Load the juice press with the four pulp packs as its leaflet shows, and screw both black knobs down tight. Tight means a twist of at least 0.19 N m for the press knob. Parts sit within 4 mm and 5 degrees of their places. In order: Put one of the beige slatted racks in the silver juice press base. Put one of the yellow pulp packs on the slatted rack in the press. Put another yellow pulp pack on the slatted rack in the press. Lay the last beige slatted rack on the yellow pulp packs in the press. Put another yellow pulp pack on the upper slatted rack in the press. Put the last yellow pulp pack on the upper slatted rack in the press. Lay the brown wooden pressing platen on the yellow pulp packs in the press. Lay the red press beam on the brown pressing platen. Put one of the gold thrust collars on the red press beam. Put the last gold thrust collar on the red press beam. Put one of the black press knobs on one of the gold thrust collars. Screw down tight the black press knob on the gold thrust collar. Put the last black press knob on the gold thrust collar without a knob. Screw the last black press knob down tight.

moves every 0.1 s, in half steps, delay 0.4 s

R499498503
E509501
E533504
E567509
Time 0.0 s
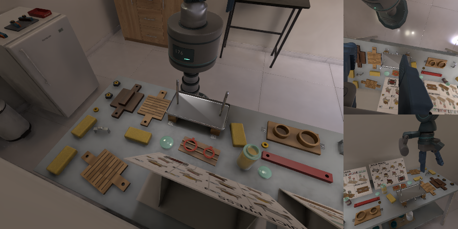C552 R545564414500600500588500452090e528472505

E601514
E625517
E633518
E626517
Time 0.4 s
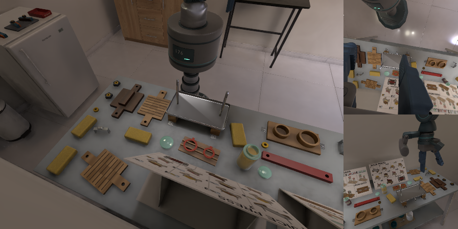C552 R545564414500600500588500452090e528472504

E602514
E567509
hold
hold
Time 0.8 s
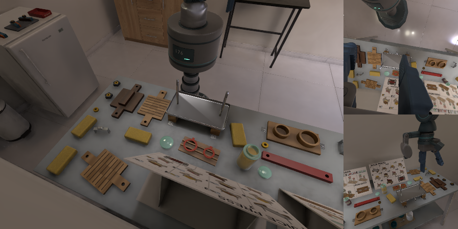C552 R545564414500600500588500452090e528472504

hold
hold
hold
hold
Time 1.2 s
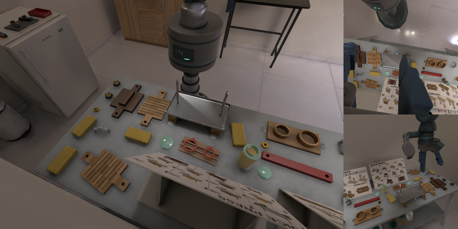C552 R545564414500600500588500452090e528472504

hold
B505498500
B517494500
B531490500
B543485499
B552482499
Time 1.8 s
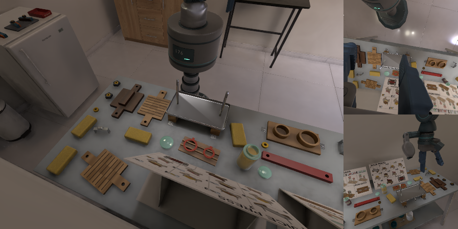C552 R544564414500600500588500452090e527472504

B557480500
B559480500
B556481499
B549484499
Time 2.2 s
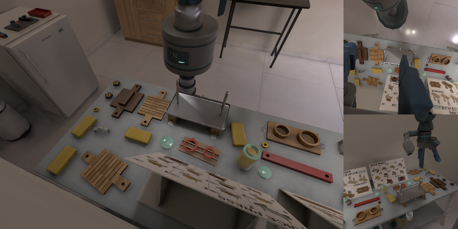C552 R531564402500600500587500452090e514472492

B538487500
B525492500
B511496500
hold
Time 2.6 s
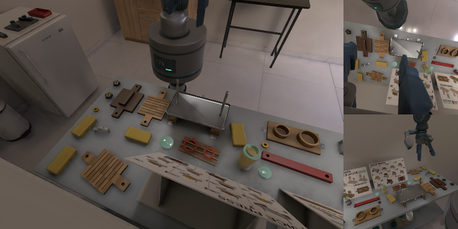C552 R513564385500600500587500451090e497472476

hold
hold
hold
hold
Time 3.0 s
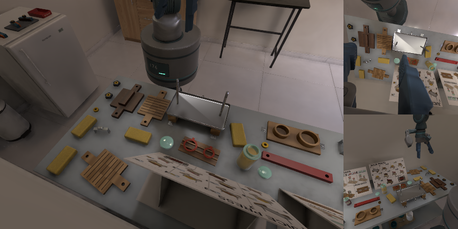C552 R508564382500600500587500451090e491472472

hold
hold
R491480491499496498500
R479464475499492498500
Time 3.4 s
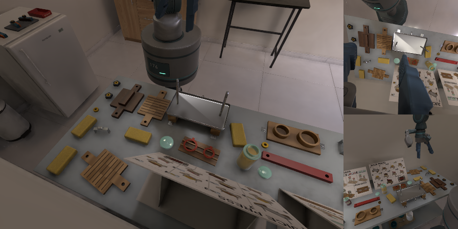C552 R508564381500600500587500451090e491472472

R459468450498484496500
R444486428496476493460
R434496416497472493500
R433498415495472493500
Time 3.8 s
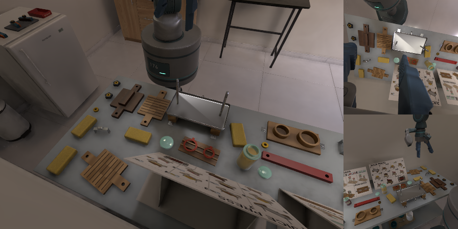C552 R505559378501600499589499455090e491472471

R436496416494472494500
R436496418492474494500
R433496416493474495500
R434498415493472495500
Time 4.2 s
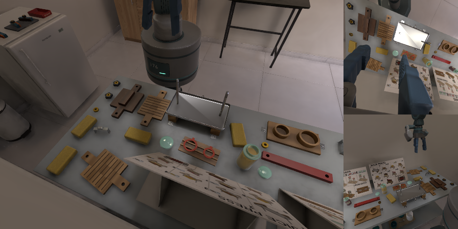C552 R493559362506600499596494471050e490474457

R435504416491472495500
R436510417490472494500
R439526423490470494500
R443544428490468493500
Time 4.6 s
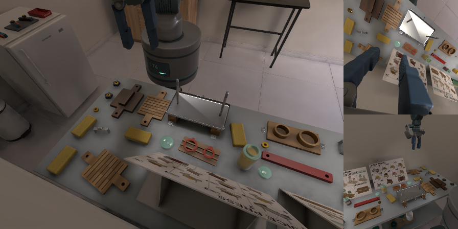C552 R480559344512599497599488491050e485479440

R452566437489468494500
R462580447489470494500
R471592461489470495500
R475598468487472494500
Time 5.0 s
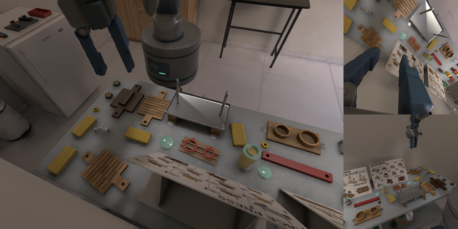C552 R465566325519598494597483517050e477489424

R479600472487474495500
R479600475488474497500
R481600475488474496500
R482600476489474496500
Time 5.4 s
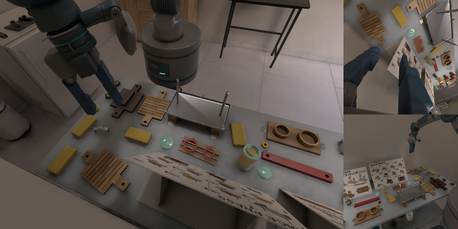C552 R459586316525596491590480539050e471499413

R480600475489476495500
R480600473486476495500
R480600474485474496500
R479598472487474497500
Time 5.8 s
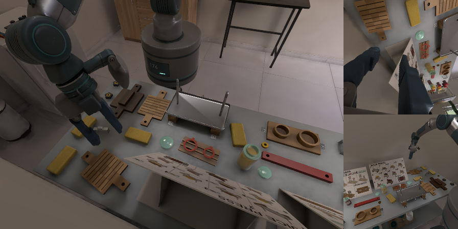C552 R455608310530595490580481557050e465510404

R480600472487476496500
R479600473486476497500
R486594478487480498500
R491582482489484499500
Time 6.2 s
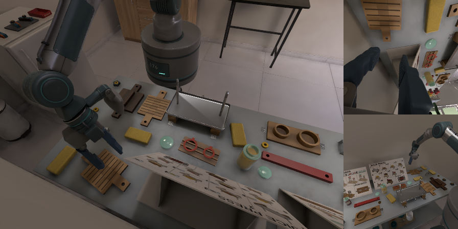C552 R450629304535593488567484573050e459526395

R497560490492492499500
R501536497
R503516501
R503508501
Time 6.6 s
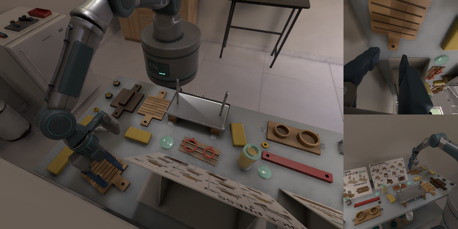C552 R448649299539591486556489582050e455544389

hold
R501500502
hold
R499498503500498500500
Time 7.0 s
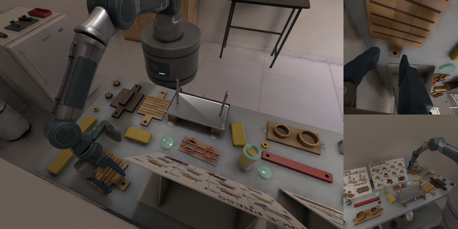C552 R448653299539591485556490583050e454548388

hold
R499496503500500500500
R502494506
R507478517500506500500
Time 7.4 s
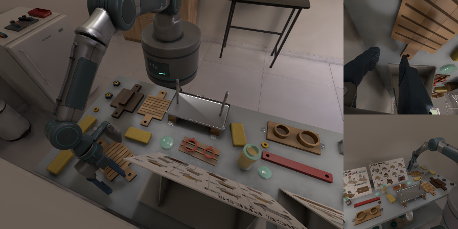C552 R448653299539591485555490583050e454549388

R513466530500510500500
R524474552500518500500
R530500565500522500500
R526518549500516500500
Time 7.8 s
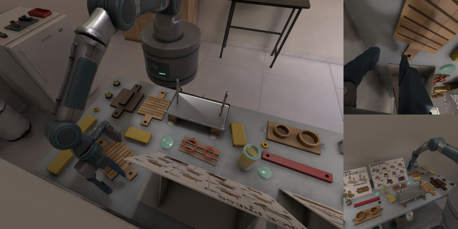C552 R448652300539591485556490582050e454546388

R513522521
R504518504
R503510503501500499500
R503502503
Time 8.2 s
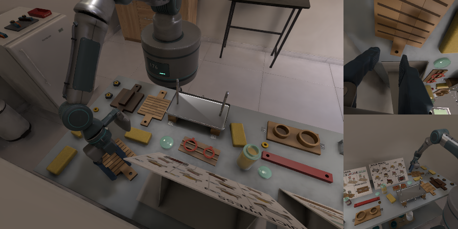C552 R453651310536591479567491574050e457531393

hold
hold
hold
hold
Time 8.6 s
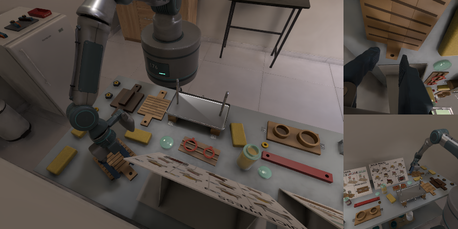C552 R454654310537591480567489574050e457533392

hold
R501494504
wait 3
R501512501
R506526500
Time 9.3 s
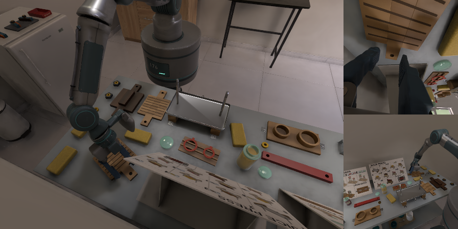C552 R454654311537591480567489574050e457532392

R507530499
R506524497499500501490
R501514499
R497506497
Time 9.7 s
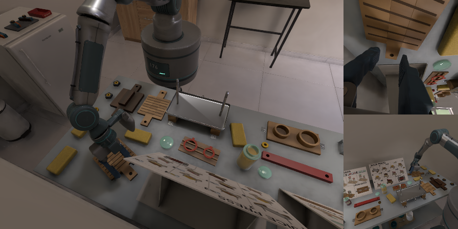C552 R455657310537591480567489574050e457535391

hold
hold
hold
R499496501499500499484
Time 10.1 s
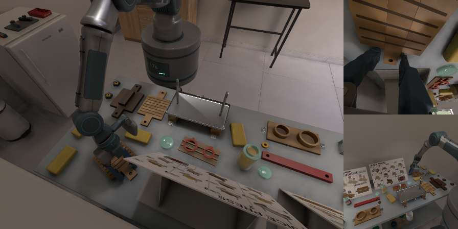C552 R455661309536591479567490574040e457538390

hold
hold
R500498503500500500500
R498488504
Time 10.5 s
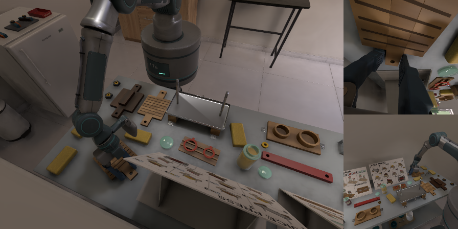C552 R455661309537591479567490574036e457538390

R497472506
R494456505
R493446507501500501500
R493450507
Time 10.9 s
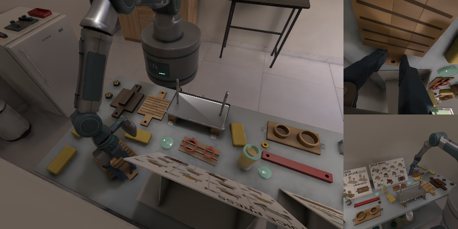C552 R455661309537591479567490574035e457538390

R495462507
R497476506
R499486501
R499492501
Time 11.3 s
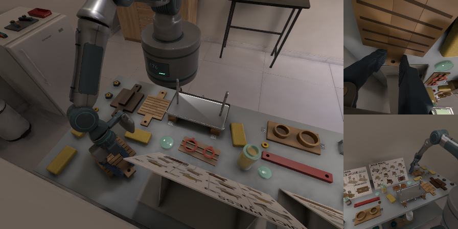C552 R453651310537591479567490574035e457531393

hold
R500496503
hold
hold
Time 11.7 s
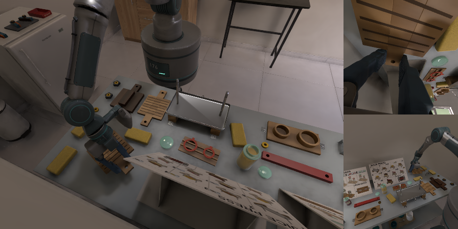C552 R453648310537591480567490574035e457530394

R500468503
R500438503500498500500
R500406503500496500500
R501394504500494500500
R503384506501492501500
R508384509501490502500
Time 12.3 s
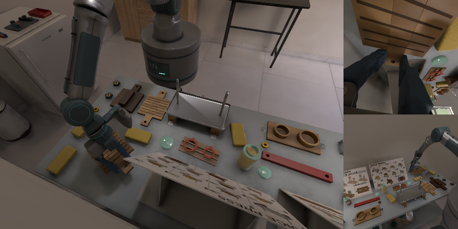C552 R453642310537591479567490574035e457526396

R524390516500488500500
R543402527502488499500
R568426541502490499500
R586450551500490500500
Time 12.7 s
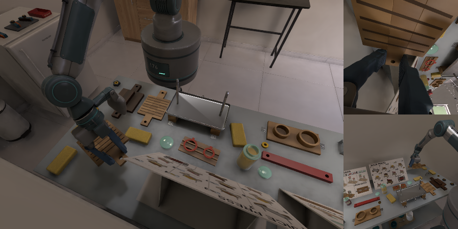C552 R453623311537591481564490576035e460515402

R597472558500490500500
R599486560502490499500
R599496561502490499500
R599498559502490499500
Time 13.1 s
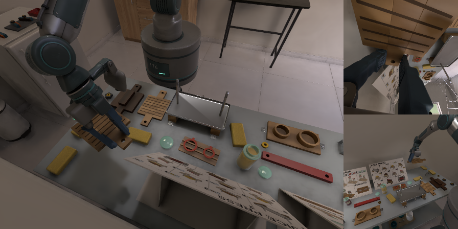C552 R464605316539591484558490581035e468502410

R600498560502490499500
R597496560502492499500
R598496561500492500500
R598496559500492500500
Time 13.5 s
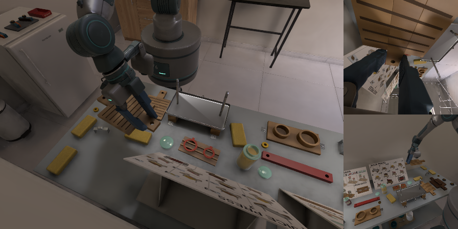C552 R488603330540591487551490585035e478493418

R599496559500490500500
R597496559502490499500
R596496561502492499500
R596498560502492499500
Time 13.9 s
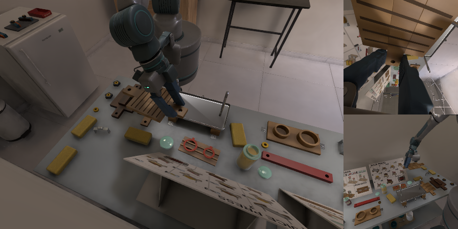C552 R509603341541591489546490588035e487487426

R593500556500492500500
R582506548500492500500
R552514534
R523518518
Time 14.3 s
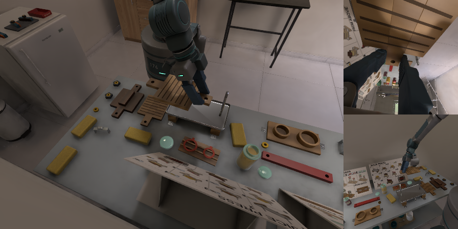C552 R527603352542591492542489590035e495483432

R507514506
R502508504
R502504504
R500500504
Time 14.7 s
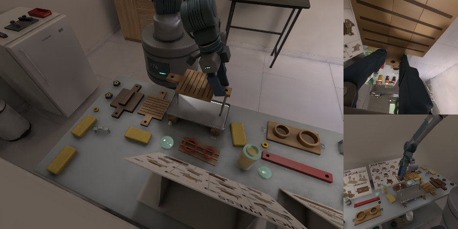C552 R542606360542591493538489592035e500483434

hold
hold
R499496503500498500500
R500498504
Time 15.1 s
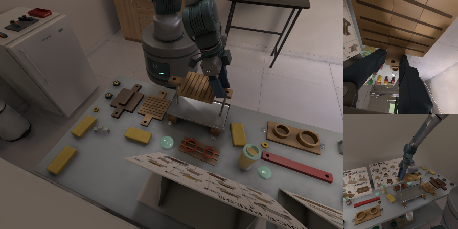C552 R543608360542590493538489592035e500483433

R506502519
R512504534
R514504540
R512506534
R506510521
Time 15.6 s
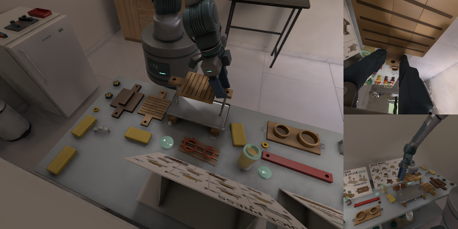C552 R543608361542590494537489592035e501483433

R501518508
R499536503
R499554503
R499570503
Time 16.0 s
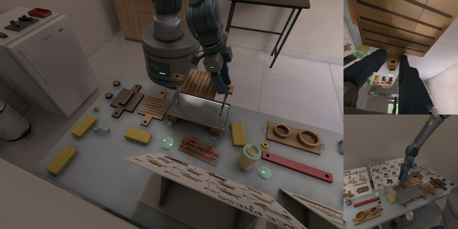C552 R546611368542590494537489592035e502482436

R499578503
R499582503
R497582503
R497576503
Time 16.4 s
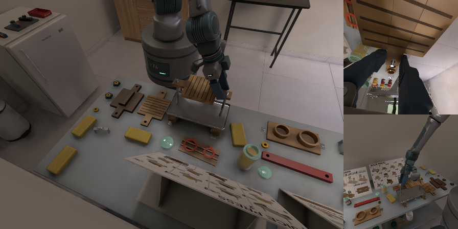C552 R546621368543590494537489592035e504487428

R499568503
R499550503
R499532503
R499514503
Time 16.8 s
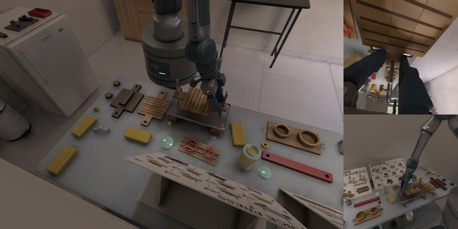C552 R546641368543590494537489592035e507496415

R499504503
hold
hold
R499498503500500500515
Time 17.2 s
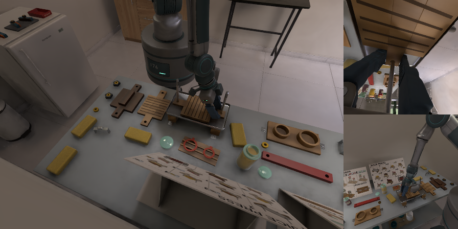C552 R546648367542590494537489592035e509502410

R499498503500500500513
hold
hold
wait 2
R500488504
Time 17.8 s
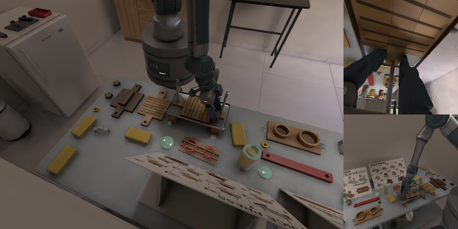C552 R546648367542590494537489592048e509502409

R499474509
R499460509
R499450507
R497452503
R497464503
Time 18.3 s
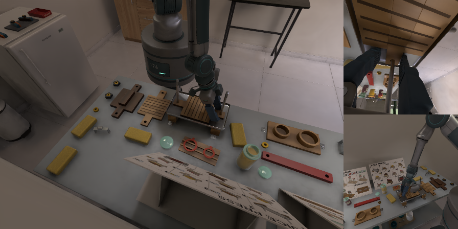C552 R546646368542590494537489592048e508500411

R499478503
R499488503
R499494503
hold
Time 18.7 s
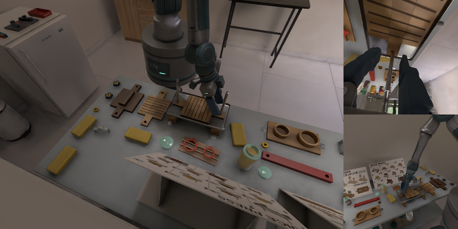C552 R545637369542590494537489592048e506494417

hold
R491474504
R484452509500502500500
R491440525502510504500
R505448537503520507521
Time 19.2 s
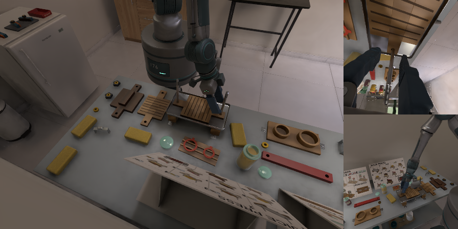C552 R545636368542590494537489592048e506494418

R523468527504528509500
R535488507504534509500
R542500481503536510500
R542500463503536508500
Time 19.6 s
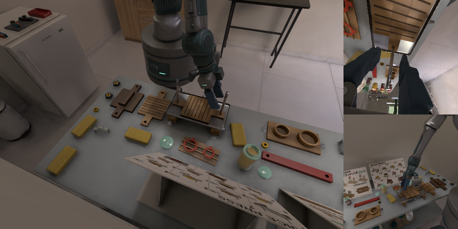C552 R544627371541591493542489590048e504486429

R541496451500536507500
R541496446500536506500
R543496441500536506500
R543496439500536506500
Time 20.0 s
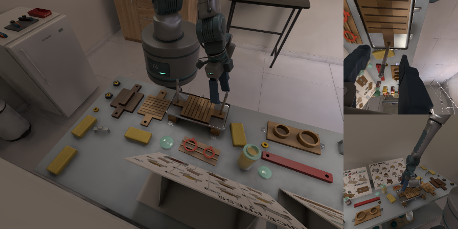C552 R552625369530594485565491575069e511486431

R541498441496538505500
R540500445495538504500
R537504448495538504500
R533510452494538504500
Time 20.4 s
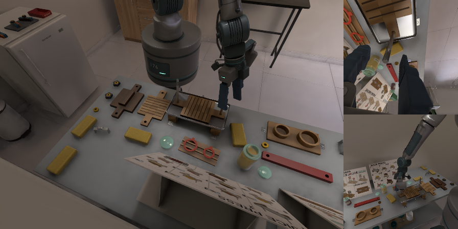C552 R560625358523595480581493559069e518491427

R528522459493536501500
R521532469491536501500
R511546480492536500500
R504560491492536500500
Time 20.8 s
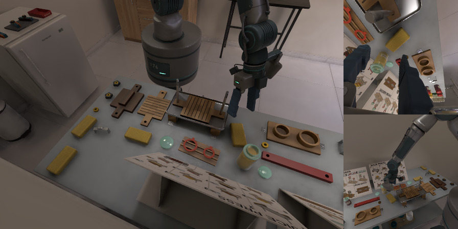C552 R569626345511595472595498532069e526497422

R499568496492532501500
R498570498492528500500
R498554500494516498500
R498534500496506498500
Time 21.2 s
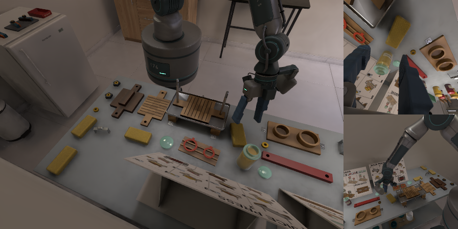C552 R572636340502594466600500506069e533506417

R496516500498502500500
R498508500
R500502500
R500500502
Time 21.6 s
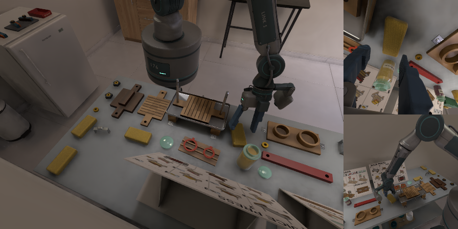C552 R572648339498593463600500494069e538513413

hold
hold
hold
R498518500
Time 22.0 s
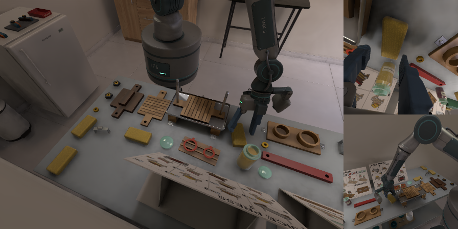C552 R572650339498593462600500493069e539515412

R498538496
R498546496500502500500
R498538496500502500490
R494522500
R490508503
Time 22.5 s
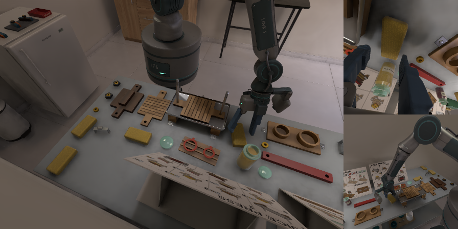C552 R572653339497593462600500493069e540518411

hold
hold
hold
R500498502498500500484
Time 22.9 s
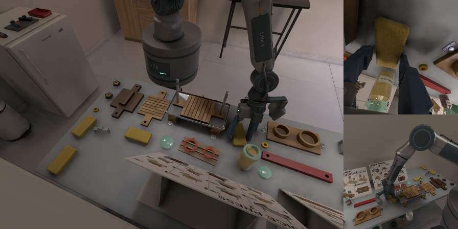C552 R571660338497593463600500492059e541522408

R498498502
hold
hold
R498488504
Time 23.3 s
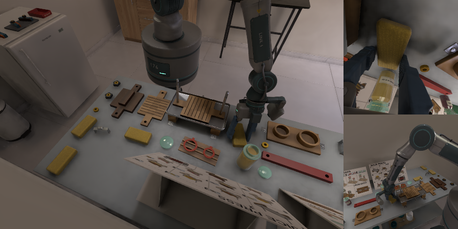C552 R571660338497593463600500492056e541522408

R499472506
R501456508
R499448512
R501450510
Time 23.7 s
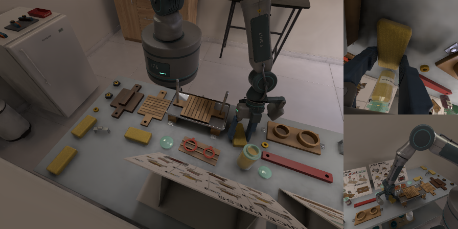C552 R571660338497593462600500492054e541521408

R499462508
R498476506
hold
R500492504
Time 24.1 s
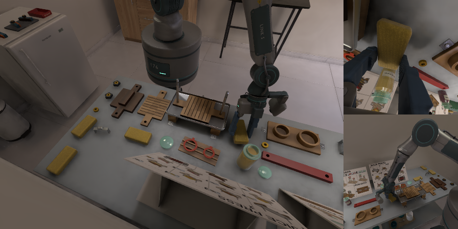C552 R571652339497592462600500492054e539514412

hold
hold
hold
hold
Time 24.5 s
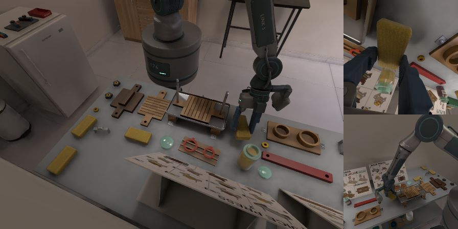C552 R571648339497592462600500492054e538513413

hold
R498468502500496500500
R498438502500492500500
R500406504500484500500
R500392504502476502500
R500382504502470502500
R500382504500468500500
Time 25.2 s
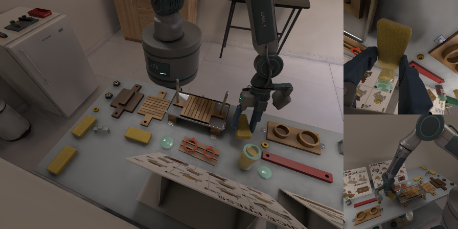C552 R571640339499592462600500496054e536509416

R493384507500466500500
R482390513500464502500
R457418530500464502500
R432450547499464502500
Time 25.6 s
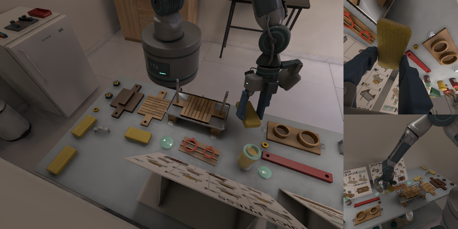C552 R571619340506592462599500515054e527496425

R422478566500464500500
R421492582502466501500
R427498591501468503500
R430498596501468503500
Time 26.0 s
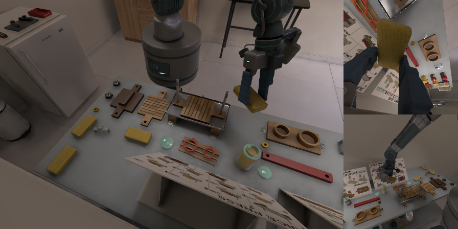C552 R563602345515592464592501540054e515485436

R433504597501466503500
R435514596500464503500
R443534585500462503500
R453554571500462503500
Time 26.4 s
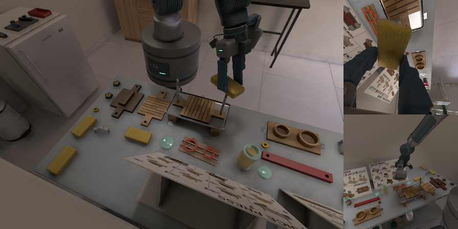C552 R546601365523592469578501563054e504477449

R469576546501462501500
R484592528500466500500
R495598513498470501500
R498596508498474501500
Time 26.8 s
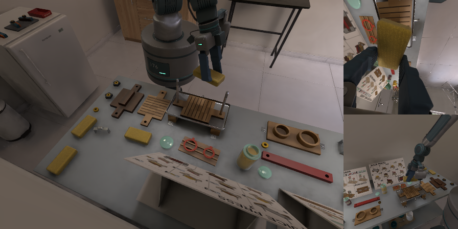C552 R536608380529592475561503579054e498475455

R500572504498482501500
R499546503498492501500
R499522503
R500512504
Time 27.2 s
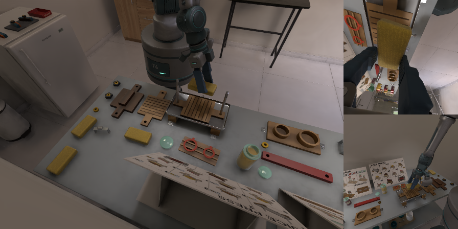C552 R534628383534592482542502591054e501482435

R499504503
hold
R499498503
hold
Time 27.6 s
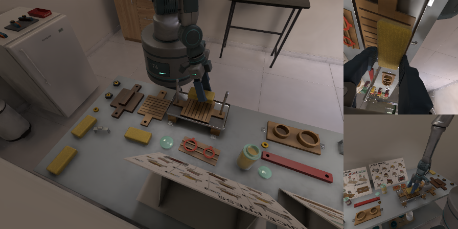C552 R534636383534592483539503592054e503487428

hold
hold
R499516503498498501500
R499534503
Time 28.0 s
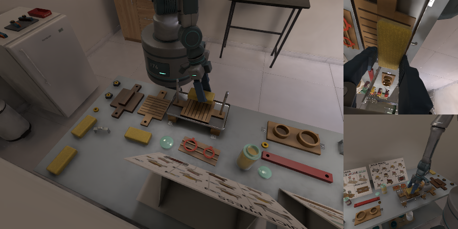C552 R534636383534592483539503592054e503487427

R499538503
R499528503
R499514503
R499504503
hold
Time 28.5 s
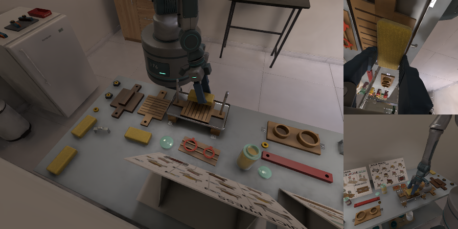C552 R534641383534592483538503592054e505491422

R500498504
hold
hold
R501498502499500498514
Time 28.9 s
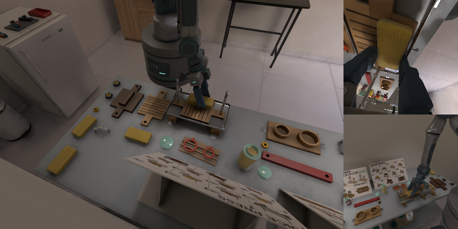C552 R534645383534592483538503592054e505492420

R501498502499502498513
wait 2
R499496503
R498482505
R499466509
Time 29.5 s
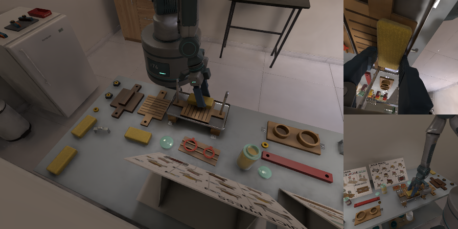C552 R534645383534592482539503592067e506493419

R499454509
R499450507
R497458503
R497472503
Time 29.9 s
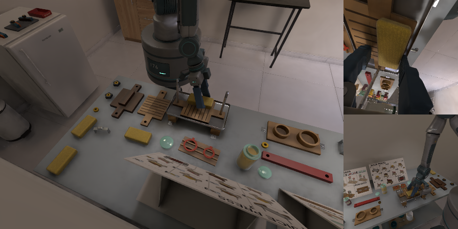C552 R534641384534592482539503592067e505490423

R499484503
hold
hold
hold
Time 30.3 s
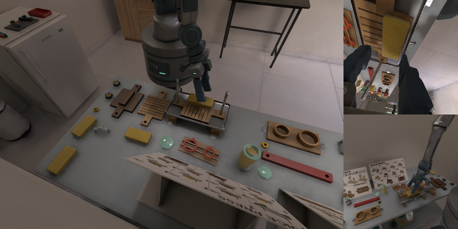C552 R533633384534592482539504592067e503485431

hold
R488472497500502500500
R474448489500508500500
R449434476500516500500
R427436465500522500500
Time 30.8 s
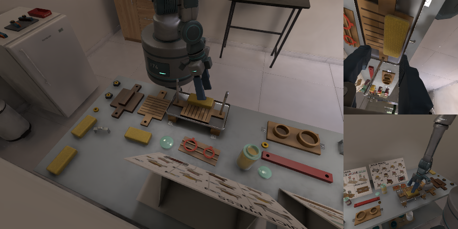C552 R534632384534592482539503592067e502484432

R415436455500528500500
R412436455500530500500
R412438456501528502500
R410440455501528502500
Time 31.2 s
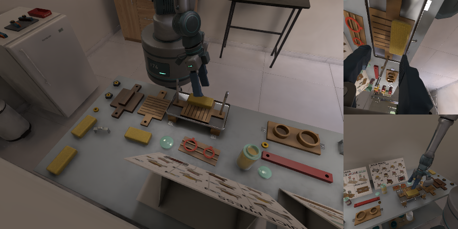C552 R524621379533592479548503588067e496479442

R408444452500530500500
R406450451500530500500
R402458450500530500500
R399466446499530501500
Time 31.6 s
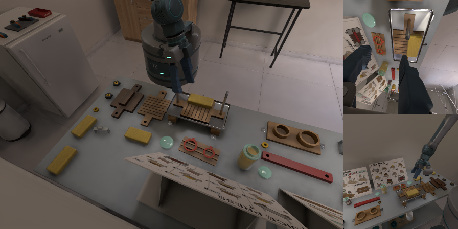C552 R507609371529592474563503578067e489476450

R398478448499530502500
R397486447502530501500
R396492447502530501500
R396496444499530502500
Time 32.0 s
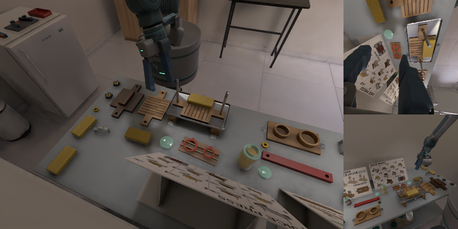C552 R487600361523592469578502563067e484476450

R395498447499528502500
R396500448499528502500
R396508447500530500500
R398516448498530499500
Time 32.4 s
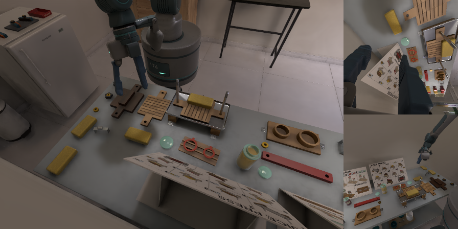C552 R462597348515592465591501542067e477479443

R400528449498532501500
R404540452498532502500
R411554452500530502500
R414564454500530500500
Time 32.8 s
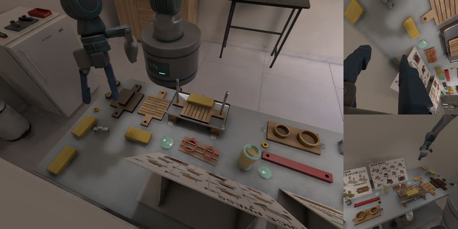C552 R440599337508593463597500523067e469485433

R418572457498530500500
R424578462498530502500
R426580462498528502500
R428580461498528500500
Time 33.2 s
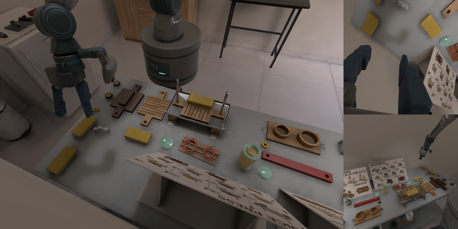C552 R423608328501593463600501503067e459496421

R425582461498530500500
R427582464498528500500
R435580466498526501500
R448574470499520503500
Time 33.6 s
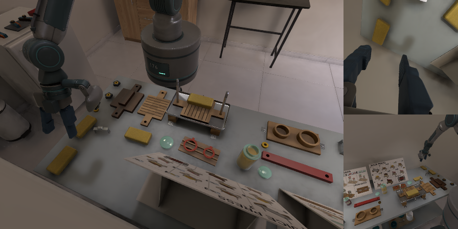C552 R404626319492593463598500480067e449511410

R469560480499512503500
R489540489
R498522496498502501500
R501512497
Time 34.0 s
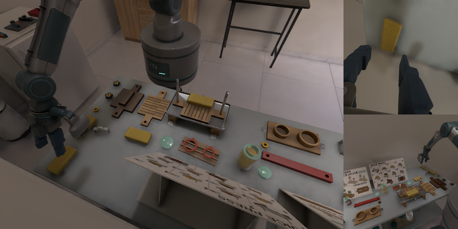C552 R390643312486593465593500462067e442529402

hold
hold
R503498501
hold
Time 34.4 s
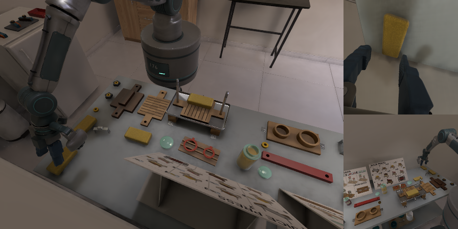C552 R388649310485593465592500460067e440535400

hold
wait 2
R503498501
hold
hold
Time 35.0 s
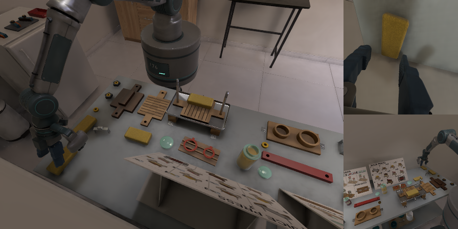C552 R388650310485593465592500460067e440535399

hold
R502516505
R502536510
R501546506
R498538501500500500492
R496524500
R493508503
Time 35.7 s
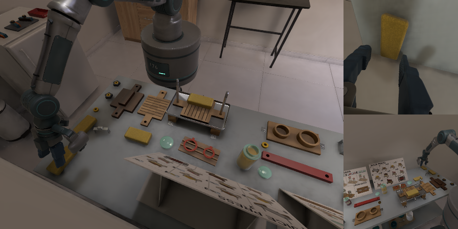C552 R388655311485593465592500460067e440537399

hold
hold
hold
R501498502500500500484
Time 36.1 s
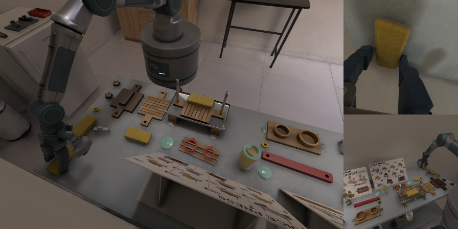C552 R387660310485593466592500460059e438542398

hold
hold
hold
R502484504
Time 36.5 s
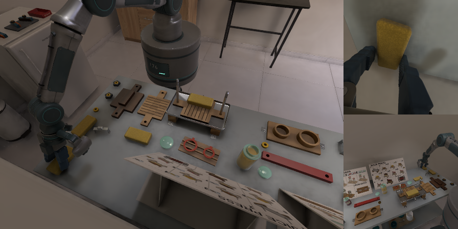C552 R387660311485593465592500460055e438542398

R503460507
R504432509
R506414513
R504420509
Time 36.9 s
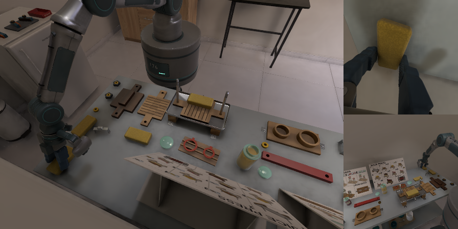C552 R387660311485593466592500460054e438541398

R504440505
R503466501
R503482501
R501490502
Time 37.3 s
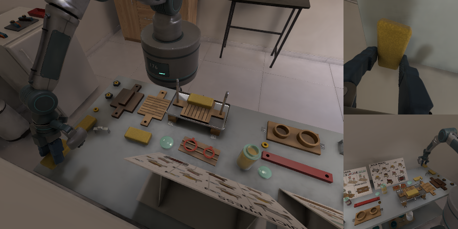C552 R388644312485592465592500460054e441530402

hold
hold
hold
B498503500
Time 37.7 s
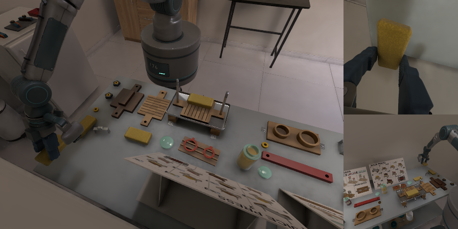C552 R388640312485593466592500460054e441527403

B491511500
B482522500
B473532500
B466541500
B462546501
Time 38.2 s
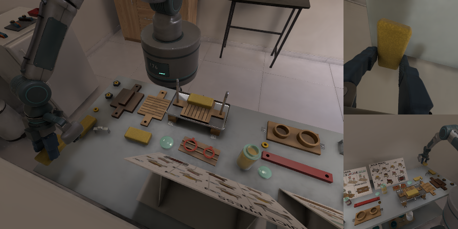C552 R389640313485593466592499460054e443527403

B461547501
B463545500
B467540500
B474532500
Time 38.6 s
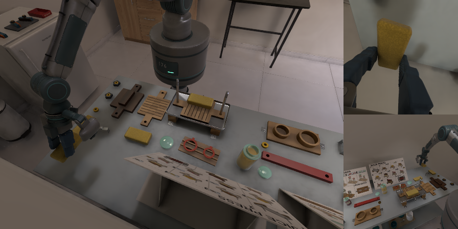C552 R407640316485593465592500460054e464527407

B482521501
hold
hold
hold
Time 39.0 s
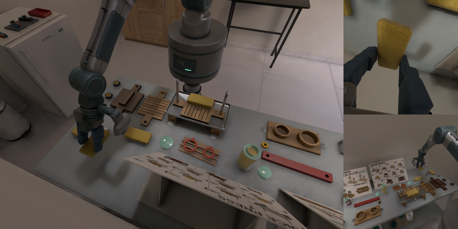C552 R432640320485593465592500460054e485528411

hold
hold
hold
hold
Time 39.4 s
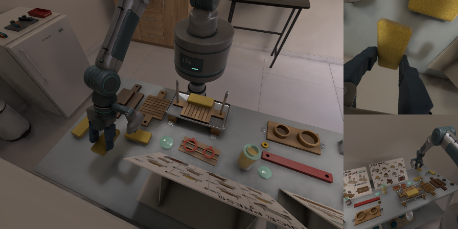C552 R434640321485593465592500460054e488528411

hold
R511476506500506500500
R523458512500512500500
R540458521501522502500
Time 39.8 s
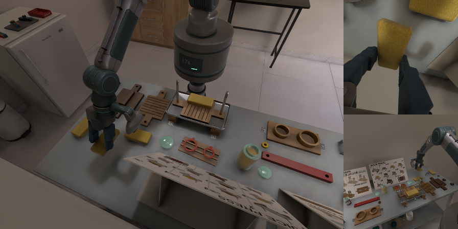C552 R435640321485593465592500460054e488527411

R556476528501532502500
R564486529500538500500
R564486530502538499500
R564488532502538499500
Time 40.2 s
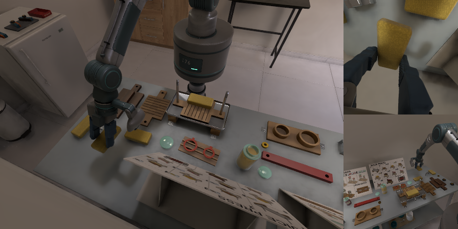C552 R440634324481593467586500450054e492521413

R564488532501538502500
R563490530501538501500
R563492532500538500500
R563496533501538498500
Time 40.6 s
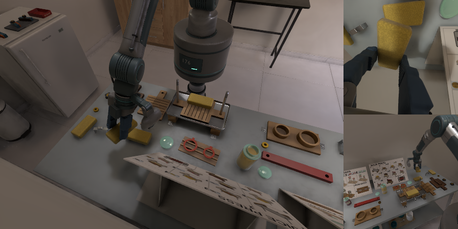C552 R454632329473593474569500428054e502512415

R563494532500538500500
R564496533500538500500
R565498532500538500500
R564498533501538498500
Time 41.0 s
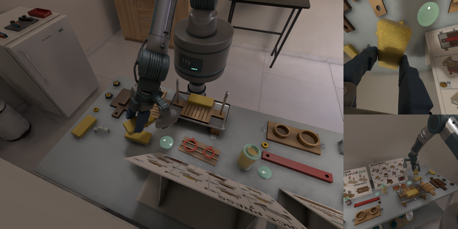C552 R467631335466593482547500412054e511507415

R565498534503538499500
R565496535502536500500
R565496532500536500500
R565496531500538500500
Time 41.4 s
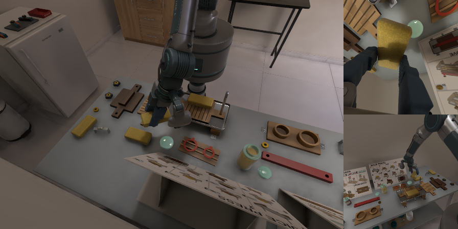C552 R480631342463593492521500402054e519505415

R563498533500538498500
R563498532500538498500
R563498532502536500500
R560500531502534500500
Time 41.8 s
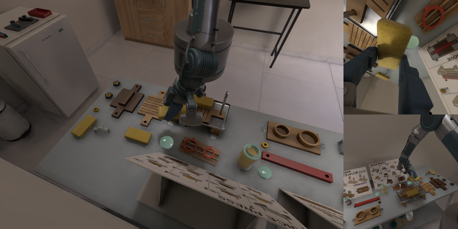C552 R493631347462592501498500400054e527503415

R554506528502530500500
R535514521499520498500
R517520511499510498500
R504516505
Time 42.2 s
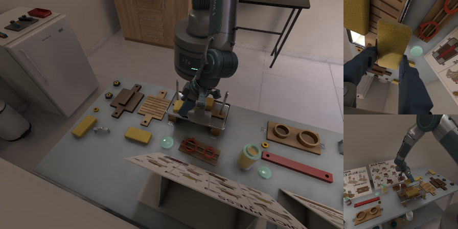C552 R506631353463592511472500404054e533503414

R501510502500502500500
hold
hold
hold
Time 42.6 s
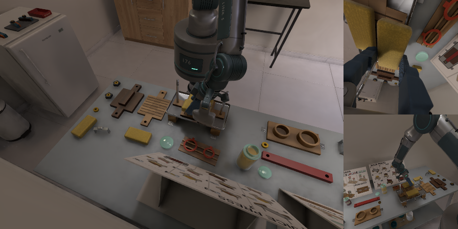C552 R511635356465593515462501407054e535505412

hold
hold
R500496504
R498496505
hold
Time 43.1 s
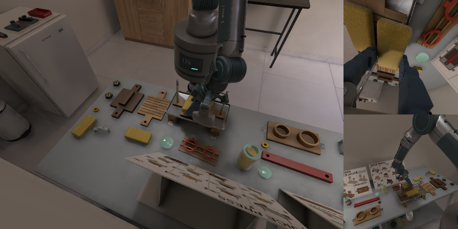C552 R511636356465592515462500408054e535506412

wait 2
R499518503501500497500
R498538505
R498542505
R500528504
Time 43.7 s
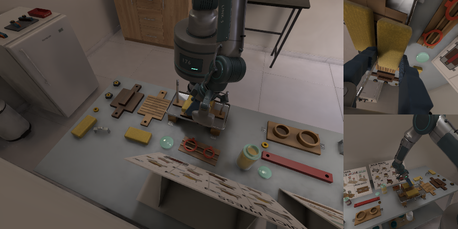C552 R511636356465592515462500408054e535506412

R500514504
R500506504500500500514
R499500503500500500506
hold
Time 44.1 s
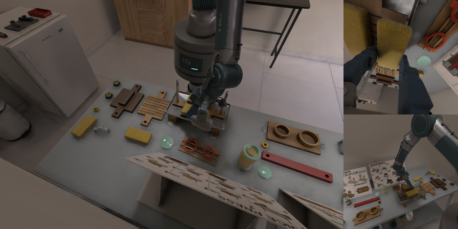C552 R511644356466593515462501408054e535510408

hold
R501496502499500498500
R503496501501500491500
R504496498503502481500
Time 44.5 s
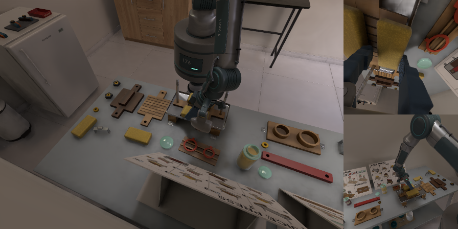C552 R511645356466593515462501408060e535511408

R506496498504504474500
R506496498503504472500
R507496497503502472500
R507496497503502472500
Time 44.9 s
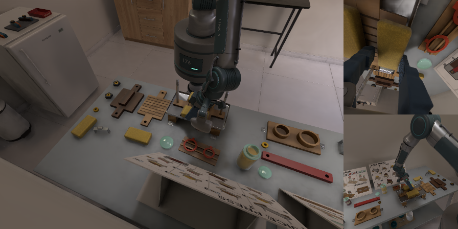C552 R511645356472594516461504408060e533511408

R507496497503502472500
R508494498504504471500
R505494497502502477500
R504496498503502483500
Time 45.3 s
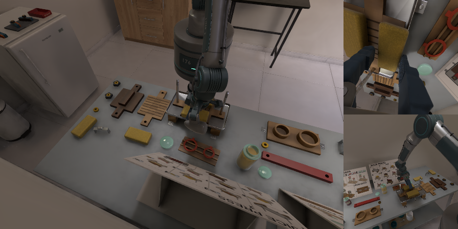C552 R513644355488597519461513409060e527511408

R503498501502502490500
R503498505
R504496516499500498500
R506496524
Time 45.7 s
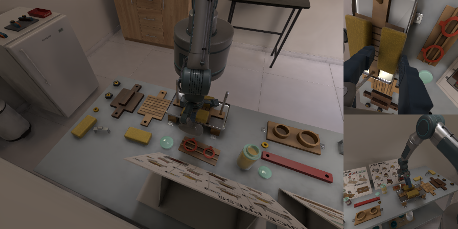C552 R514644354506597522463522410060e522513407

R508498527
R510498527
R507498517
hold
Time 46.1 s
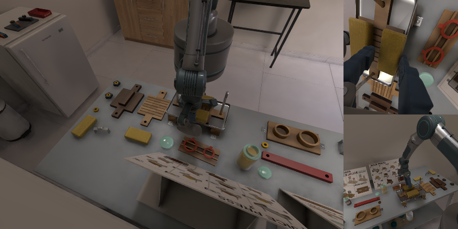C552 R515644355509597522463524410060e522512408

hold
R497482499
R496464497
R496450497
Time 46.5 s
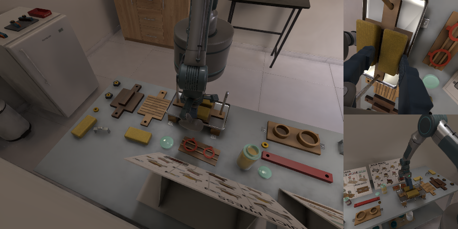C552 R516644359509597522463524410060e522510409

R498450501
R498458501
R498470501
R500482500
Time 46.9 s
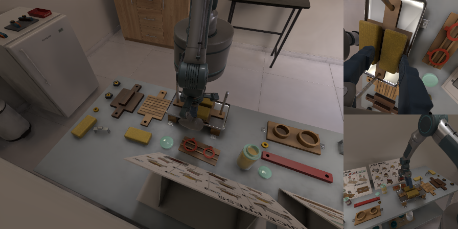C552 R516638358509597522463524410060e523508412

hold
hold
hold
hold
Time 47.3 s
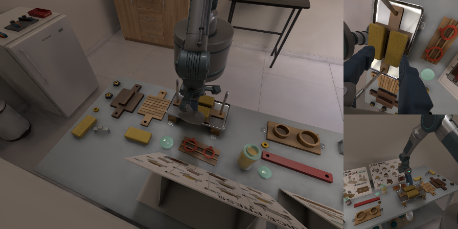C552 R516632358509597522463524410060e523505414

R503478510499494498500
R506462515496486497500
R513468525494476497500
R519486531493468495500
R522496532491464495500
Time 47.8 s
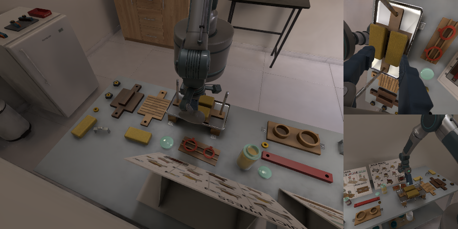C552 R516631358509597522465524410060e523504415

R522498533492464494500
R522498536493464496500
R521498535491464496500
R522498534492462497500
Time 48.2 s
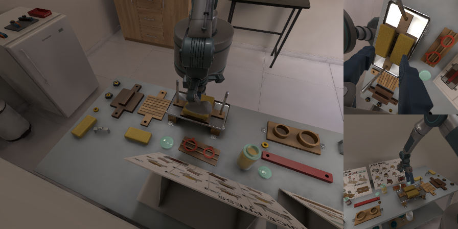C552 R519627363508598519482521404060e526498421

R521496533492462496500
R522496535494464496500
R522498535494464497500
R522498535492462498500
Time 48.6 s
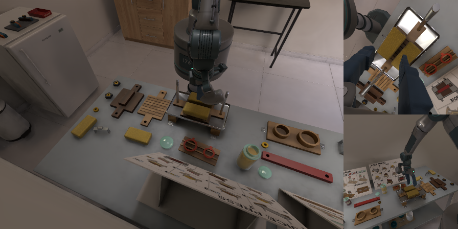C552 R524627370506599515512514402060e529493426

R521498535492462498500
R521498535494464498500
R520498533495464497500
R520498534494462499500
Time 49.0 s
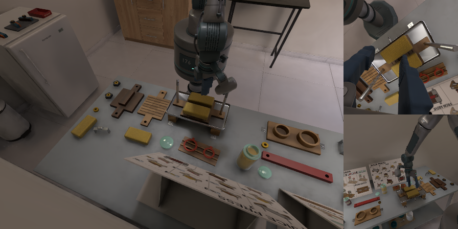C552 R529627376504599511536509407060e532489431

R519500534494462498500
R520502530493462500500
R517506526494464500500
R512512521494464500500
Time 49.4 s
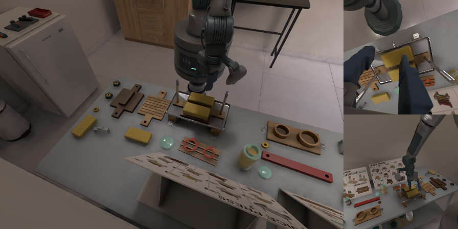C552 R533627382503600507560504420060e535485437

R509520516494464500500
R504530509496464501500
R500536504497468502500
R499536503496480502500
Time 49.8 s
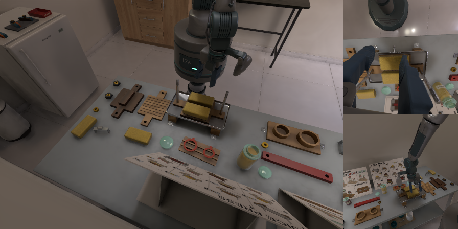C552 R537628388501600504579501439060e537484439

R499530503497492499500
R500520504
R499510503498498501500
hold
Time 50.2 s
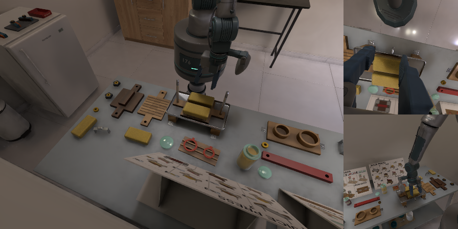C552 R538636389500600500592500461060e538487434

R501498502500500500500
hold
hold
R499498503
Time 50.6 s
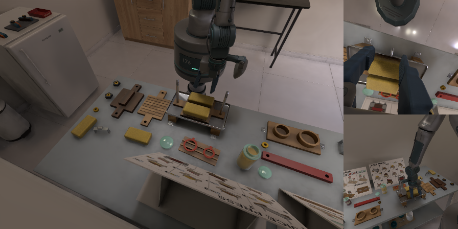C552 R538639390500600500593500463060e538488432

hold
R499502503
R498518501
R499532498
R497530493
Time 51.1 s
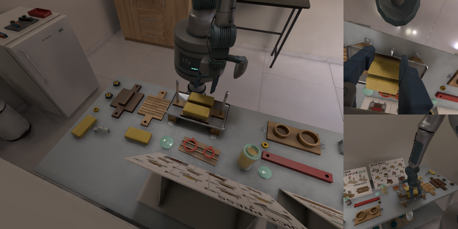C552 R538639389500600500593500462060e538489432

R495518489
R493508488
R493502488
R494498492
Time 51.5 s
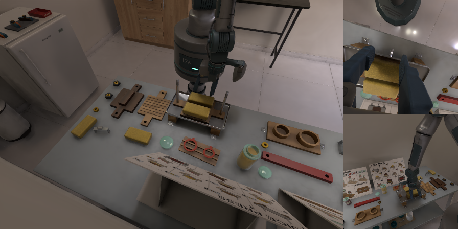C552 R538645388500600500593500462060e538492427

R497494499
R501484508
R503468512
R504454509
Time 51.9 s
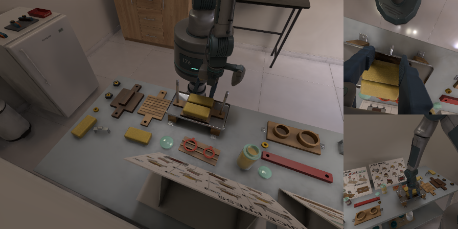C552 R537646386500600500593500462060e537494425

R502448506
R499456503
R499470503
R498484501
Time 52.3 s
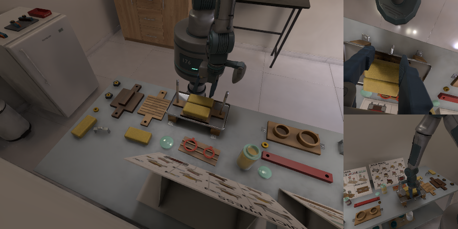C552 R537641387500600500593500462060e537490430

hold
R499496503
hold
hold
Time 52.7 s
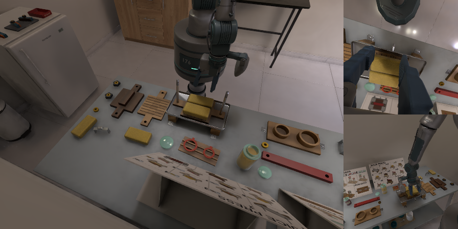C552 R537634387500600500593500462060e537486435

hold
R482504492
R465510482
R451514477
R450514477
R455516480
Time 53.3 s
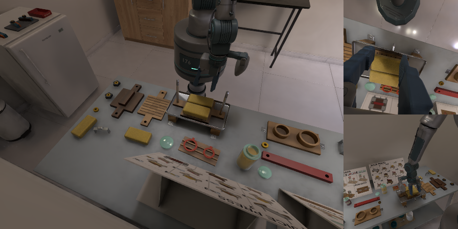C552 R536634386500600500593500462060e536487435

R465518482
R479518491
R493514499
R500506504
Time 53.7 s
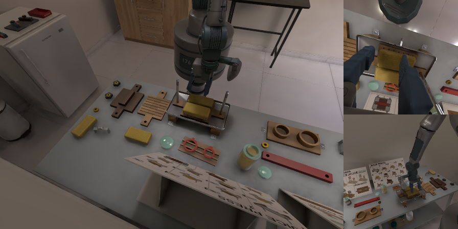C552 R527637382500600500593500462060e531490429

R500500506
R501500508
R502500510
hold
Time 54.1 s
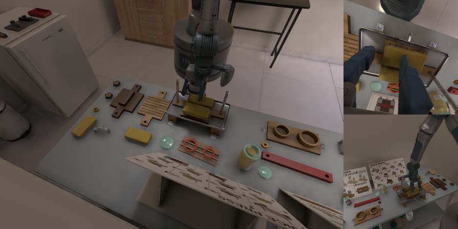C552 R523641380500600500593500462060e529493426

hold
R502492504
R502482506
R503468507
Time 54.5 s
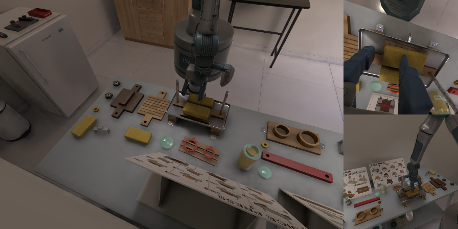C552 R524641380500600500593500462060e529492427

R503462512
R503464512
R502474510
R500484506
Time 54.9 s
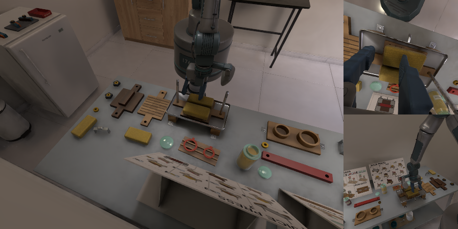C552 R524638381500600500593500462060e530490429

hold
hold
hold
R501472502
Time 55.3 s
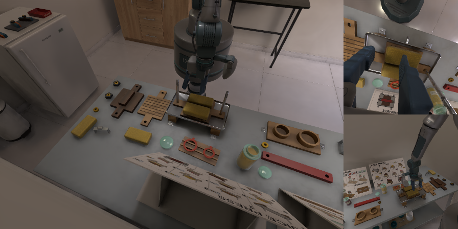C552 R525633383500600500593500462060e531487434

R501442502498500501500
R499414503496500500500
R496402506496500500490
R479404517496500500500
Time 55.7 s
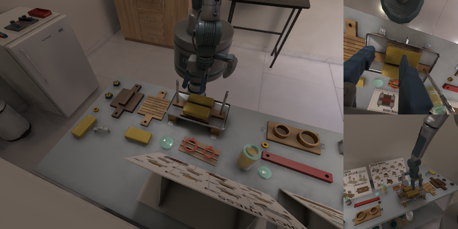C552 R525629382500600500593500462060e531486436

R460416529496500500500
R434446544497500497500
R416474549497500497500
R403494528496500500500
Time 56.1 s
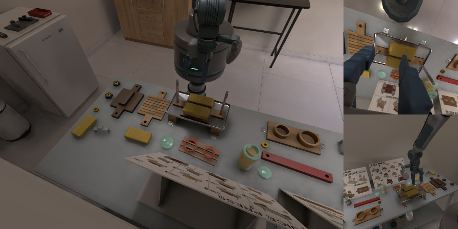C552 R522610384500600496593499462050e532478452

R398498497494500502500
R400500468496500501500
R405500449496500501500
R412502438496502501500
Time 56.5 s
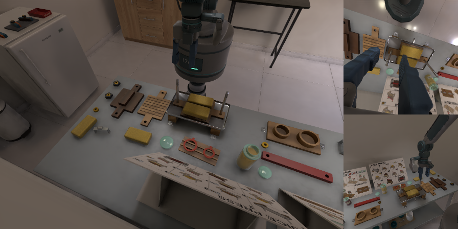C552 R507604391502600492593496463050e528475463

R416504431496502501500
R420516432494500500500
R425532435494500500500
R436558445494500500500
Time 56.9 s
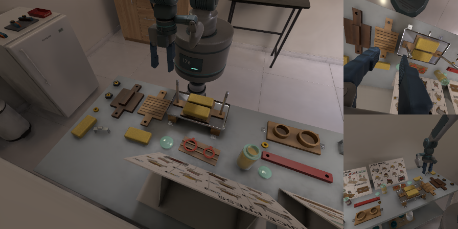C552 R487605382502599490593494463050e519479454

R451580456492500501500
R471596475492500501500
R487604488493500503500
R497608497494502502500
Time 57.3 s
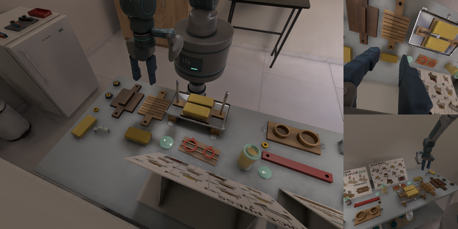C552 R472611368503599487592492463050e508487441

R500608500494502500500
R500600500
R502590499496500501500
R502564499
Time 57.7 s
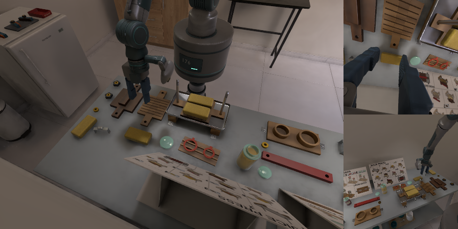C552 R467633365503598483592491463050e500498430

R503540501498500501500
R503518501
R503510501
hold
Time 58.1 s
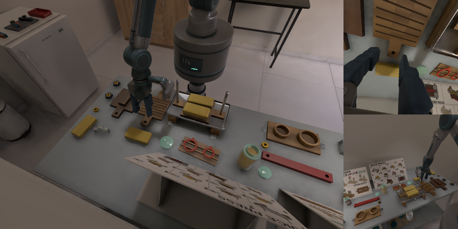C552 R467652364503598480592490463050e495508422

hold
R500498500
hold
hold
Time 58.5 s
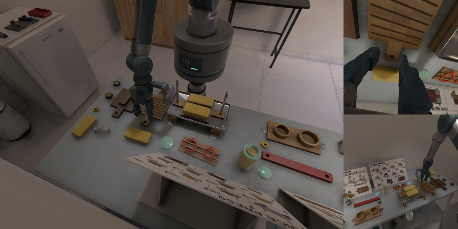C552 R468655364503598480592490463050e494510421

hold
hold
hold
R503498501
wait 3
R503512503
R503528503
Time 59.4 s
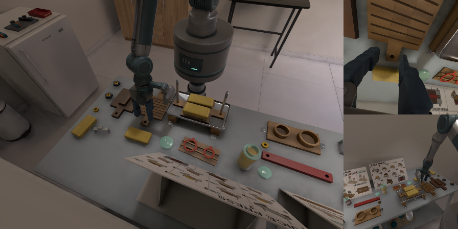C552 R468655364503598480592490463050e494510420

R504534500
R503526501500500500490
R499514503
R496506506
R495500504
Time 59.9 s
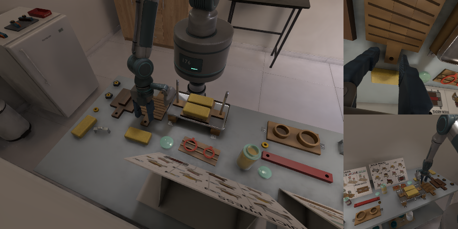C552 R468660364503598480592490463050e493514418

hold
R501498502
R501498504498500501484
hold
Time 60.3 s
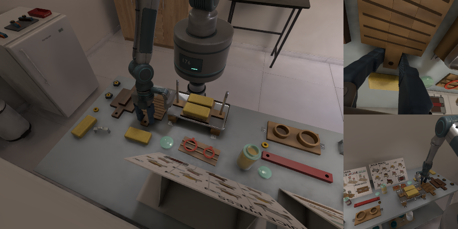C552 R467662364503598480592490463040e492515417

hold
hold
R502494499
R501480502
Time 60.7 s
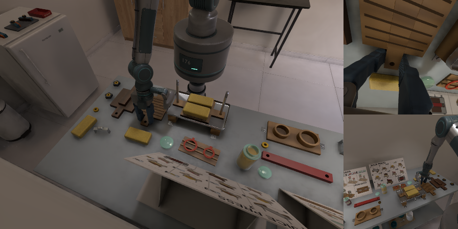C552 R467662364503598479592490463036e491515418

R502464506
R501452508
R500448506502500499500
R500456504
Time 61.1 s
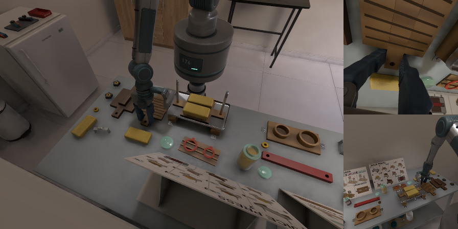C552 R467661364502598479592490463035e492514418

R501470504
R501484504
hold
R501496502
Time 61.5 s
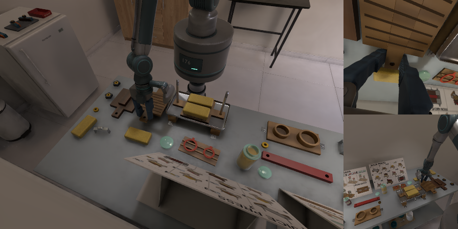C552 R467652365503598479592490463035e494508423

hold
hold
R503468501500502500500
R503438501500506500500
R501406502500512500500
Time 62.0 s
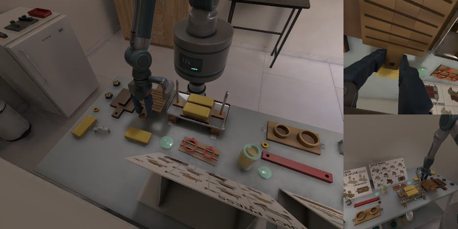C552 R467650365503598480592490463035e495506424

R501394504502516499500
R501386502502520499500
R501386502502522499500
R499384503502522499500
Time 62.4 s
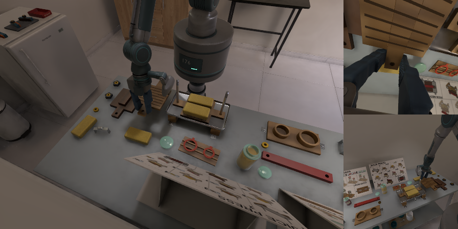C552 R467639365502598479591490459035e498500429

R498384501500522500500
R500384500500522500500
R501384502502522499500
R501384502502522499500
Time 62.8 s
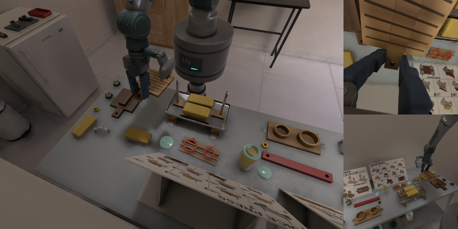C552 R467615365499598479583490446035e506489440

R501384502500522500500
R503384503500522500500
R505384509500522500500
R516392524500526500500
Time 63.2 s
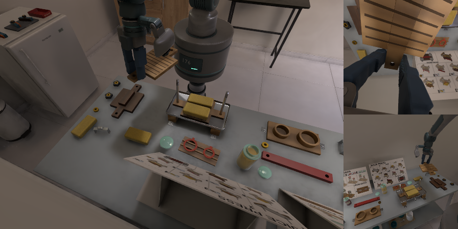C552 R467588365495598480572489431035e513481450

R527402542500528500500
R544424563501528498500
R556448579501528498500
R563472590503526499500
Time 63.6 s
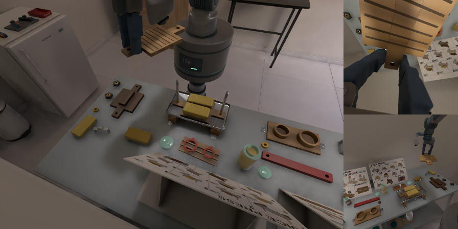C552 R468568367492598481560489421035e520477460

R568488596503524499500
R569498595501522498500
R568500592501522498500
R571500585503526499500
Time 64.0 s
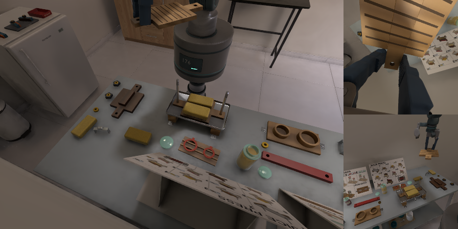C552 R479556382488598482543489410035e530472477

R570500565503532497500
R553500510503534497500
R532502452502532499500
R511520411502530498500
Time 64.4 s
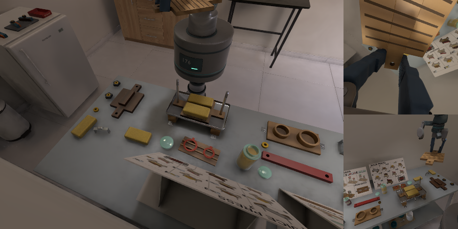C552 R495555403484598485524489403035e540472497

R500540405500528498500
R497568426498528498500
R498590454496528500500
R499606480496526500500
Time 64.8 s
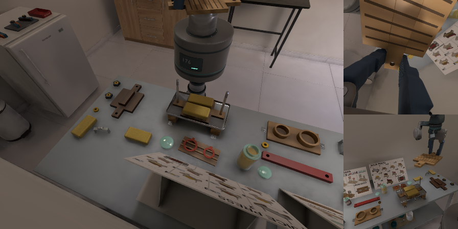C552 R500558392482598491500491400035e537471491

R499610494498522500500
R500612500498520498500
R500612502498520498500
R501606504500520498500
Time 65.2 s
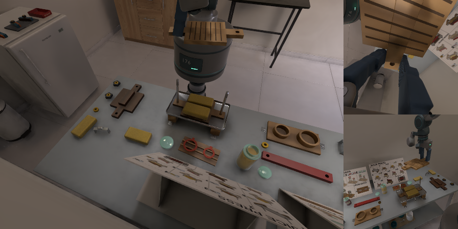C552 R500578383480598494480490403035e533472473

R501596504500516500500
R501570504
R501542504497504499500
R502520506
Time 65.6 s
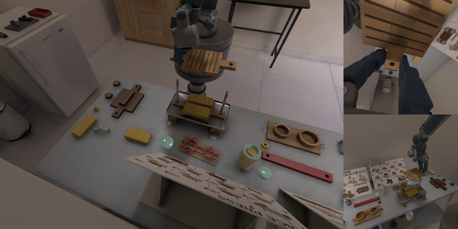C552 R500599383480598496467489406035e530476459

R500510504
hold
hold
R501498502
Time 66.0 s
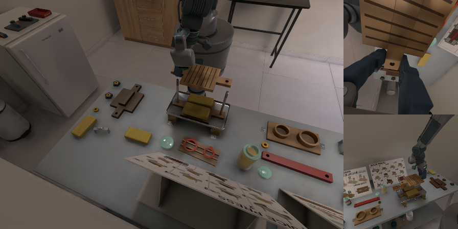C552 R500610383479598497463489408035e528479451

hold
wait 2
R501498487
R505500473
R504502466
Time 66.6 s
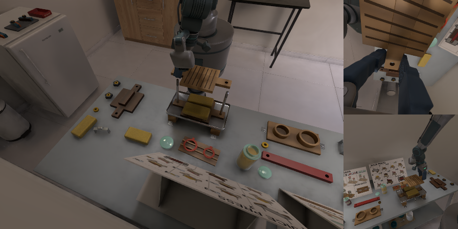C552 R500611383479598497463489408035e528479451

R504502473499500498500
R503508486
R501516497
R499534503
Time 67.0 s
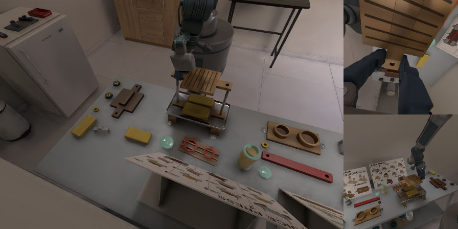C552 R500611377479598497462489408035e528480447

R499552503
R501570502
R501578502
R501576502
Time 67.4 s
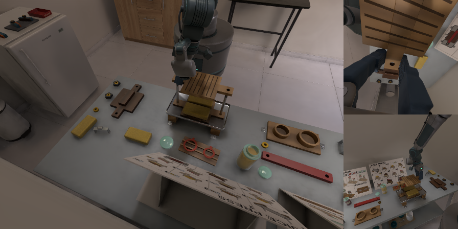C552 R501617376480598497462489408035e527482443

R501568502
R501550504
R500532504
R501512504
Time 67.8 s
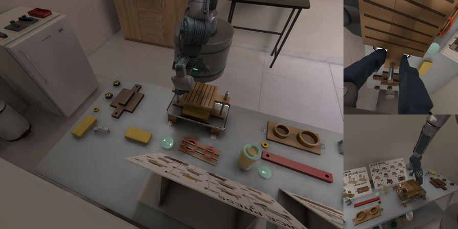C552 R501632376480598497463489408035e525489432

R499504503
hold
hold
R501496502
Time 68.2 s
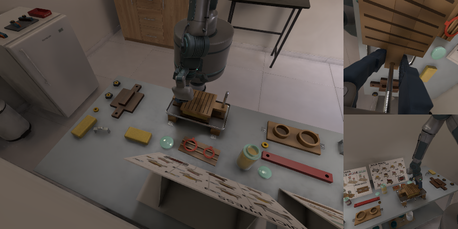C552 R501640376480598497463489408035e524494426

hold
R501498504500500500514
R501498502500500500513
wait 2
R499496503
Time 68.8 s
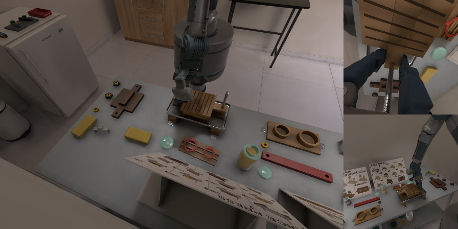C552 R501640376480598497463489408035e524494426

R498482501
R499466498
R500454500
R501450502
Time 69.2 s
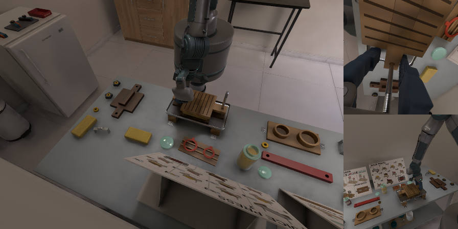C552 R501640376480598497463489408048e524494426

R501458502
R501470502
R499484503
R498492501
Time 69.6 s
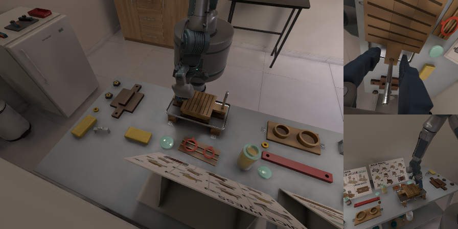C552 R501632375480598497463489408048e525490431

hold
hold
hold
R486478508499500496500
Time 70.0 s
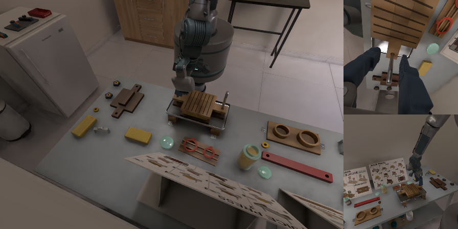C552 R501628375480598497463489408048e525488434

R465464509496498491500
R433468504495498482500
R411486491495498476521
R404496461494498472500
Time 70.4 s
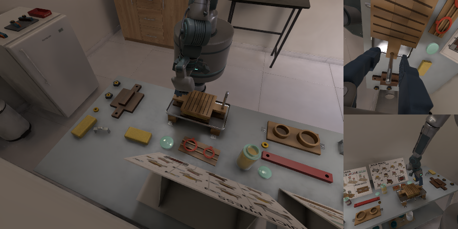C552 R501628375480598497463489408048e525487435

R413498439494498472500
R424498422495496474500
R428498416493496475500
R430498415493498475500
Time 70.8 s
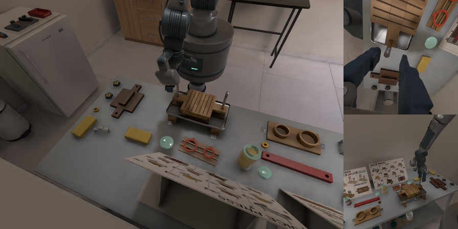C552 R486623374494600494462492408053e513488437

R430498415493498475500
R434508414492498473500
R437524417489498472500
R452552435489498470500
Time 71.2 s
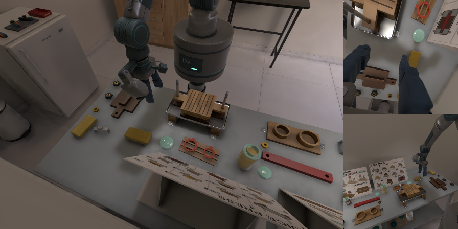C552 R467623356516598490463496407069e498501427

R470578456491498469500
R490592478492498473500
R503592492493500481500
R511568500495500491500
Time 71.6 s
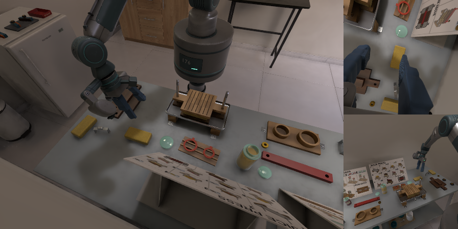C552 R454629339536592485464499407069e483524417

R511544500497502497500
R508522499
R504512500500500500500
R503504501
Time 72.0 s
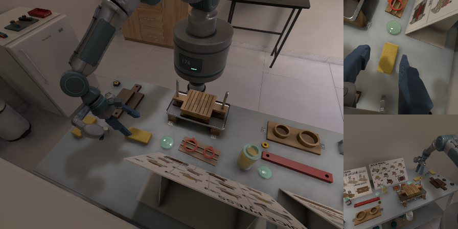C552 R453645336549585482465500406069e475544413

hold
hold
hold
hold
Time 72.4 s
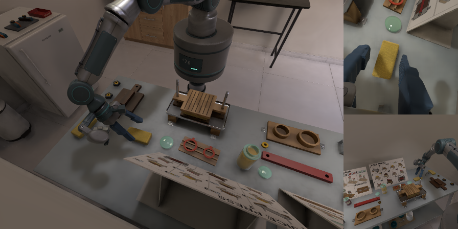C552 R454650336550585482465500406069e474547412

R510516505
R515536507
R517544506
R513538501500500500490
R510524505
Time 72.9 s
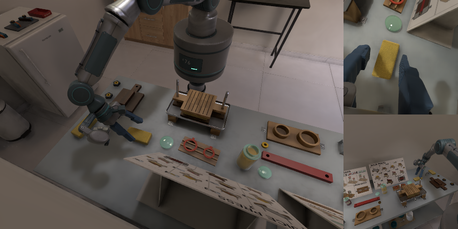C552 R454651336549585481465500406069e474547412

R507510508
hold
hold
hold
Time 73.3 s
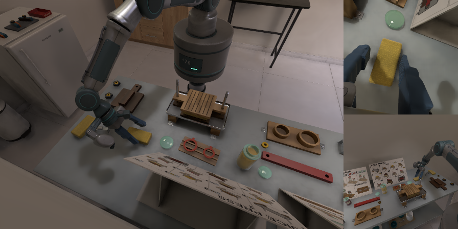C552 R457660336550585482465500406069e475551411

R503496501500500500484
hold
hold
hold
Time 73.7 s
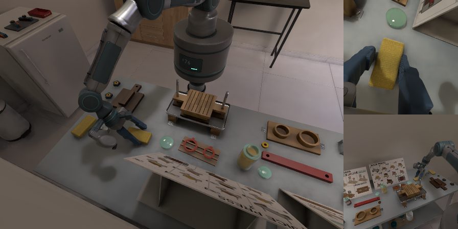C552 R457660337550585482465500406059e475550411

R499488503
R498472505
R494456507
R492446507
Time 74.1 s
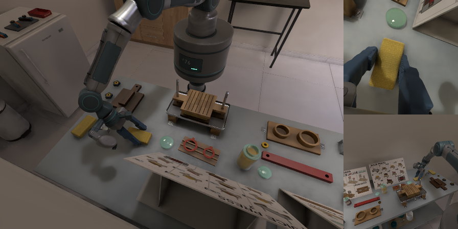C552 R457660337550585482465500406055e475550411

R491450505
R495462504500500500500
R499476503
R501486502
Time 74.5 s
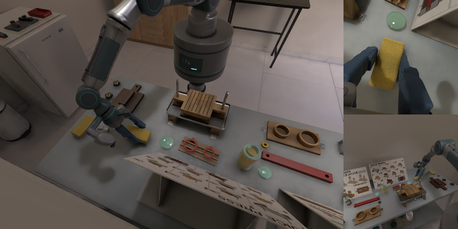C552 R456653338550585481465500406055e475545412

hold
hold
hold
R506470504
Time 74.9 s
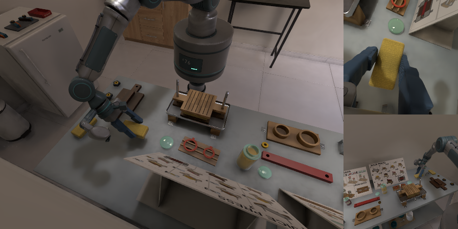C552 R455648338550585481465500406055e475542413

R514440508
R529414515
R543406522
R550398524
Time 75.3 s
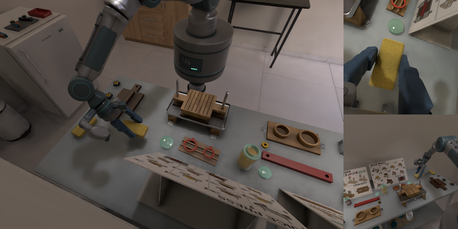C552 R455646338550585481465500406055e475541414

R551398524502500499500
R555400527
R560406529
R569414534500500500500
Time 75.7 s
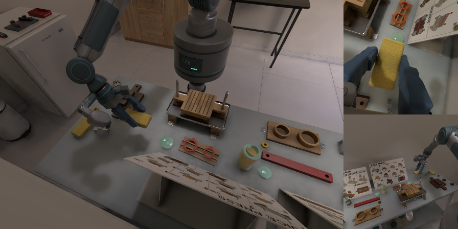C552 R463625342549585481465499406055e482523419

R578426537
R589442543
R596456545502500499500
R601474548
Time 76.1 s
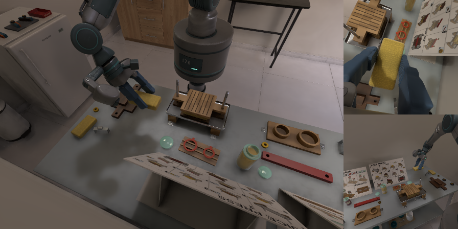C552 R474609347549585480464499407055e492505427

R602486549
R603496551
R603500551
R602510549
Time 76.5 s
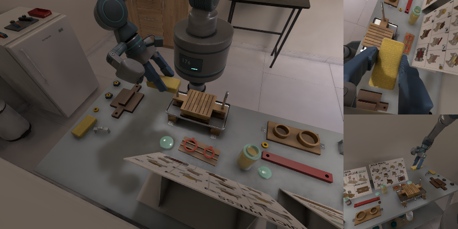C552 R493599356548585480464499407055e505491437

R594524545500502500500
R574552538
R551576527
R525590514501500497500
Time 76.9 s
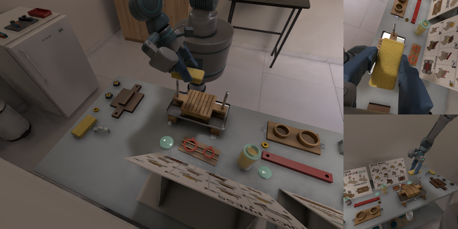C552 R515600366548585480464499407055e516483445

R508588505
R499566503
R500540504
R500518504
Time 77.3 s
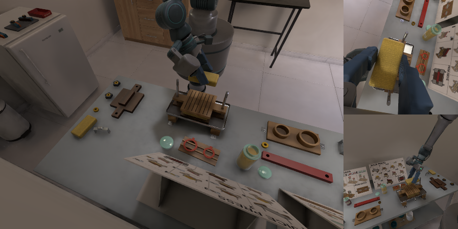C552 R527617371549585480463499407055e518485440

R500508504
R499502503
hold
hold
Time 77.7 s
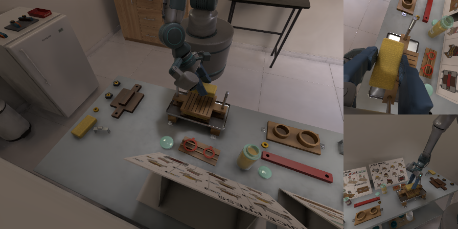C552 R527626371549585480463499407055e515490433

hold
R501518502
R499536503
R499540503
R499528503
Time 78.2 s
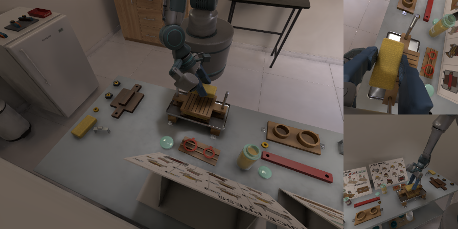C552 R527626371549585480463499407055e515491433

R501516504
R501504502
hold
hold
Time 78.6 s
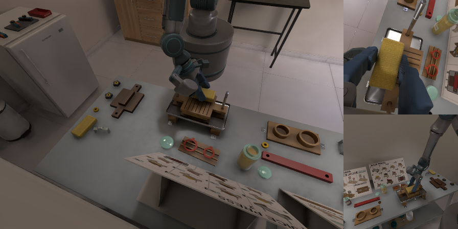C552 R527635371549585480463499407055e512495428

hold
R501498502500500500514
R501498502500500500512
hold
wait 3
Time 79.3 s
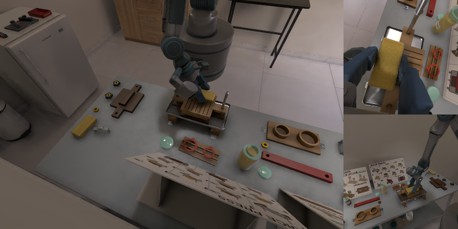C552 R527635371549585480463499407056e512496427

R499490503
R497474499
R495460498
R496450500
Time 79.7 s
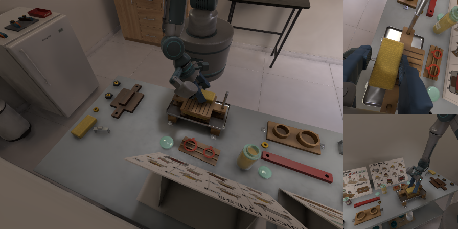C552 R527635371549585480463499407067e512496427

R497454503
R500464504
R499478503
R501488502
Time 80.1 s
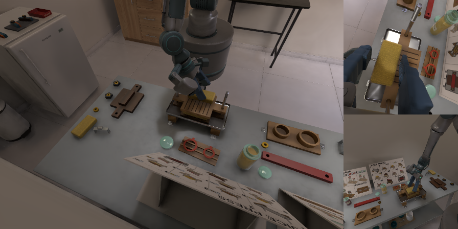C552 R526628371548585480463499407067e514492431

hold
R501496502
hold
hold
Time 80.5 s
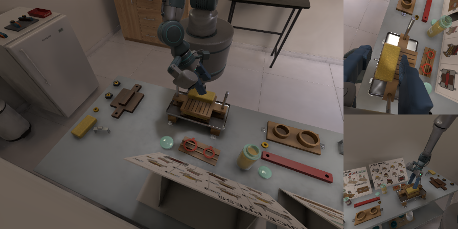C552 R525623371548585480463499407067e515489435

hold
R501470502499498503500
R499442503496494506500
R490420502489488511500
R475418500486480515500
R442434493485474521500
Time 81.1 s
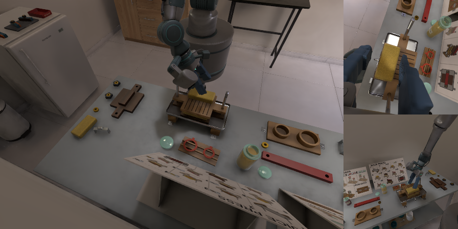C552 R525621371548585480463499407067e516488436

R414460488484474523500
R396482486486474521500
R388492485486474522500
R385496485487474521500
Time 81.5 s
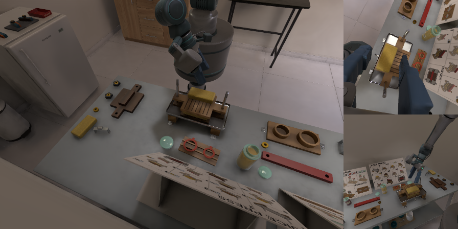C552 R517605370540589478479485403067e519481448

R387498485487474522500
R387498486489474522500
R388500487490474524500
R385500484490474524500
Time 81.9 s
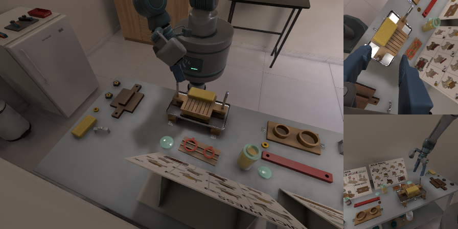C552 R497603367532592476498475403067e513483447

R386500485491474524500
R386502485491474525500
R387504484490474524500
R388512484491474525500
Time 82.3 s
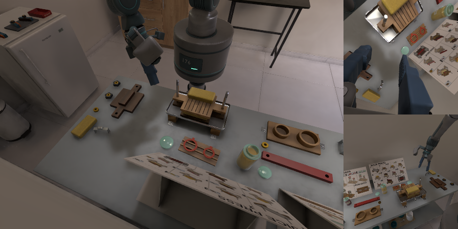C552 R470603363521594474524469408067e505487444

R388524483494472525500
R394538486495472525500
R399548484495472526500
R407560487495472527500
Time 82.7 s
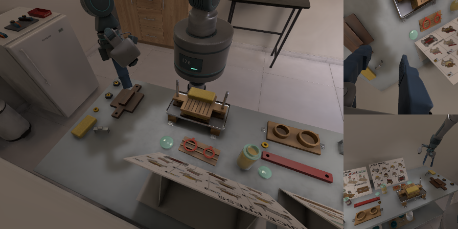C552 R446605360511595471547470417067e495493441

R414570487496472526500
R419578487496474527500
R423582489497474527500
R426584489498474525500
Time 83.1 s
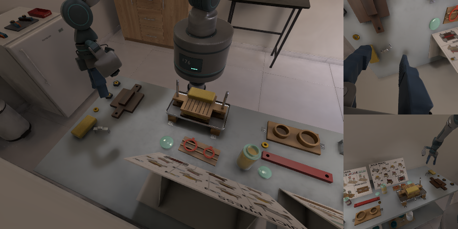C552 R427614358501595470565477428067e485503436

R426582488498474524500
R434580489499478523500
R447576491500482519500
R470560492501490513500
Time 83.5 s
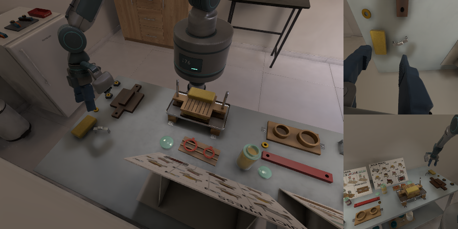C552 R408634355490594468583490445067e475517430

R487540493
R500520496
R502510499498500501500
R502504499
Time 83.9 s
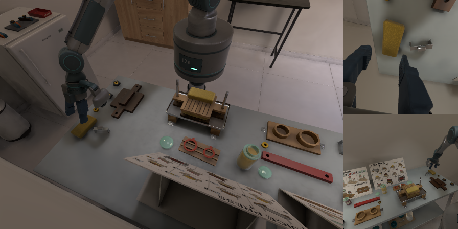C552 R398647353484593467589499455067e467530427

hold
R503498501
hold
hold
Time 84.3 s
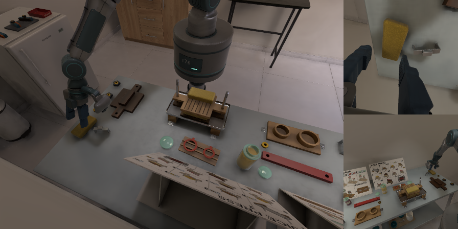C552 R397651353483593466589500455067e467533426

hold
hold
hold
R504496500
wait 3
R501516497
R501536493
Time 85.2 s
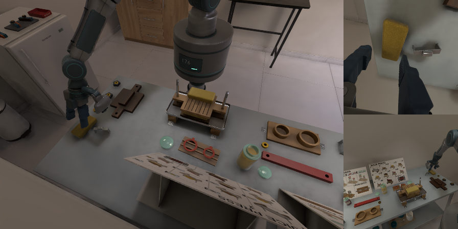C552 R398651352483593466589500455067e467533426

R502546490
R500536491501500502493
R499520498
R496506502
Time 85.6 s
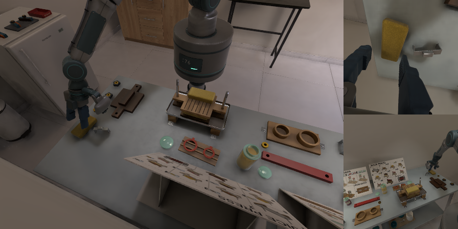C552 R397654352483593466589500455067e466536425

R497500504
R499498503
hold
R503496501500500500484
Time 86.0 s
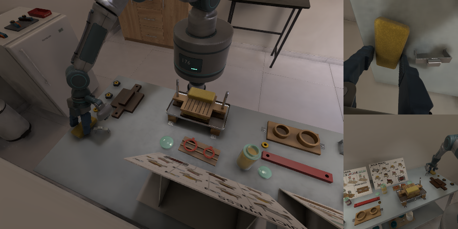C552 R396660351483593467589501455060e465541423

hold
hold
hold
R504494503
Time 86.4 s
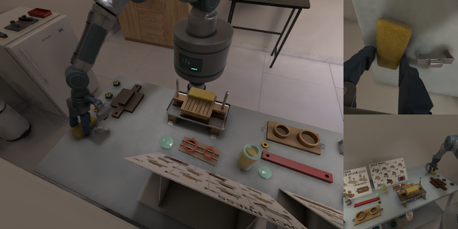C552 R396660351483593467589500455055e465541423

R505480504
R505462506
R505448506
R506446508
R504456507
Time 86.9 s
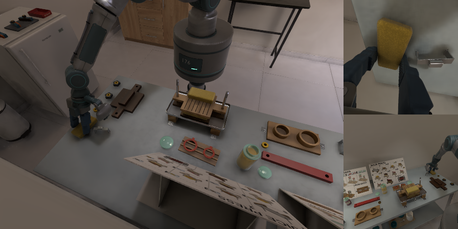C552 R396660351483593467589500455054e465540424

R503468505
R504482503
hold
R504494503
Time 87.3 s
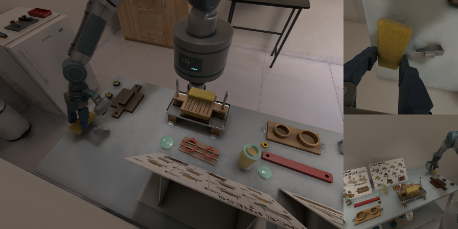C552 R397650352483593467589500455054e467533426

hold
hold
R503496501
R504492500
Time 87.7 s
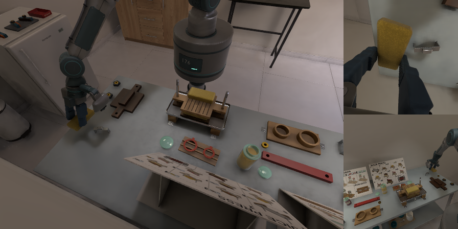C552 R397648353483593467589500455054e467532426

R514472502500506500500
R528448502500512500500
R556434502501522502500
R582434502501532502500
R595438502501538502500
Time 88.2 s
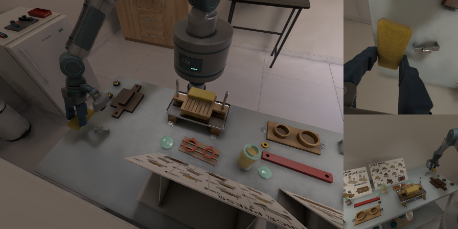C552 R397647353483593467589500455054e468530427

R598442503502540499500
R598450504502540499500
R599456504501540499500
R602464505501540501500
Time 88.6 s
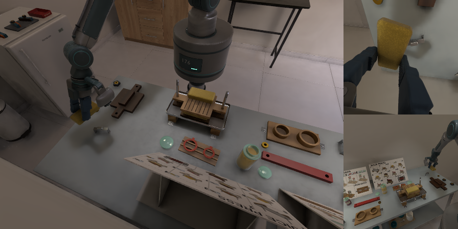C552 R412633353475592471577501436054e480514427

R605472505502540501500
R608480504500538500500
R608486503501540498500
R609494503503540499500
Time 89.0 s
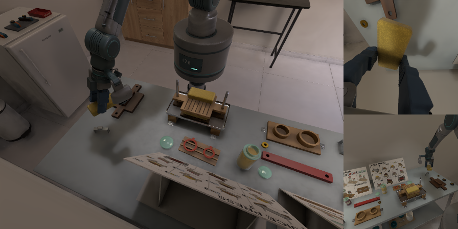C552 R432624353468592479555501417054e495502428

R610496504502540501500
R611498504500540500500
R611498507500540498500
R611498504500540498500
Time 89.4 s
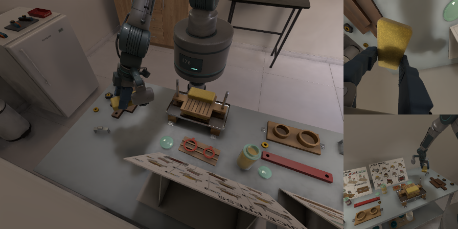C552 R455621353463592490529501404054e509498426

R612498504500538498500
R612498504502540498500
R611498505502540498500
R605502503502538498500
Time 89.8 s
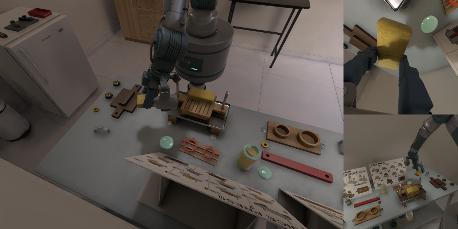C552 R478622354462592501501501400054e520497423

R595508504500532498500
R562516505499522498500
R529520505499512498500
R508518503
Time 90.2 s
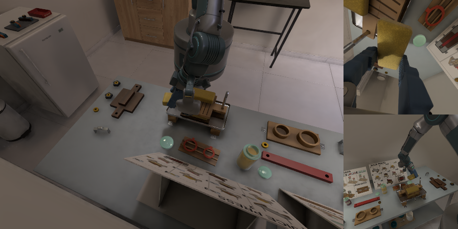C552 R501622354464592512473501404054e531499419

R504510500
hold
R501498502
hold
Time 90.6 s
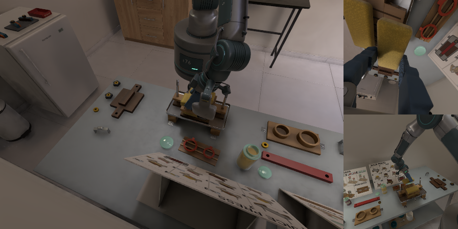C552 R510626354465593515462501407054e535501416

hold
hold
hold
R498498505
hold
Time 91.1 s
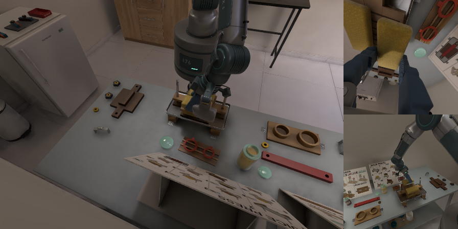C552 R510627354466593515463501407054e535502416

R497496503
hold
R499496503
R499500503
R499516503
R499532503502500499500
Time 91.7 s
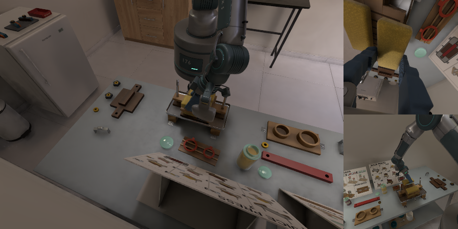C552 R510627354466593515463501407054e535502416

R499538503
R499530503
R500516504
R500504504497500499514
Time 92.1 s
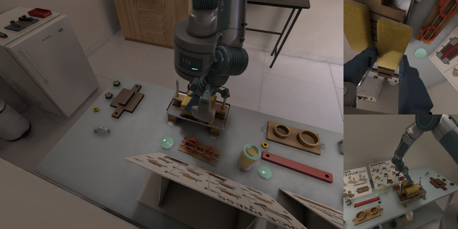C552 R510631355466593516463502407054e535504414

R501498502499500498506
R499498503500500500500
hold
hold
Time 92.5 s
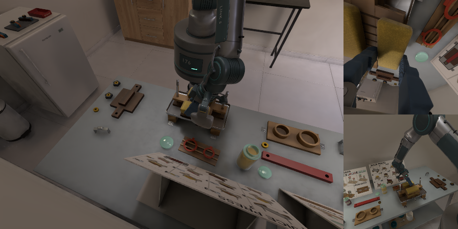C552 R510635355466593515463502407060e534506412

R501498502501500497500
R503498501501500493500
R503496501501502491500
R503496501499502487500
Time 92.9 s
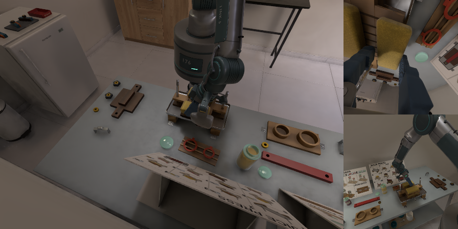C552 R510636355466593516463502407060e534506412

R504496500502502484500
R504496498503502481500
R504496498502502480500
R506496498501502478500
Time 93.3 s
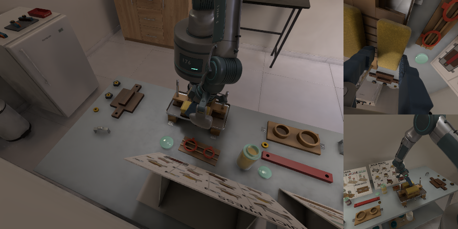C552 R510635354472595516462505408060e533506412

R506496499504504479500
R506496499504504479500
R504498500502502481500
R503496501502502481500
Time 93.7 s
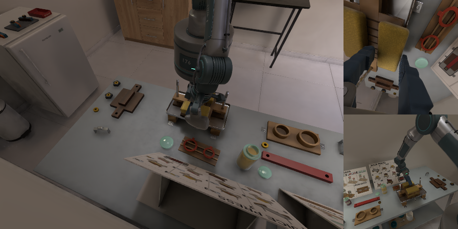C552 R512635353488597519462513408060e529507412

R504496500501502484500
R504496498500502487500
R503496501501502488500
R503496501502500490500
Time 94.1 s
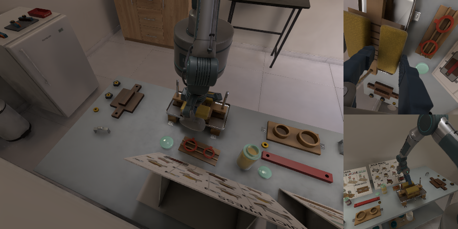C552 R513635353500598521462520409060e524508411

R503496510
R507498521
R510496527
R510496527
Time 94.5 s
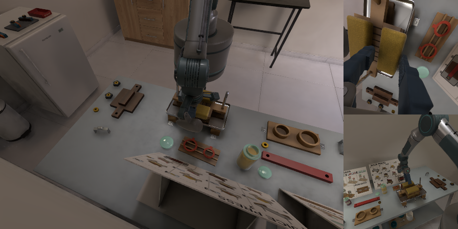C552 R513635352509597522464524410060e522509410

R509498525
R508498523
R504498516
hold
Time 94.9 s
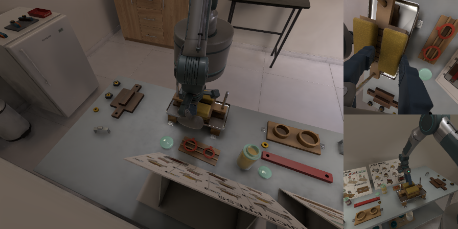C552 R515634356509597522464524410060e523507412

hold
hold
R499482498
R497464495
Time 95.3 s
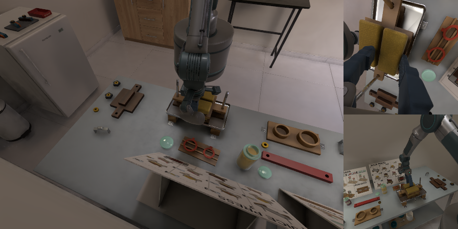C552 R516635359509597522464524410060e523505414

R498450496
R498450501
R498458501
R498470501
R498482501
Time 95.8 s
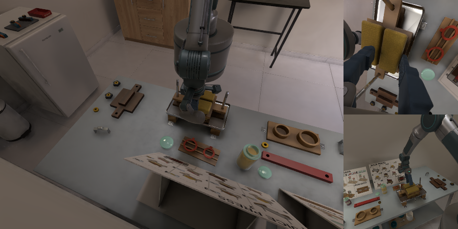C552 R516630358509597522464524410060e524503416

hold
hold
hold
R489476510501506497500
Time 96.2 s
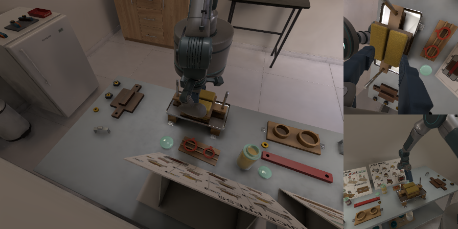C552 R516623358509597522464524410060e524500418

R475456518500514496500
R455452530501524493500
R440466540501532490490
R431476544501536487500
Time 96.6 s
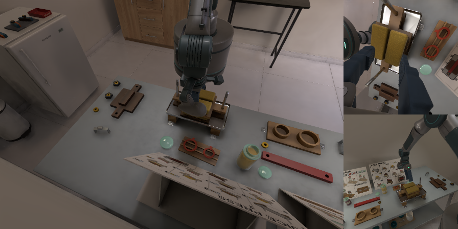C552 R515621358510597523463525411060e523500419

R430478544499536486500
R431480543496536487500
R432482543494536489500
R432486542493536489500
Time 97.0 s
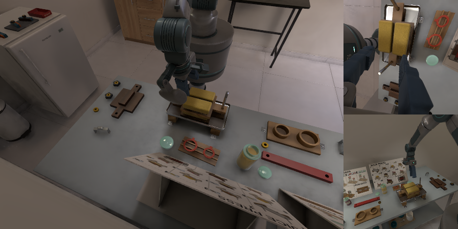C552 R502613366523596519444528422050e516495427

R432488540491536489500
R431494540489536491500
R431496539488534494500
R432496536486534496500
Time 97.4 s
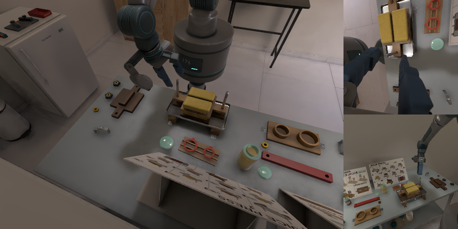C552 R487610375535594506428531438050e506492435

R432500536486536497500
R434506535486536498500
R438512534484534501500
R441518530483534504500
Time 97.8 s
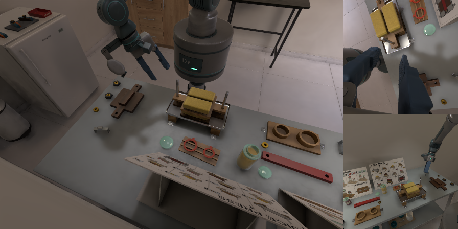C552 R474610382539592490417530453050e498490444

R443524530486536505500
R445534527486536508500
R447542526486536508500
R452548524487534511500
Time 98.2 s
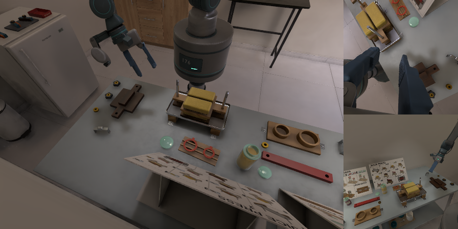C552 R460612389534589470408526472050e492489452

R453550523488534514500
R454552523489536516500
R454552523490536517500
R455554525492534517500
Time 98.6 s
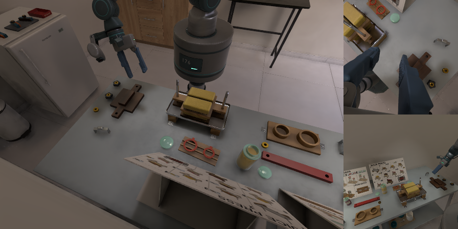C552 R449621394520587454402520495050e487490456

R455554525495534516500
R457556522498532518500
R462558517498528518500
R475548508500518511500
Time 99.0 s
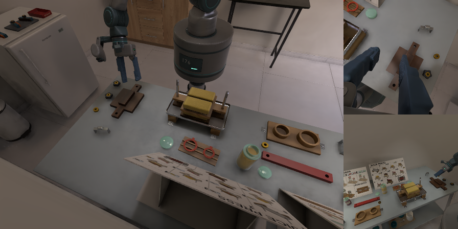C552 R437634400495584445403509521050e480494457

R489534500500508506500
R498518494
R502510495
R501502497
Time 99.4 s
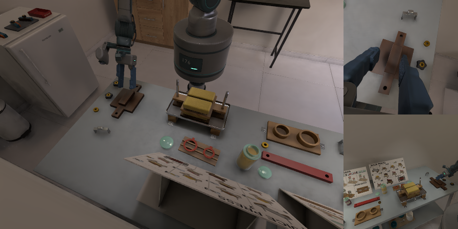C552 R430645403480582447407501537050e473502453

hold
hold
R503498501500502500500
hold
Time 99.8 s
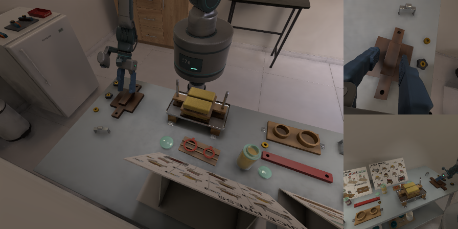C552 R430648402478582447407500538050e471504452

hold
hold
R502496499
R501506497
R499522494
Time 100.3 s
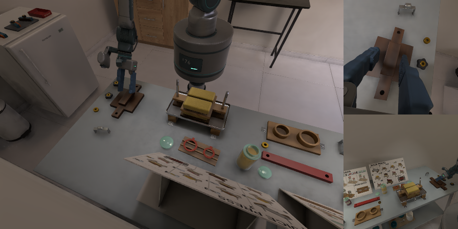C552 R430648402478582447408500538050e471504451

R499536492
R499536492
R504526494501500502490
R507512497
R509500496
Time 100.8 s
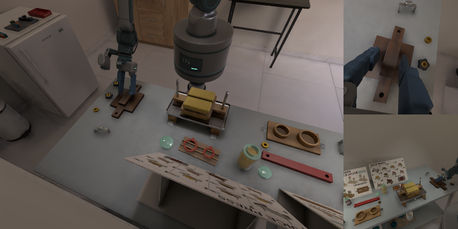C552 R429654401478582447408500538050e469508449

hold
hold
R501498502
R501498502500500500484
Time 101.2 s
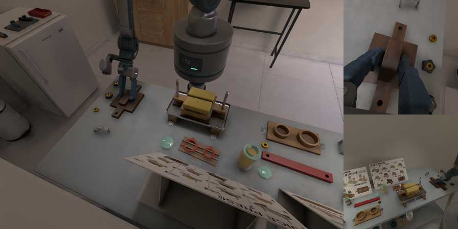C552 R430656400477582448408499538040e467511447

R503498501
hold
hold
R503488503
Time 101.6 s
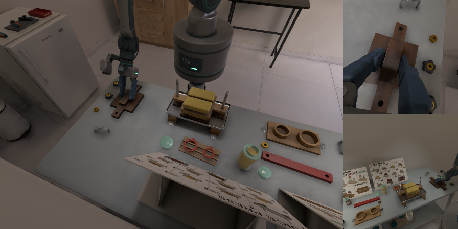C552 R430656400477582448408499538038e467511447

R505474507
R506456510
R509446511
R506448510
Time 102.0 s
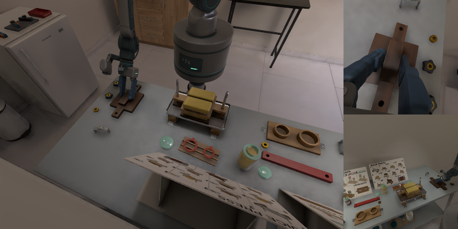C552 R430655400477582448408499539037e467511447

R506462509
R504476505
hold
R503492501
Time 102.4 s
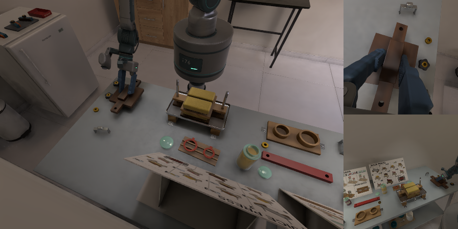C552 R431647402477582448408499538037e473503451

hold
R503496501497500499500
hold
hold
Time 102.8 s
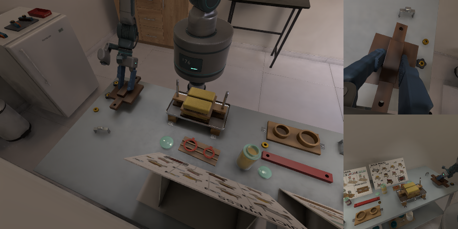C552 R431644402477582448408499539037e474501453

hold
hold
hold
R506496499
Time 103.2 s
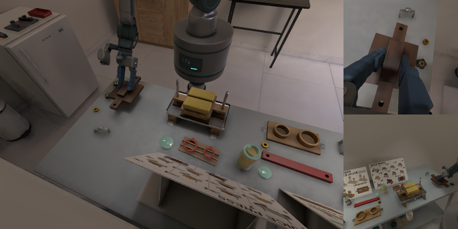C552 R431644402478582447408500539037e474501453

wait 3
R510470498500496500500
R518444497500490500500
R536424492500478500500
R550420485500468500500
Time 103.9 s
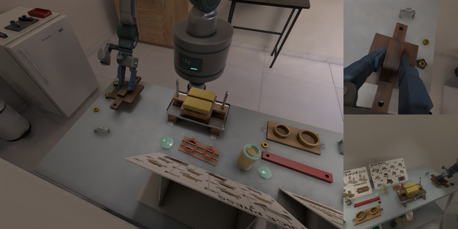C552 R432644402478582447408500538037e474501453

R557418481500462500500
R559420481500462500500
R558420483500462498500
R559422484498460498500
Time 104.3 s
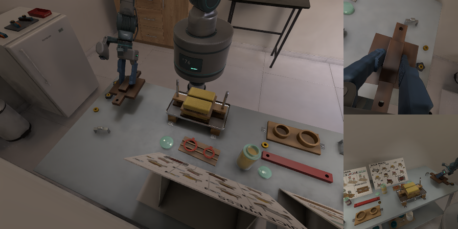C552 R439629400487582444402499522037e484491457

R561428481498460500500
R567434480500460500500
R573444479500462498500
R577454479498462498500
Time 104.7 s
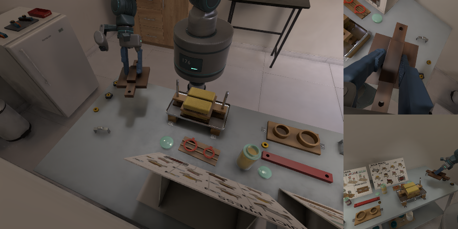C552 R449615396501582443400499497037e496483463

R580466476498462500500
R583474476500460500500
R590484473501460498500
R593490474499460497500
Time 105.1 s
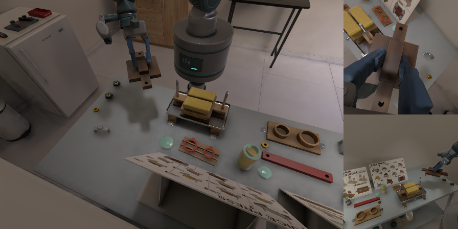C552 R465602391518582446406499467037e505479465

R594494473498462499500
R594496474498462499500
R596496474500462497500
R593498474500460497500
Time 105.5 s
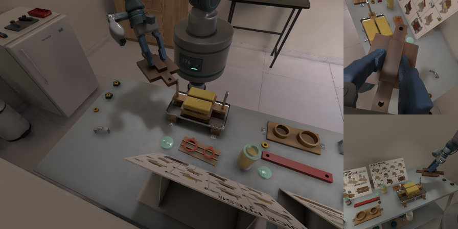C552 R481600386531583453417499445037e510478463

R592496474499460499500
R591496474499462498500
R588500478499464498500
R577506480499468498500
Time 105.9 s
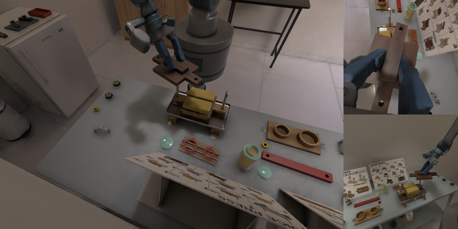C552 R503600380544583465438499421037e514479458

R550514487499480498500
R524520495499490498500
R507516501
R503508501
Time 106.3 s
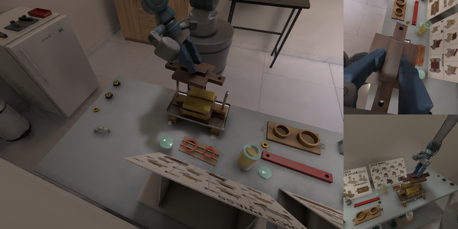C552 R520601374551583476459499409037e517480452

hold
hold
hold
hold
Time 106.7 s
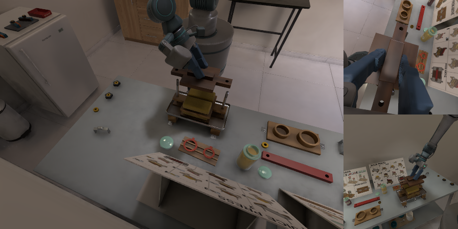C552 R522605374552582477461499408037e517482448

hold
R499498503
hold
hold
R500496504
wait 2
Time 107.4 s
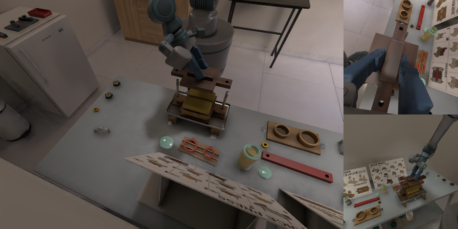C552 R522605374552582477461499408037e517482448

R503498486
R504500472
R506500467
R504500472
R503506486498500501500
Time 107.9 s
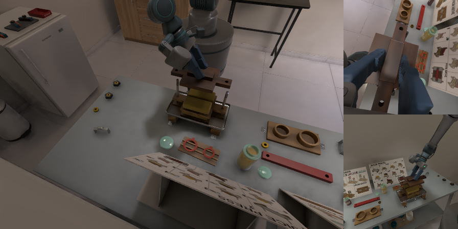C552 R522605373552582477461499408037e516482447

R501516497
R499532503
R499550503
R499562503
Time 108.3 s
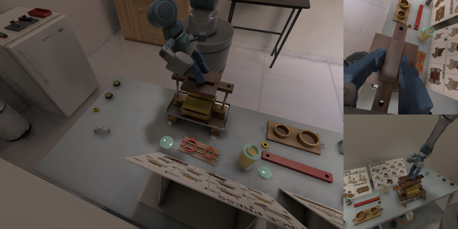C552 R522607367552582477462499408037e516484443

R501564502
R501548504
R500530504
R499512503
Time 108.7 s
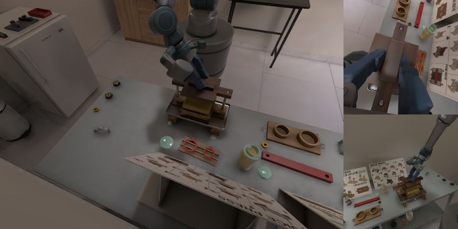C552 R522617367552582477462499408037e513489437

hold
hold
hold
R501498502500500500514
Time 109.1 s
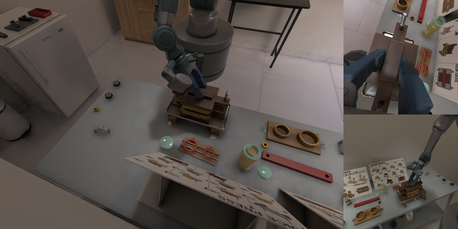C552 R522625367552582477462499408037e511492432

R501498502500500500511
hold
hold
R499496503
R496482502
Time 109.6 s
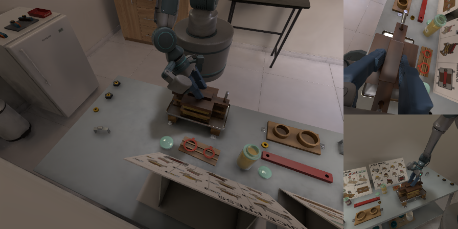C552 R522625367552582477462499408052e511493431

R494466500
R492454501
R493450505
R493458505
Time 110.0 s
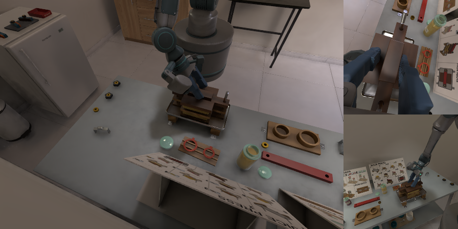C552 R522625367552582477462499408048e511492432

R495470504
R499484503
hold
R501496502
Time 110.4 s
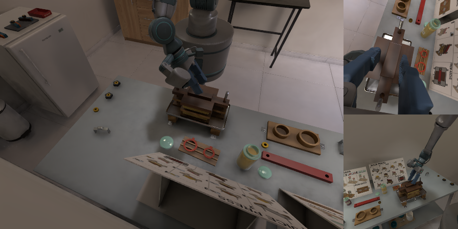C552 R521615367552582477462499408048e513488438

hold
hold
R511476495
R527458482
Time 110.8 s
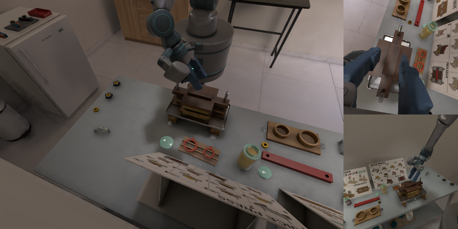C552 R520613367552582477462499408048e513487439

R553454465
R574464448
R587472438
R589476438
R590480439
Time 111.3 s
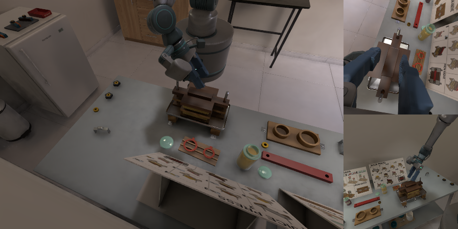C552 R524608365552582477462499408048e517485441

R589482437
R589488437499502498500
R589492437
R591496438
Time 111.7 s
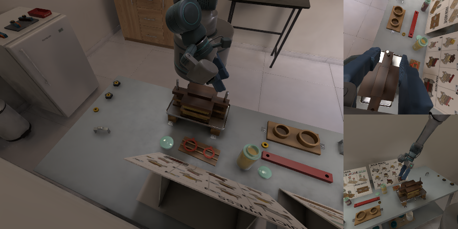C552 R544602350552583478462499408048e526486436

R590502437
R587516439
R583530440
R576546443
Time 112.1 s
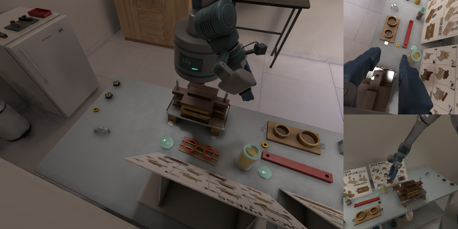C552 R561601338552583478461500408048e534491429

R571558448497502499500
R563572453
R559580459499502498500
R551588463
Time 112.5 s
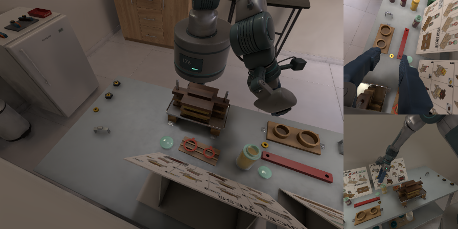C552 R581607323552583478461500408048e542500418

R550590465
R550592464497502499500
R548590465
R543586469
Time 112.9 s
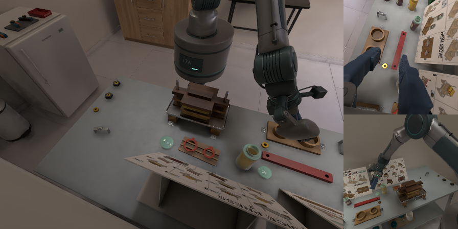C552 R594623314552583478461500408048e549514406

R535578475
R522560486
R511538495
R502520499
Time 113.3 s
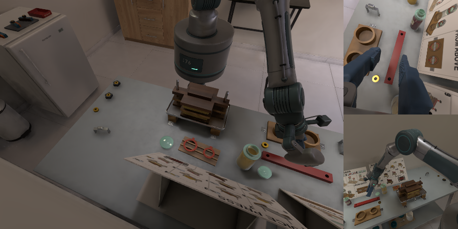C552 R603640307552582478460500408048e555532397

R500510500
hold
R499500503
R499498503
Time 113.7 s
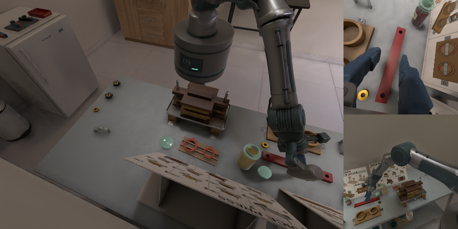C552 R608652304552582477460500408048e558541394

hold
hold
hold
hold
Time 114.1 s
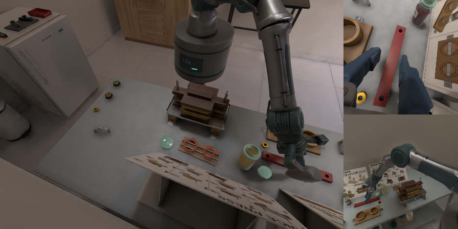C552 R608653304552582477460500408048e558542394

R497494503
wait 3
R502514504
R505528502
R507534501
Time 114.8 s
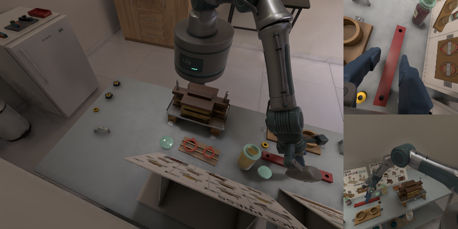C552 R608653304552582477460500408048e558541394

R506528499500502500488
R504516505
R504506509
hold
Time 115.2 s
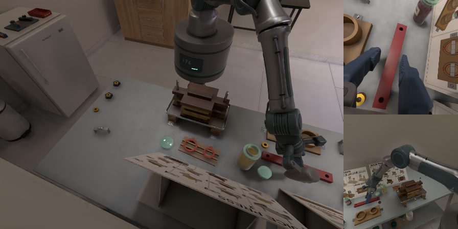C552 R609658304552582477460500408048e558546393

hold
hold
R500496504500500500484
hold
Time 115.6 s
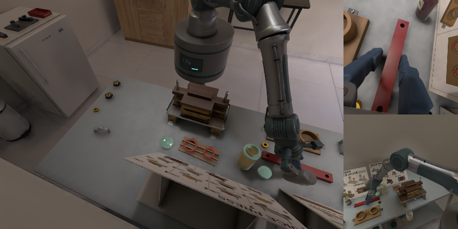C552 R610661304552582476459500409036e559547393

hold
hold
R497488503
R494472505
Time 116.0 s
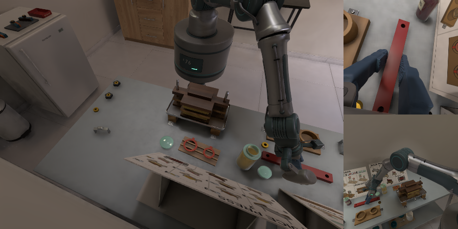C552 R610661304552582476459500409032e559547393

R490454507
R488442508
R488446508
R490458507
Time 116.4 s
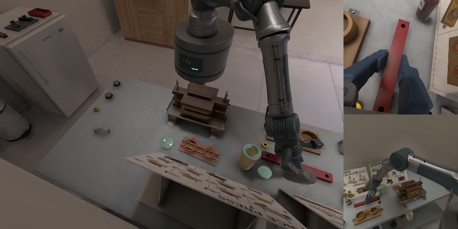C552 R609659304552582476459500409031e559545393

R494474505
R497486503
R499492503
hold
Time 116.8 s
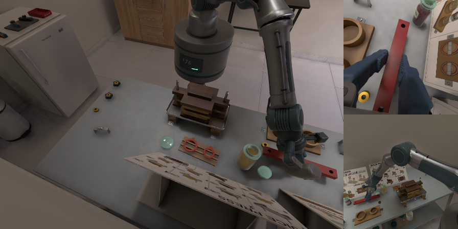C552 R608650305552582476459500409031e557537396

hold
R494466507
R487436510
R474408521499498498500
R465400529
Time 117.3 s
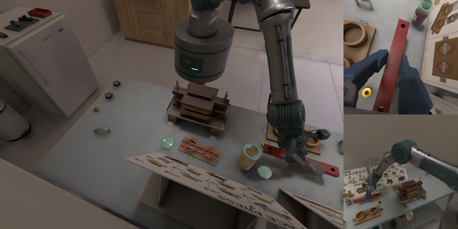C552 R607648305552582476459500409031e557536396

R457394530
R453394532
R446398531
R439402529503498501500
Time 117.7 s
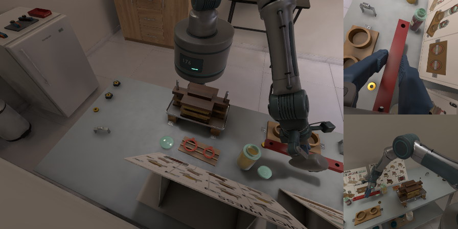C552 R603633309553582476459499409031e554523401

R423420523
R408440519
R396466522
R392484533
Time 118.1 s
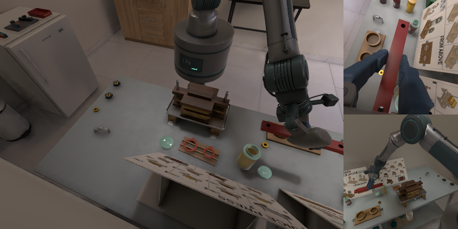C552 R592612314552582477460500408031e547508411

R398496552500498500500
R407496570
R416496583
R421496589
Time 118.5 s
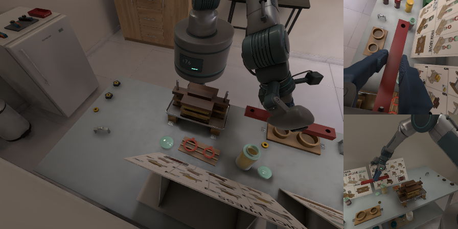C552 R574604318552582477460500408031e537501417

R424498591
R423498589
R420498587503498501500
R415500582
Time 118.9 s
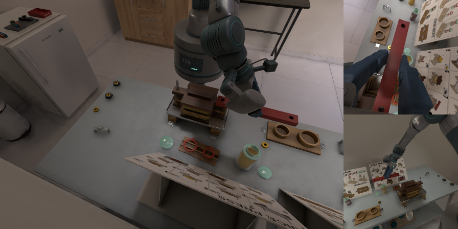C552 R553604334553582477461499408031e529493426

R414504573
R421508559
R447516540
R474520520
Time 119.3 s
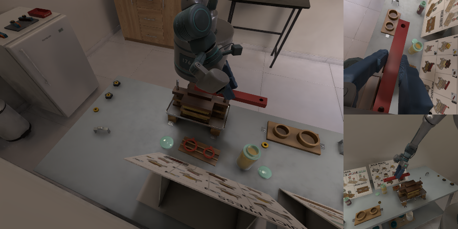C552 R539604350553582477461499408031e522487436

R491518508
R495510504
hold
hold
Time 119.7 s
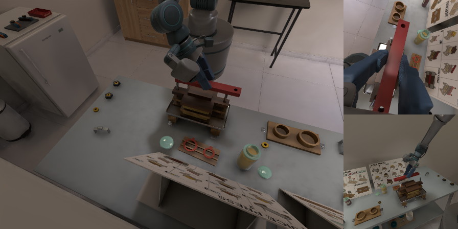C552 R525607361553582478461500408031e516487438

hold
hold
R501498502
hold
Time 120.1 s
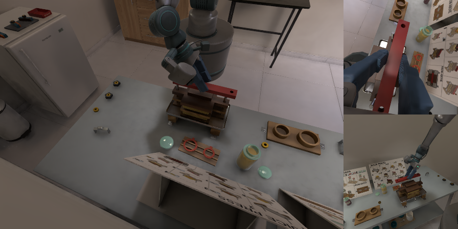C552 R524609361552582478462500408031e516487438

hold
R501496502
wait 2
R499498518
R496500532
R494500537
R494500533
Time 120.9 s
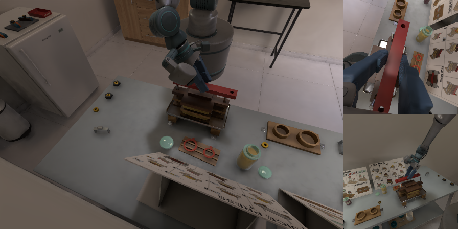C552 R524609361552582478462500408031e516487437

R498506520
R499514509
R499530503
R501542502
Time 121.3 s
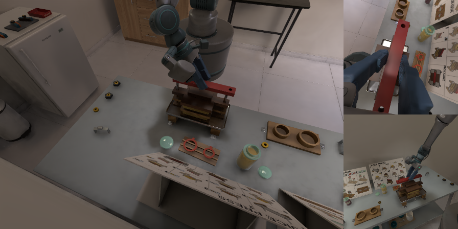C552 R523610367552582478461500408031e516486440

R501538502
R502526504
R499510503
R499502503
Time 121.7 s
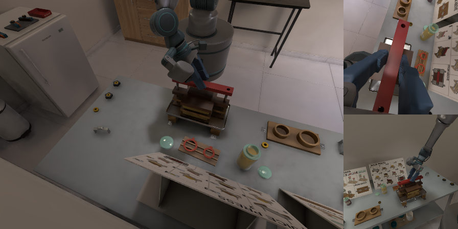C552 R523616368553582478462500408031e514488437

R499498503
hold
hold
R501498502500498500515
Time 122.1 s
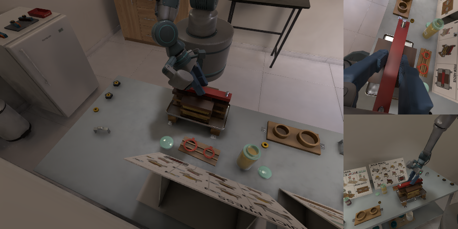C552 R523620368552582478462500408031e513490434

R501498502500498500513
R501498502500500500500
hold
R499494503
R498482501
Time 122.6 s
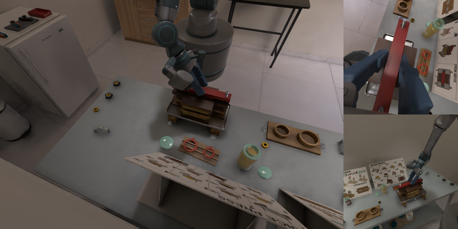C552 R523621368553582479462500407039e513490434

R493466499
R492454501
R491450504
R493458505
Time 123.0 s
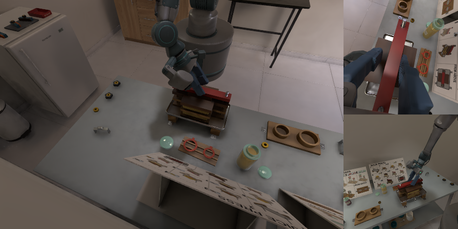C552 R523619367552582478462500408044e513490435

R495470504
R499484503
hold
R501496502
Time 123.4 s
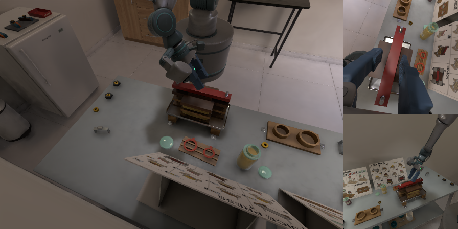C552 R521610368552582478462500408044e514486440

hold
hold
R491478504500494500500
R479462507499486498500
R463468511497474499500
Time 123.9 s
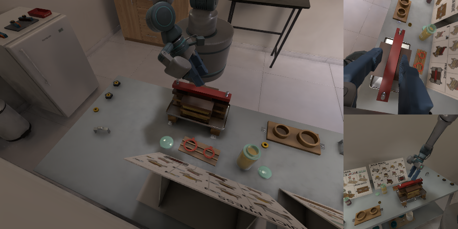C552 R521608368552582478462500408044e515485442

R451488512497464497496
R445498512499460496500
R443498512499460496500
R446496516497462496500
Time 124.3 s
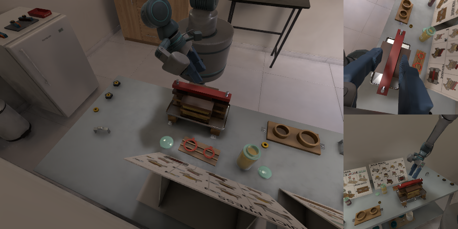C552 R516603369555582485475499403044e513485443

R445496516498462496500
R444498515500460496500
R445498513500460498500
R443498513498460498500
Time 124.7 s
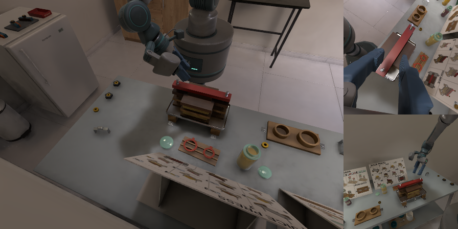C552 R503603372560580500503498400040e505491437

R445498515499460496500
R444498515501460496500
R443498515502462496500
R442498515499462497500
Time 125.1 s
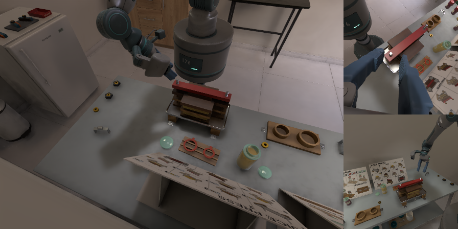C552 R493603374559579515528497404040e499498431

R441498515499460497500
R442498514502460497500
R443498513503460497500
R442498512500460497500
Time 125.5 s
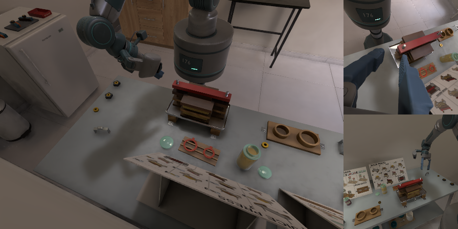C552 R479603377554577533557495418040e493506425

R442496514500460497500
R441498514503460498500
R441498513503460498500
R442498512504460498500
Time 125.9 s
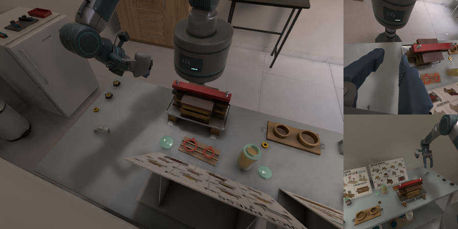C552 R468603379546576546576494435040e489514421

R441498514501460497500
R443502513501460498500
R443504511504460499500
R447512510504460500500
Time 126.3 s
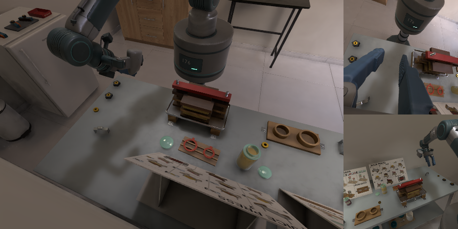C552 R453603382530574560592493462040e486521417

R448518510502460500500
R452524510502460500500
R455528508504458499500
R458536508504458499500
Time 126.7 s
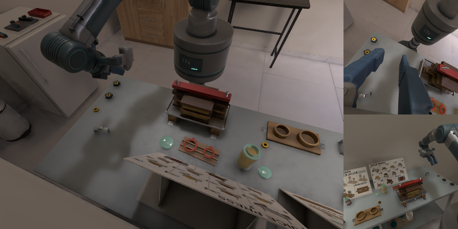C552 R442604384516572567599491486040e485526415

R460540507504460501500
R463544506502460501500
R462544505503460499500
R462544505503460499500
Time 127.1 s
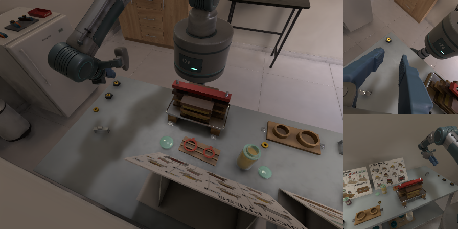C552 R431612386494570571598490518040e485528413

R462546504502460501500
R463544505501460501500
R463544505503460500500
R463544505503460500500
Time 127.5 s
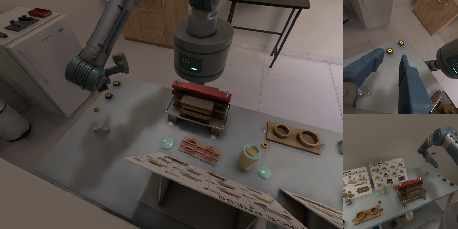C552 R422621387475568568589488545040e485529412

R462544504502458503500
R463542504502460504500
R464544503503460501500
R463544502503460501500
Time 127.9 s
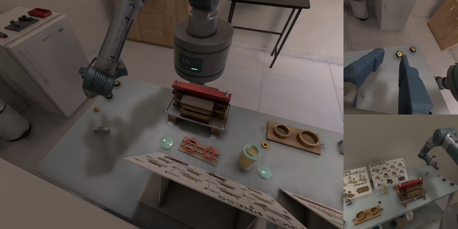C552 R415630387459567562575486565040e486529412

R462544503502460501500
R464548503500462502500
R466550504500468502500
R476544506500480502500
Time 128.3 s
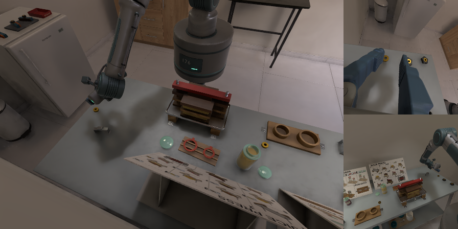C552 R407640388442565549553485583040e484530412

R486534505500490502500
R494518503
R498508504
R500502502
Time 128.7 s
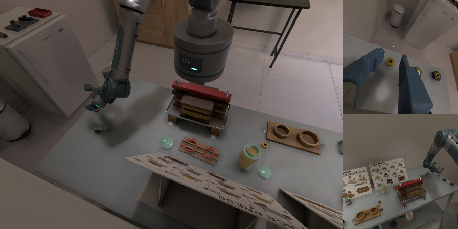C552 R399651388432564535533484593040e480533413

hold
hold
hold
hold
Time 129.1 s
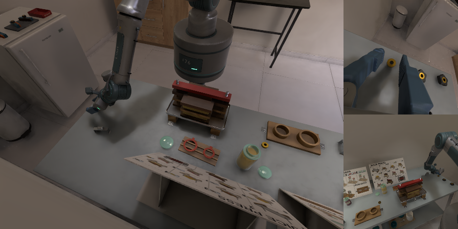C552 R398653389431564534532484593040e479536413

hold
hold
R504496500
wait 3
R498512504500498500500
R495524505
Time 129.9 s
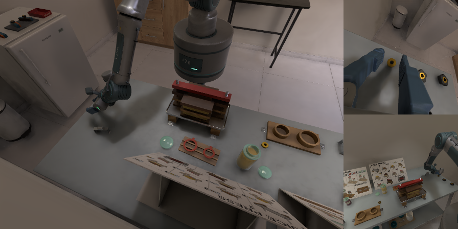C552 R399653389431564534532485593040e479536413

R493530507500498500500
R493524505500498500490
R496514499
R499504494
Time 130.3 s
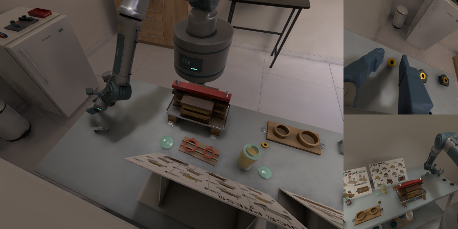C552 R398657389431564534531484594040e478538412

R501504496500500500476
hold
hold
hold
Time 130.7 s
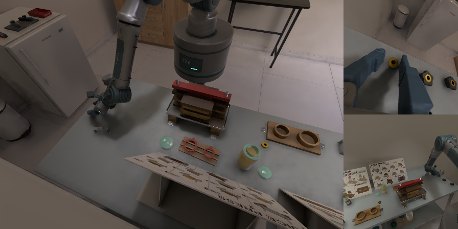C552 R397660389430564533531484594030e477541412

R504490501
R508474499
R513456496
R517446496
R517450496
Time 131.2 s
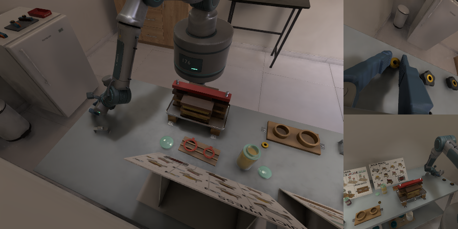C552 R397660388430564533531484594023e477541412

R513462496
R508476499
R504486501
hold
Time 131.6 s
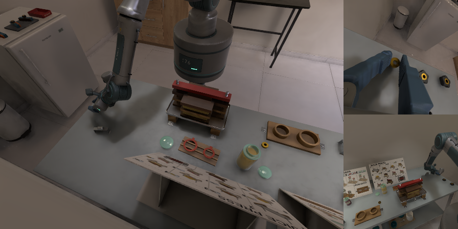C552 R399651388430564533530485594023e480533413

hold
R510472499500498500500
R521446497500496500500
R546426493500490500500
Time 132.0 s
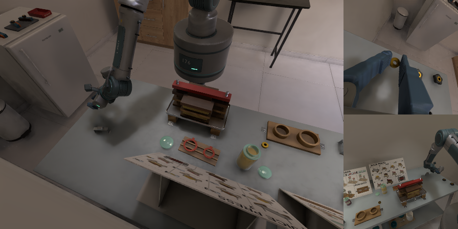C552 R400647387430564533531484594023e481531414

R566424492500484500500
R577422489500480500500
R580422489500482500500
R580422487500482500500
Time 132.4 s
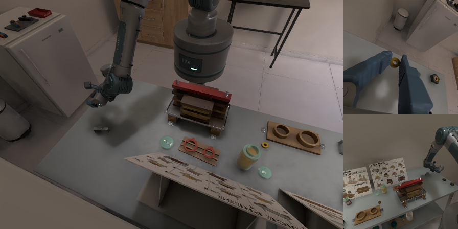C552 R404639386429564530527485595023e486523416

R581424488502482501500
R584428487502480501500
R588434486500480500500
R593442486501480498500
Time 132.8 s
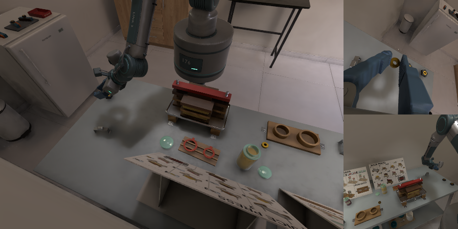C552 R418625384426563521515485598023e499506422

R597452486501480498500
R603464483500478500500
R607474482500478500500
R609486483500480500500
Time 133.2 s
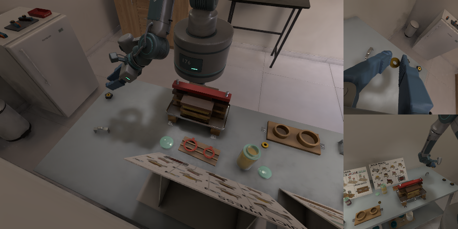C552 R439609380423563509498485599023e512493430

R609494483501480498500
R608498483501480498500
R609498483501480498500
R609498482499480499500
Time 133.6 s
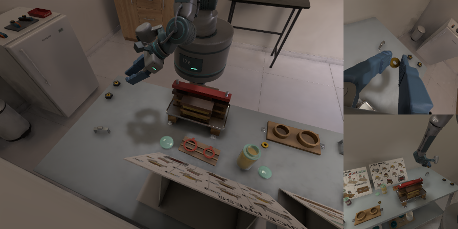C552 R458604377422563498485484598023e525487436

R610500484499480499500
R609500483501480499500
R610500483501480499500
R610498481499480498500
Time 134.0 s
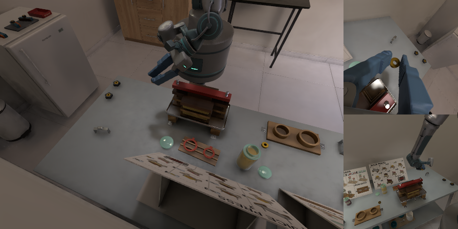C552 R481603373423563487471484594023e535485438

R611500483499480498500
R609500483499478498500
R609500482502478499500
R603504483502480499500
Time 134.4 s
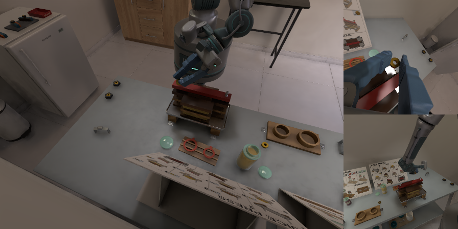C552 R507603368426563475456484588023e545484439

R591510486499484498500
R558516491499490498500
R527520496499494498500
R509518500
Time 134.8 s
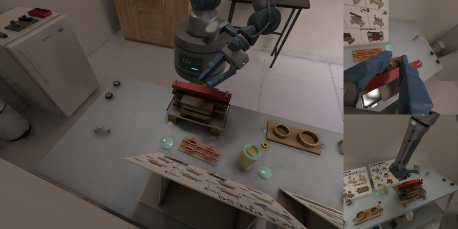C552 R530604364431563465444483581023e555485440

R505510502
hold
R501500502
hold
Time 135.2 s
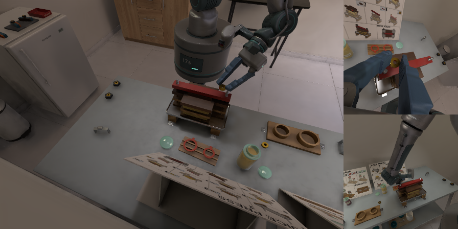C552 R538608363433563461440484578023e559488438

hold
hold
hold
hold
R495498504
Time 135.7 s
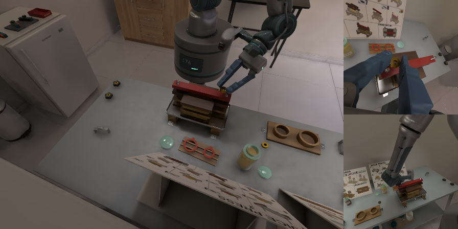C552 R538609363433563461439484578023e560488437

hold
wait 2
R511500504
R521502507
R526502507
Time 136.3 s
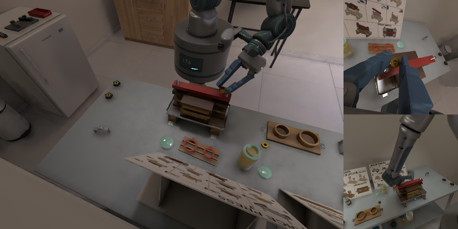C552 R538609363433563461439484578023e559488437

R518502505
R508506503
R502512504
R501516502
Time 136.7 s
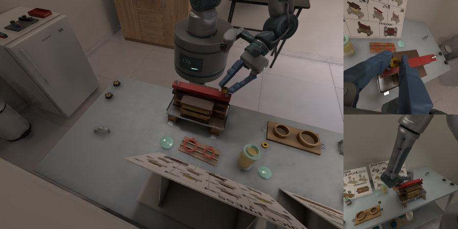C552 R542609364433563461439484578023e562489437

R499520503
R499528503
R500532500
R496522500
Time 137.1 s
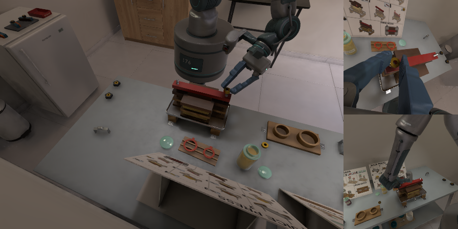C552 R543611364433563460440485578023e563490436

R495504504
hold
R497498504500500500500
hold
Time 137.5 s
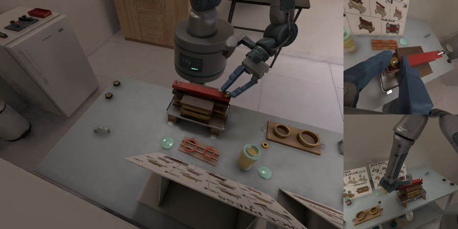C552 R543616363433563461439484578023e565492433

hold
R495498504500500500515
hold
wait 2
R502490504
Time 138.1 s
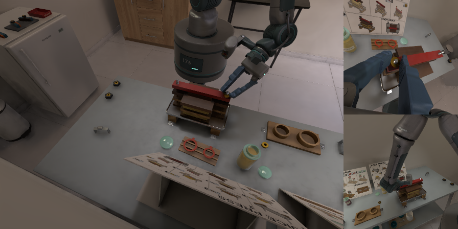C552 R543616363434564461439484578023e564492433

R502474508
R503458512
R506450513
R508454512
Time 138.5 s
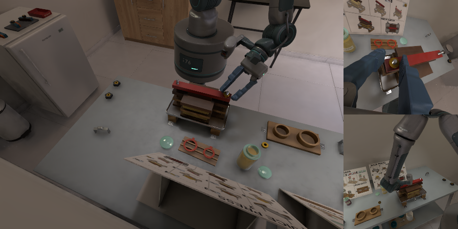C552 R542616364433564461439484578038e564492434

R506464508
R504476505
hold
R499494503
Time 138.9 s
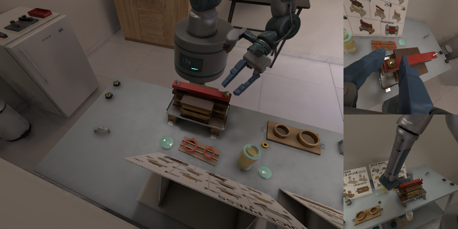C552 R544607366434564461439484578038e562487440

hold
hold
hold
R512480492502498499500
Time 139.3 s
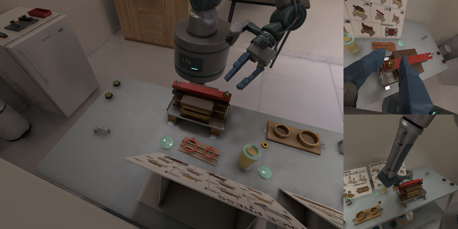C552 R545604366434564461439484578038e561486442

R530464479504496498500
R557468460506494495500
R577488443509490491500
R587500432511488491500
R588506434511488491500
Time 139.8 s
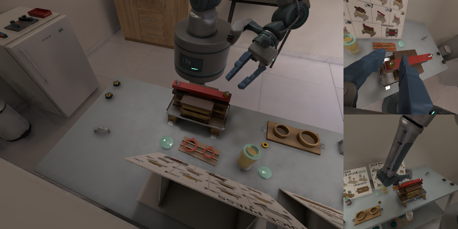C552 R549599363435565461438483576038e561485444

R581528440511486491500
R571554448510484489500
R556580457511484489500
R546594469509484490500
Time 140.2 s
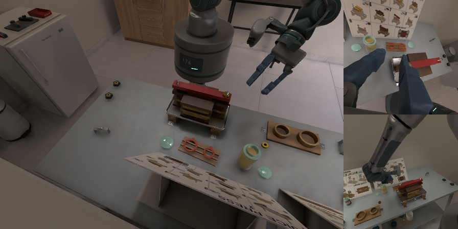C552 R567600349442572462431481570038e567490438

R536604476508486488500
R531606480509486488500
R527608481507486489500
R527606482507486489500
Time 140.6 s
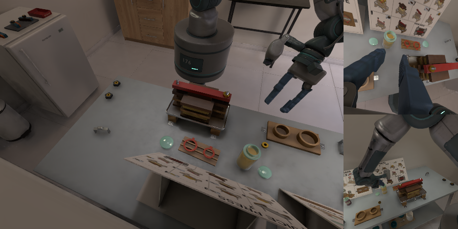C552 R579618340451579462423481560038e573501427

R522602484506486492500
R514590487504488492500
R506566492
R499540496
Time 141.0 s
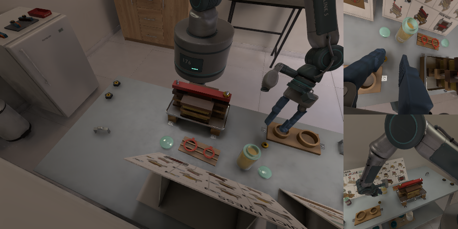C552 R585640335460584463416483552038e578513417

R497520499499498498500
R498510501
R498504501
hold
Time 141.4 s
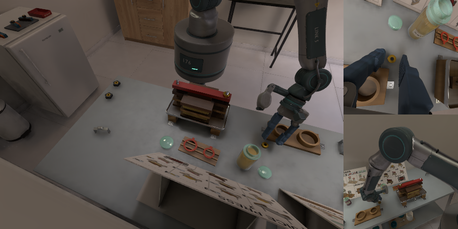C552 R586653333463585463414484548038e580523411

hold
hold
R496510501500502500500
R496524499500504500500
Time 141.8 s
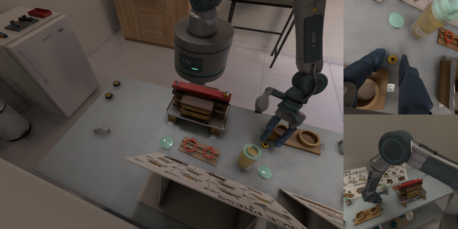C552 R586655333464585462413484548038e580524410

R495530497
R496524499500500500492
R499512498
R504504499
R504500499
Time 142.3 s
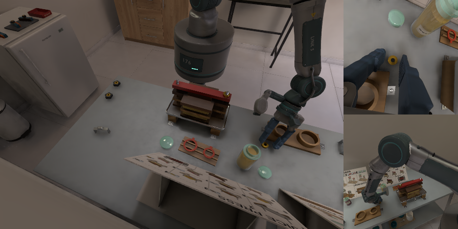C552 R585660332463586463414484549038e581528409

hold
R503498501
R503498501500500500485
hold
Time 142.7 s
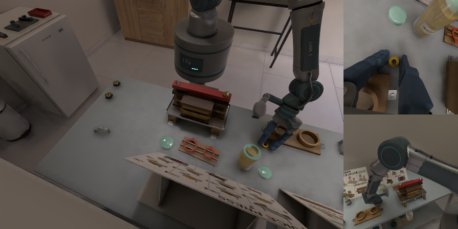C552 R585661332463586463414484549029e581530408

hold
hold
hold
hold
R499496504
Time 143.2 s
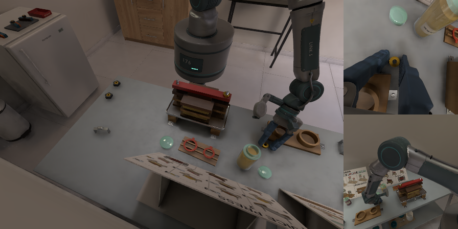C552 R586661331464586463414484549024e581530408

R500482506
R502464508
R505450509
R508448510
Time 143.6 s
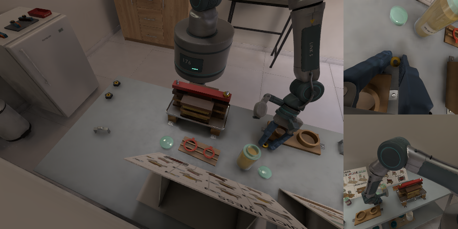C552 R586661331463586463414484549023e581530408

R505456509
R504468507
R501482504
R501490502
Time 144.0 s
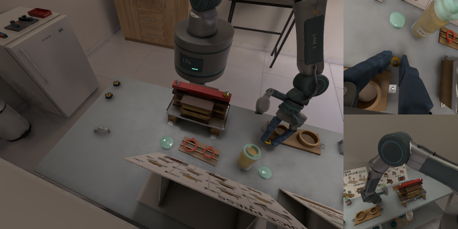C552 R587652333464586463414484549023e580524411

hold
hold
R494470506500502500500
R485442511500504500500
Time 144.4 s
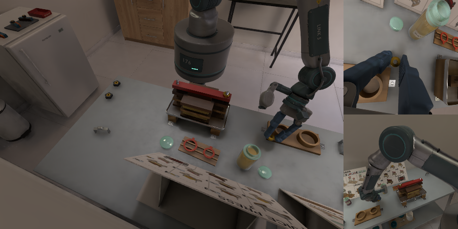C552 R587649333463586464414484549023e580521413

R467418521499506498500
R453410529500508500500
R444406533500512500500
R441406535501514502500
R438408538501512502500
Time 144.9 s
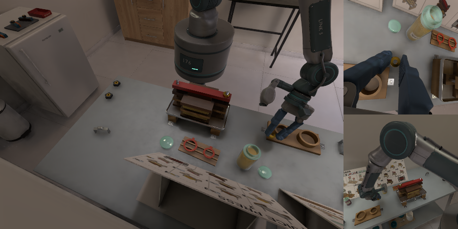C552 R584639335463586464415485551023e577513417

R432412540501512502500
R425422543501514502500
R419436548501514502500
R410452552501514502500
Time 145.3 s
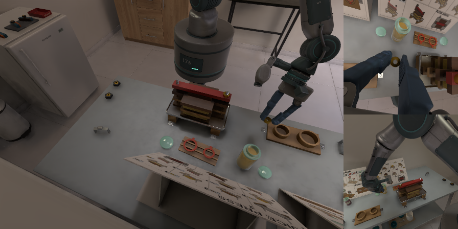C552 R574622341461586466419485556023e567498427

R403466556500514500500
R402482558500512500500
R400492558501512502500
R400498559501512502500
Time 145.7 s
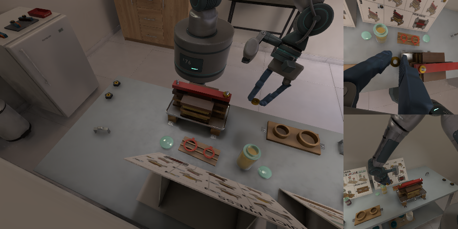C552 R556606351457586470425485564023e557487437

R402498558501512502500
R400498559501512502500
R402498558501512502500
R406502555501512502500
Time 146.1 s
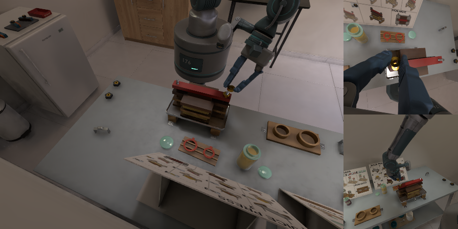C552 R535604363455586474431485570023e547481446

R418508548500510500500
R447514533500506503500
R474520516500504503500
R492516506
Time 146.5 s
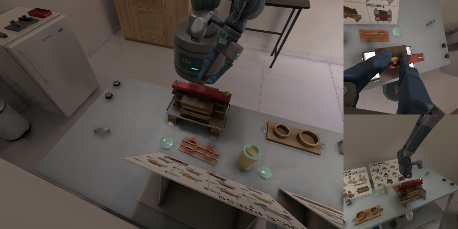C552 R517605373454586478436485575023e540478452

R498510504
R498502504
hold
hold
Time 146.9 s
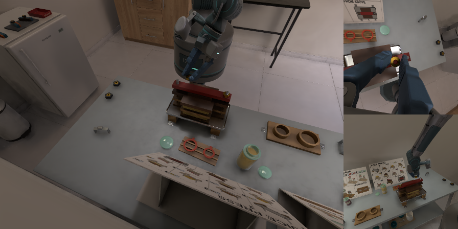C552 R507608378452585480439484578023e537478451

hold
R485498507
R470500515
R460500518
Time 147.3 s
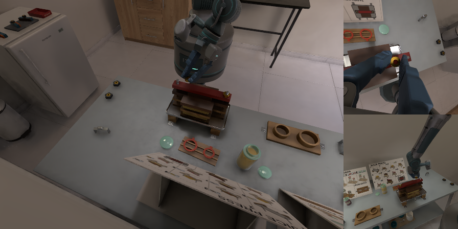C552 R507609378452585480439484578023e537479451

R462500517
R467500517
R473502515
R484506509
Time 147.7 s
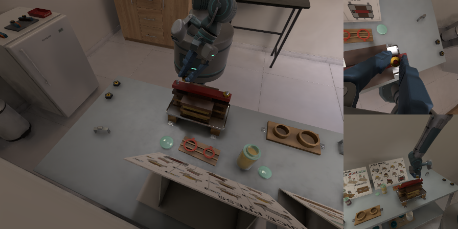C552 R501610381452586480439484578023e535478452

R494512505
R500516503
R501518502
R500518503
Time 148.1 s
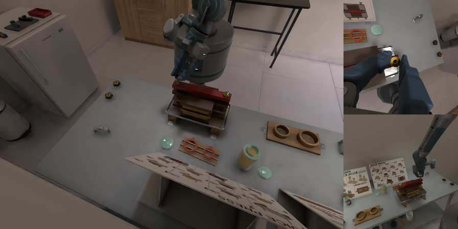C552 R496611383452586480439484578023e533478452

R500516503
R500510503
hold
hold
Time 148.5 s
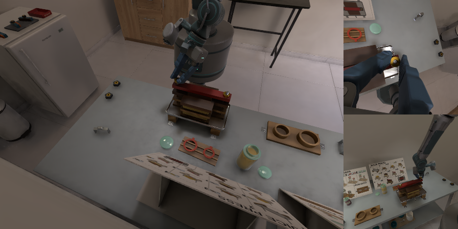C552 R496615383452585480439484578023e533480448

R500498503
hold
hold
R500498503500500500515
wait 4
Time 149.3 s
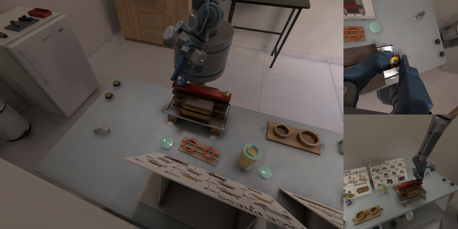C552 R496617383452585480439484578023e533480447

hold
R500492503
R501476507
R501460510
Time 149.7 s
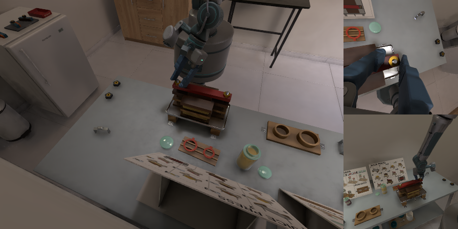C552 R496616383452585480439484578037e533480447

R505450509
R505454506
R505464503
R503478503
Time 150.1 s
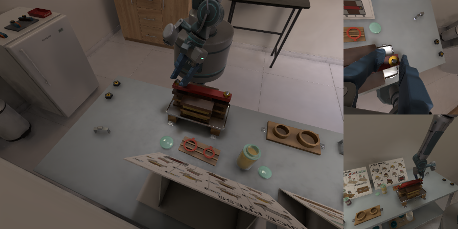C552 R496612384452585480439484578038e533478451

R501488502
R500494503
hold
hold
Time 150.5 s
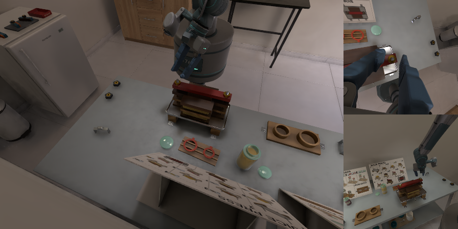C552 R498605384452585480439484578038e534476458

hold
R488480510497504497500
R471464522496510493500
R444470539492520488500
R424488551490528484514
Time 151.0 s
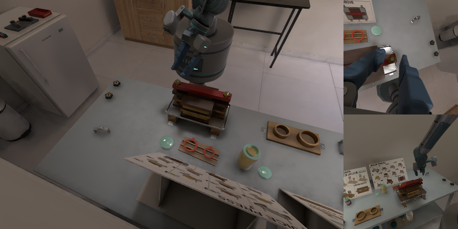C552 R497604384452585480439484578038e534476459

R414498555490532481500
R415498557490534480500
R414498557491534483500
R416498557492534483500
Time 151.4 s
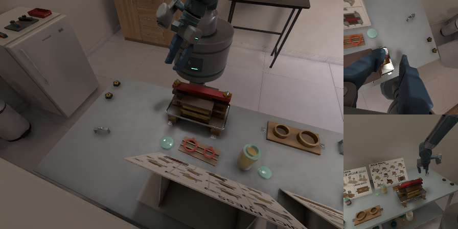C552 R485600392458589482451494587038e531474467

R416498556493536483500
R416498555494536484500
R419504554496536485500
R422512552497534486500
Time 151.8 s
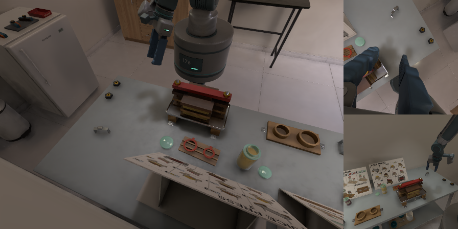C552 R469600402466593485471505595052e526473471

R426524550496536486500
R431534546497536486500
R439548540498536486500
R446558537499536486500
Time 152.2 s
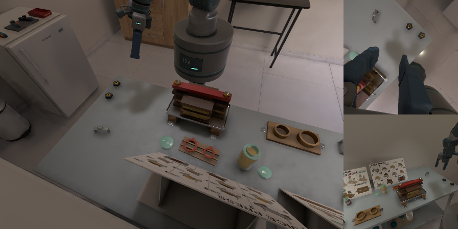C552 R451601414474596488497511599052e519474471

R451570534500536485500
R456578532502536487500
R458584530501536487500
R461586530501536488500
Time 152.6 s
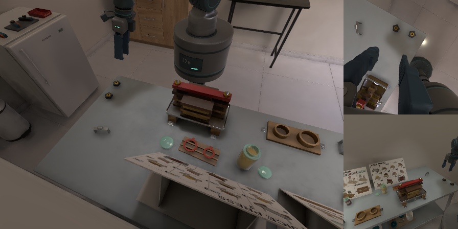C552 R438611423482598492524513596052e504479466

R459586529502536487500
R460584527504536488500
R464584526503532490500
R472580523502526493500
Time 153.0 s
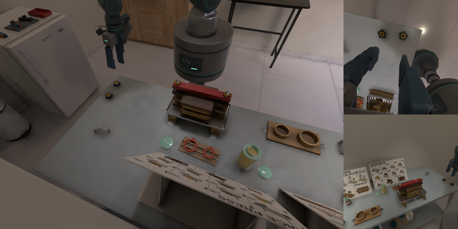C552 R428629429491600496549508587052e486489460

R484560515503516497500
R494536506503508500500
R501518501
R503510500
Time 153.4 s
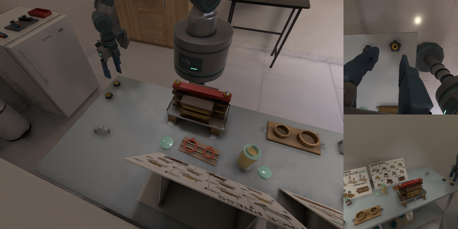C552 R420648434499600499569501573052e469503457

hold
hold
hold
hold
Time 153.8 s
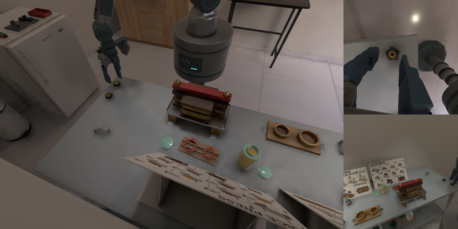C552 R419654435500600500571500570052e466507456

R501498501
R503498500
R504498499
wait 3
R503514500
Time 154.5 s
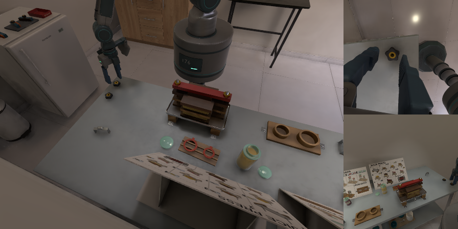C552 R419654435500600500571500570052e466507456

R504532499
R503538497500498500500
R501530496500498500490
R499518496
R497506494
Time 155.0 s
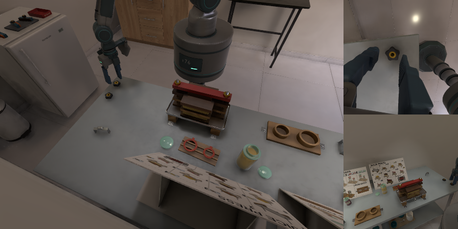C552 R419657435500600500571500570052e464510455

R497498497499500501500
hold
hold
R503498500500500500484
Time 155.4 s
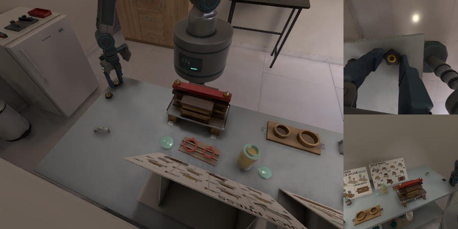C552 R419662433500600500570500571042e462514453

hold
hold
hold
R501494501
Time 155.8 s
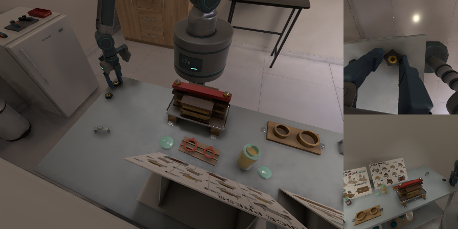C552 R419662433500600500570500571041e461514453

R501480501
R501464501
R504452501
R504448501
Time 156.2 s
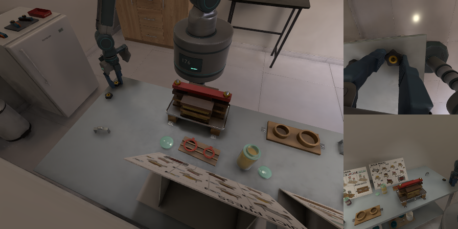C552 R419662433500600500570500571037e462514453

R503456500
R500470500
R501484501
hold
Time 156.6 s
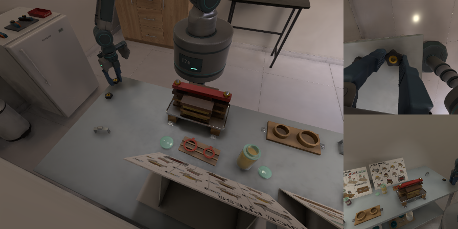C552 R419655433499600500570501571037e466508455

R503496500
hold
hold
hold
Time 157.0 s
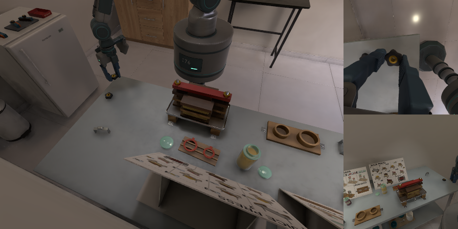C552 R418650434500600500570500571037e467505456

R507470499500496500500
R517442494500490500500
R533420485500480500500
R546416479500470500500
R554412474500464500500
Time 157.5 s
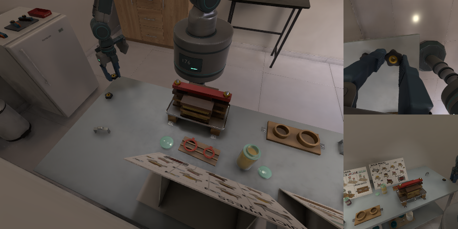C552 R419650433500600500570500571037e469504456

R555414473500462500500
R556416473499460498500
R558420472501460497500
R562428471501462497500
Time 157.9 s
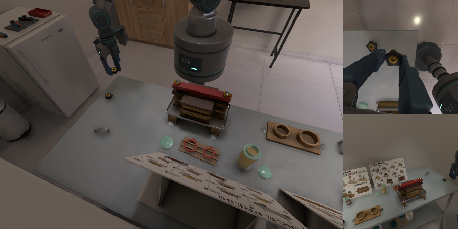C552 R427631429499600500555501584037e482493458

R567436468499462498500
R572448463499462498500
R577460460500462500500
R583474459500462498500
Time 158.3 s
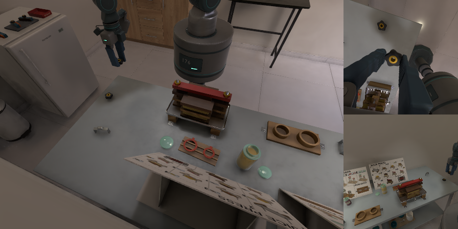C552 R438615423499600500529500596037e496483461

R587484456498462498500
R591492455498462498500
R593496453500462500500
R595498451500462498500
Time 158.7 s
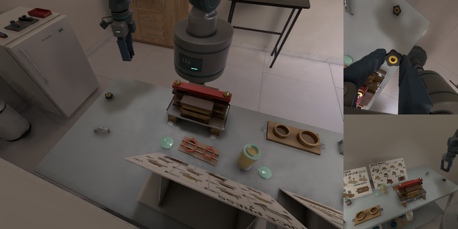C552 R454606414499600500501500600037e508479463

R593498451498460498500
R594500453499460498500
R593500454498462499500
R587504455498464499500
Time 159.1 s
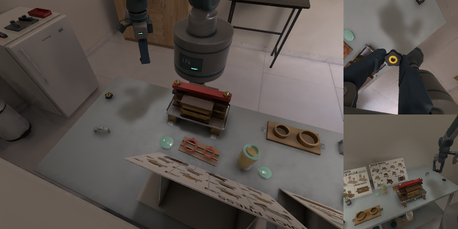C552 R470606406499600500477499597037e516477461

R577508461499468497500
R551516475499480497500
R524522487498490499500
R508518496
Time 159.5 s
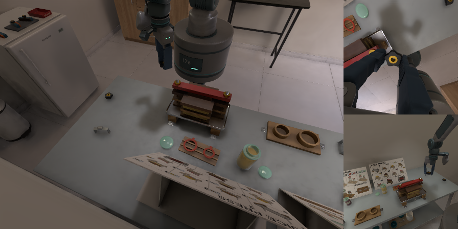C552 R492606394499600500448499585037e523477459

R503510500
hold
R502500501
hold
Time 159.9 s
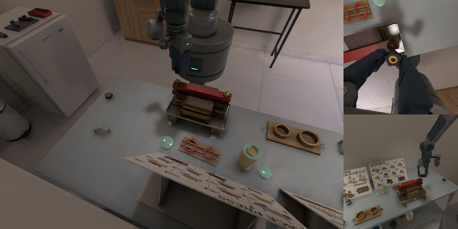C552 R499610390499600500440500580037e524478455

hold
hold
R496500492
R492502481
R490504477
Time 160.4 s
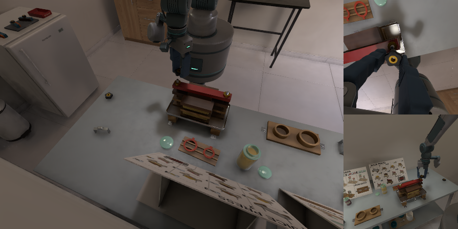C552 R499611390500600500440500580037e524478454

R493504482
R497504490
R501508498
R500510503
R500508503
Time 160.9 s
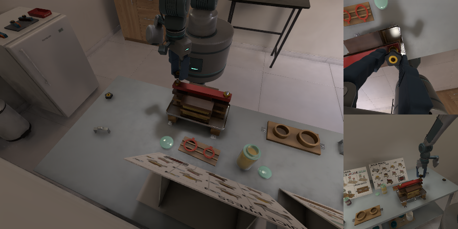C552 R498612386500600500440500580037e522480450

R499504502
R500502500500500500500
hold
hold
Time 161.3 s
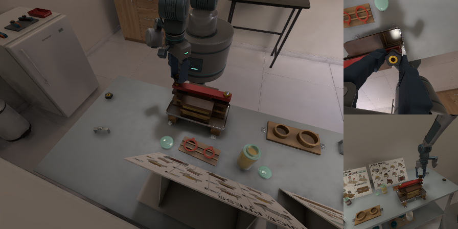C552 R497614386500600499440500580037e521481449

R503500502500516500500
R505500504500534500500
R508500506500556500500
R511500504500574500500
R514500504500592500500
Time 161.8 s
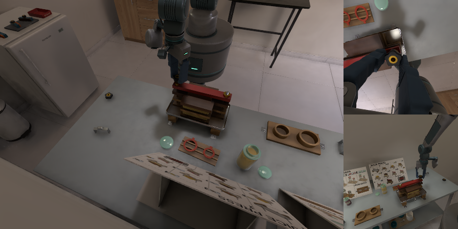C552 R498614386500600499443500582036e521481449

R516500501500604500500
R516500498500608498500
R516500495500608498500
R514500492499610498500
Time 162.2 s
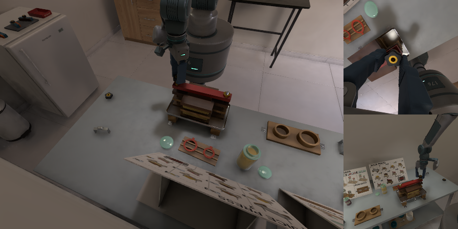C552 R499614386500600499480500598037e523480449

R513500491499610498500
R508500488499608498500
R507500488498608499500
R503500486498610499500
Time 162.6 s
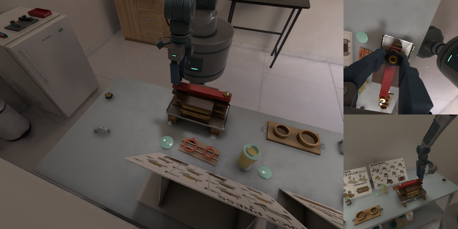C552 R503614385499600500563501578037e524480448

R500500485498610499500
R497500488498608500500
R495500488498608500500
R491500490498610501500
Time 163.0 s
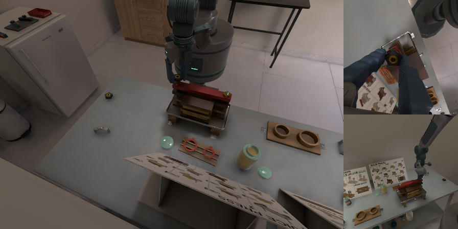C552 R504614382499600500598501521037e524481446

R489500492498610501500
R488500494498610501500
R487500497500610500500
R487500499500610500500
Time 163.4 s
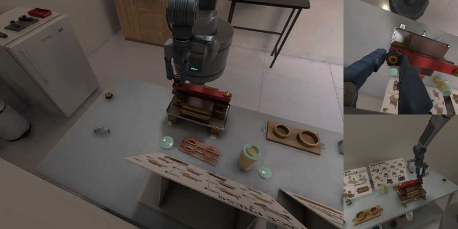C552 R503614378500600500578500438037e523482444

R484500503499610502500
R485500506500610500500
R487500509500610500500
R489500512501610502500
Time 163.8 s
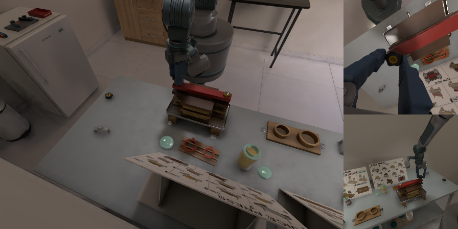C552 R500614377500600500521500402037e522483443

R491500514500610500500
R494500515500608500500
R497500516500606500500
R499500515500594500500
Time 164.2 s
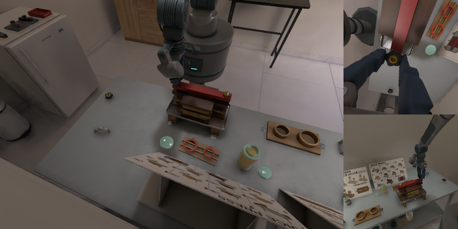C552 R496614378500600500438500422037e520483444

R500500513500578500500
R503500509500556500500
R502500506500536500500
R502500504500518500500
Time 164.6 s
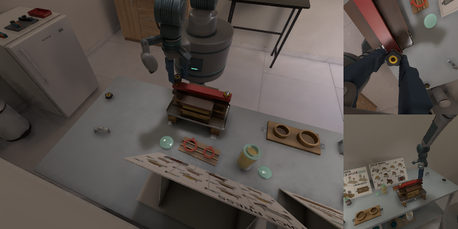C552 R495614381500600499403500477037e520482445

hold
hold
R500500500500500500515
hold
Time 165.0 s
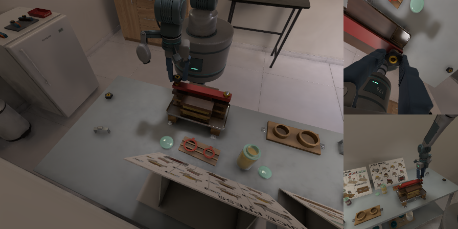C552 R495614383500600499401500513037e520482446

hold
hold
R500498502500498500500
R496496499500484500500
R491494495500468500500
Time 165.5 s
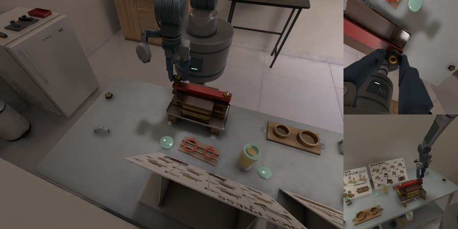C552 R495614383500600499401500513046e520482446

R493496491500446500500
R500496486500426500500
R507498485500410500500
R510498484500400500500
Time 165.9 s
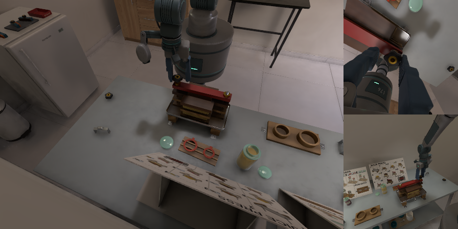C552 R494615382500600500400500506052e519482446

R513498486500394500500
R516498487498394499500
R518498490497394500500
R520496494498394501500
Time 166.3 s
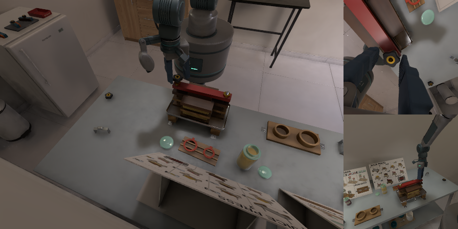C552 R495614379500600500412500452052e520483443

R521496498500394500500
R523498502500394500500
R520498506500394498500
R520498510500394498500
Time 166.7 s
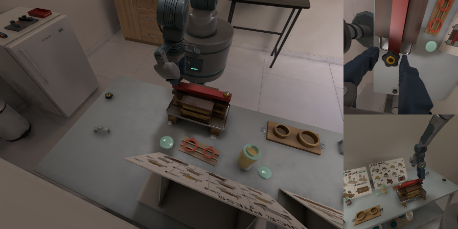C552 R498614376499600500481500402052e521484442

R517498516500394500500
R517498518500394500500
R512496520500394500500
R508498521500394500500
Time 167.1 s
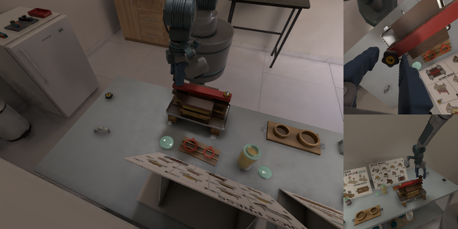C552 R503614376500600500555500416052e523483443

R503498523500394500500
R501498524502394500500
R497498524502396500500
R492498523500396500500
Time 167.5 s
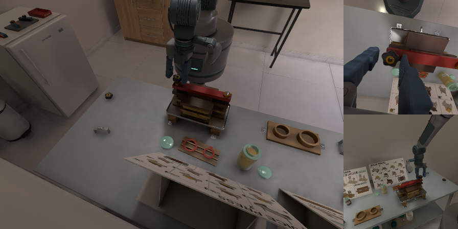C552 R506614380499600499598500479052e524481446

R488498521500394500500
R486498519500394500500
R484498515501394501500
R481496511501396502500
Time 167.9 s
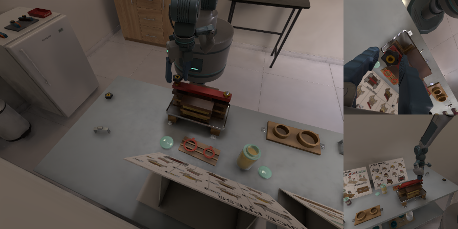C552 R505614384500600499585500552052e524480448

R482496504500408500500
R485498500500426500493
R490500497500448500500
R496498496500466502474
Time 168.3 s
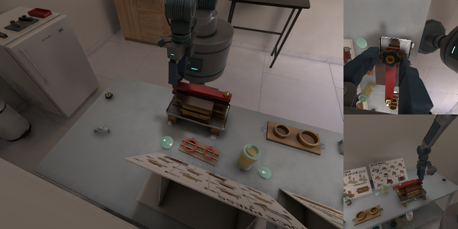C552 R502614387500600500534500594052e523480450

R498498498500484502500
hold
hold
R502498502498502500500
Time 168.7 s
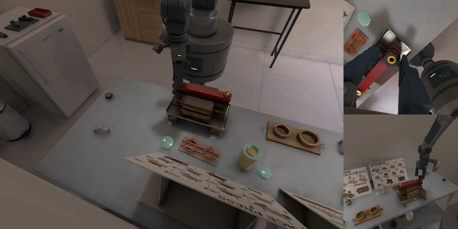C552 R499614386500600500486500599046e522480449

R504498503498516500500
R506498503498532500500
R510498501498554500500
R512498501498574500500
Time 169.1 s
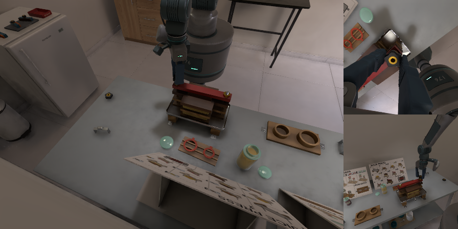C552 R499614386500600500483500598037e522480449

R516498497498592500500
R515498495498600500500
R514498492498604501500
R513498490500606500500
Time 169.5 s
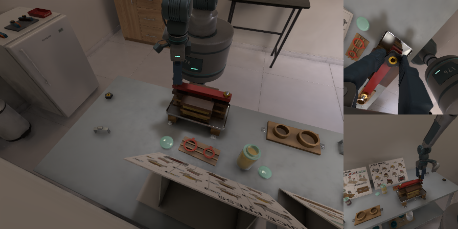C552 R501614386500600500526500596037e523480449

R510498488500606500500
R507498488497606500500
R504498486497606501500
R502498486500606500500
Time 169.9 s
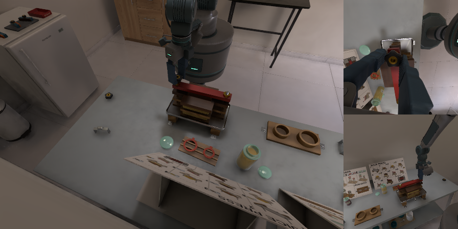C552 R504614384500600500580500559037e524481448

R497498486500606500500
R494498487498606500500
R492498488498606501500
R490498490500606500500
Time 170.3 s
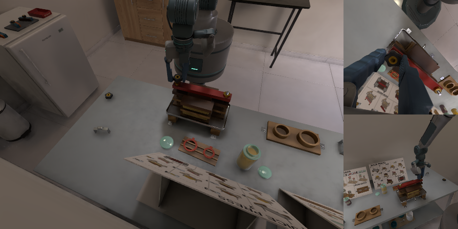C552 R504615380500600500597500477037e524482446

R486498493500608500500
R485498496500608500500
R485498499500606500500
R485498502500606500500
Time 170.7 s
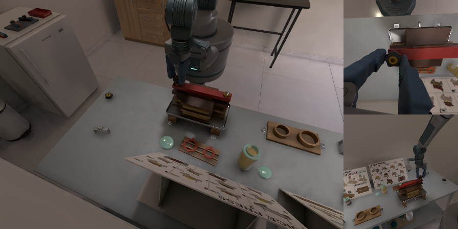C552 R502615377500600500554500416037e523483444

R485498507500606500500
R487498510502606500500
R489498512502606499500
R490498515500606500500
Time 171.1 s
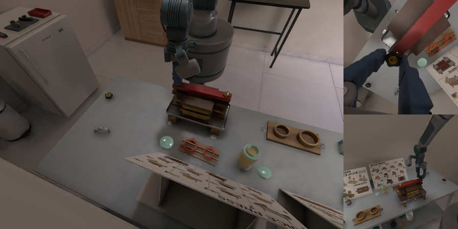C552 R498615377500600499479499402037e521483443

R493498516502606499500
R496498517501604498500
R499498515501592498500
R500498515501576498500
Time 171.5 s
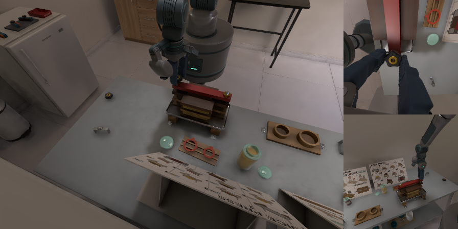C552 R496615379500600499423499436037e520483444

R502498510500552498500
R502498508500534498500
hold
R502496502500506498500
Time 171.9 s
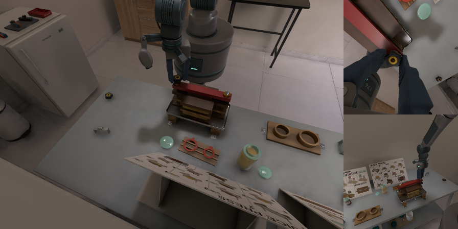C552 R495615382499600499400499503037e520482446

hold
hold
hold
hold
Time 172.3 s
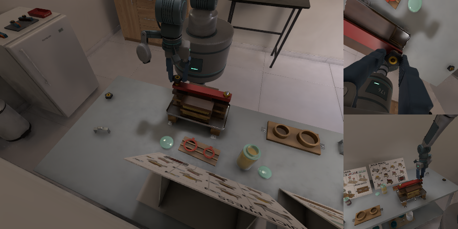C552 R495615382499600499401499513037e520482446

R502496502500500498515
hold
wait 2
R498498500500490500500
R494498499500476500500
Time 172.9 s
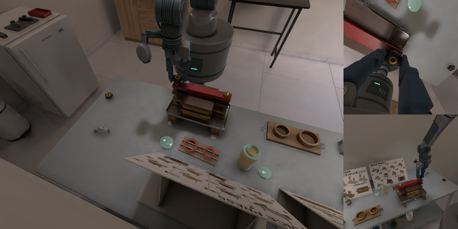C552 R495615382500600499401500514050e520482446

R491498493500456500500
R495496488500436500500
R502498486500418500500
R508498485500404500500
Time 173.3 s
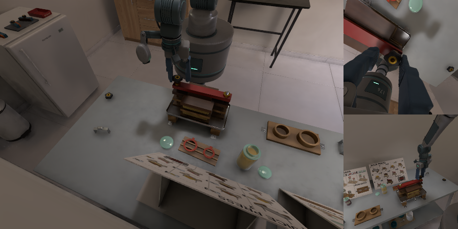C552 R495615382500600500400500506052e520482446

R511498485500398500500
R515498485500394500500
R517498488500394500500
R519496492499394498500
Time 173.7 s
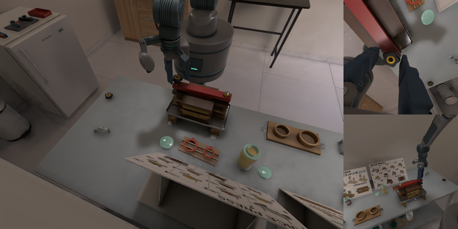C552 R494615379500600500413500452052e519483444

R520496496499394498500
R521498500498394501500
R523498504498394500500
R521498508500394500500
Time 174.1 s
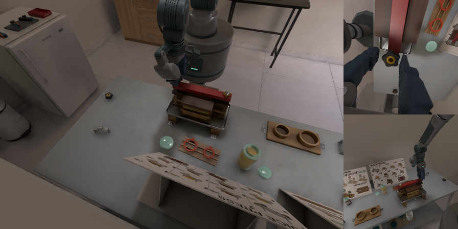C552 R498615376500600500471500404052e521484442

R519498512501396498500
R517498515501396498500
R512498520500394500500
R511498522500394500500
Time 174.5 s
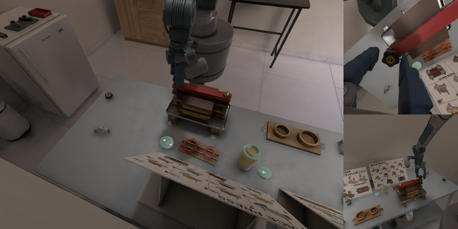C552 R503615376499600500555500416052e523483443

R507496524500394500500
R504498524500394500500
R499498524500394500500
R495498524502394500500
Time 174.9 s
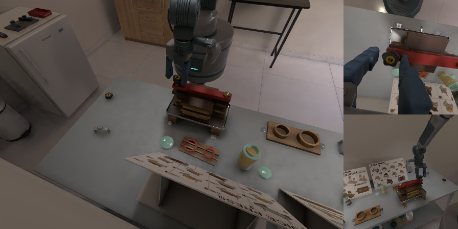C552 R506615380500600499597500478052e524482445

R488498522502394501500
R487498518500394500500
R485498516500394500500
R482498513500394500500
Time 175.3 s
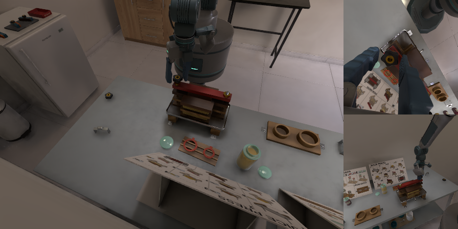C552 R505615384500600500585500552052e524480448

R482498509501402502500
R484498502499418503500
R487498498498438500493
R492496496500458500500
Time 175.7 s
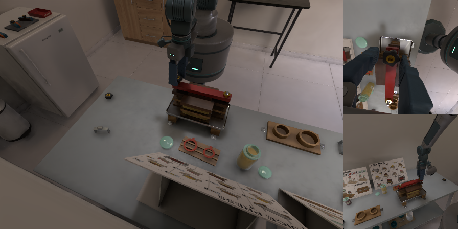C552 R502615387501600500525500597052e523480449

R496496496500476500476
R500498498500490502500
hold
hold
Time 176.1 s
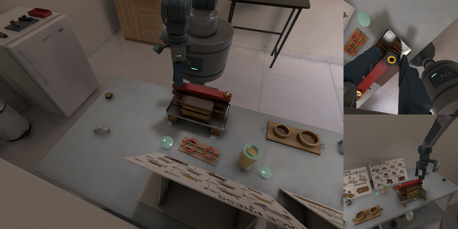C552 R499615386500600500484500599040e522480449

R504498503500508500500
R506498503500524500500
R508498501498544500500
R512498501500564500500
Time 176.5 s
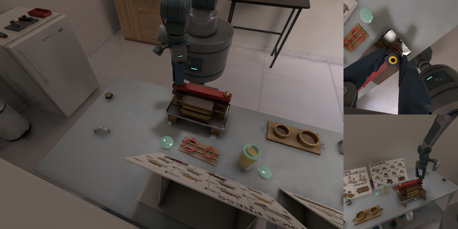C552 R499615386500600500483500598037e522480449

R514498498500582500500
R516498496498596500500
R515498494498602501500
R513498491498604501500
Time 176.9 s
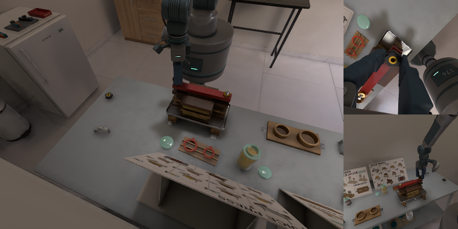C552 R501615386500600500519500598037e523480449

R511500489498606501500
R509500487497606500500
R505498487498604499500
R503498486500604500500
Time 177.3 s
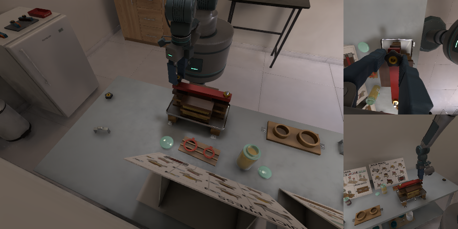C552 R504615384500600500581500559037e524481448

R498498486500606500500
R495498486498606500500
R493498487499606502500
R491498489500606500500
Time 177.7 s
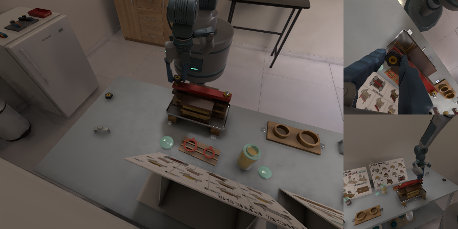C552 R504615381500600500600500497037e524482446

R487498492500606500500
R486498495499606501500
R485498498499606502500
R485498500500606500500
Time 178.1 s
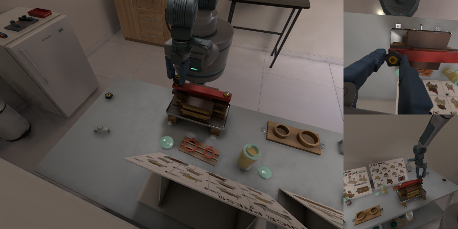C552 R503615378500600500569500428037e523483444

R485498503500606500500
R486498508500606502500
R488498511500606500500
R488498513502606499500
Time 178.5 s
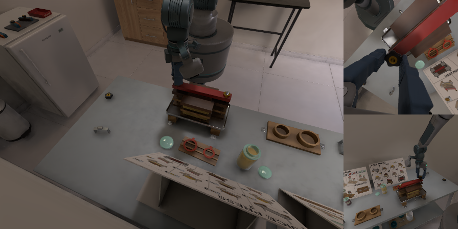C552 R499615377500600499499499400037e521483443

R491498515503606501500
R494498517500606500500
R496498517500598500500
R500498515503584499500
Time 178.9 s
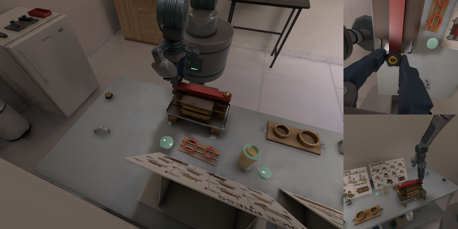C552 R496615379500600499424499436037e520483444

R501498513502564499500
R501498508500542498500
R502498506500524500500
hold
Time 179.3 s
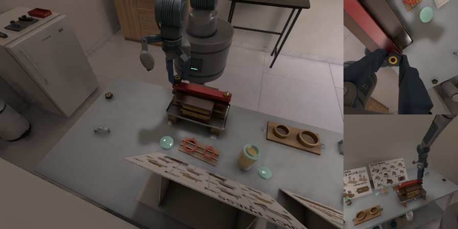C552 R495615382500600499400500496037e520482445

hold
hold
R502498502500500498515
hold
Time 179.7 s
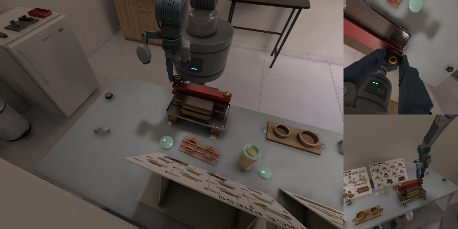C552 R495615382499600499401499512037e520482446

hold
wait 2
R502498502500500500500
R498498500500492500500
R494498499500478500500
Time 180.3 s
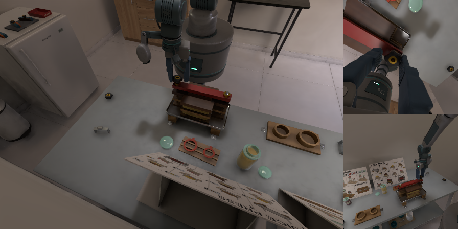C552 R495615382500600499401500512052e520482446

R491498493500456500500
R495498488500436500500
R503498486500418500500
R509498485500404500500
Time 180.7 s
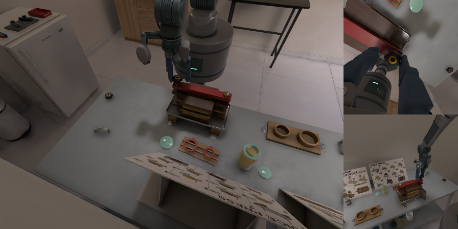C552 R495615382500600500400500505052e520482445

R512498483500396500500
R515498486500394500500
R518498489498394499500
R519496492499394498500
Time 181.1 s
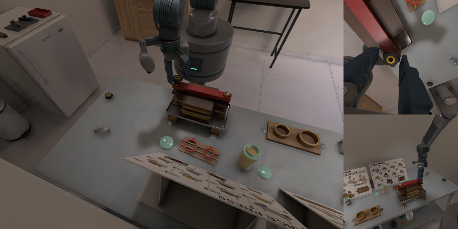C552 R495615379500600500413500450052e519483443

R521496496500394500500
R523498500498394501500
R522498504498394500500
R519498510500396500500
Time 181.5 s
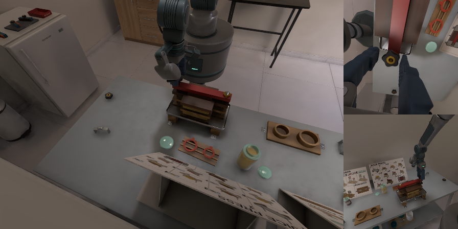C552 R499615376500600500482500402052e521484442

R519498514501396498500
R517498516501394498500
R513498518500394500500
R509498521500394500500
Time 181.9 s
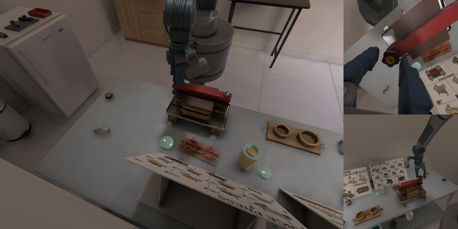C552 R502615376499600499547500412052e523483443

R505496522500394500500
R504498524500394500500
R499498524500394500500
R494498524502394500500
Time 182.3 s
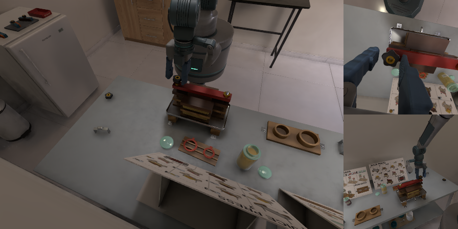C552 R506615380500600499598500479052e524482445

R490498522502394501500
R487498518500394500500
R485498516500396500500
R481498514500396500500
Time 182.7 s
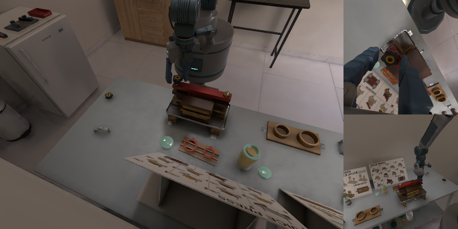C552 R505615384500600500584500554052e524481448

R482498508501402502500
R484498502499416503500
R489498498498436502492
R492498496500458500500
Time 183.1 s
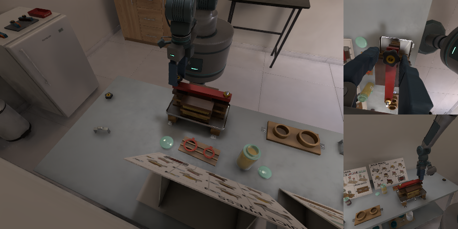C552 R502615387501600500533500594052e523480449

R496498496500476500474
R498498498500490500500
hold
hold
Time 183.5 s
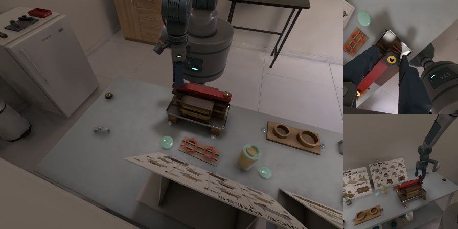C552 R499615386500600500483500599039e522480449

R504498503500510500500
R505496503500524500500
R508498501500544500500
R512498501500564500500
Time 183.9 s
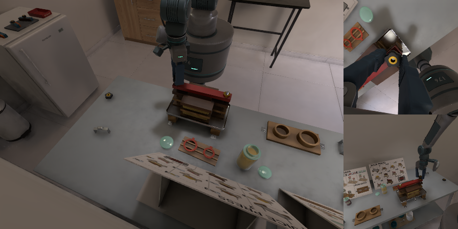C552 R499615386500600500481500598037e522481448

R514498498498582500500
R516498496500596500500
R515498494500602500500
R514498491498604501500
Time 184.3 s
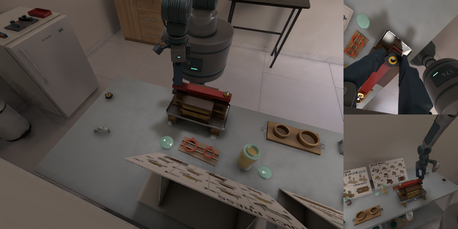C552 R501615386500600500518500598037e522481448

R512498489498606501500
R509498487499606501500
R506498487500606500500
R503498486498606499500
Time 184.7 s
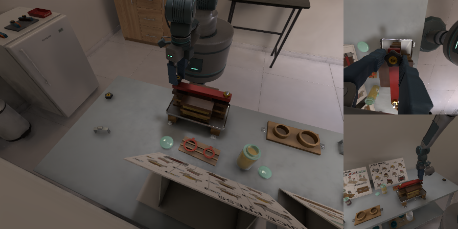C552 R503615384500600500574500568037e524481447

R498498486498606502500
R496498486500606500500
R493498487500606500500
R491498489498606501500
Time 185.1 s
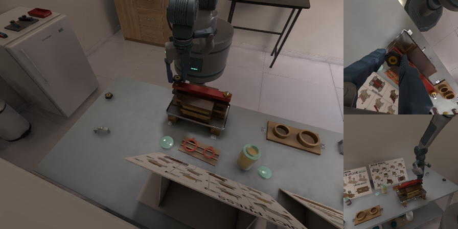C552 R504615381500600500599500487037e524482445

R487498492498606501500
R486498495500606500500
R485498497500606500500
R485498500499606502500
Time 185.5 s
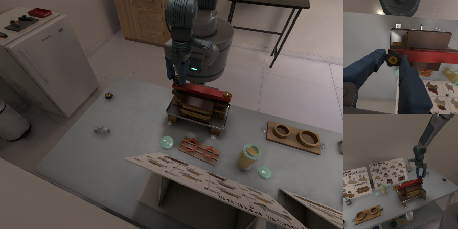C552 R503615378500600500570500428037e523483443

R485498505500606502500
R486498508500608500500
R488498511500608500500
R488498514502606499500
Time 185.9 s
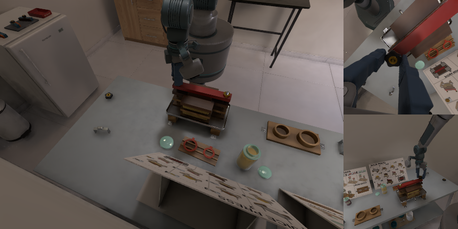C552 R499615377500600499490499400037e521483442

R491498516502606499500
R494498517500606500500
R496498517501598498500
R500498515503584499500
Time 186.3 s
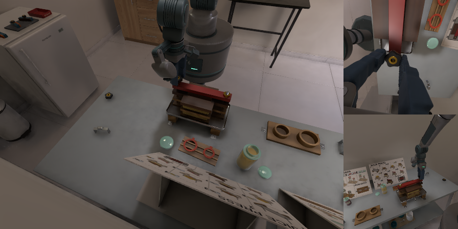C552 R496616379500600499423499436037e520483443

R501498513500564500500
R501498508500544498500
R502498506502524498500
hold
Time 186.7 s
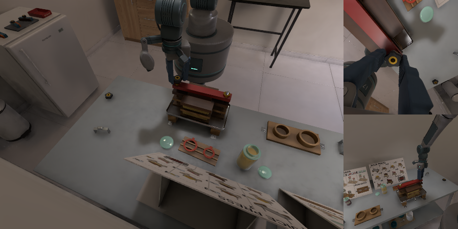C552 R495616381500600499400499491037e520483445

R502496502500502500500
hold
hold
hold
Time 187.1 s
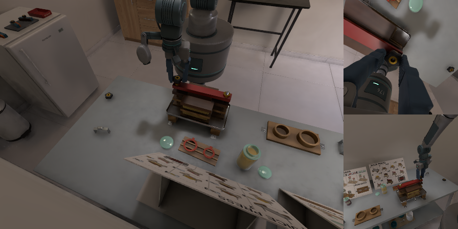C552 R495616382499600500401499512037e520482445

R502496502500500498515
hold
R502496502500500500500
hold
R498498500500492500500
R494496499500476500500
R493496493500456500500
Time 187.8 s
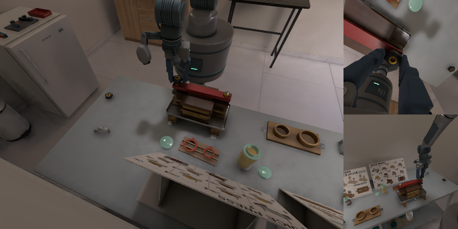C552 R495616382500600500401500512052e520482445

R495498488500436500500
R501500484500418500500
R507498485500404500500
R512498485500396500500
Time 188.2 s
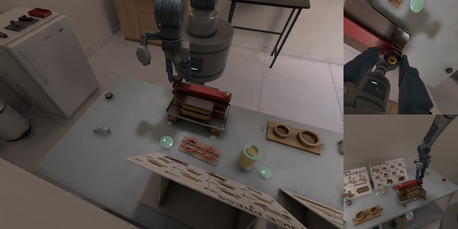C552 R494615382500600500400500496052e519483445

R515498486500394500500
R518498489498394499500
R519496492499394498500
R521496496500394500500
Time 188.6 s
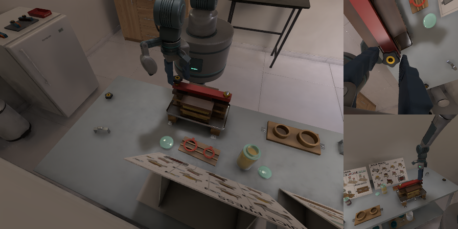C552 R495615378499600500424500435052e520484442

R523498500500396500500
R522498504500396500500
R521498510500394498500
R519498514501394498500
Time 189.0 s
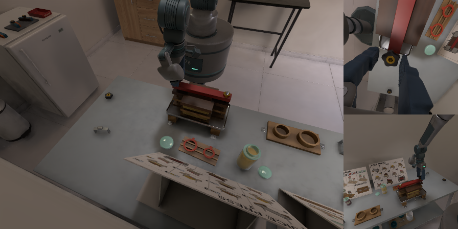C552 R498615376500600500482500402052e521484441

R517498516500394500500
R513498518500394500500
R511498522500394500500
R505496522500394500500
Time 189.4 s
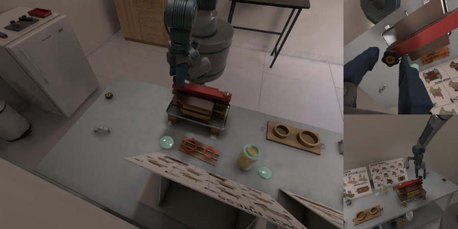C552 R503616377500600500563500422052e523483442

R504496524500394500500
R499498524500396500500
R494498524502396500500
R488498520502394501500
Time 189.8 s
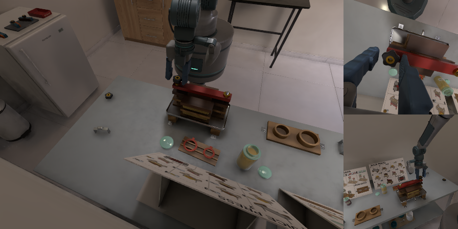C552 R506615381499600499599501489052e524482445

R487498518500394500500
R484498518500394500500
R481498515500394500500
R482498509501402502500
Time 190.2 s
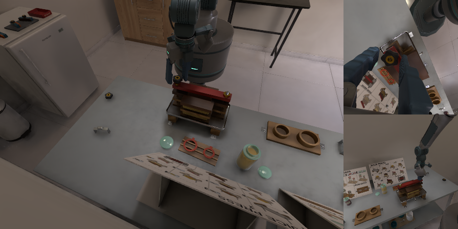C552 R505615384500600499585501553052e524481448

R484498502501416502500
R489498498500436500492
R494498496500458500500
R496498496500476502474
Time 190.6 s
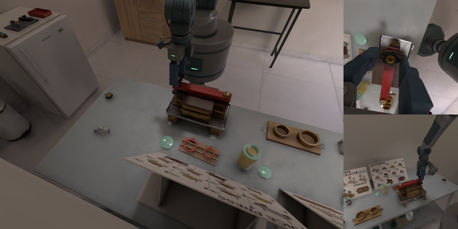C552 R501615387501600499525501597052e523480449

hold
hold
hold
R502498502498508500500
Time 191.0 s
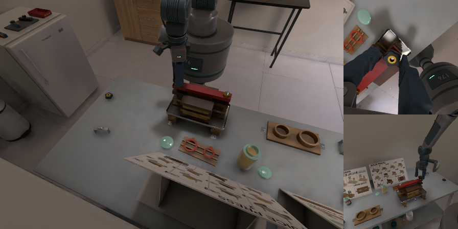C552 R499616386500600500482500598037e522481448

R504498503498524500500
R508498501498544500500
R510498501498564500500
R512498498498580500500
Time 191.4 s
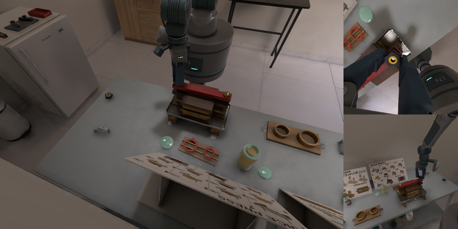C552 R499616386500600500483500598037e522481448

R514498497498594500500
R515498494498602501500
R512498492498604501500
R510498490497604500500
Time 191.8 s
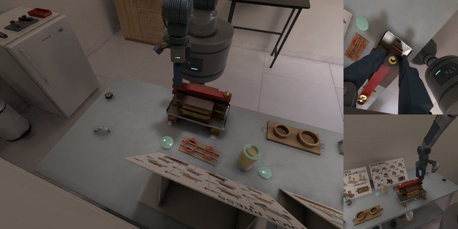C552 R501616386500600500526500597037e523481448

R508498488497604500500
R506498487499604502500
R503498486499604502500
R498498487498604500500
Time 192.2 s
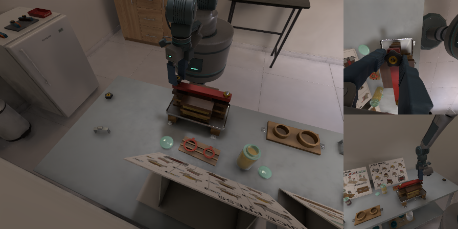C552 R504616384500600500579500561037e524481447

R496498488498606500500
R494498489500606502500
R492498490500604500500
R488498493498604501500
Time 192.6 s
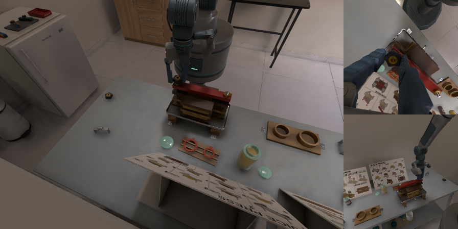C552 R504616381500600500600500490037e523482445

R487498496499604501500
R487498498500606500500
R487498501500606500500
R487498503500606500500
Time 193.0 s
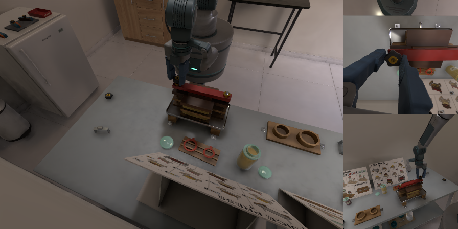C552 R502616378500600500565500424037e522483443

R486498507500604500500
R489498508500596500500
R493498509502582499500
R495498507500564500500
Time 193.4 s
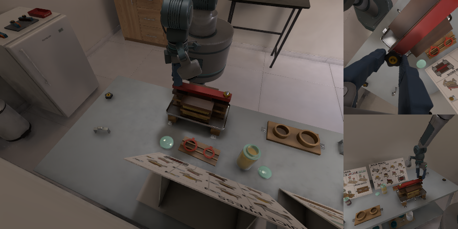C552 R499616377500600499485499401037e521484442

R498498507500548500500
R498498507501538499500
R500498506500534500500
R501498506500534500500
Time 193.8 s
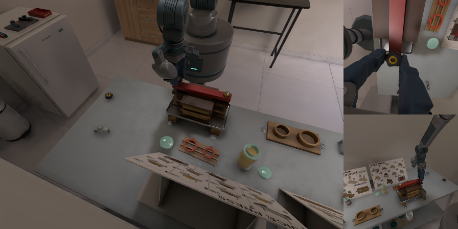C552 R496616378500600499432499427037e520483443

R501498506501534498500
R500498507501536498500
R501498507500536500500
R501498507501536498500
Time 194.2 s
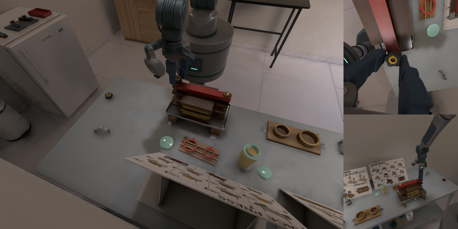C552 R495616379500600499415499447037e520483443

R502498507501536498500
R502498507500536500500
R502498509501538498500
R502498509500534498500
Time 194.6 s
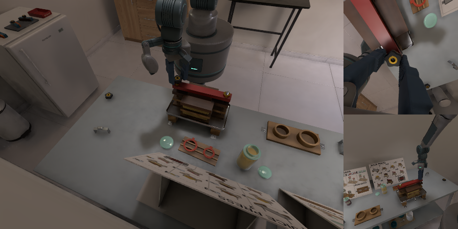C552 R495616380500600499406499466037e520483444

hold
hold
hold
R502496504502506500514
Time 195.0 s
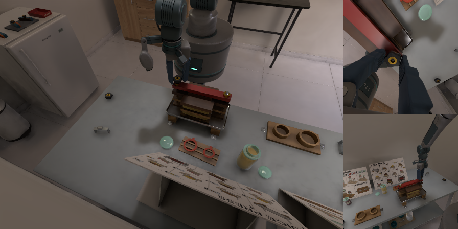C552 R495616381500600499401500488038e520483445

hold
hold
hold
hold
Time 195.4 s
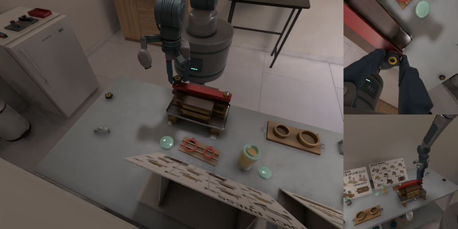C552 R495616381500600500400500492038e520483445

hold
R502490504
R498474504
R498458502
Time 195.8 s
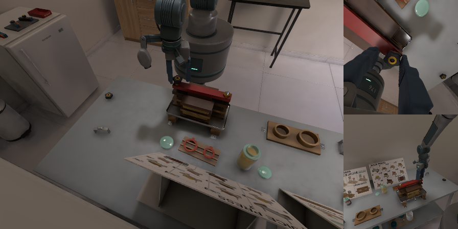C552 R495616381500600500400500494052e520483445

R498448502
R500454502
R500464500
R500478500
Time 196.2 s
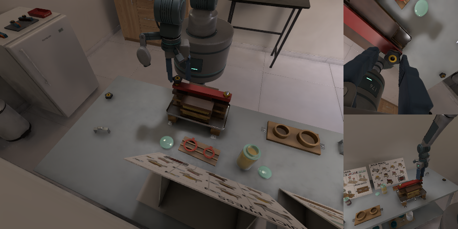C552 R494610382500600500400500494052e520481447

R500488502
R500494504
hold
R500498502
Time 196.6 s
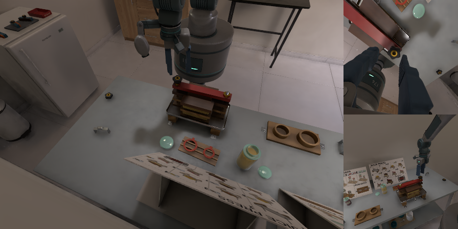C552 R494604381500600500400500494052e522479451

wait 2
R488480505498494500500
R469464510498486500500
R439468516500476500500
R415486522500468500500
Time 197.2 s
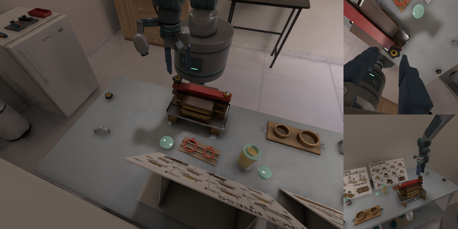C552 R494604381500600500400500494052e522479451

R403496524500464500500
R403498524500462500500
R404498524501462502500
R402498524501462503500
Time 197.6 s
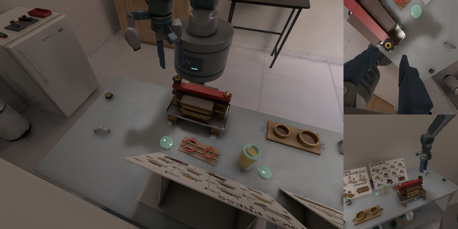C552 R480599385500600499403500475052e519479454

R404498525499464502500
R404500523499464502500
R408506523499462502500
R416516521500462503500
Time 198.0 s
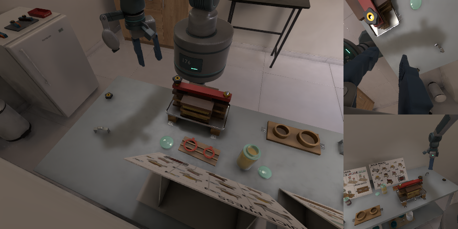C552 R462599389500600500412500452052e510481453

R424528520500462503500
R430540516500462503500
R436554515501462501500
R443564514501464502500
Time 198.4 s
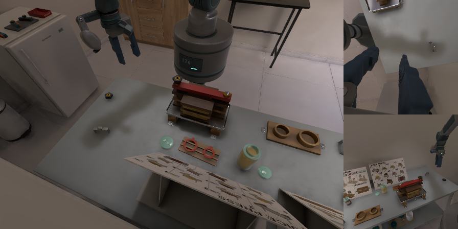C552 R442601394501600499428500431052e500485452

R450574512498464501500
R456580512498462501500
R457584513499462503500
R454584510499464503500
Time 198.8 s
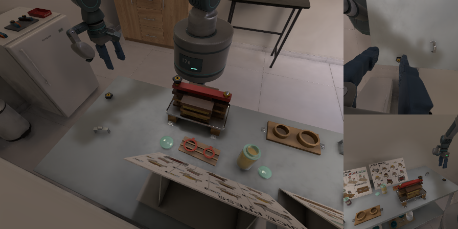C552 R427614397501600500453500412052e489493448

R455584511499464503500
R457584511501464502500
R463584511500468502500
R471578508500474502500
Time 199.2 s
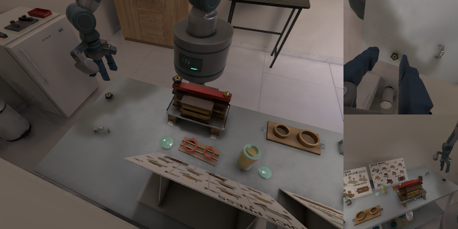C552 R418630399500600500475500403052e477503444

R484558505498484502500
R494536502
R502516502
R502508500500500500500
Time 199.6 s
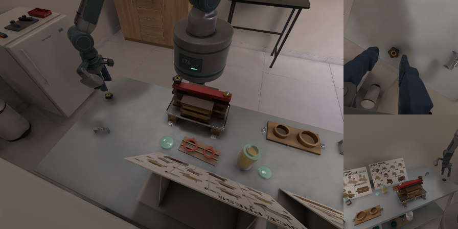C552 R409650402500600500500500400052e467516440

hold
R502500500
hold
hold
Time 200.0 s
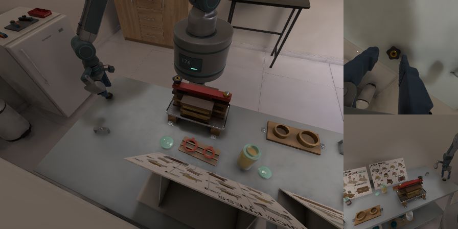C552 R409654402500600500501500400052e465520439

hold
hold
hold
R504496500
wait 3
R504514500500498502500
R504530500500496502500
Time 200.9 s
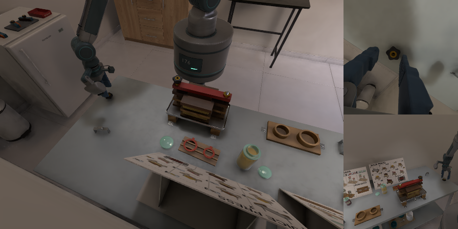C552 R409654401500600500501500400052e465520439

R504538500500496500500
R502530500500498500490
R504518506
R502506508
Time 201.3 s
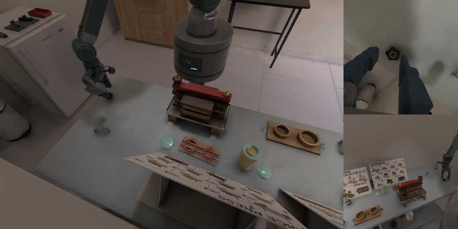C552 R409658401500600500503500400052e464522438

hold
hold
hold
R504496502500500500484
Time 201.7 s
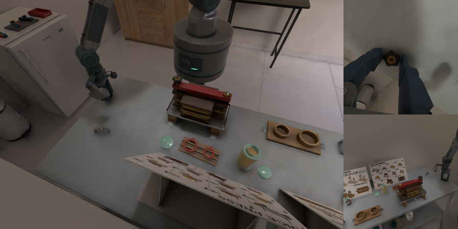C552 R409662402500600500504500400042e462525438

hold
hold
R502498500
R502488500
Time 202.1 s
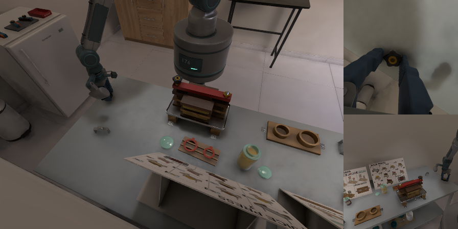C552 R409662402500600500504500400037e462525438

R502472500
R502456500
R502448502
R502452502
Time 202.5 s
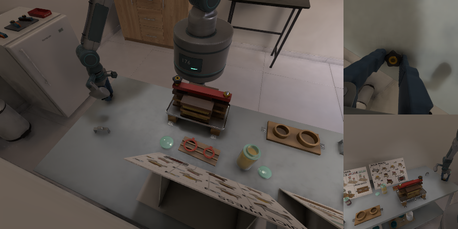C552 R409661402500600500504500400037e462525438

R502462500
R504476500
hold
R502494500
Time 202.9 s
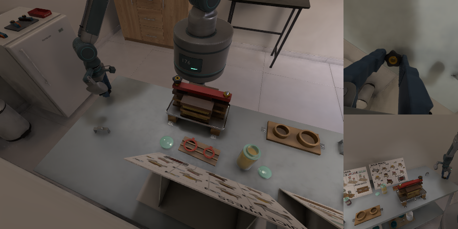C552 R409652403500600500504500400037e465519440

hold
hold
hold
R510472500500496500500
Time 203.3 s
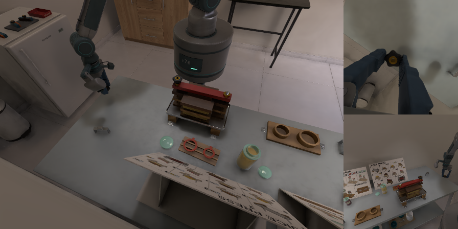C552 R409650402500600500504500400037e466517440

R522444497500490500500
R545422488500480502500
R563418482500468500500
R573416478500462500500
R575416479500462498500
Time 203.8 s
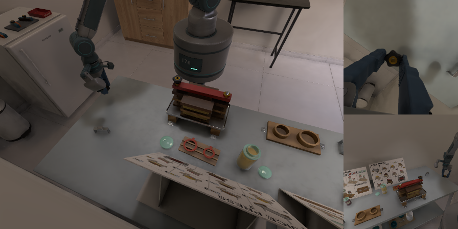C552 R410647402500600500506500400037e469513441

R576416478500462498500
R574416478501460498500
R577418480501460498500
R578422478501462498500
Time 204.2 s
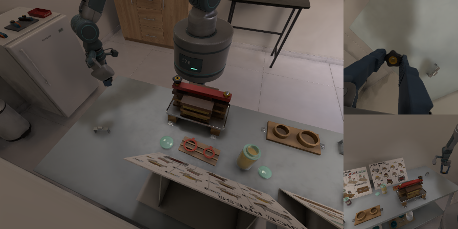C552 R422630398499600499528500404037e482500444

R581430476501462498500
R586440474501460498500
R589450474501460498500
R594460472500460497500
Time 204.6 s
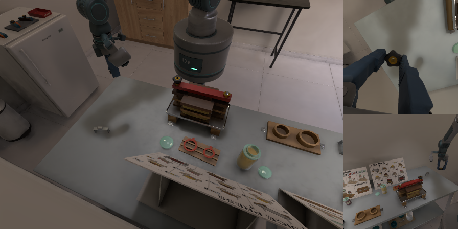C552 R440611393499600499557500418037e496489448

R597472471499462499500
R602482471499462498500
R606490469500460500500
R607494468502460499500
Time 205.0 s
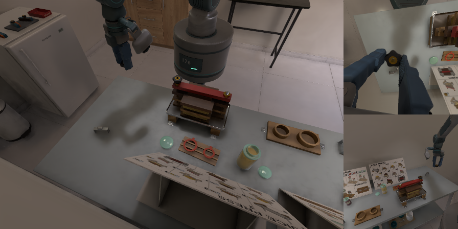C552 R455601388499600500575501434036e508483451

R608498469501462497500
R607500470499462498500
R608502469499460498500
R607502467499460498500
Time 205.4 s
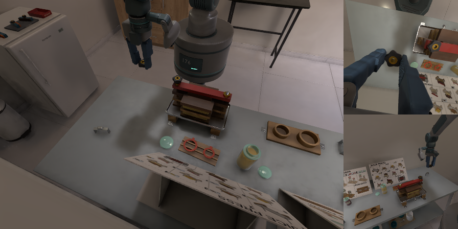C552 R477598381499600500591501458037e517480451

R606506467500462498500
R605508467500462498500
R605512469500462498500
R605514468498460498500
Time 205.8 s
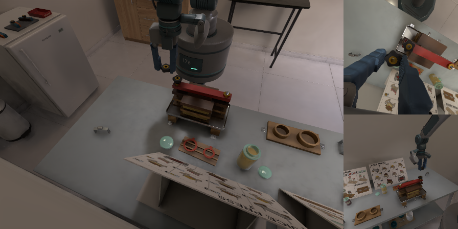C552 R499599374499600500599501486037e525480449

R605516467498460498500
R603516468498462498500
R596520470500464498500
R586524475499468497500
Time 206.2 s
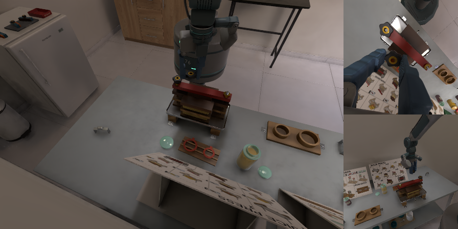C552 R524602366499600500599501517037e532481444

R556526483499480497500
R525524494498490499500
R507516499
R502510501
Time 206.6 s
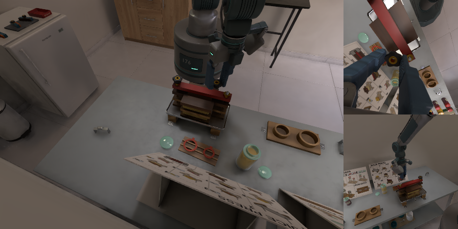C552 R542605360499600500592501540037e540485437

R501504503
R499500502
hold
hold
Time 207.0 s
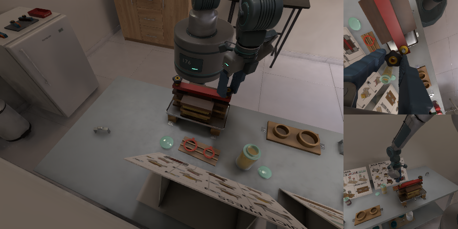C552 R548610358500600499589501546037e542487434

hold
hold
R495498504
hold
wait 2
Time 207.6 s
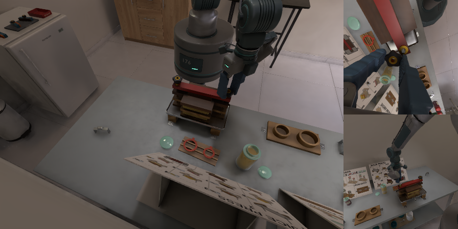C552 R548611358500600499589501546037e542487434

R505500516
R511502531
R513502536
R510502530
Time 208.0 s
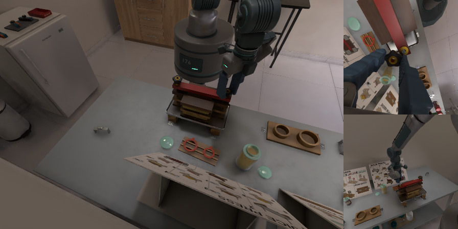C552 R548611358500600499589501546037e541487434

R504506518
R501510507
R500512504
R499508502
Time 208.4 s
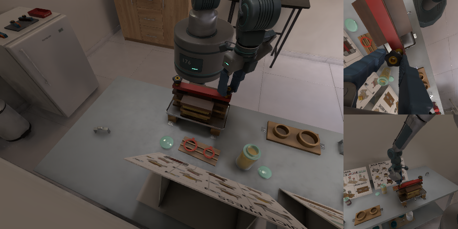C552 R550612363499600499589501546037e542485438

R498504504
hold
hold
R499500502501518498500
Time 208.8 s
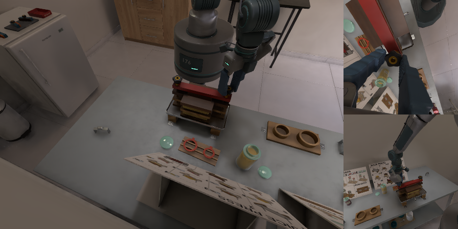C552 R551614364499600499589501546037e543486437

R500498500501536498500
R500496496500560500500
R500496494500580500500
R498496489500596500500
R495496488500608500500
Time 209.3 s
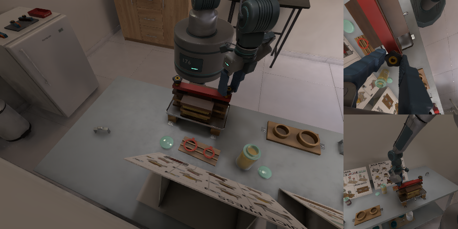C552 R551614364500600500592501539036e543486436

R491496489500614500500
R488496489500614500500
R486496492500614500500
R483496493500614500500
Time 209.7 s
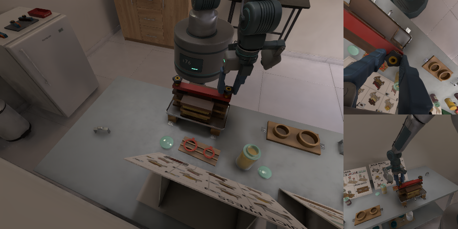C552 R551614361500600500598500480036e543487434

R481496498500614500500
R481496502500614500500
R481496504500612500500
R482496508500612500500
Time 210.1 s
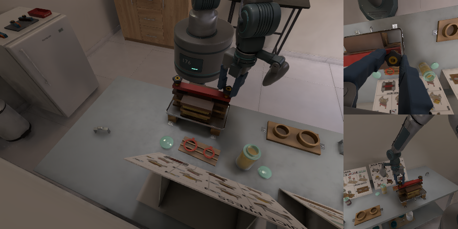C552 R548614358500600500543500410036e542488433

R482496512500612500500
R484496513500610500500
R487496513500596500500
R490496513500580500500
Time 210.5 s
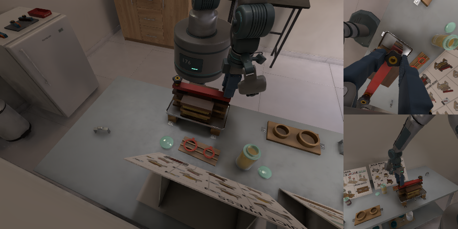C552 R545614358500600500472500404036e540488433

R493496510500556500500
R495496509500536500500
R496496505500518500500
hold
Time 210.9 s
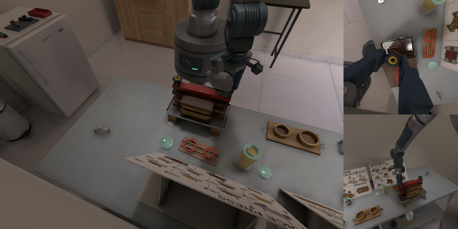C552 R542614360500600500415500448037e539487434

hold
R497496503500498500515
hold
hold
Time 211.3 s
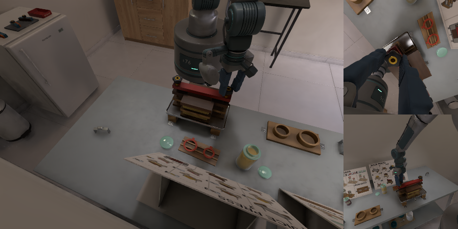C552 R542614361500600500405500470037e539487435

hold
R499498502500496500500
R497498497500484500500
R494498494500468500500
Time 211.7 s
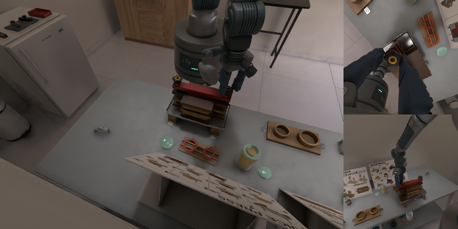C552 R541614361500600500405500469052e539487435

R497498490500446500500
R505496489500426500500
R513496489497408501500
R516498490497400500500
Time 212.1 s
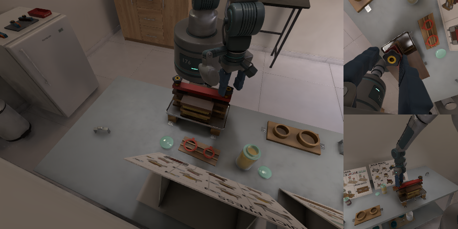C552 R541614360500600500411500454052e538487434

R518498493500396500500
R520498495500394500500
R521496499500394500500
R521496505500394500500
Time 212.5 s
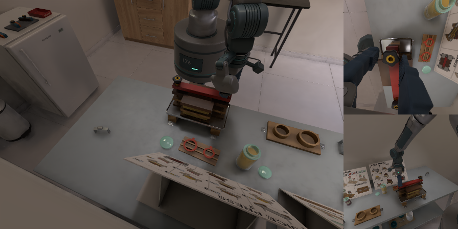C552 R543614357500600499459499409052e540488432

R520496509500394498500
R517498513500394498500
R515498516500394500500
R514498518500394500500
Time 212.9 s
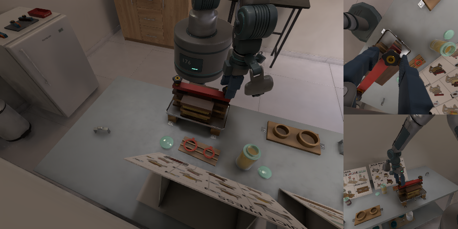C552 R548614357499600500534500406052e542489432

R512496522500394500500
R507498524500394500500
R503496525500394500500
R498498525502394500500
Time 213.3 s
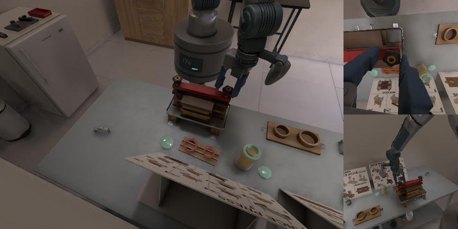C552 R551614360500600499590500457052e543488433

R493498524502394500500
R489498522500394500500
R487496520500394500500
R483496517500394500500
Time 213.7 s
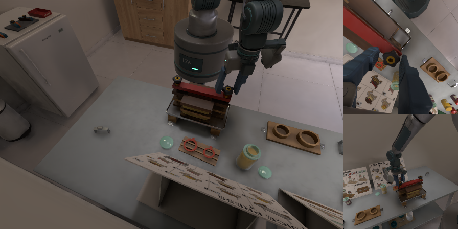C552 R552614364500600500595500532052e543486436

R481498515500394500500
R480498510500394500500
R479498506501394502500
R478496502500396502500
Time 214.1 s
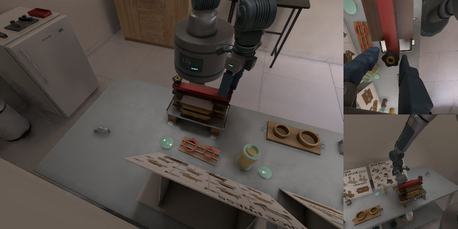C552 R549614368500600499545501589052e542484439

R482496498500408500500
R487496495500426500493
R492498493499448502500
R497498494499466502475
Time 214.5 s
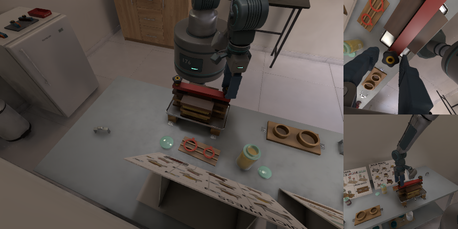C552 R545614368500600500480500598052e540484439

R499498497500484500500
hold
hold
R499498504498504499500
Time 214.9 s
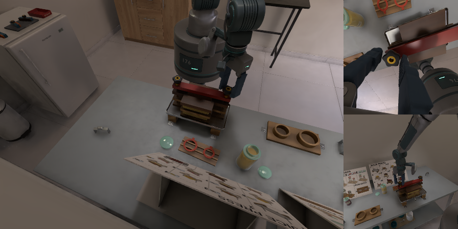C552 R544614366500600500442500581037e540485438

R501498506498516499500
R504498508500534500500
R506498509498556499500
R511498509498574499500
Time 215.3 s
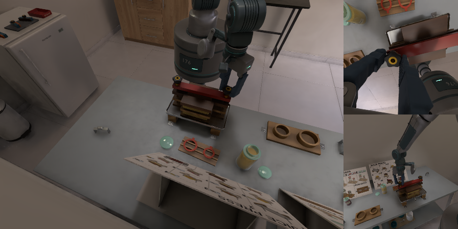C552 R544614366500600500440500580037e540485438

R513498506498592499500
R515498504498602499500
R516498502500606500500
R516498498500608500500
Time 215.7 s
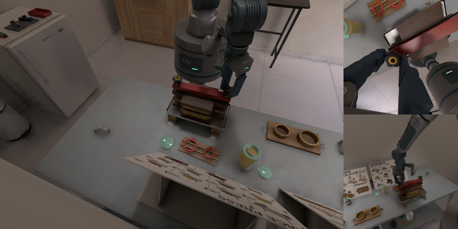C552 R545614367500600500481500598037e540485438

R513498494498608499500
R511498492497608499500
R508498488500606500500
R505498488498606499500
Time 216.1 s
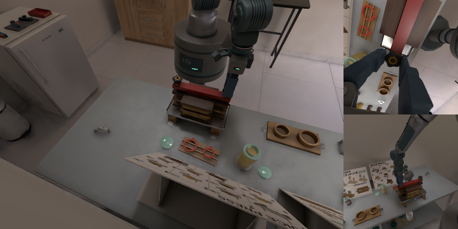C552 R549614366500600500555500583037e542485438

R500498487497606501500
R499498485499608502500
R494498485498608500500
R491498487498608500500
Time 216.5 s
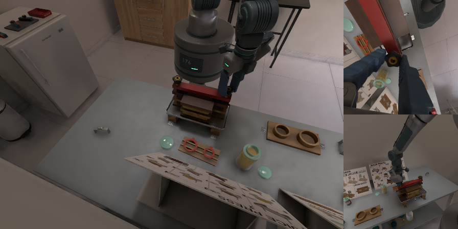C552 R551614364500600500595500530036e543486436

R488498489499606502500
R486498489498606501500
R482498494498606501500
R480498496499606502500
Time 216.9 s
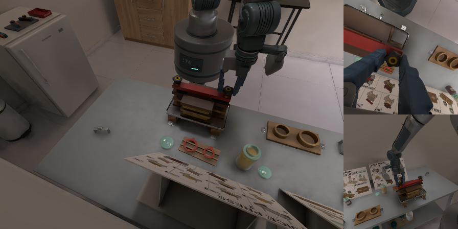C552 R550614360500600500589500454036e542487434

R479498500500606500500
R478498503499606502500
R479498507500606502500
R481498509502606500500
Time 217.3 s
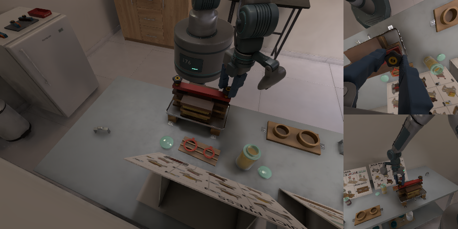C552 R548614358501600500531499405036e541488432

R481498513501606502500
R484498517501604502500
R488498517502592499500
R491498516501574501500
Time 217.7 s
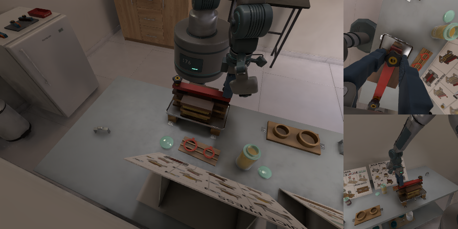C552 R544614359500600499447500415037e540488433

R494498513502552501500
R495498511500534500500
R497498509500516500500
hold
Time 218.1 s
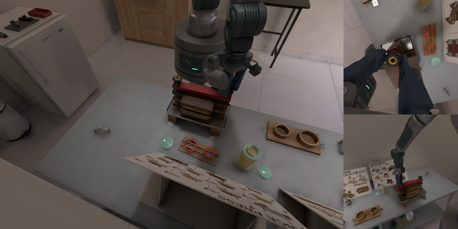C552 R542614361500600499408500462037e539487434

R496498505
hold
R496498505502498501515
hold
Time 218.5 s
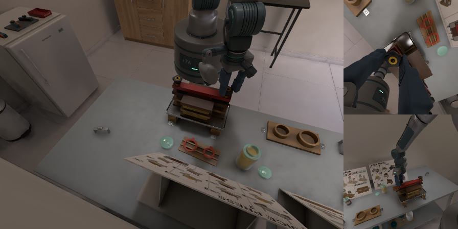C552 R542614361500600499404500472037e539487435

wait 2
R499496502500496500500
R497496497500484500500
R493496494500468500500
R497498490500446500500
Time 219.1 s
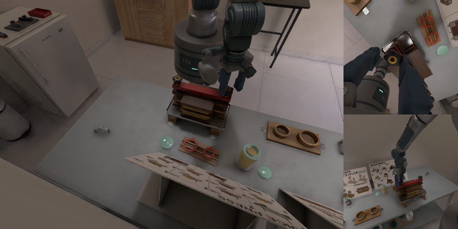C552 R541615362500600500404500472052e539487434

R505498489498426499500
R511498488498410499500
R516496489500400500500
R517498492500396500500
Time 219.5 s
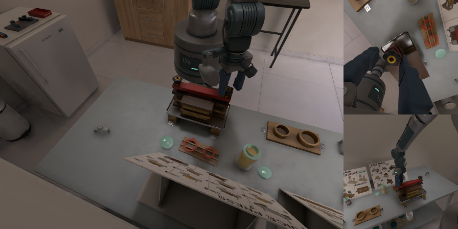C552 R541614360500600500410500457052e539487433

R520498495500394500500
R519496499500394500500
R521496503500394500500
R520496508500394498500
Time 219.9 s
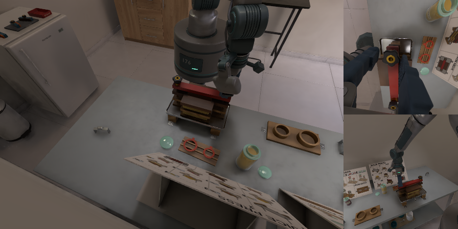C552 R543614357500600500456500410052e540489432

R520498513500394498500
R515498515500394500500
R515498517500394500500
R511496520500394500500
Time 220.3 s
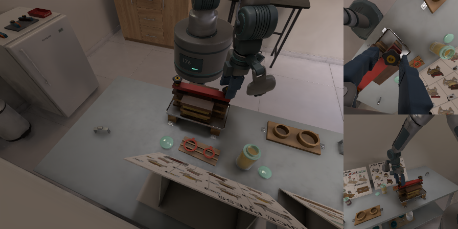C552 R548614357499600500531500405052e542489432

R508498523500394500500
R502498525500396500500
R499496525502396500500
R494496524502394500500
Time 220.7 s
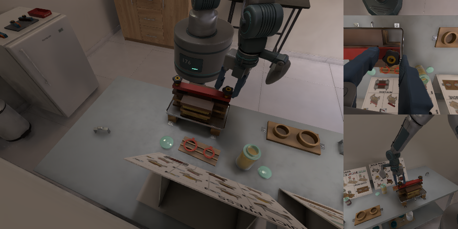C552 R552614360499600499593500463052e543488434

R492498523500394500500
R487498521500394500500
R484496518500394500500
R480498514500394500500
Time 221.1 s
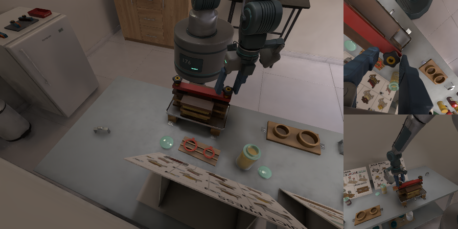C552 R552614364500600499596501529052e543486436

R481498511500394500500
R479498507501394502500
R478496503500398502500
R482496499500410500500
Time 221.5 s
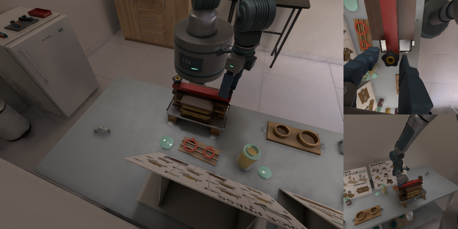C552 R549614368500600499540501592052e542484439

R487498494500426500493
R492498493499446502500
R496498494499466502476
R500496500500484500500
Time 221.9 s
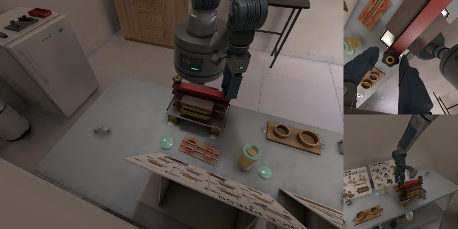C552 R545614368500600500476500597052e540484439

R499498504
hold
R499498504500504500500
R501498506500516500500
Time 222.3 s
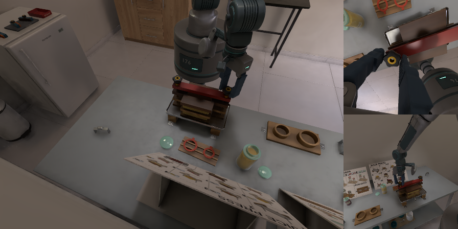C552 R544614366500600500443500582037e540485438

R504498508500534500500
R506498509500556500500
R511498508500574500500
R513498505500590500500
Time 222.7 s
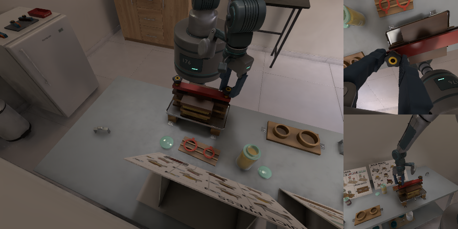C552 R544614366500600500445500583037e540485438

R516498504498600500500
R516498501498606500500
R516498496500606500500
R513498494500606500500
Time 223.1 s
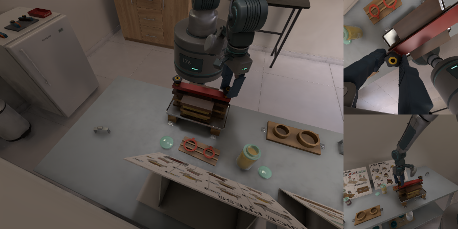C552 R546614367500600500494500600037e541485438

R511498491497606499500
R508498488497606500500
R505498487497606500500
R501498485498606499500
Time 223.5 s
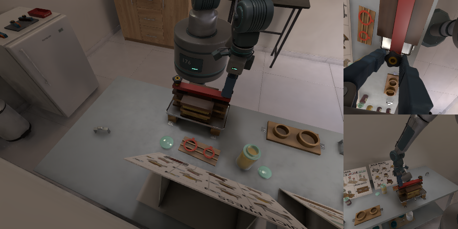C552 R549615366500600500558500582037e542485437

R498498485498606499500
R493498485498606502500
R491498487498604500500
R488498489498604501500
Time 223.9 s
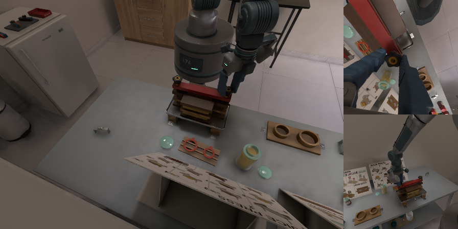C552 R551615363500600500600500509037e543487435

R485498490499606503500
R482498494498606501500
R480498496499606502500
R479498500502606501500
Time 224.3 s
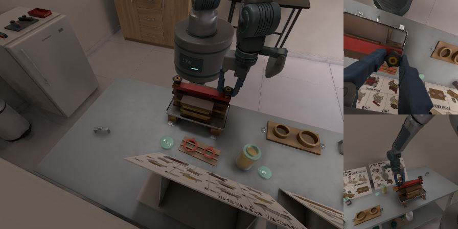C552 R550615360500600500583500445037e542488433

R478498504500606500500
R479498508500604502500
R481498510502604502500
R481498514500606500500
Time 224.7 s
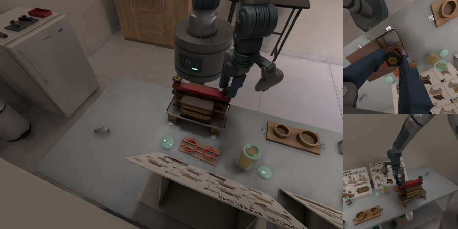C552 R547615358500600500521500402037e541488432

R484498517500604500500
R488498517503590500500
R491498516502572501500
R494498513502552501500
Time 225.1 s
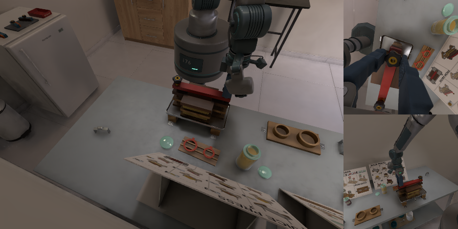C552 R544615359500600499439499421037e539488433

R495498511502534501500
hold
R496498507502504501500
hold
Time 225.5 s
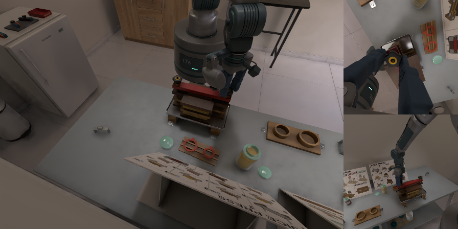C552 R542615361500600499408499461037e539487434

hold
R496498505502498501515
hold
hold
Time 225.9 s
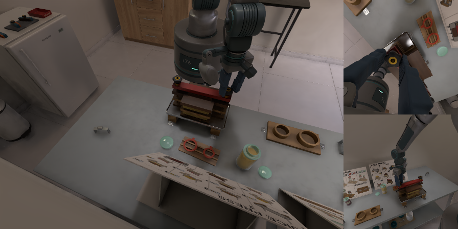C552 R542615361500600499404500472037e539487434

hold
R499496502500496500500
R496496499500484500500
R494496494500468500500
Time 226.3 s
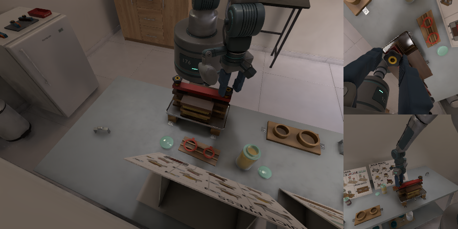C552 R541615362500600500404500471052e539487434

R497498490500446500500
R505498489500426500500
R511498488498410499500
R516498489498400499500
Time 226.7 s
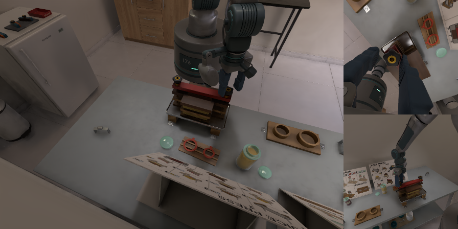C552 R541615361500600500408500461052e539487434

R517498492500394500500
R520496495500394500500
R521496499500394500500
R519496505500394498500
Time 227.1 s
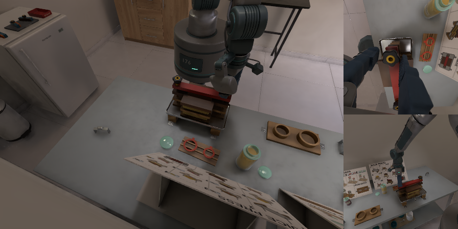C552 R543615358500600500448500415052e539489432

R520498509500394498500
R520498513500396500500
R518498514500396500500
R515496517500394500500
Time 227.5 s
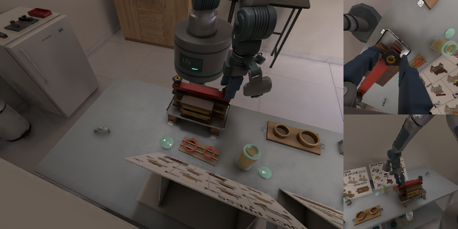C552 R547615357500600500523500403052e541489431

R510496521500394500500
R506498524500394500500
R501498523502394499500
R498498523502394500500
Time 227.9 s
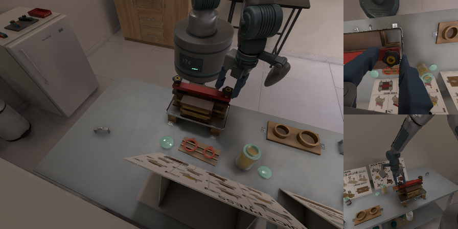C552 R551615359499600500584500446052e543488433

R494496522500394500500
R491496523500394500500
R486498523500394500500
R485498519500394500500
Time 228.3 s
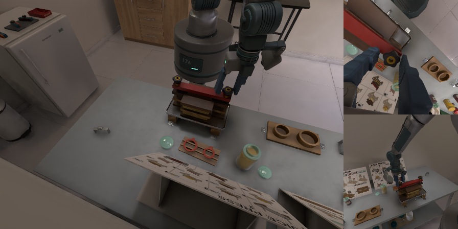C552 R552615364500600500598501520052e543486435

R482498516500396500500
R481496511501396502500
R479498507501394502500
R478498503500396500500
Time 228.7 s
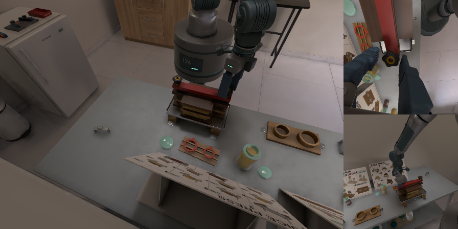C552 R549615368500600499548501588052e542485438

R482498498500408500500
R487496494500426500492
R492496493499448502500
R495498496499468502474
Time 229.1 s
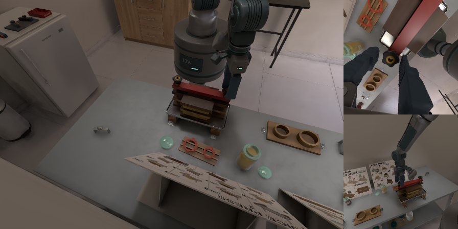C552 R545615368501600500475501597052e540484439

R498498499500484500500
R499498504
hold
R499498504500504500500
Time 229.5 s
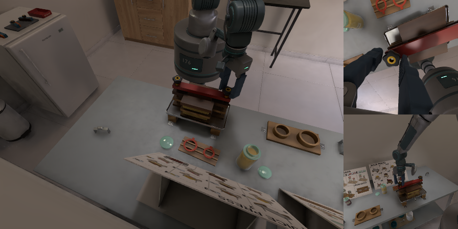C552 R544615366500600500444500583037e540485438

R503498507500516500500
R504498508500534500500
R506498509500556500500
R511498508500574500500
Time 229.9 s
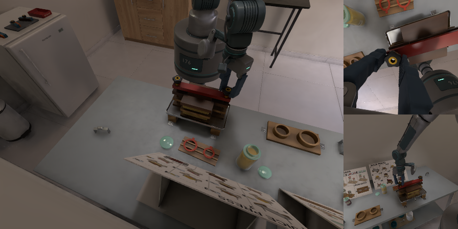C552 R544615366500600500444500583037e540485437

R513498505500590500500
R516498504500600500500
R516498501498606500500
R516498496498606500500
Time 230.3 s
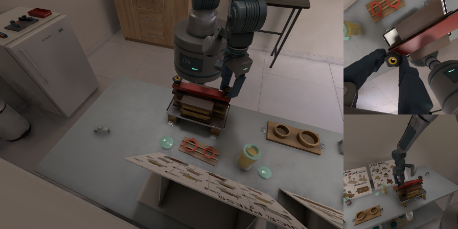C552 R546615367500600500484500599037e540485438

R513498494497606499500
R511498491497606499500
R508498488499606498500
R506498487498606499500
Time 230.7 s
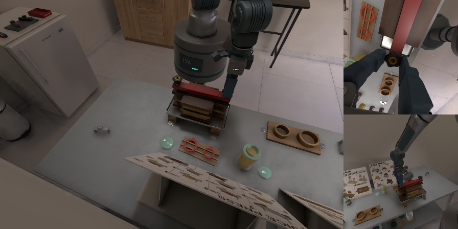C552 R549615366500600500557500582037e542485437

R501498485497606501500
R498498485498606499500
R493498485498606500500
R491498487498606502500
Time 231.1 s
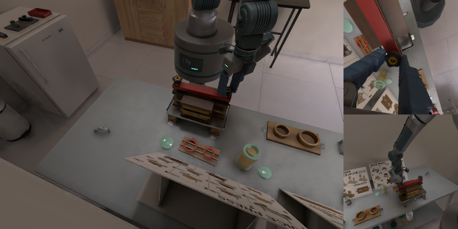C552 R551615364500600500596500528037e543486435

R488498489498606501500
R485498490498606501500
R482498494498604501500
R480498496499604502500
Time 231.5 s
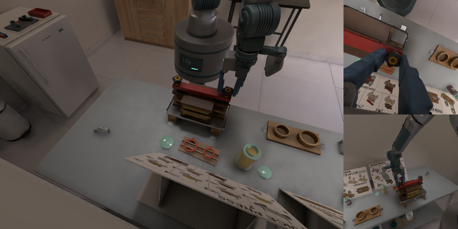C552 R550615360500600500583500445037e543488433

R479498500500606500500
R478498503499606502500
R479498508500606502500
R481498510500606502500
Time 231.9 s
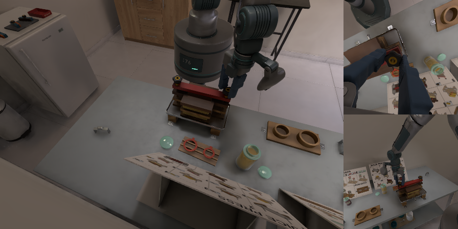C552 R547615358500600500521500402037e541488432

R481498514501604502500
R483498515501602502500
R488498517501590502500
R491498516501574501500
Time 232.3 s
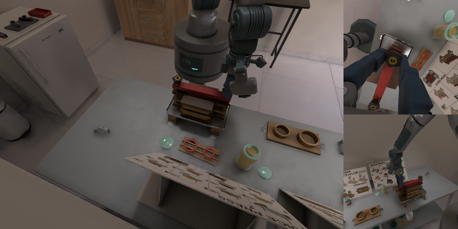C552 R544615359500600499447500415037e540488432

R493498515502552501500
R495498511502532501500
R496498509502516501500
hold
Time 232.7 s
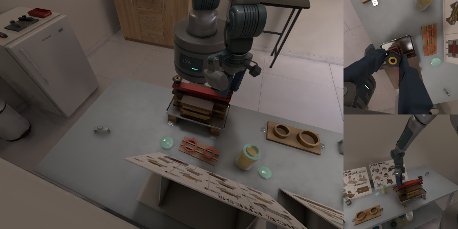C552 R542615361500600499408500461037e539487434

hold
R496498505500498500514
hold
hold
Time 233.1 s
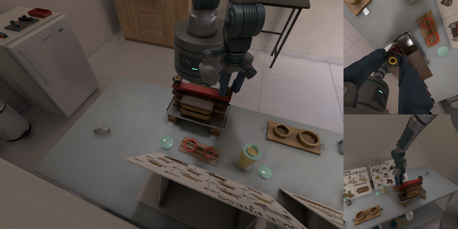C552 R542615361500600499404500472037e539487434

hold
hold
hold
R499496502500496500500
R496496499500484500500
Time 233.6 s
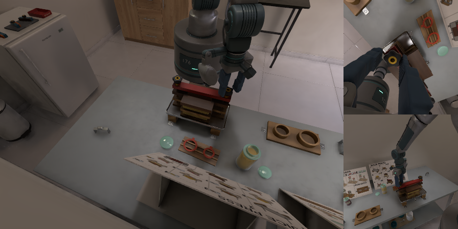C552 R541615362500600499404500472051e539487434

R494496494500468500500
R497498490500446500500
R505498489500426500500
R510498490500410500500
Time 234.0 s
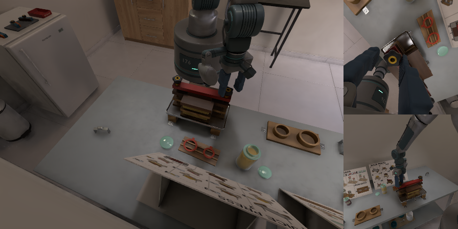C552 R541615361500600500405500469051e539487434

R516498490500400500500
R517498492500396500500
R520496495499394498500
R519496499499394498500
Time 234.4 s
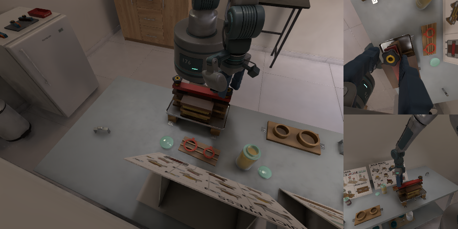C552 R542615358500600500433500426051e539488432

R519496503500394500500
R520498509500394500500
R520498513500394500500
R517498516500394500500
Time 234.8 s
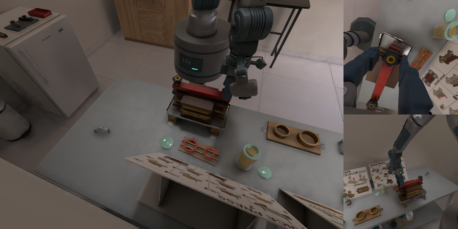C552 R546615357500600500504500400051e541489431

R515496518498394499500
R511496520501394499500
R506498525502394499500
R503498523500396500500
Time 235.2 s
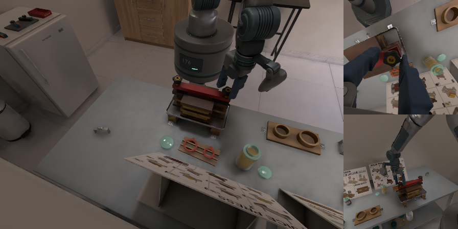C552 R550615359499600500572500431051e543489432

R498498525500396500500
R494496524500394500500
R491498523502394500500
R487498521500394500500
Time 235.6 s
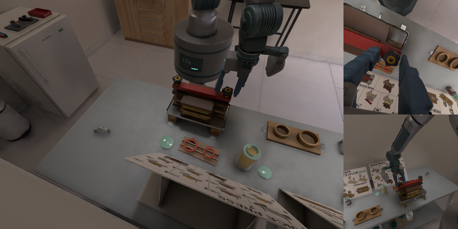C552 R552615362500600500600500492051e543487435

R483498518500394500500
R480496514500394500500
R481496511501394502500
R479498507501394502500
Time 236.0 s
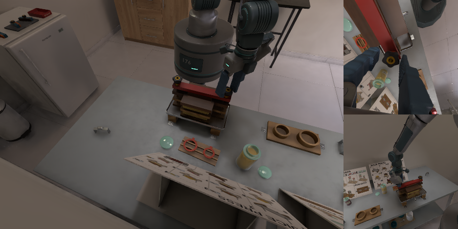C552 R551615366500600499577500563051e543485437

R478498503500398500500
R482498498500410500500
R487498496500426500493
R494498494499446502500
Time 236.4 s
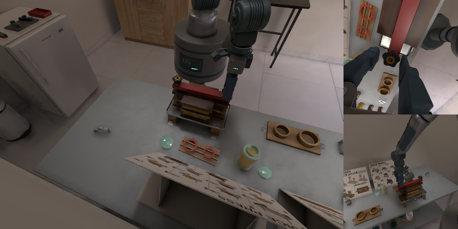C552 R547615368500600500502500600051e541485438

R496496494499466502475
R499496497500484500500
hold
hold
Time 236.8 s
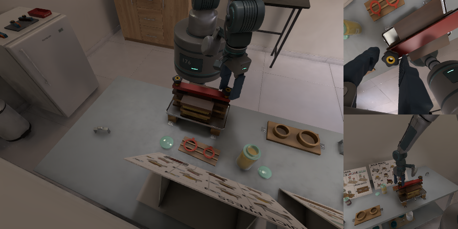C552 R544615367500600500449500586049e540485437

R499496504498504499500
R501496506498516499500
R503496507500534500500
R507496507500556500500
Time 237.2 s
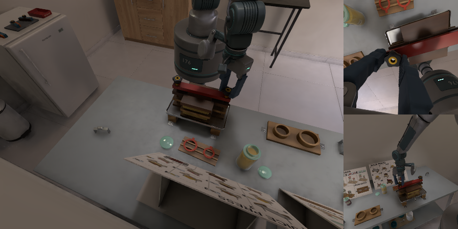C552 R544615366500600500443500582037e540485437

R510496507498574499500
R513496505498590499500
R514496503500600500500
R514496501498606500500
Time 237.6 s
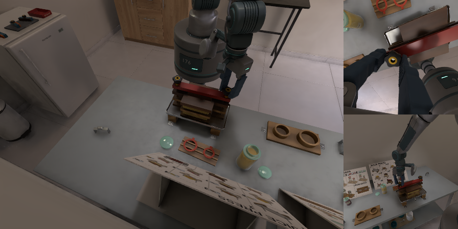C552 R545615367500600500463500593037e540485437

R514496496498606500500
R513496494498606501500
R509496492498606501500
R507496489498606501500
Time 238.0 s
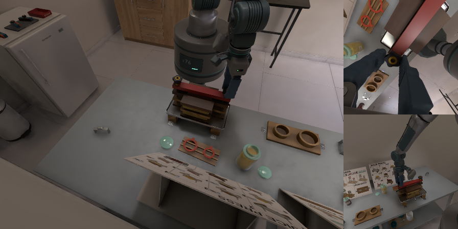C552 R547615367500600500522500598037e541485437

R504496488499606502500
R500496487499606502500
R498496487499606502500
R493496487500606502500
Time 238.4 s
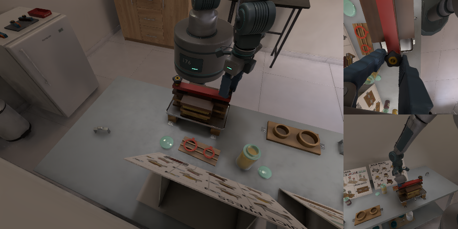C552 R551616365500600500589500547037e543486436

R491496487500606502500
R486496489501606502500
R485496492501606502500
R482496494501606502500
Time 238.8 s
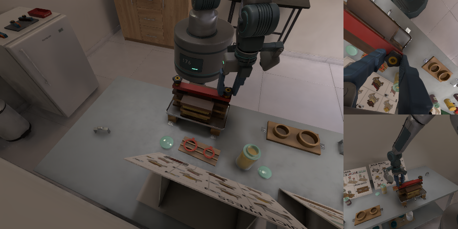C552 R551616361500600500598500481037e543488434

R481496497502606501500
R479496500502606501500
R480496504502606501500
R481496508502606500500
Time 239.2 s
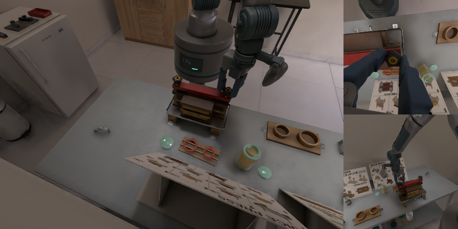C552 R549616358501600499549499413037e542488432

R481496509502606500500
R483496513502604499500
R486496516502602499500
R488496517502590499500
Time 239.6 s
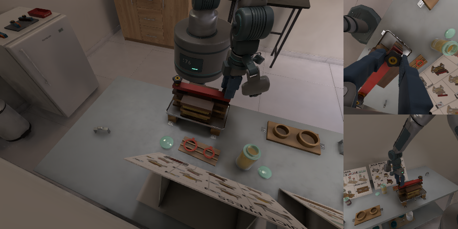C552 R545616358500600499473499404037e540488432

R491496516501574499500
R494496513503552499500
R495496511503534499500
R497496507501516498500
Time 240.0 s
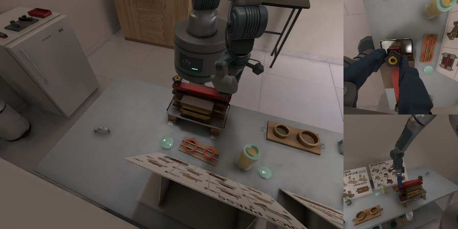C552 R542616360500600499416499446037e539488433

hold
hold
R496496505501498498515
hold
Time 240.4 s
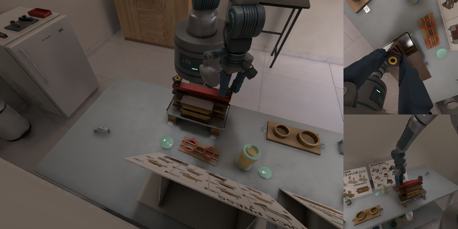C552 R542616361500600499404499471037e539487434

hold
hold
hold
R502498501500500500500
R500498500500498500500
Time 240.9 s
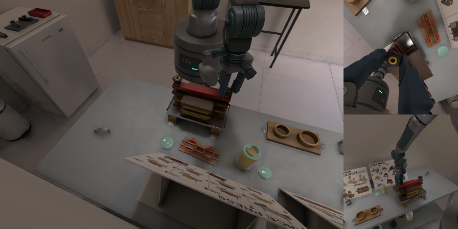C552 R541616362500600500404500471052e539487434

R496498499500486500500
R493498496500470500500
R497498490500448500500
R503496488500432500500
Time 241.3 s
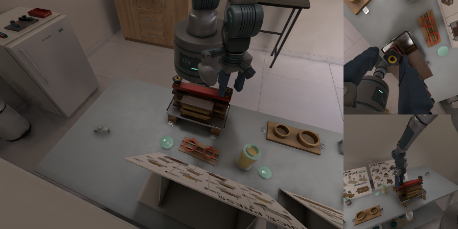C552 R542616361500600500404500471052e539487434

R510496490500416500500
R514498491500408500500
R516498493499402499500
R517498493499402498500
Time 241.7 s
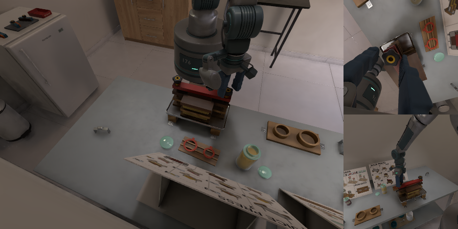C552 R541616360500600500416500446052e539488432

R519496498498402501500
R519496502500402500500
R518496507500402500500
R517498508500402498500
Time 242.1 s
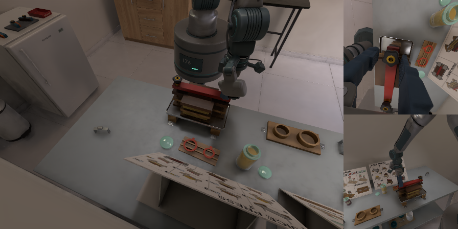C552 R544616357500600500477500403052e540489431

R517498512501402498500
R515498514500404500500
R509496517500416500500
R504496516500432500492
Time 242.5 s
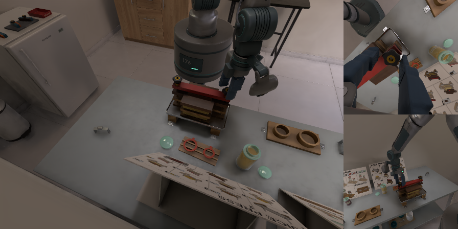C552 R549616357499600500546500411052e542489431

R497498514500452500500
R497498511500470500474
R496498506500486500500
hold
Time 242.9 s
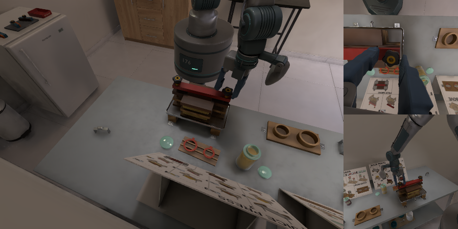C552 R551616360499600500589500454052e543488433

hold
hold
R497498503500514500500
R496498499500530500500
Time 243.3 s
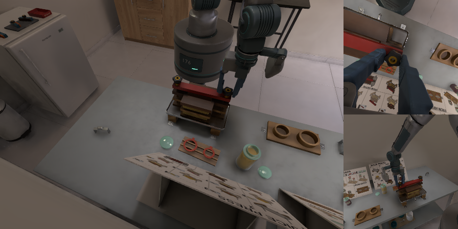C552 R551616361500600499595500468037e543488433

R493498498502548499500
R492498497500564500500
R488498495500578500500
R486498495500586500500
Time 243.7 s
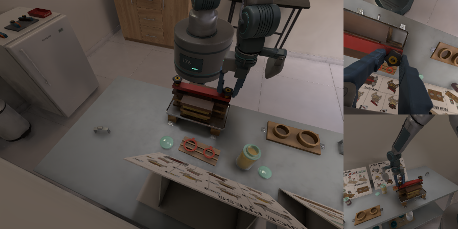C552 R550616360500600499591500459037e543488433

R486498497500590500500
R484498498500590500500
R486498502500580500500
R487498502499564502500
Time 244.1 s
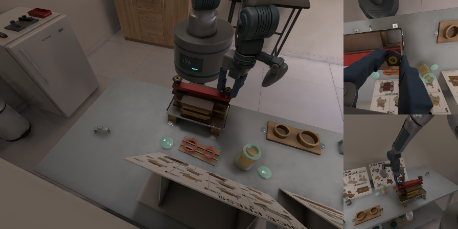C552 R549616359500600500559500419037e542489432

R489498504500550502500
R492498505500542500500
R492498506500538500500
R492498505500536500500
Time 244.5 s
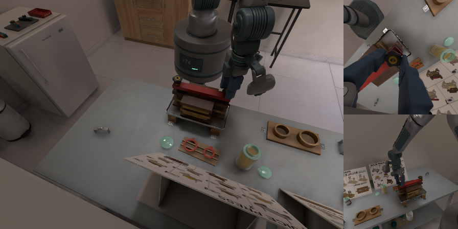C552 R546616358500600500507500400037e541489432

R493498505500536500500
R493498506500536500500
R491498507500536500500
R492498507500536500500
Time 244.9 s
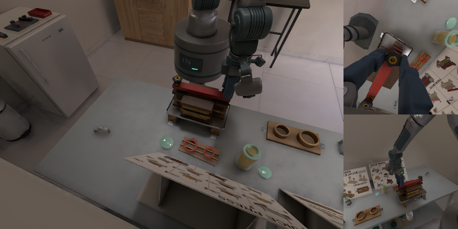C552 R545616358500600500477500403037e540489432

R492498508500536500500
R493498508500538500500
R493498508501538502500
R495498508501538502500
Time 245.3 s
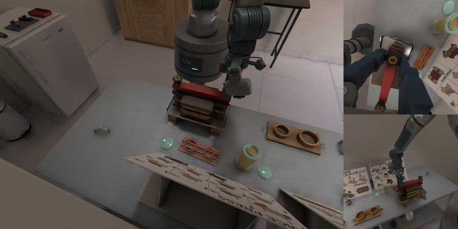C552 R544616358500600500454500411037e540488432

R497498507500526500500
R499498506500514500500
hold
hold
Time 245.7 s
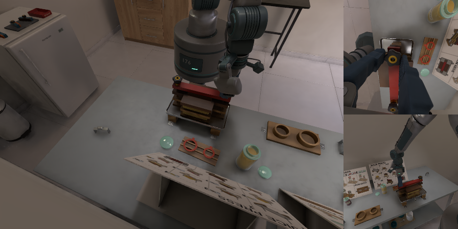C552 R543616359500600500437499422038e540488432

R500498503501504499518
hold
hold
R501498504500504500500
R500494503
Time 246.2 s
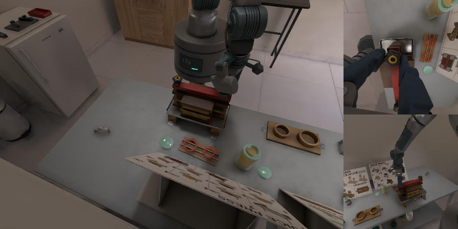C552 R543616359500600500434500425038e539488432

R499472501
R497444503
R504418516
R513410532
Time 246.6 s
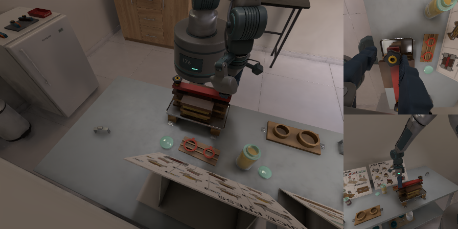C552 R543616359500600500432500426056e539488432

R525416548
R530432556
R525452548
R516470535
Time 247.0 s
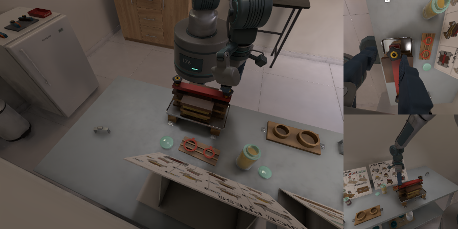C552 R543604361500600499432500426056e539483442

R506484519
R502492509
hold
hold
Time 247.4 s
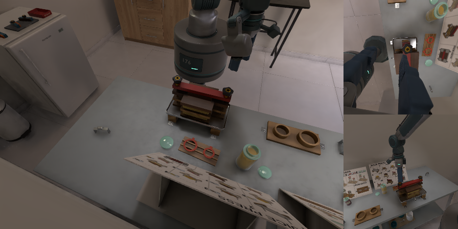C552 R549591371500600499432499426056e540477454

hold
hold
hold
hold
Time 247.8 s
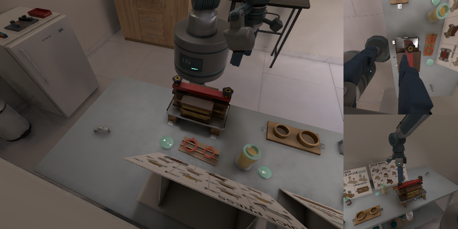C552 R549590372500600500432500426056e540477455

hold
hold
hold
hold
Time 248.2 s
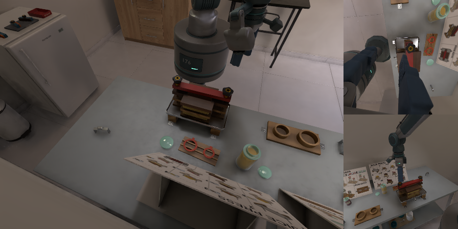C552 R549590372500600500432500426056e540477455

hold
hold
hold
hold
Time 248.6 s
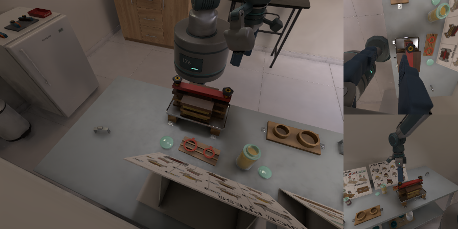C552 R549590372500600500432500426056e540477455

done
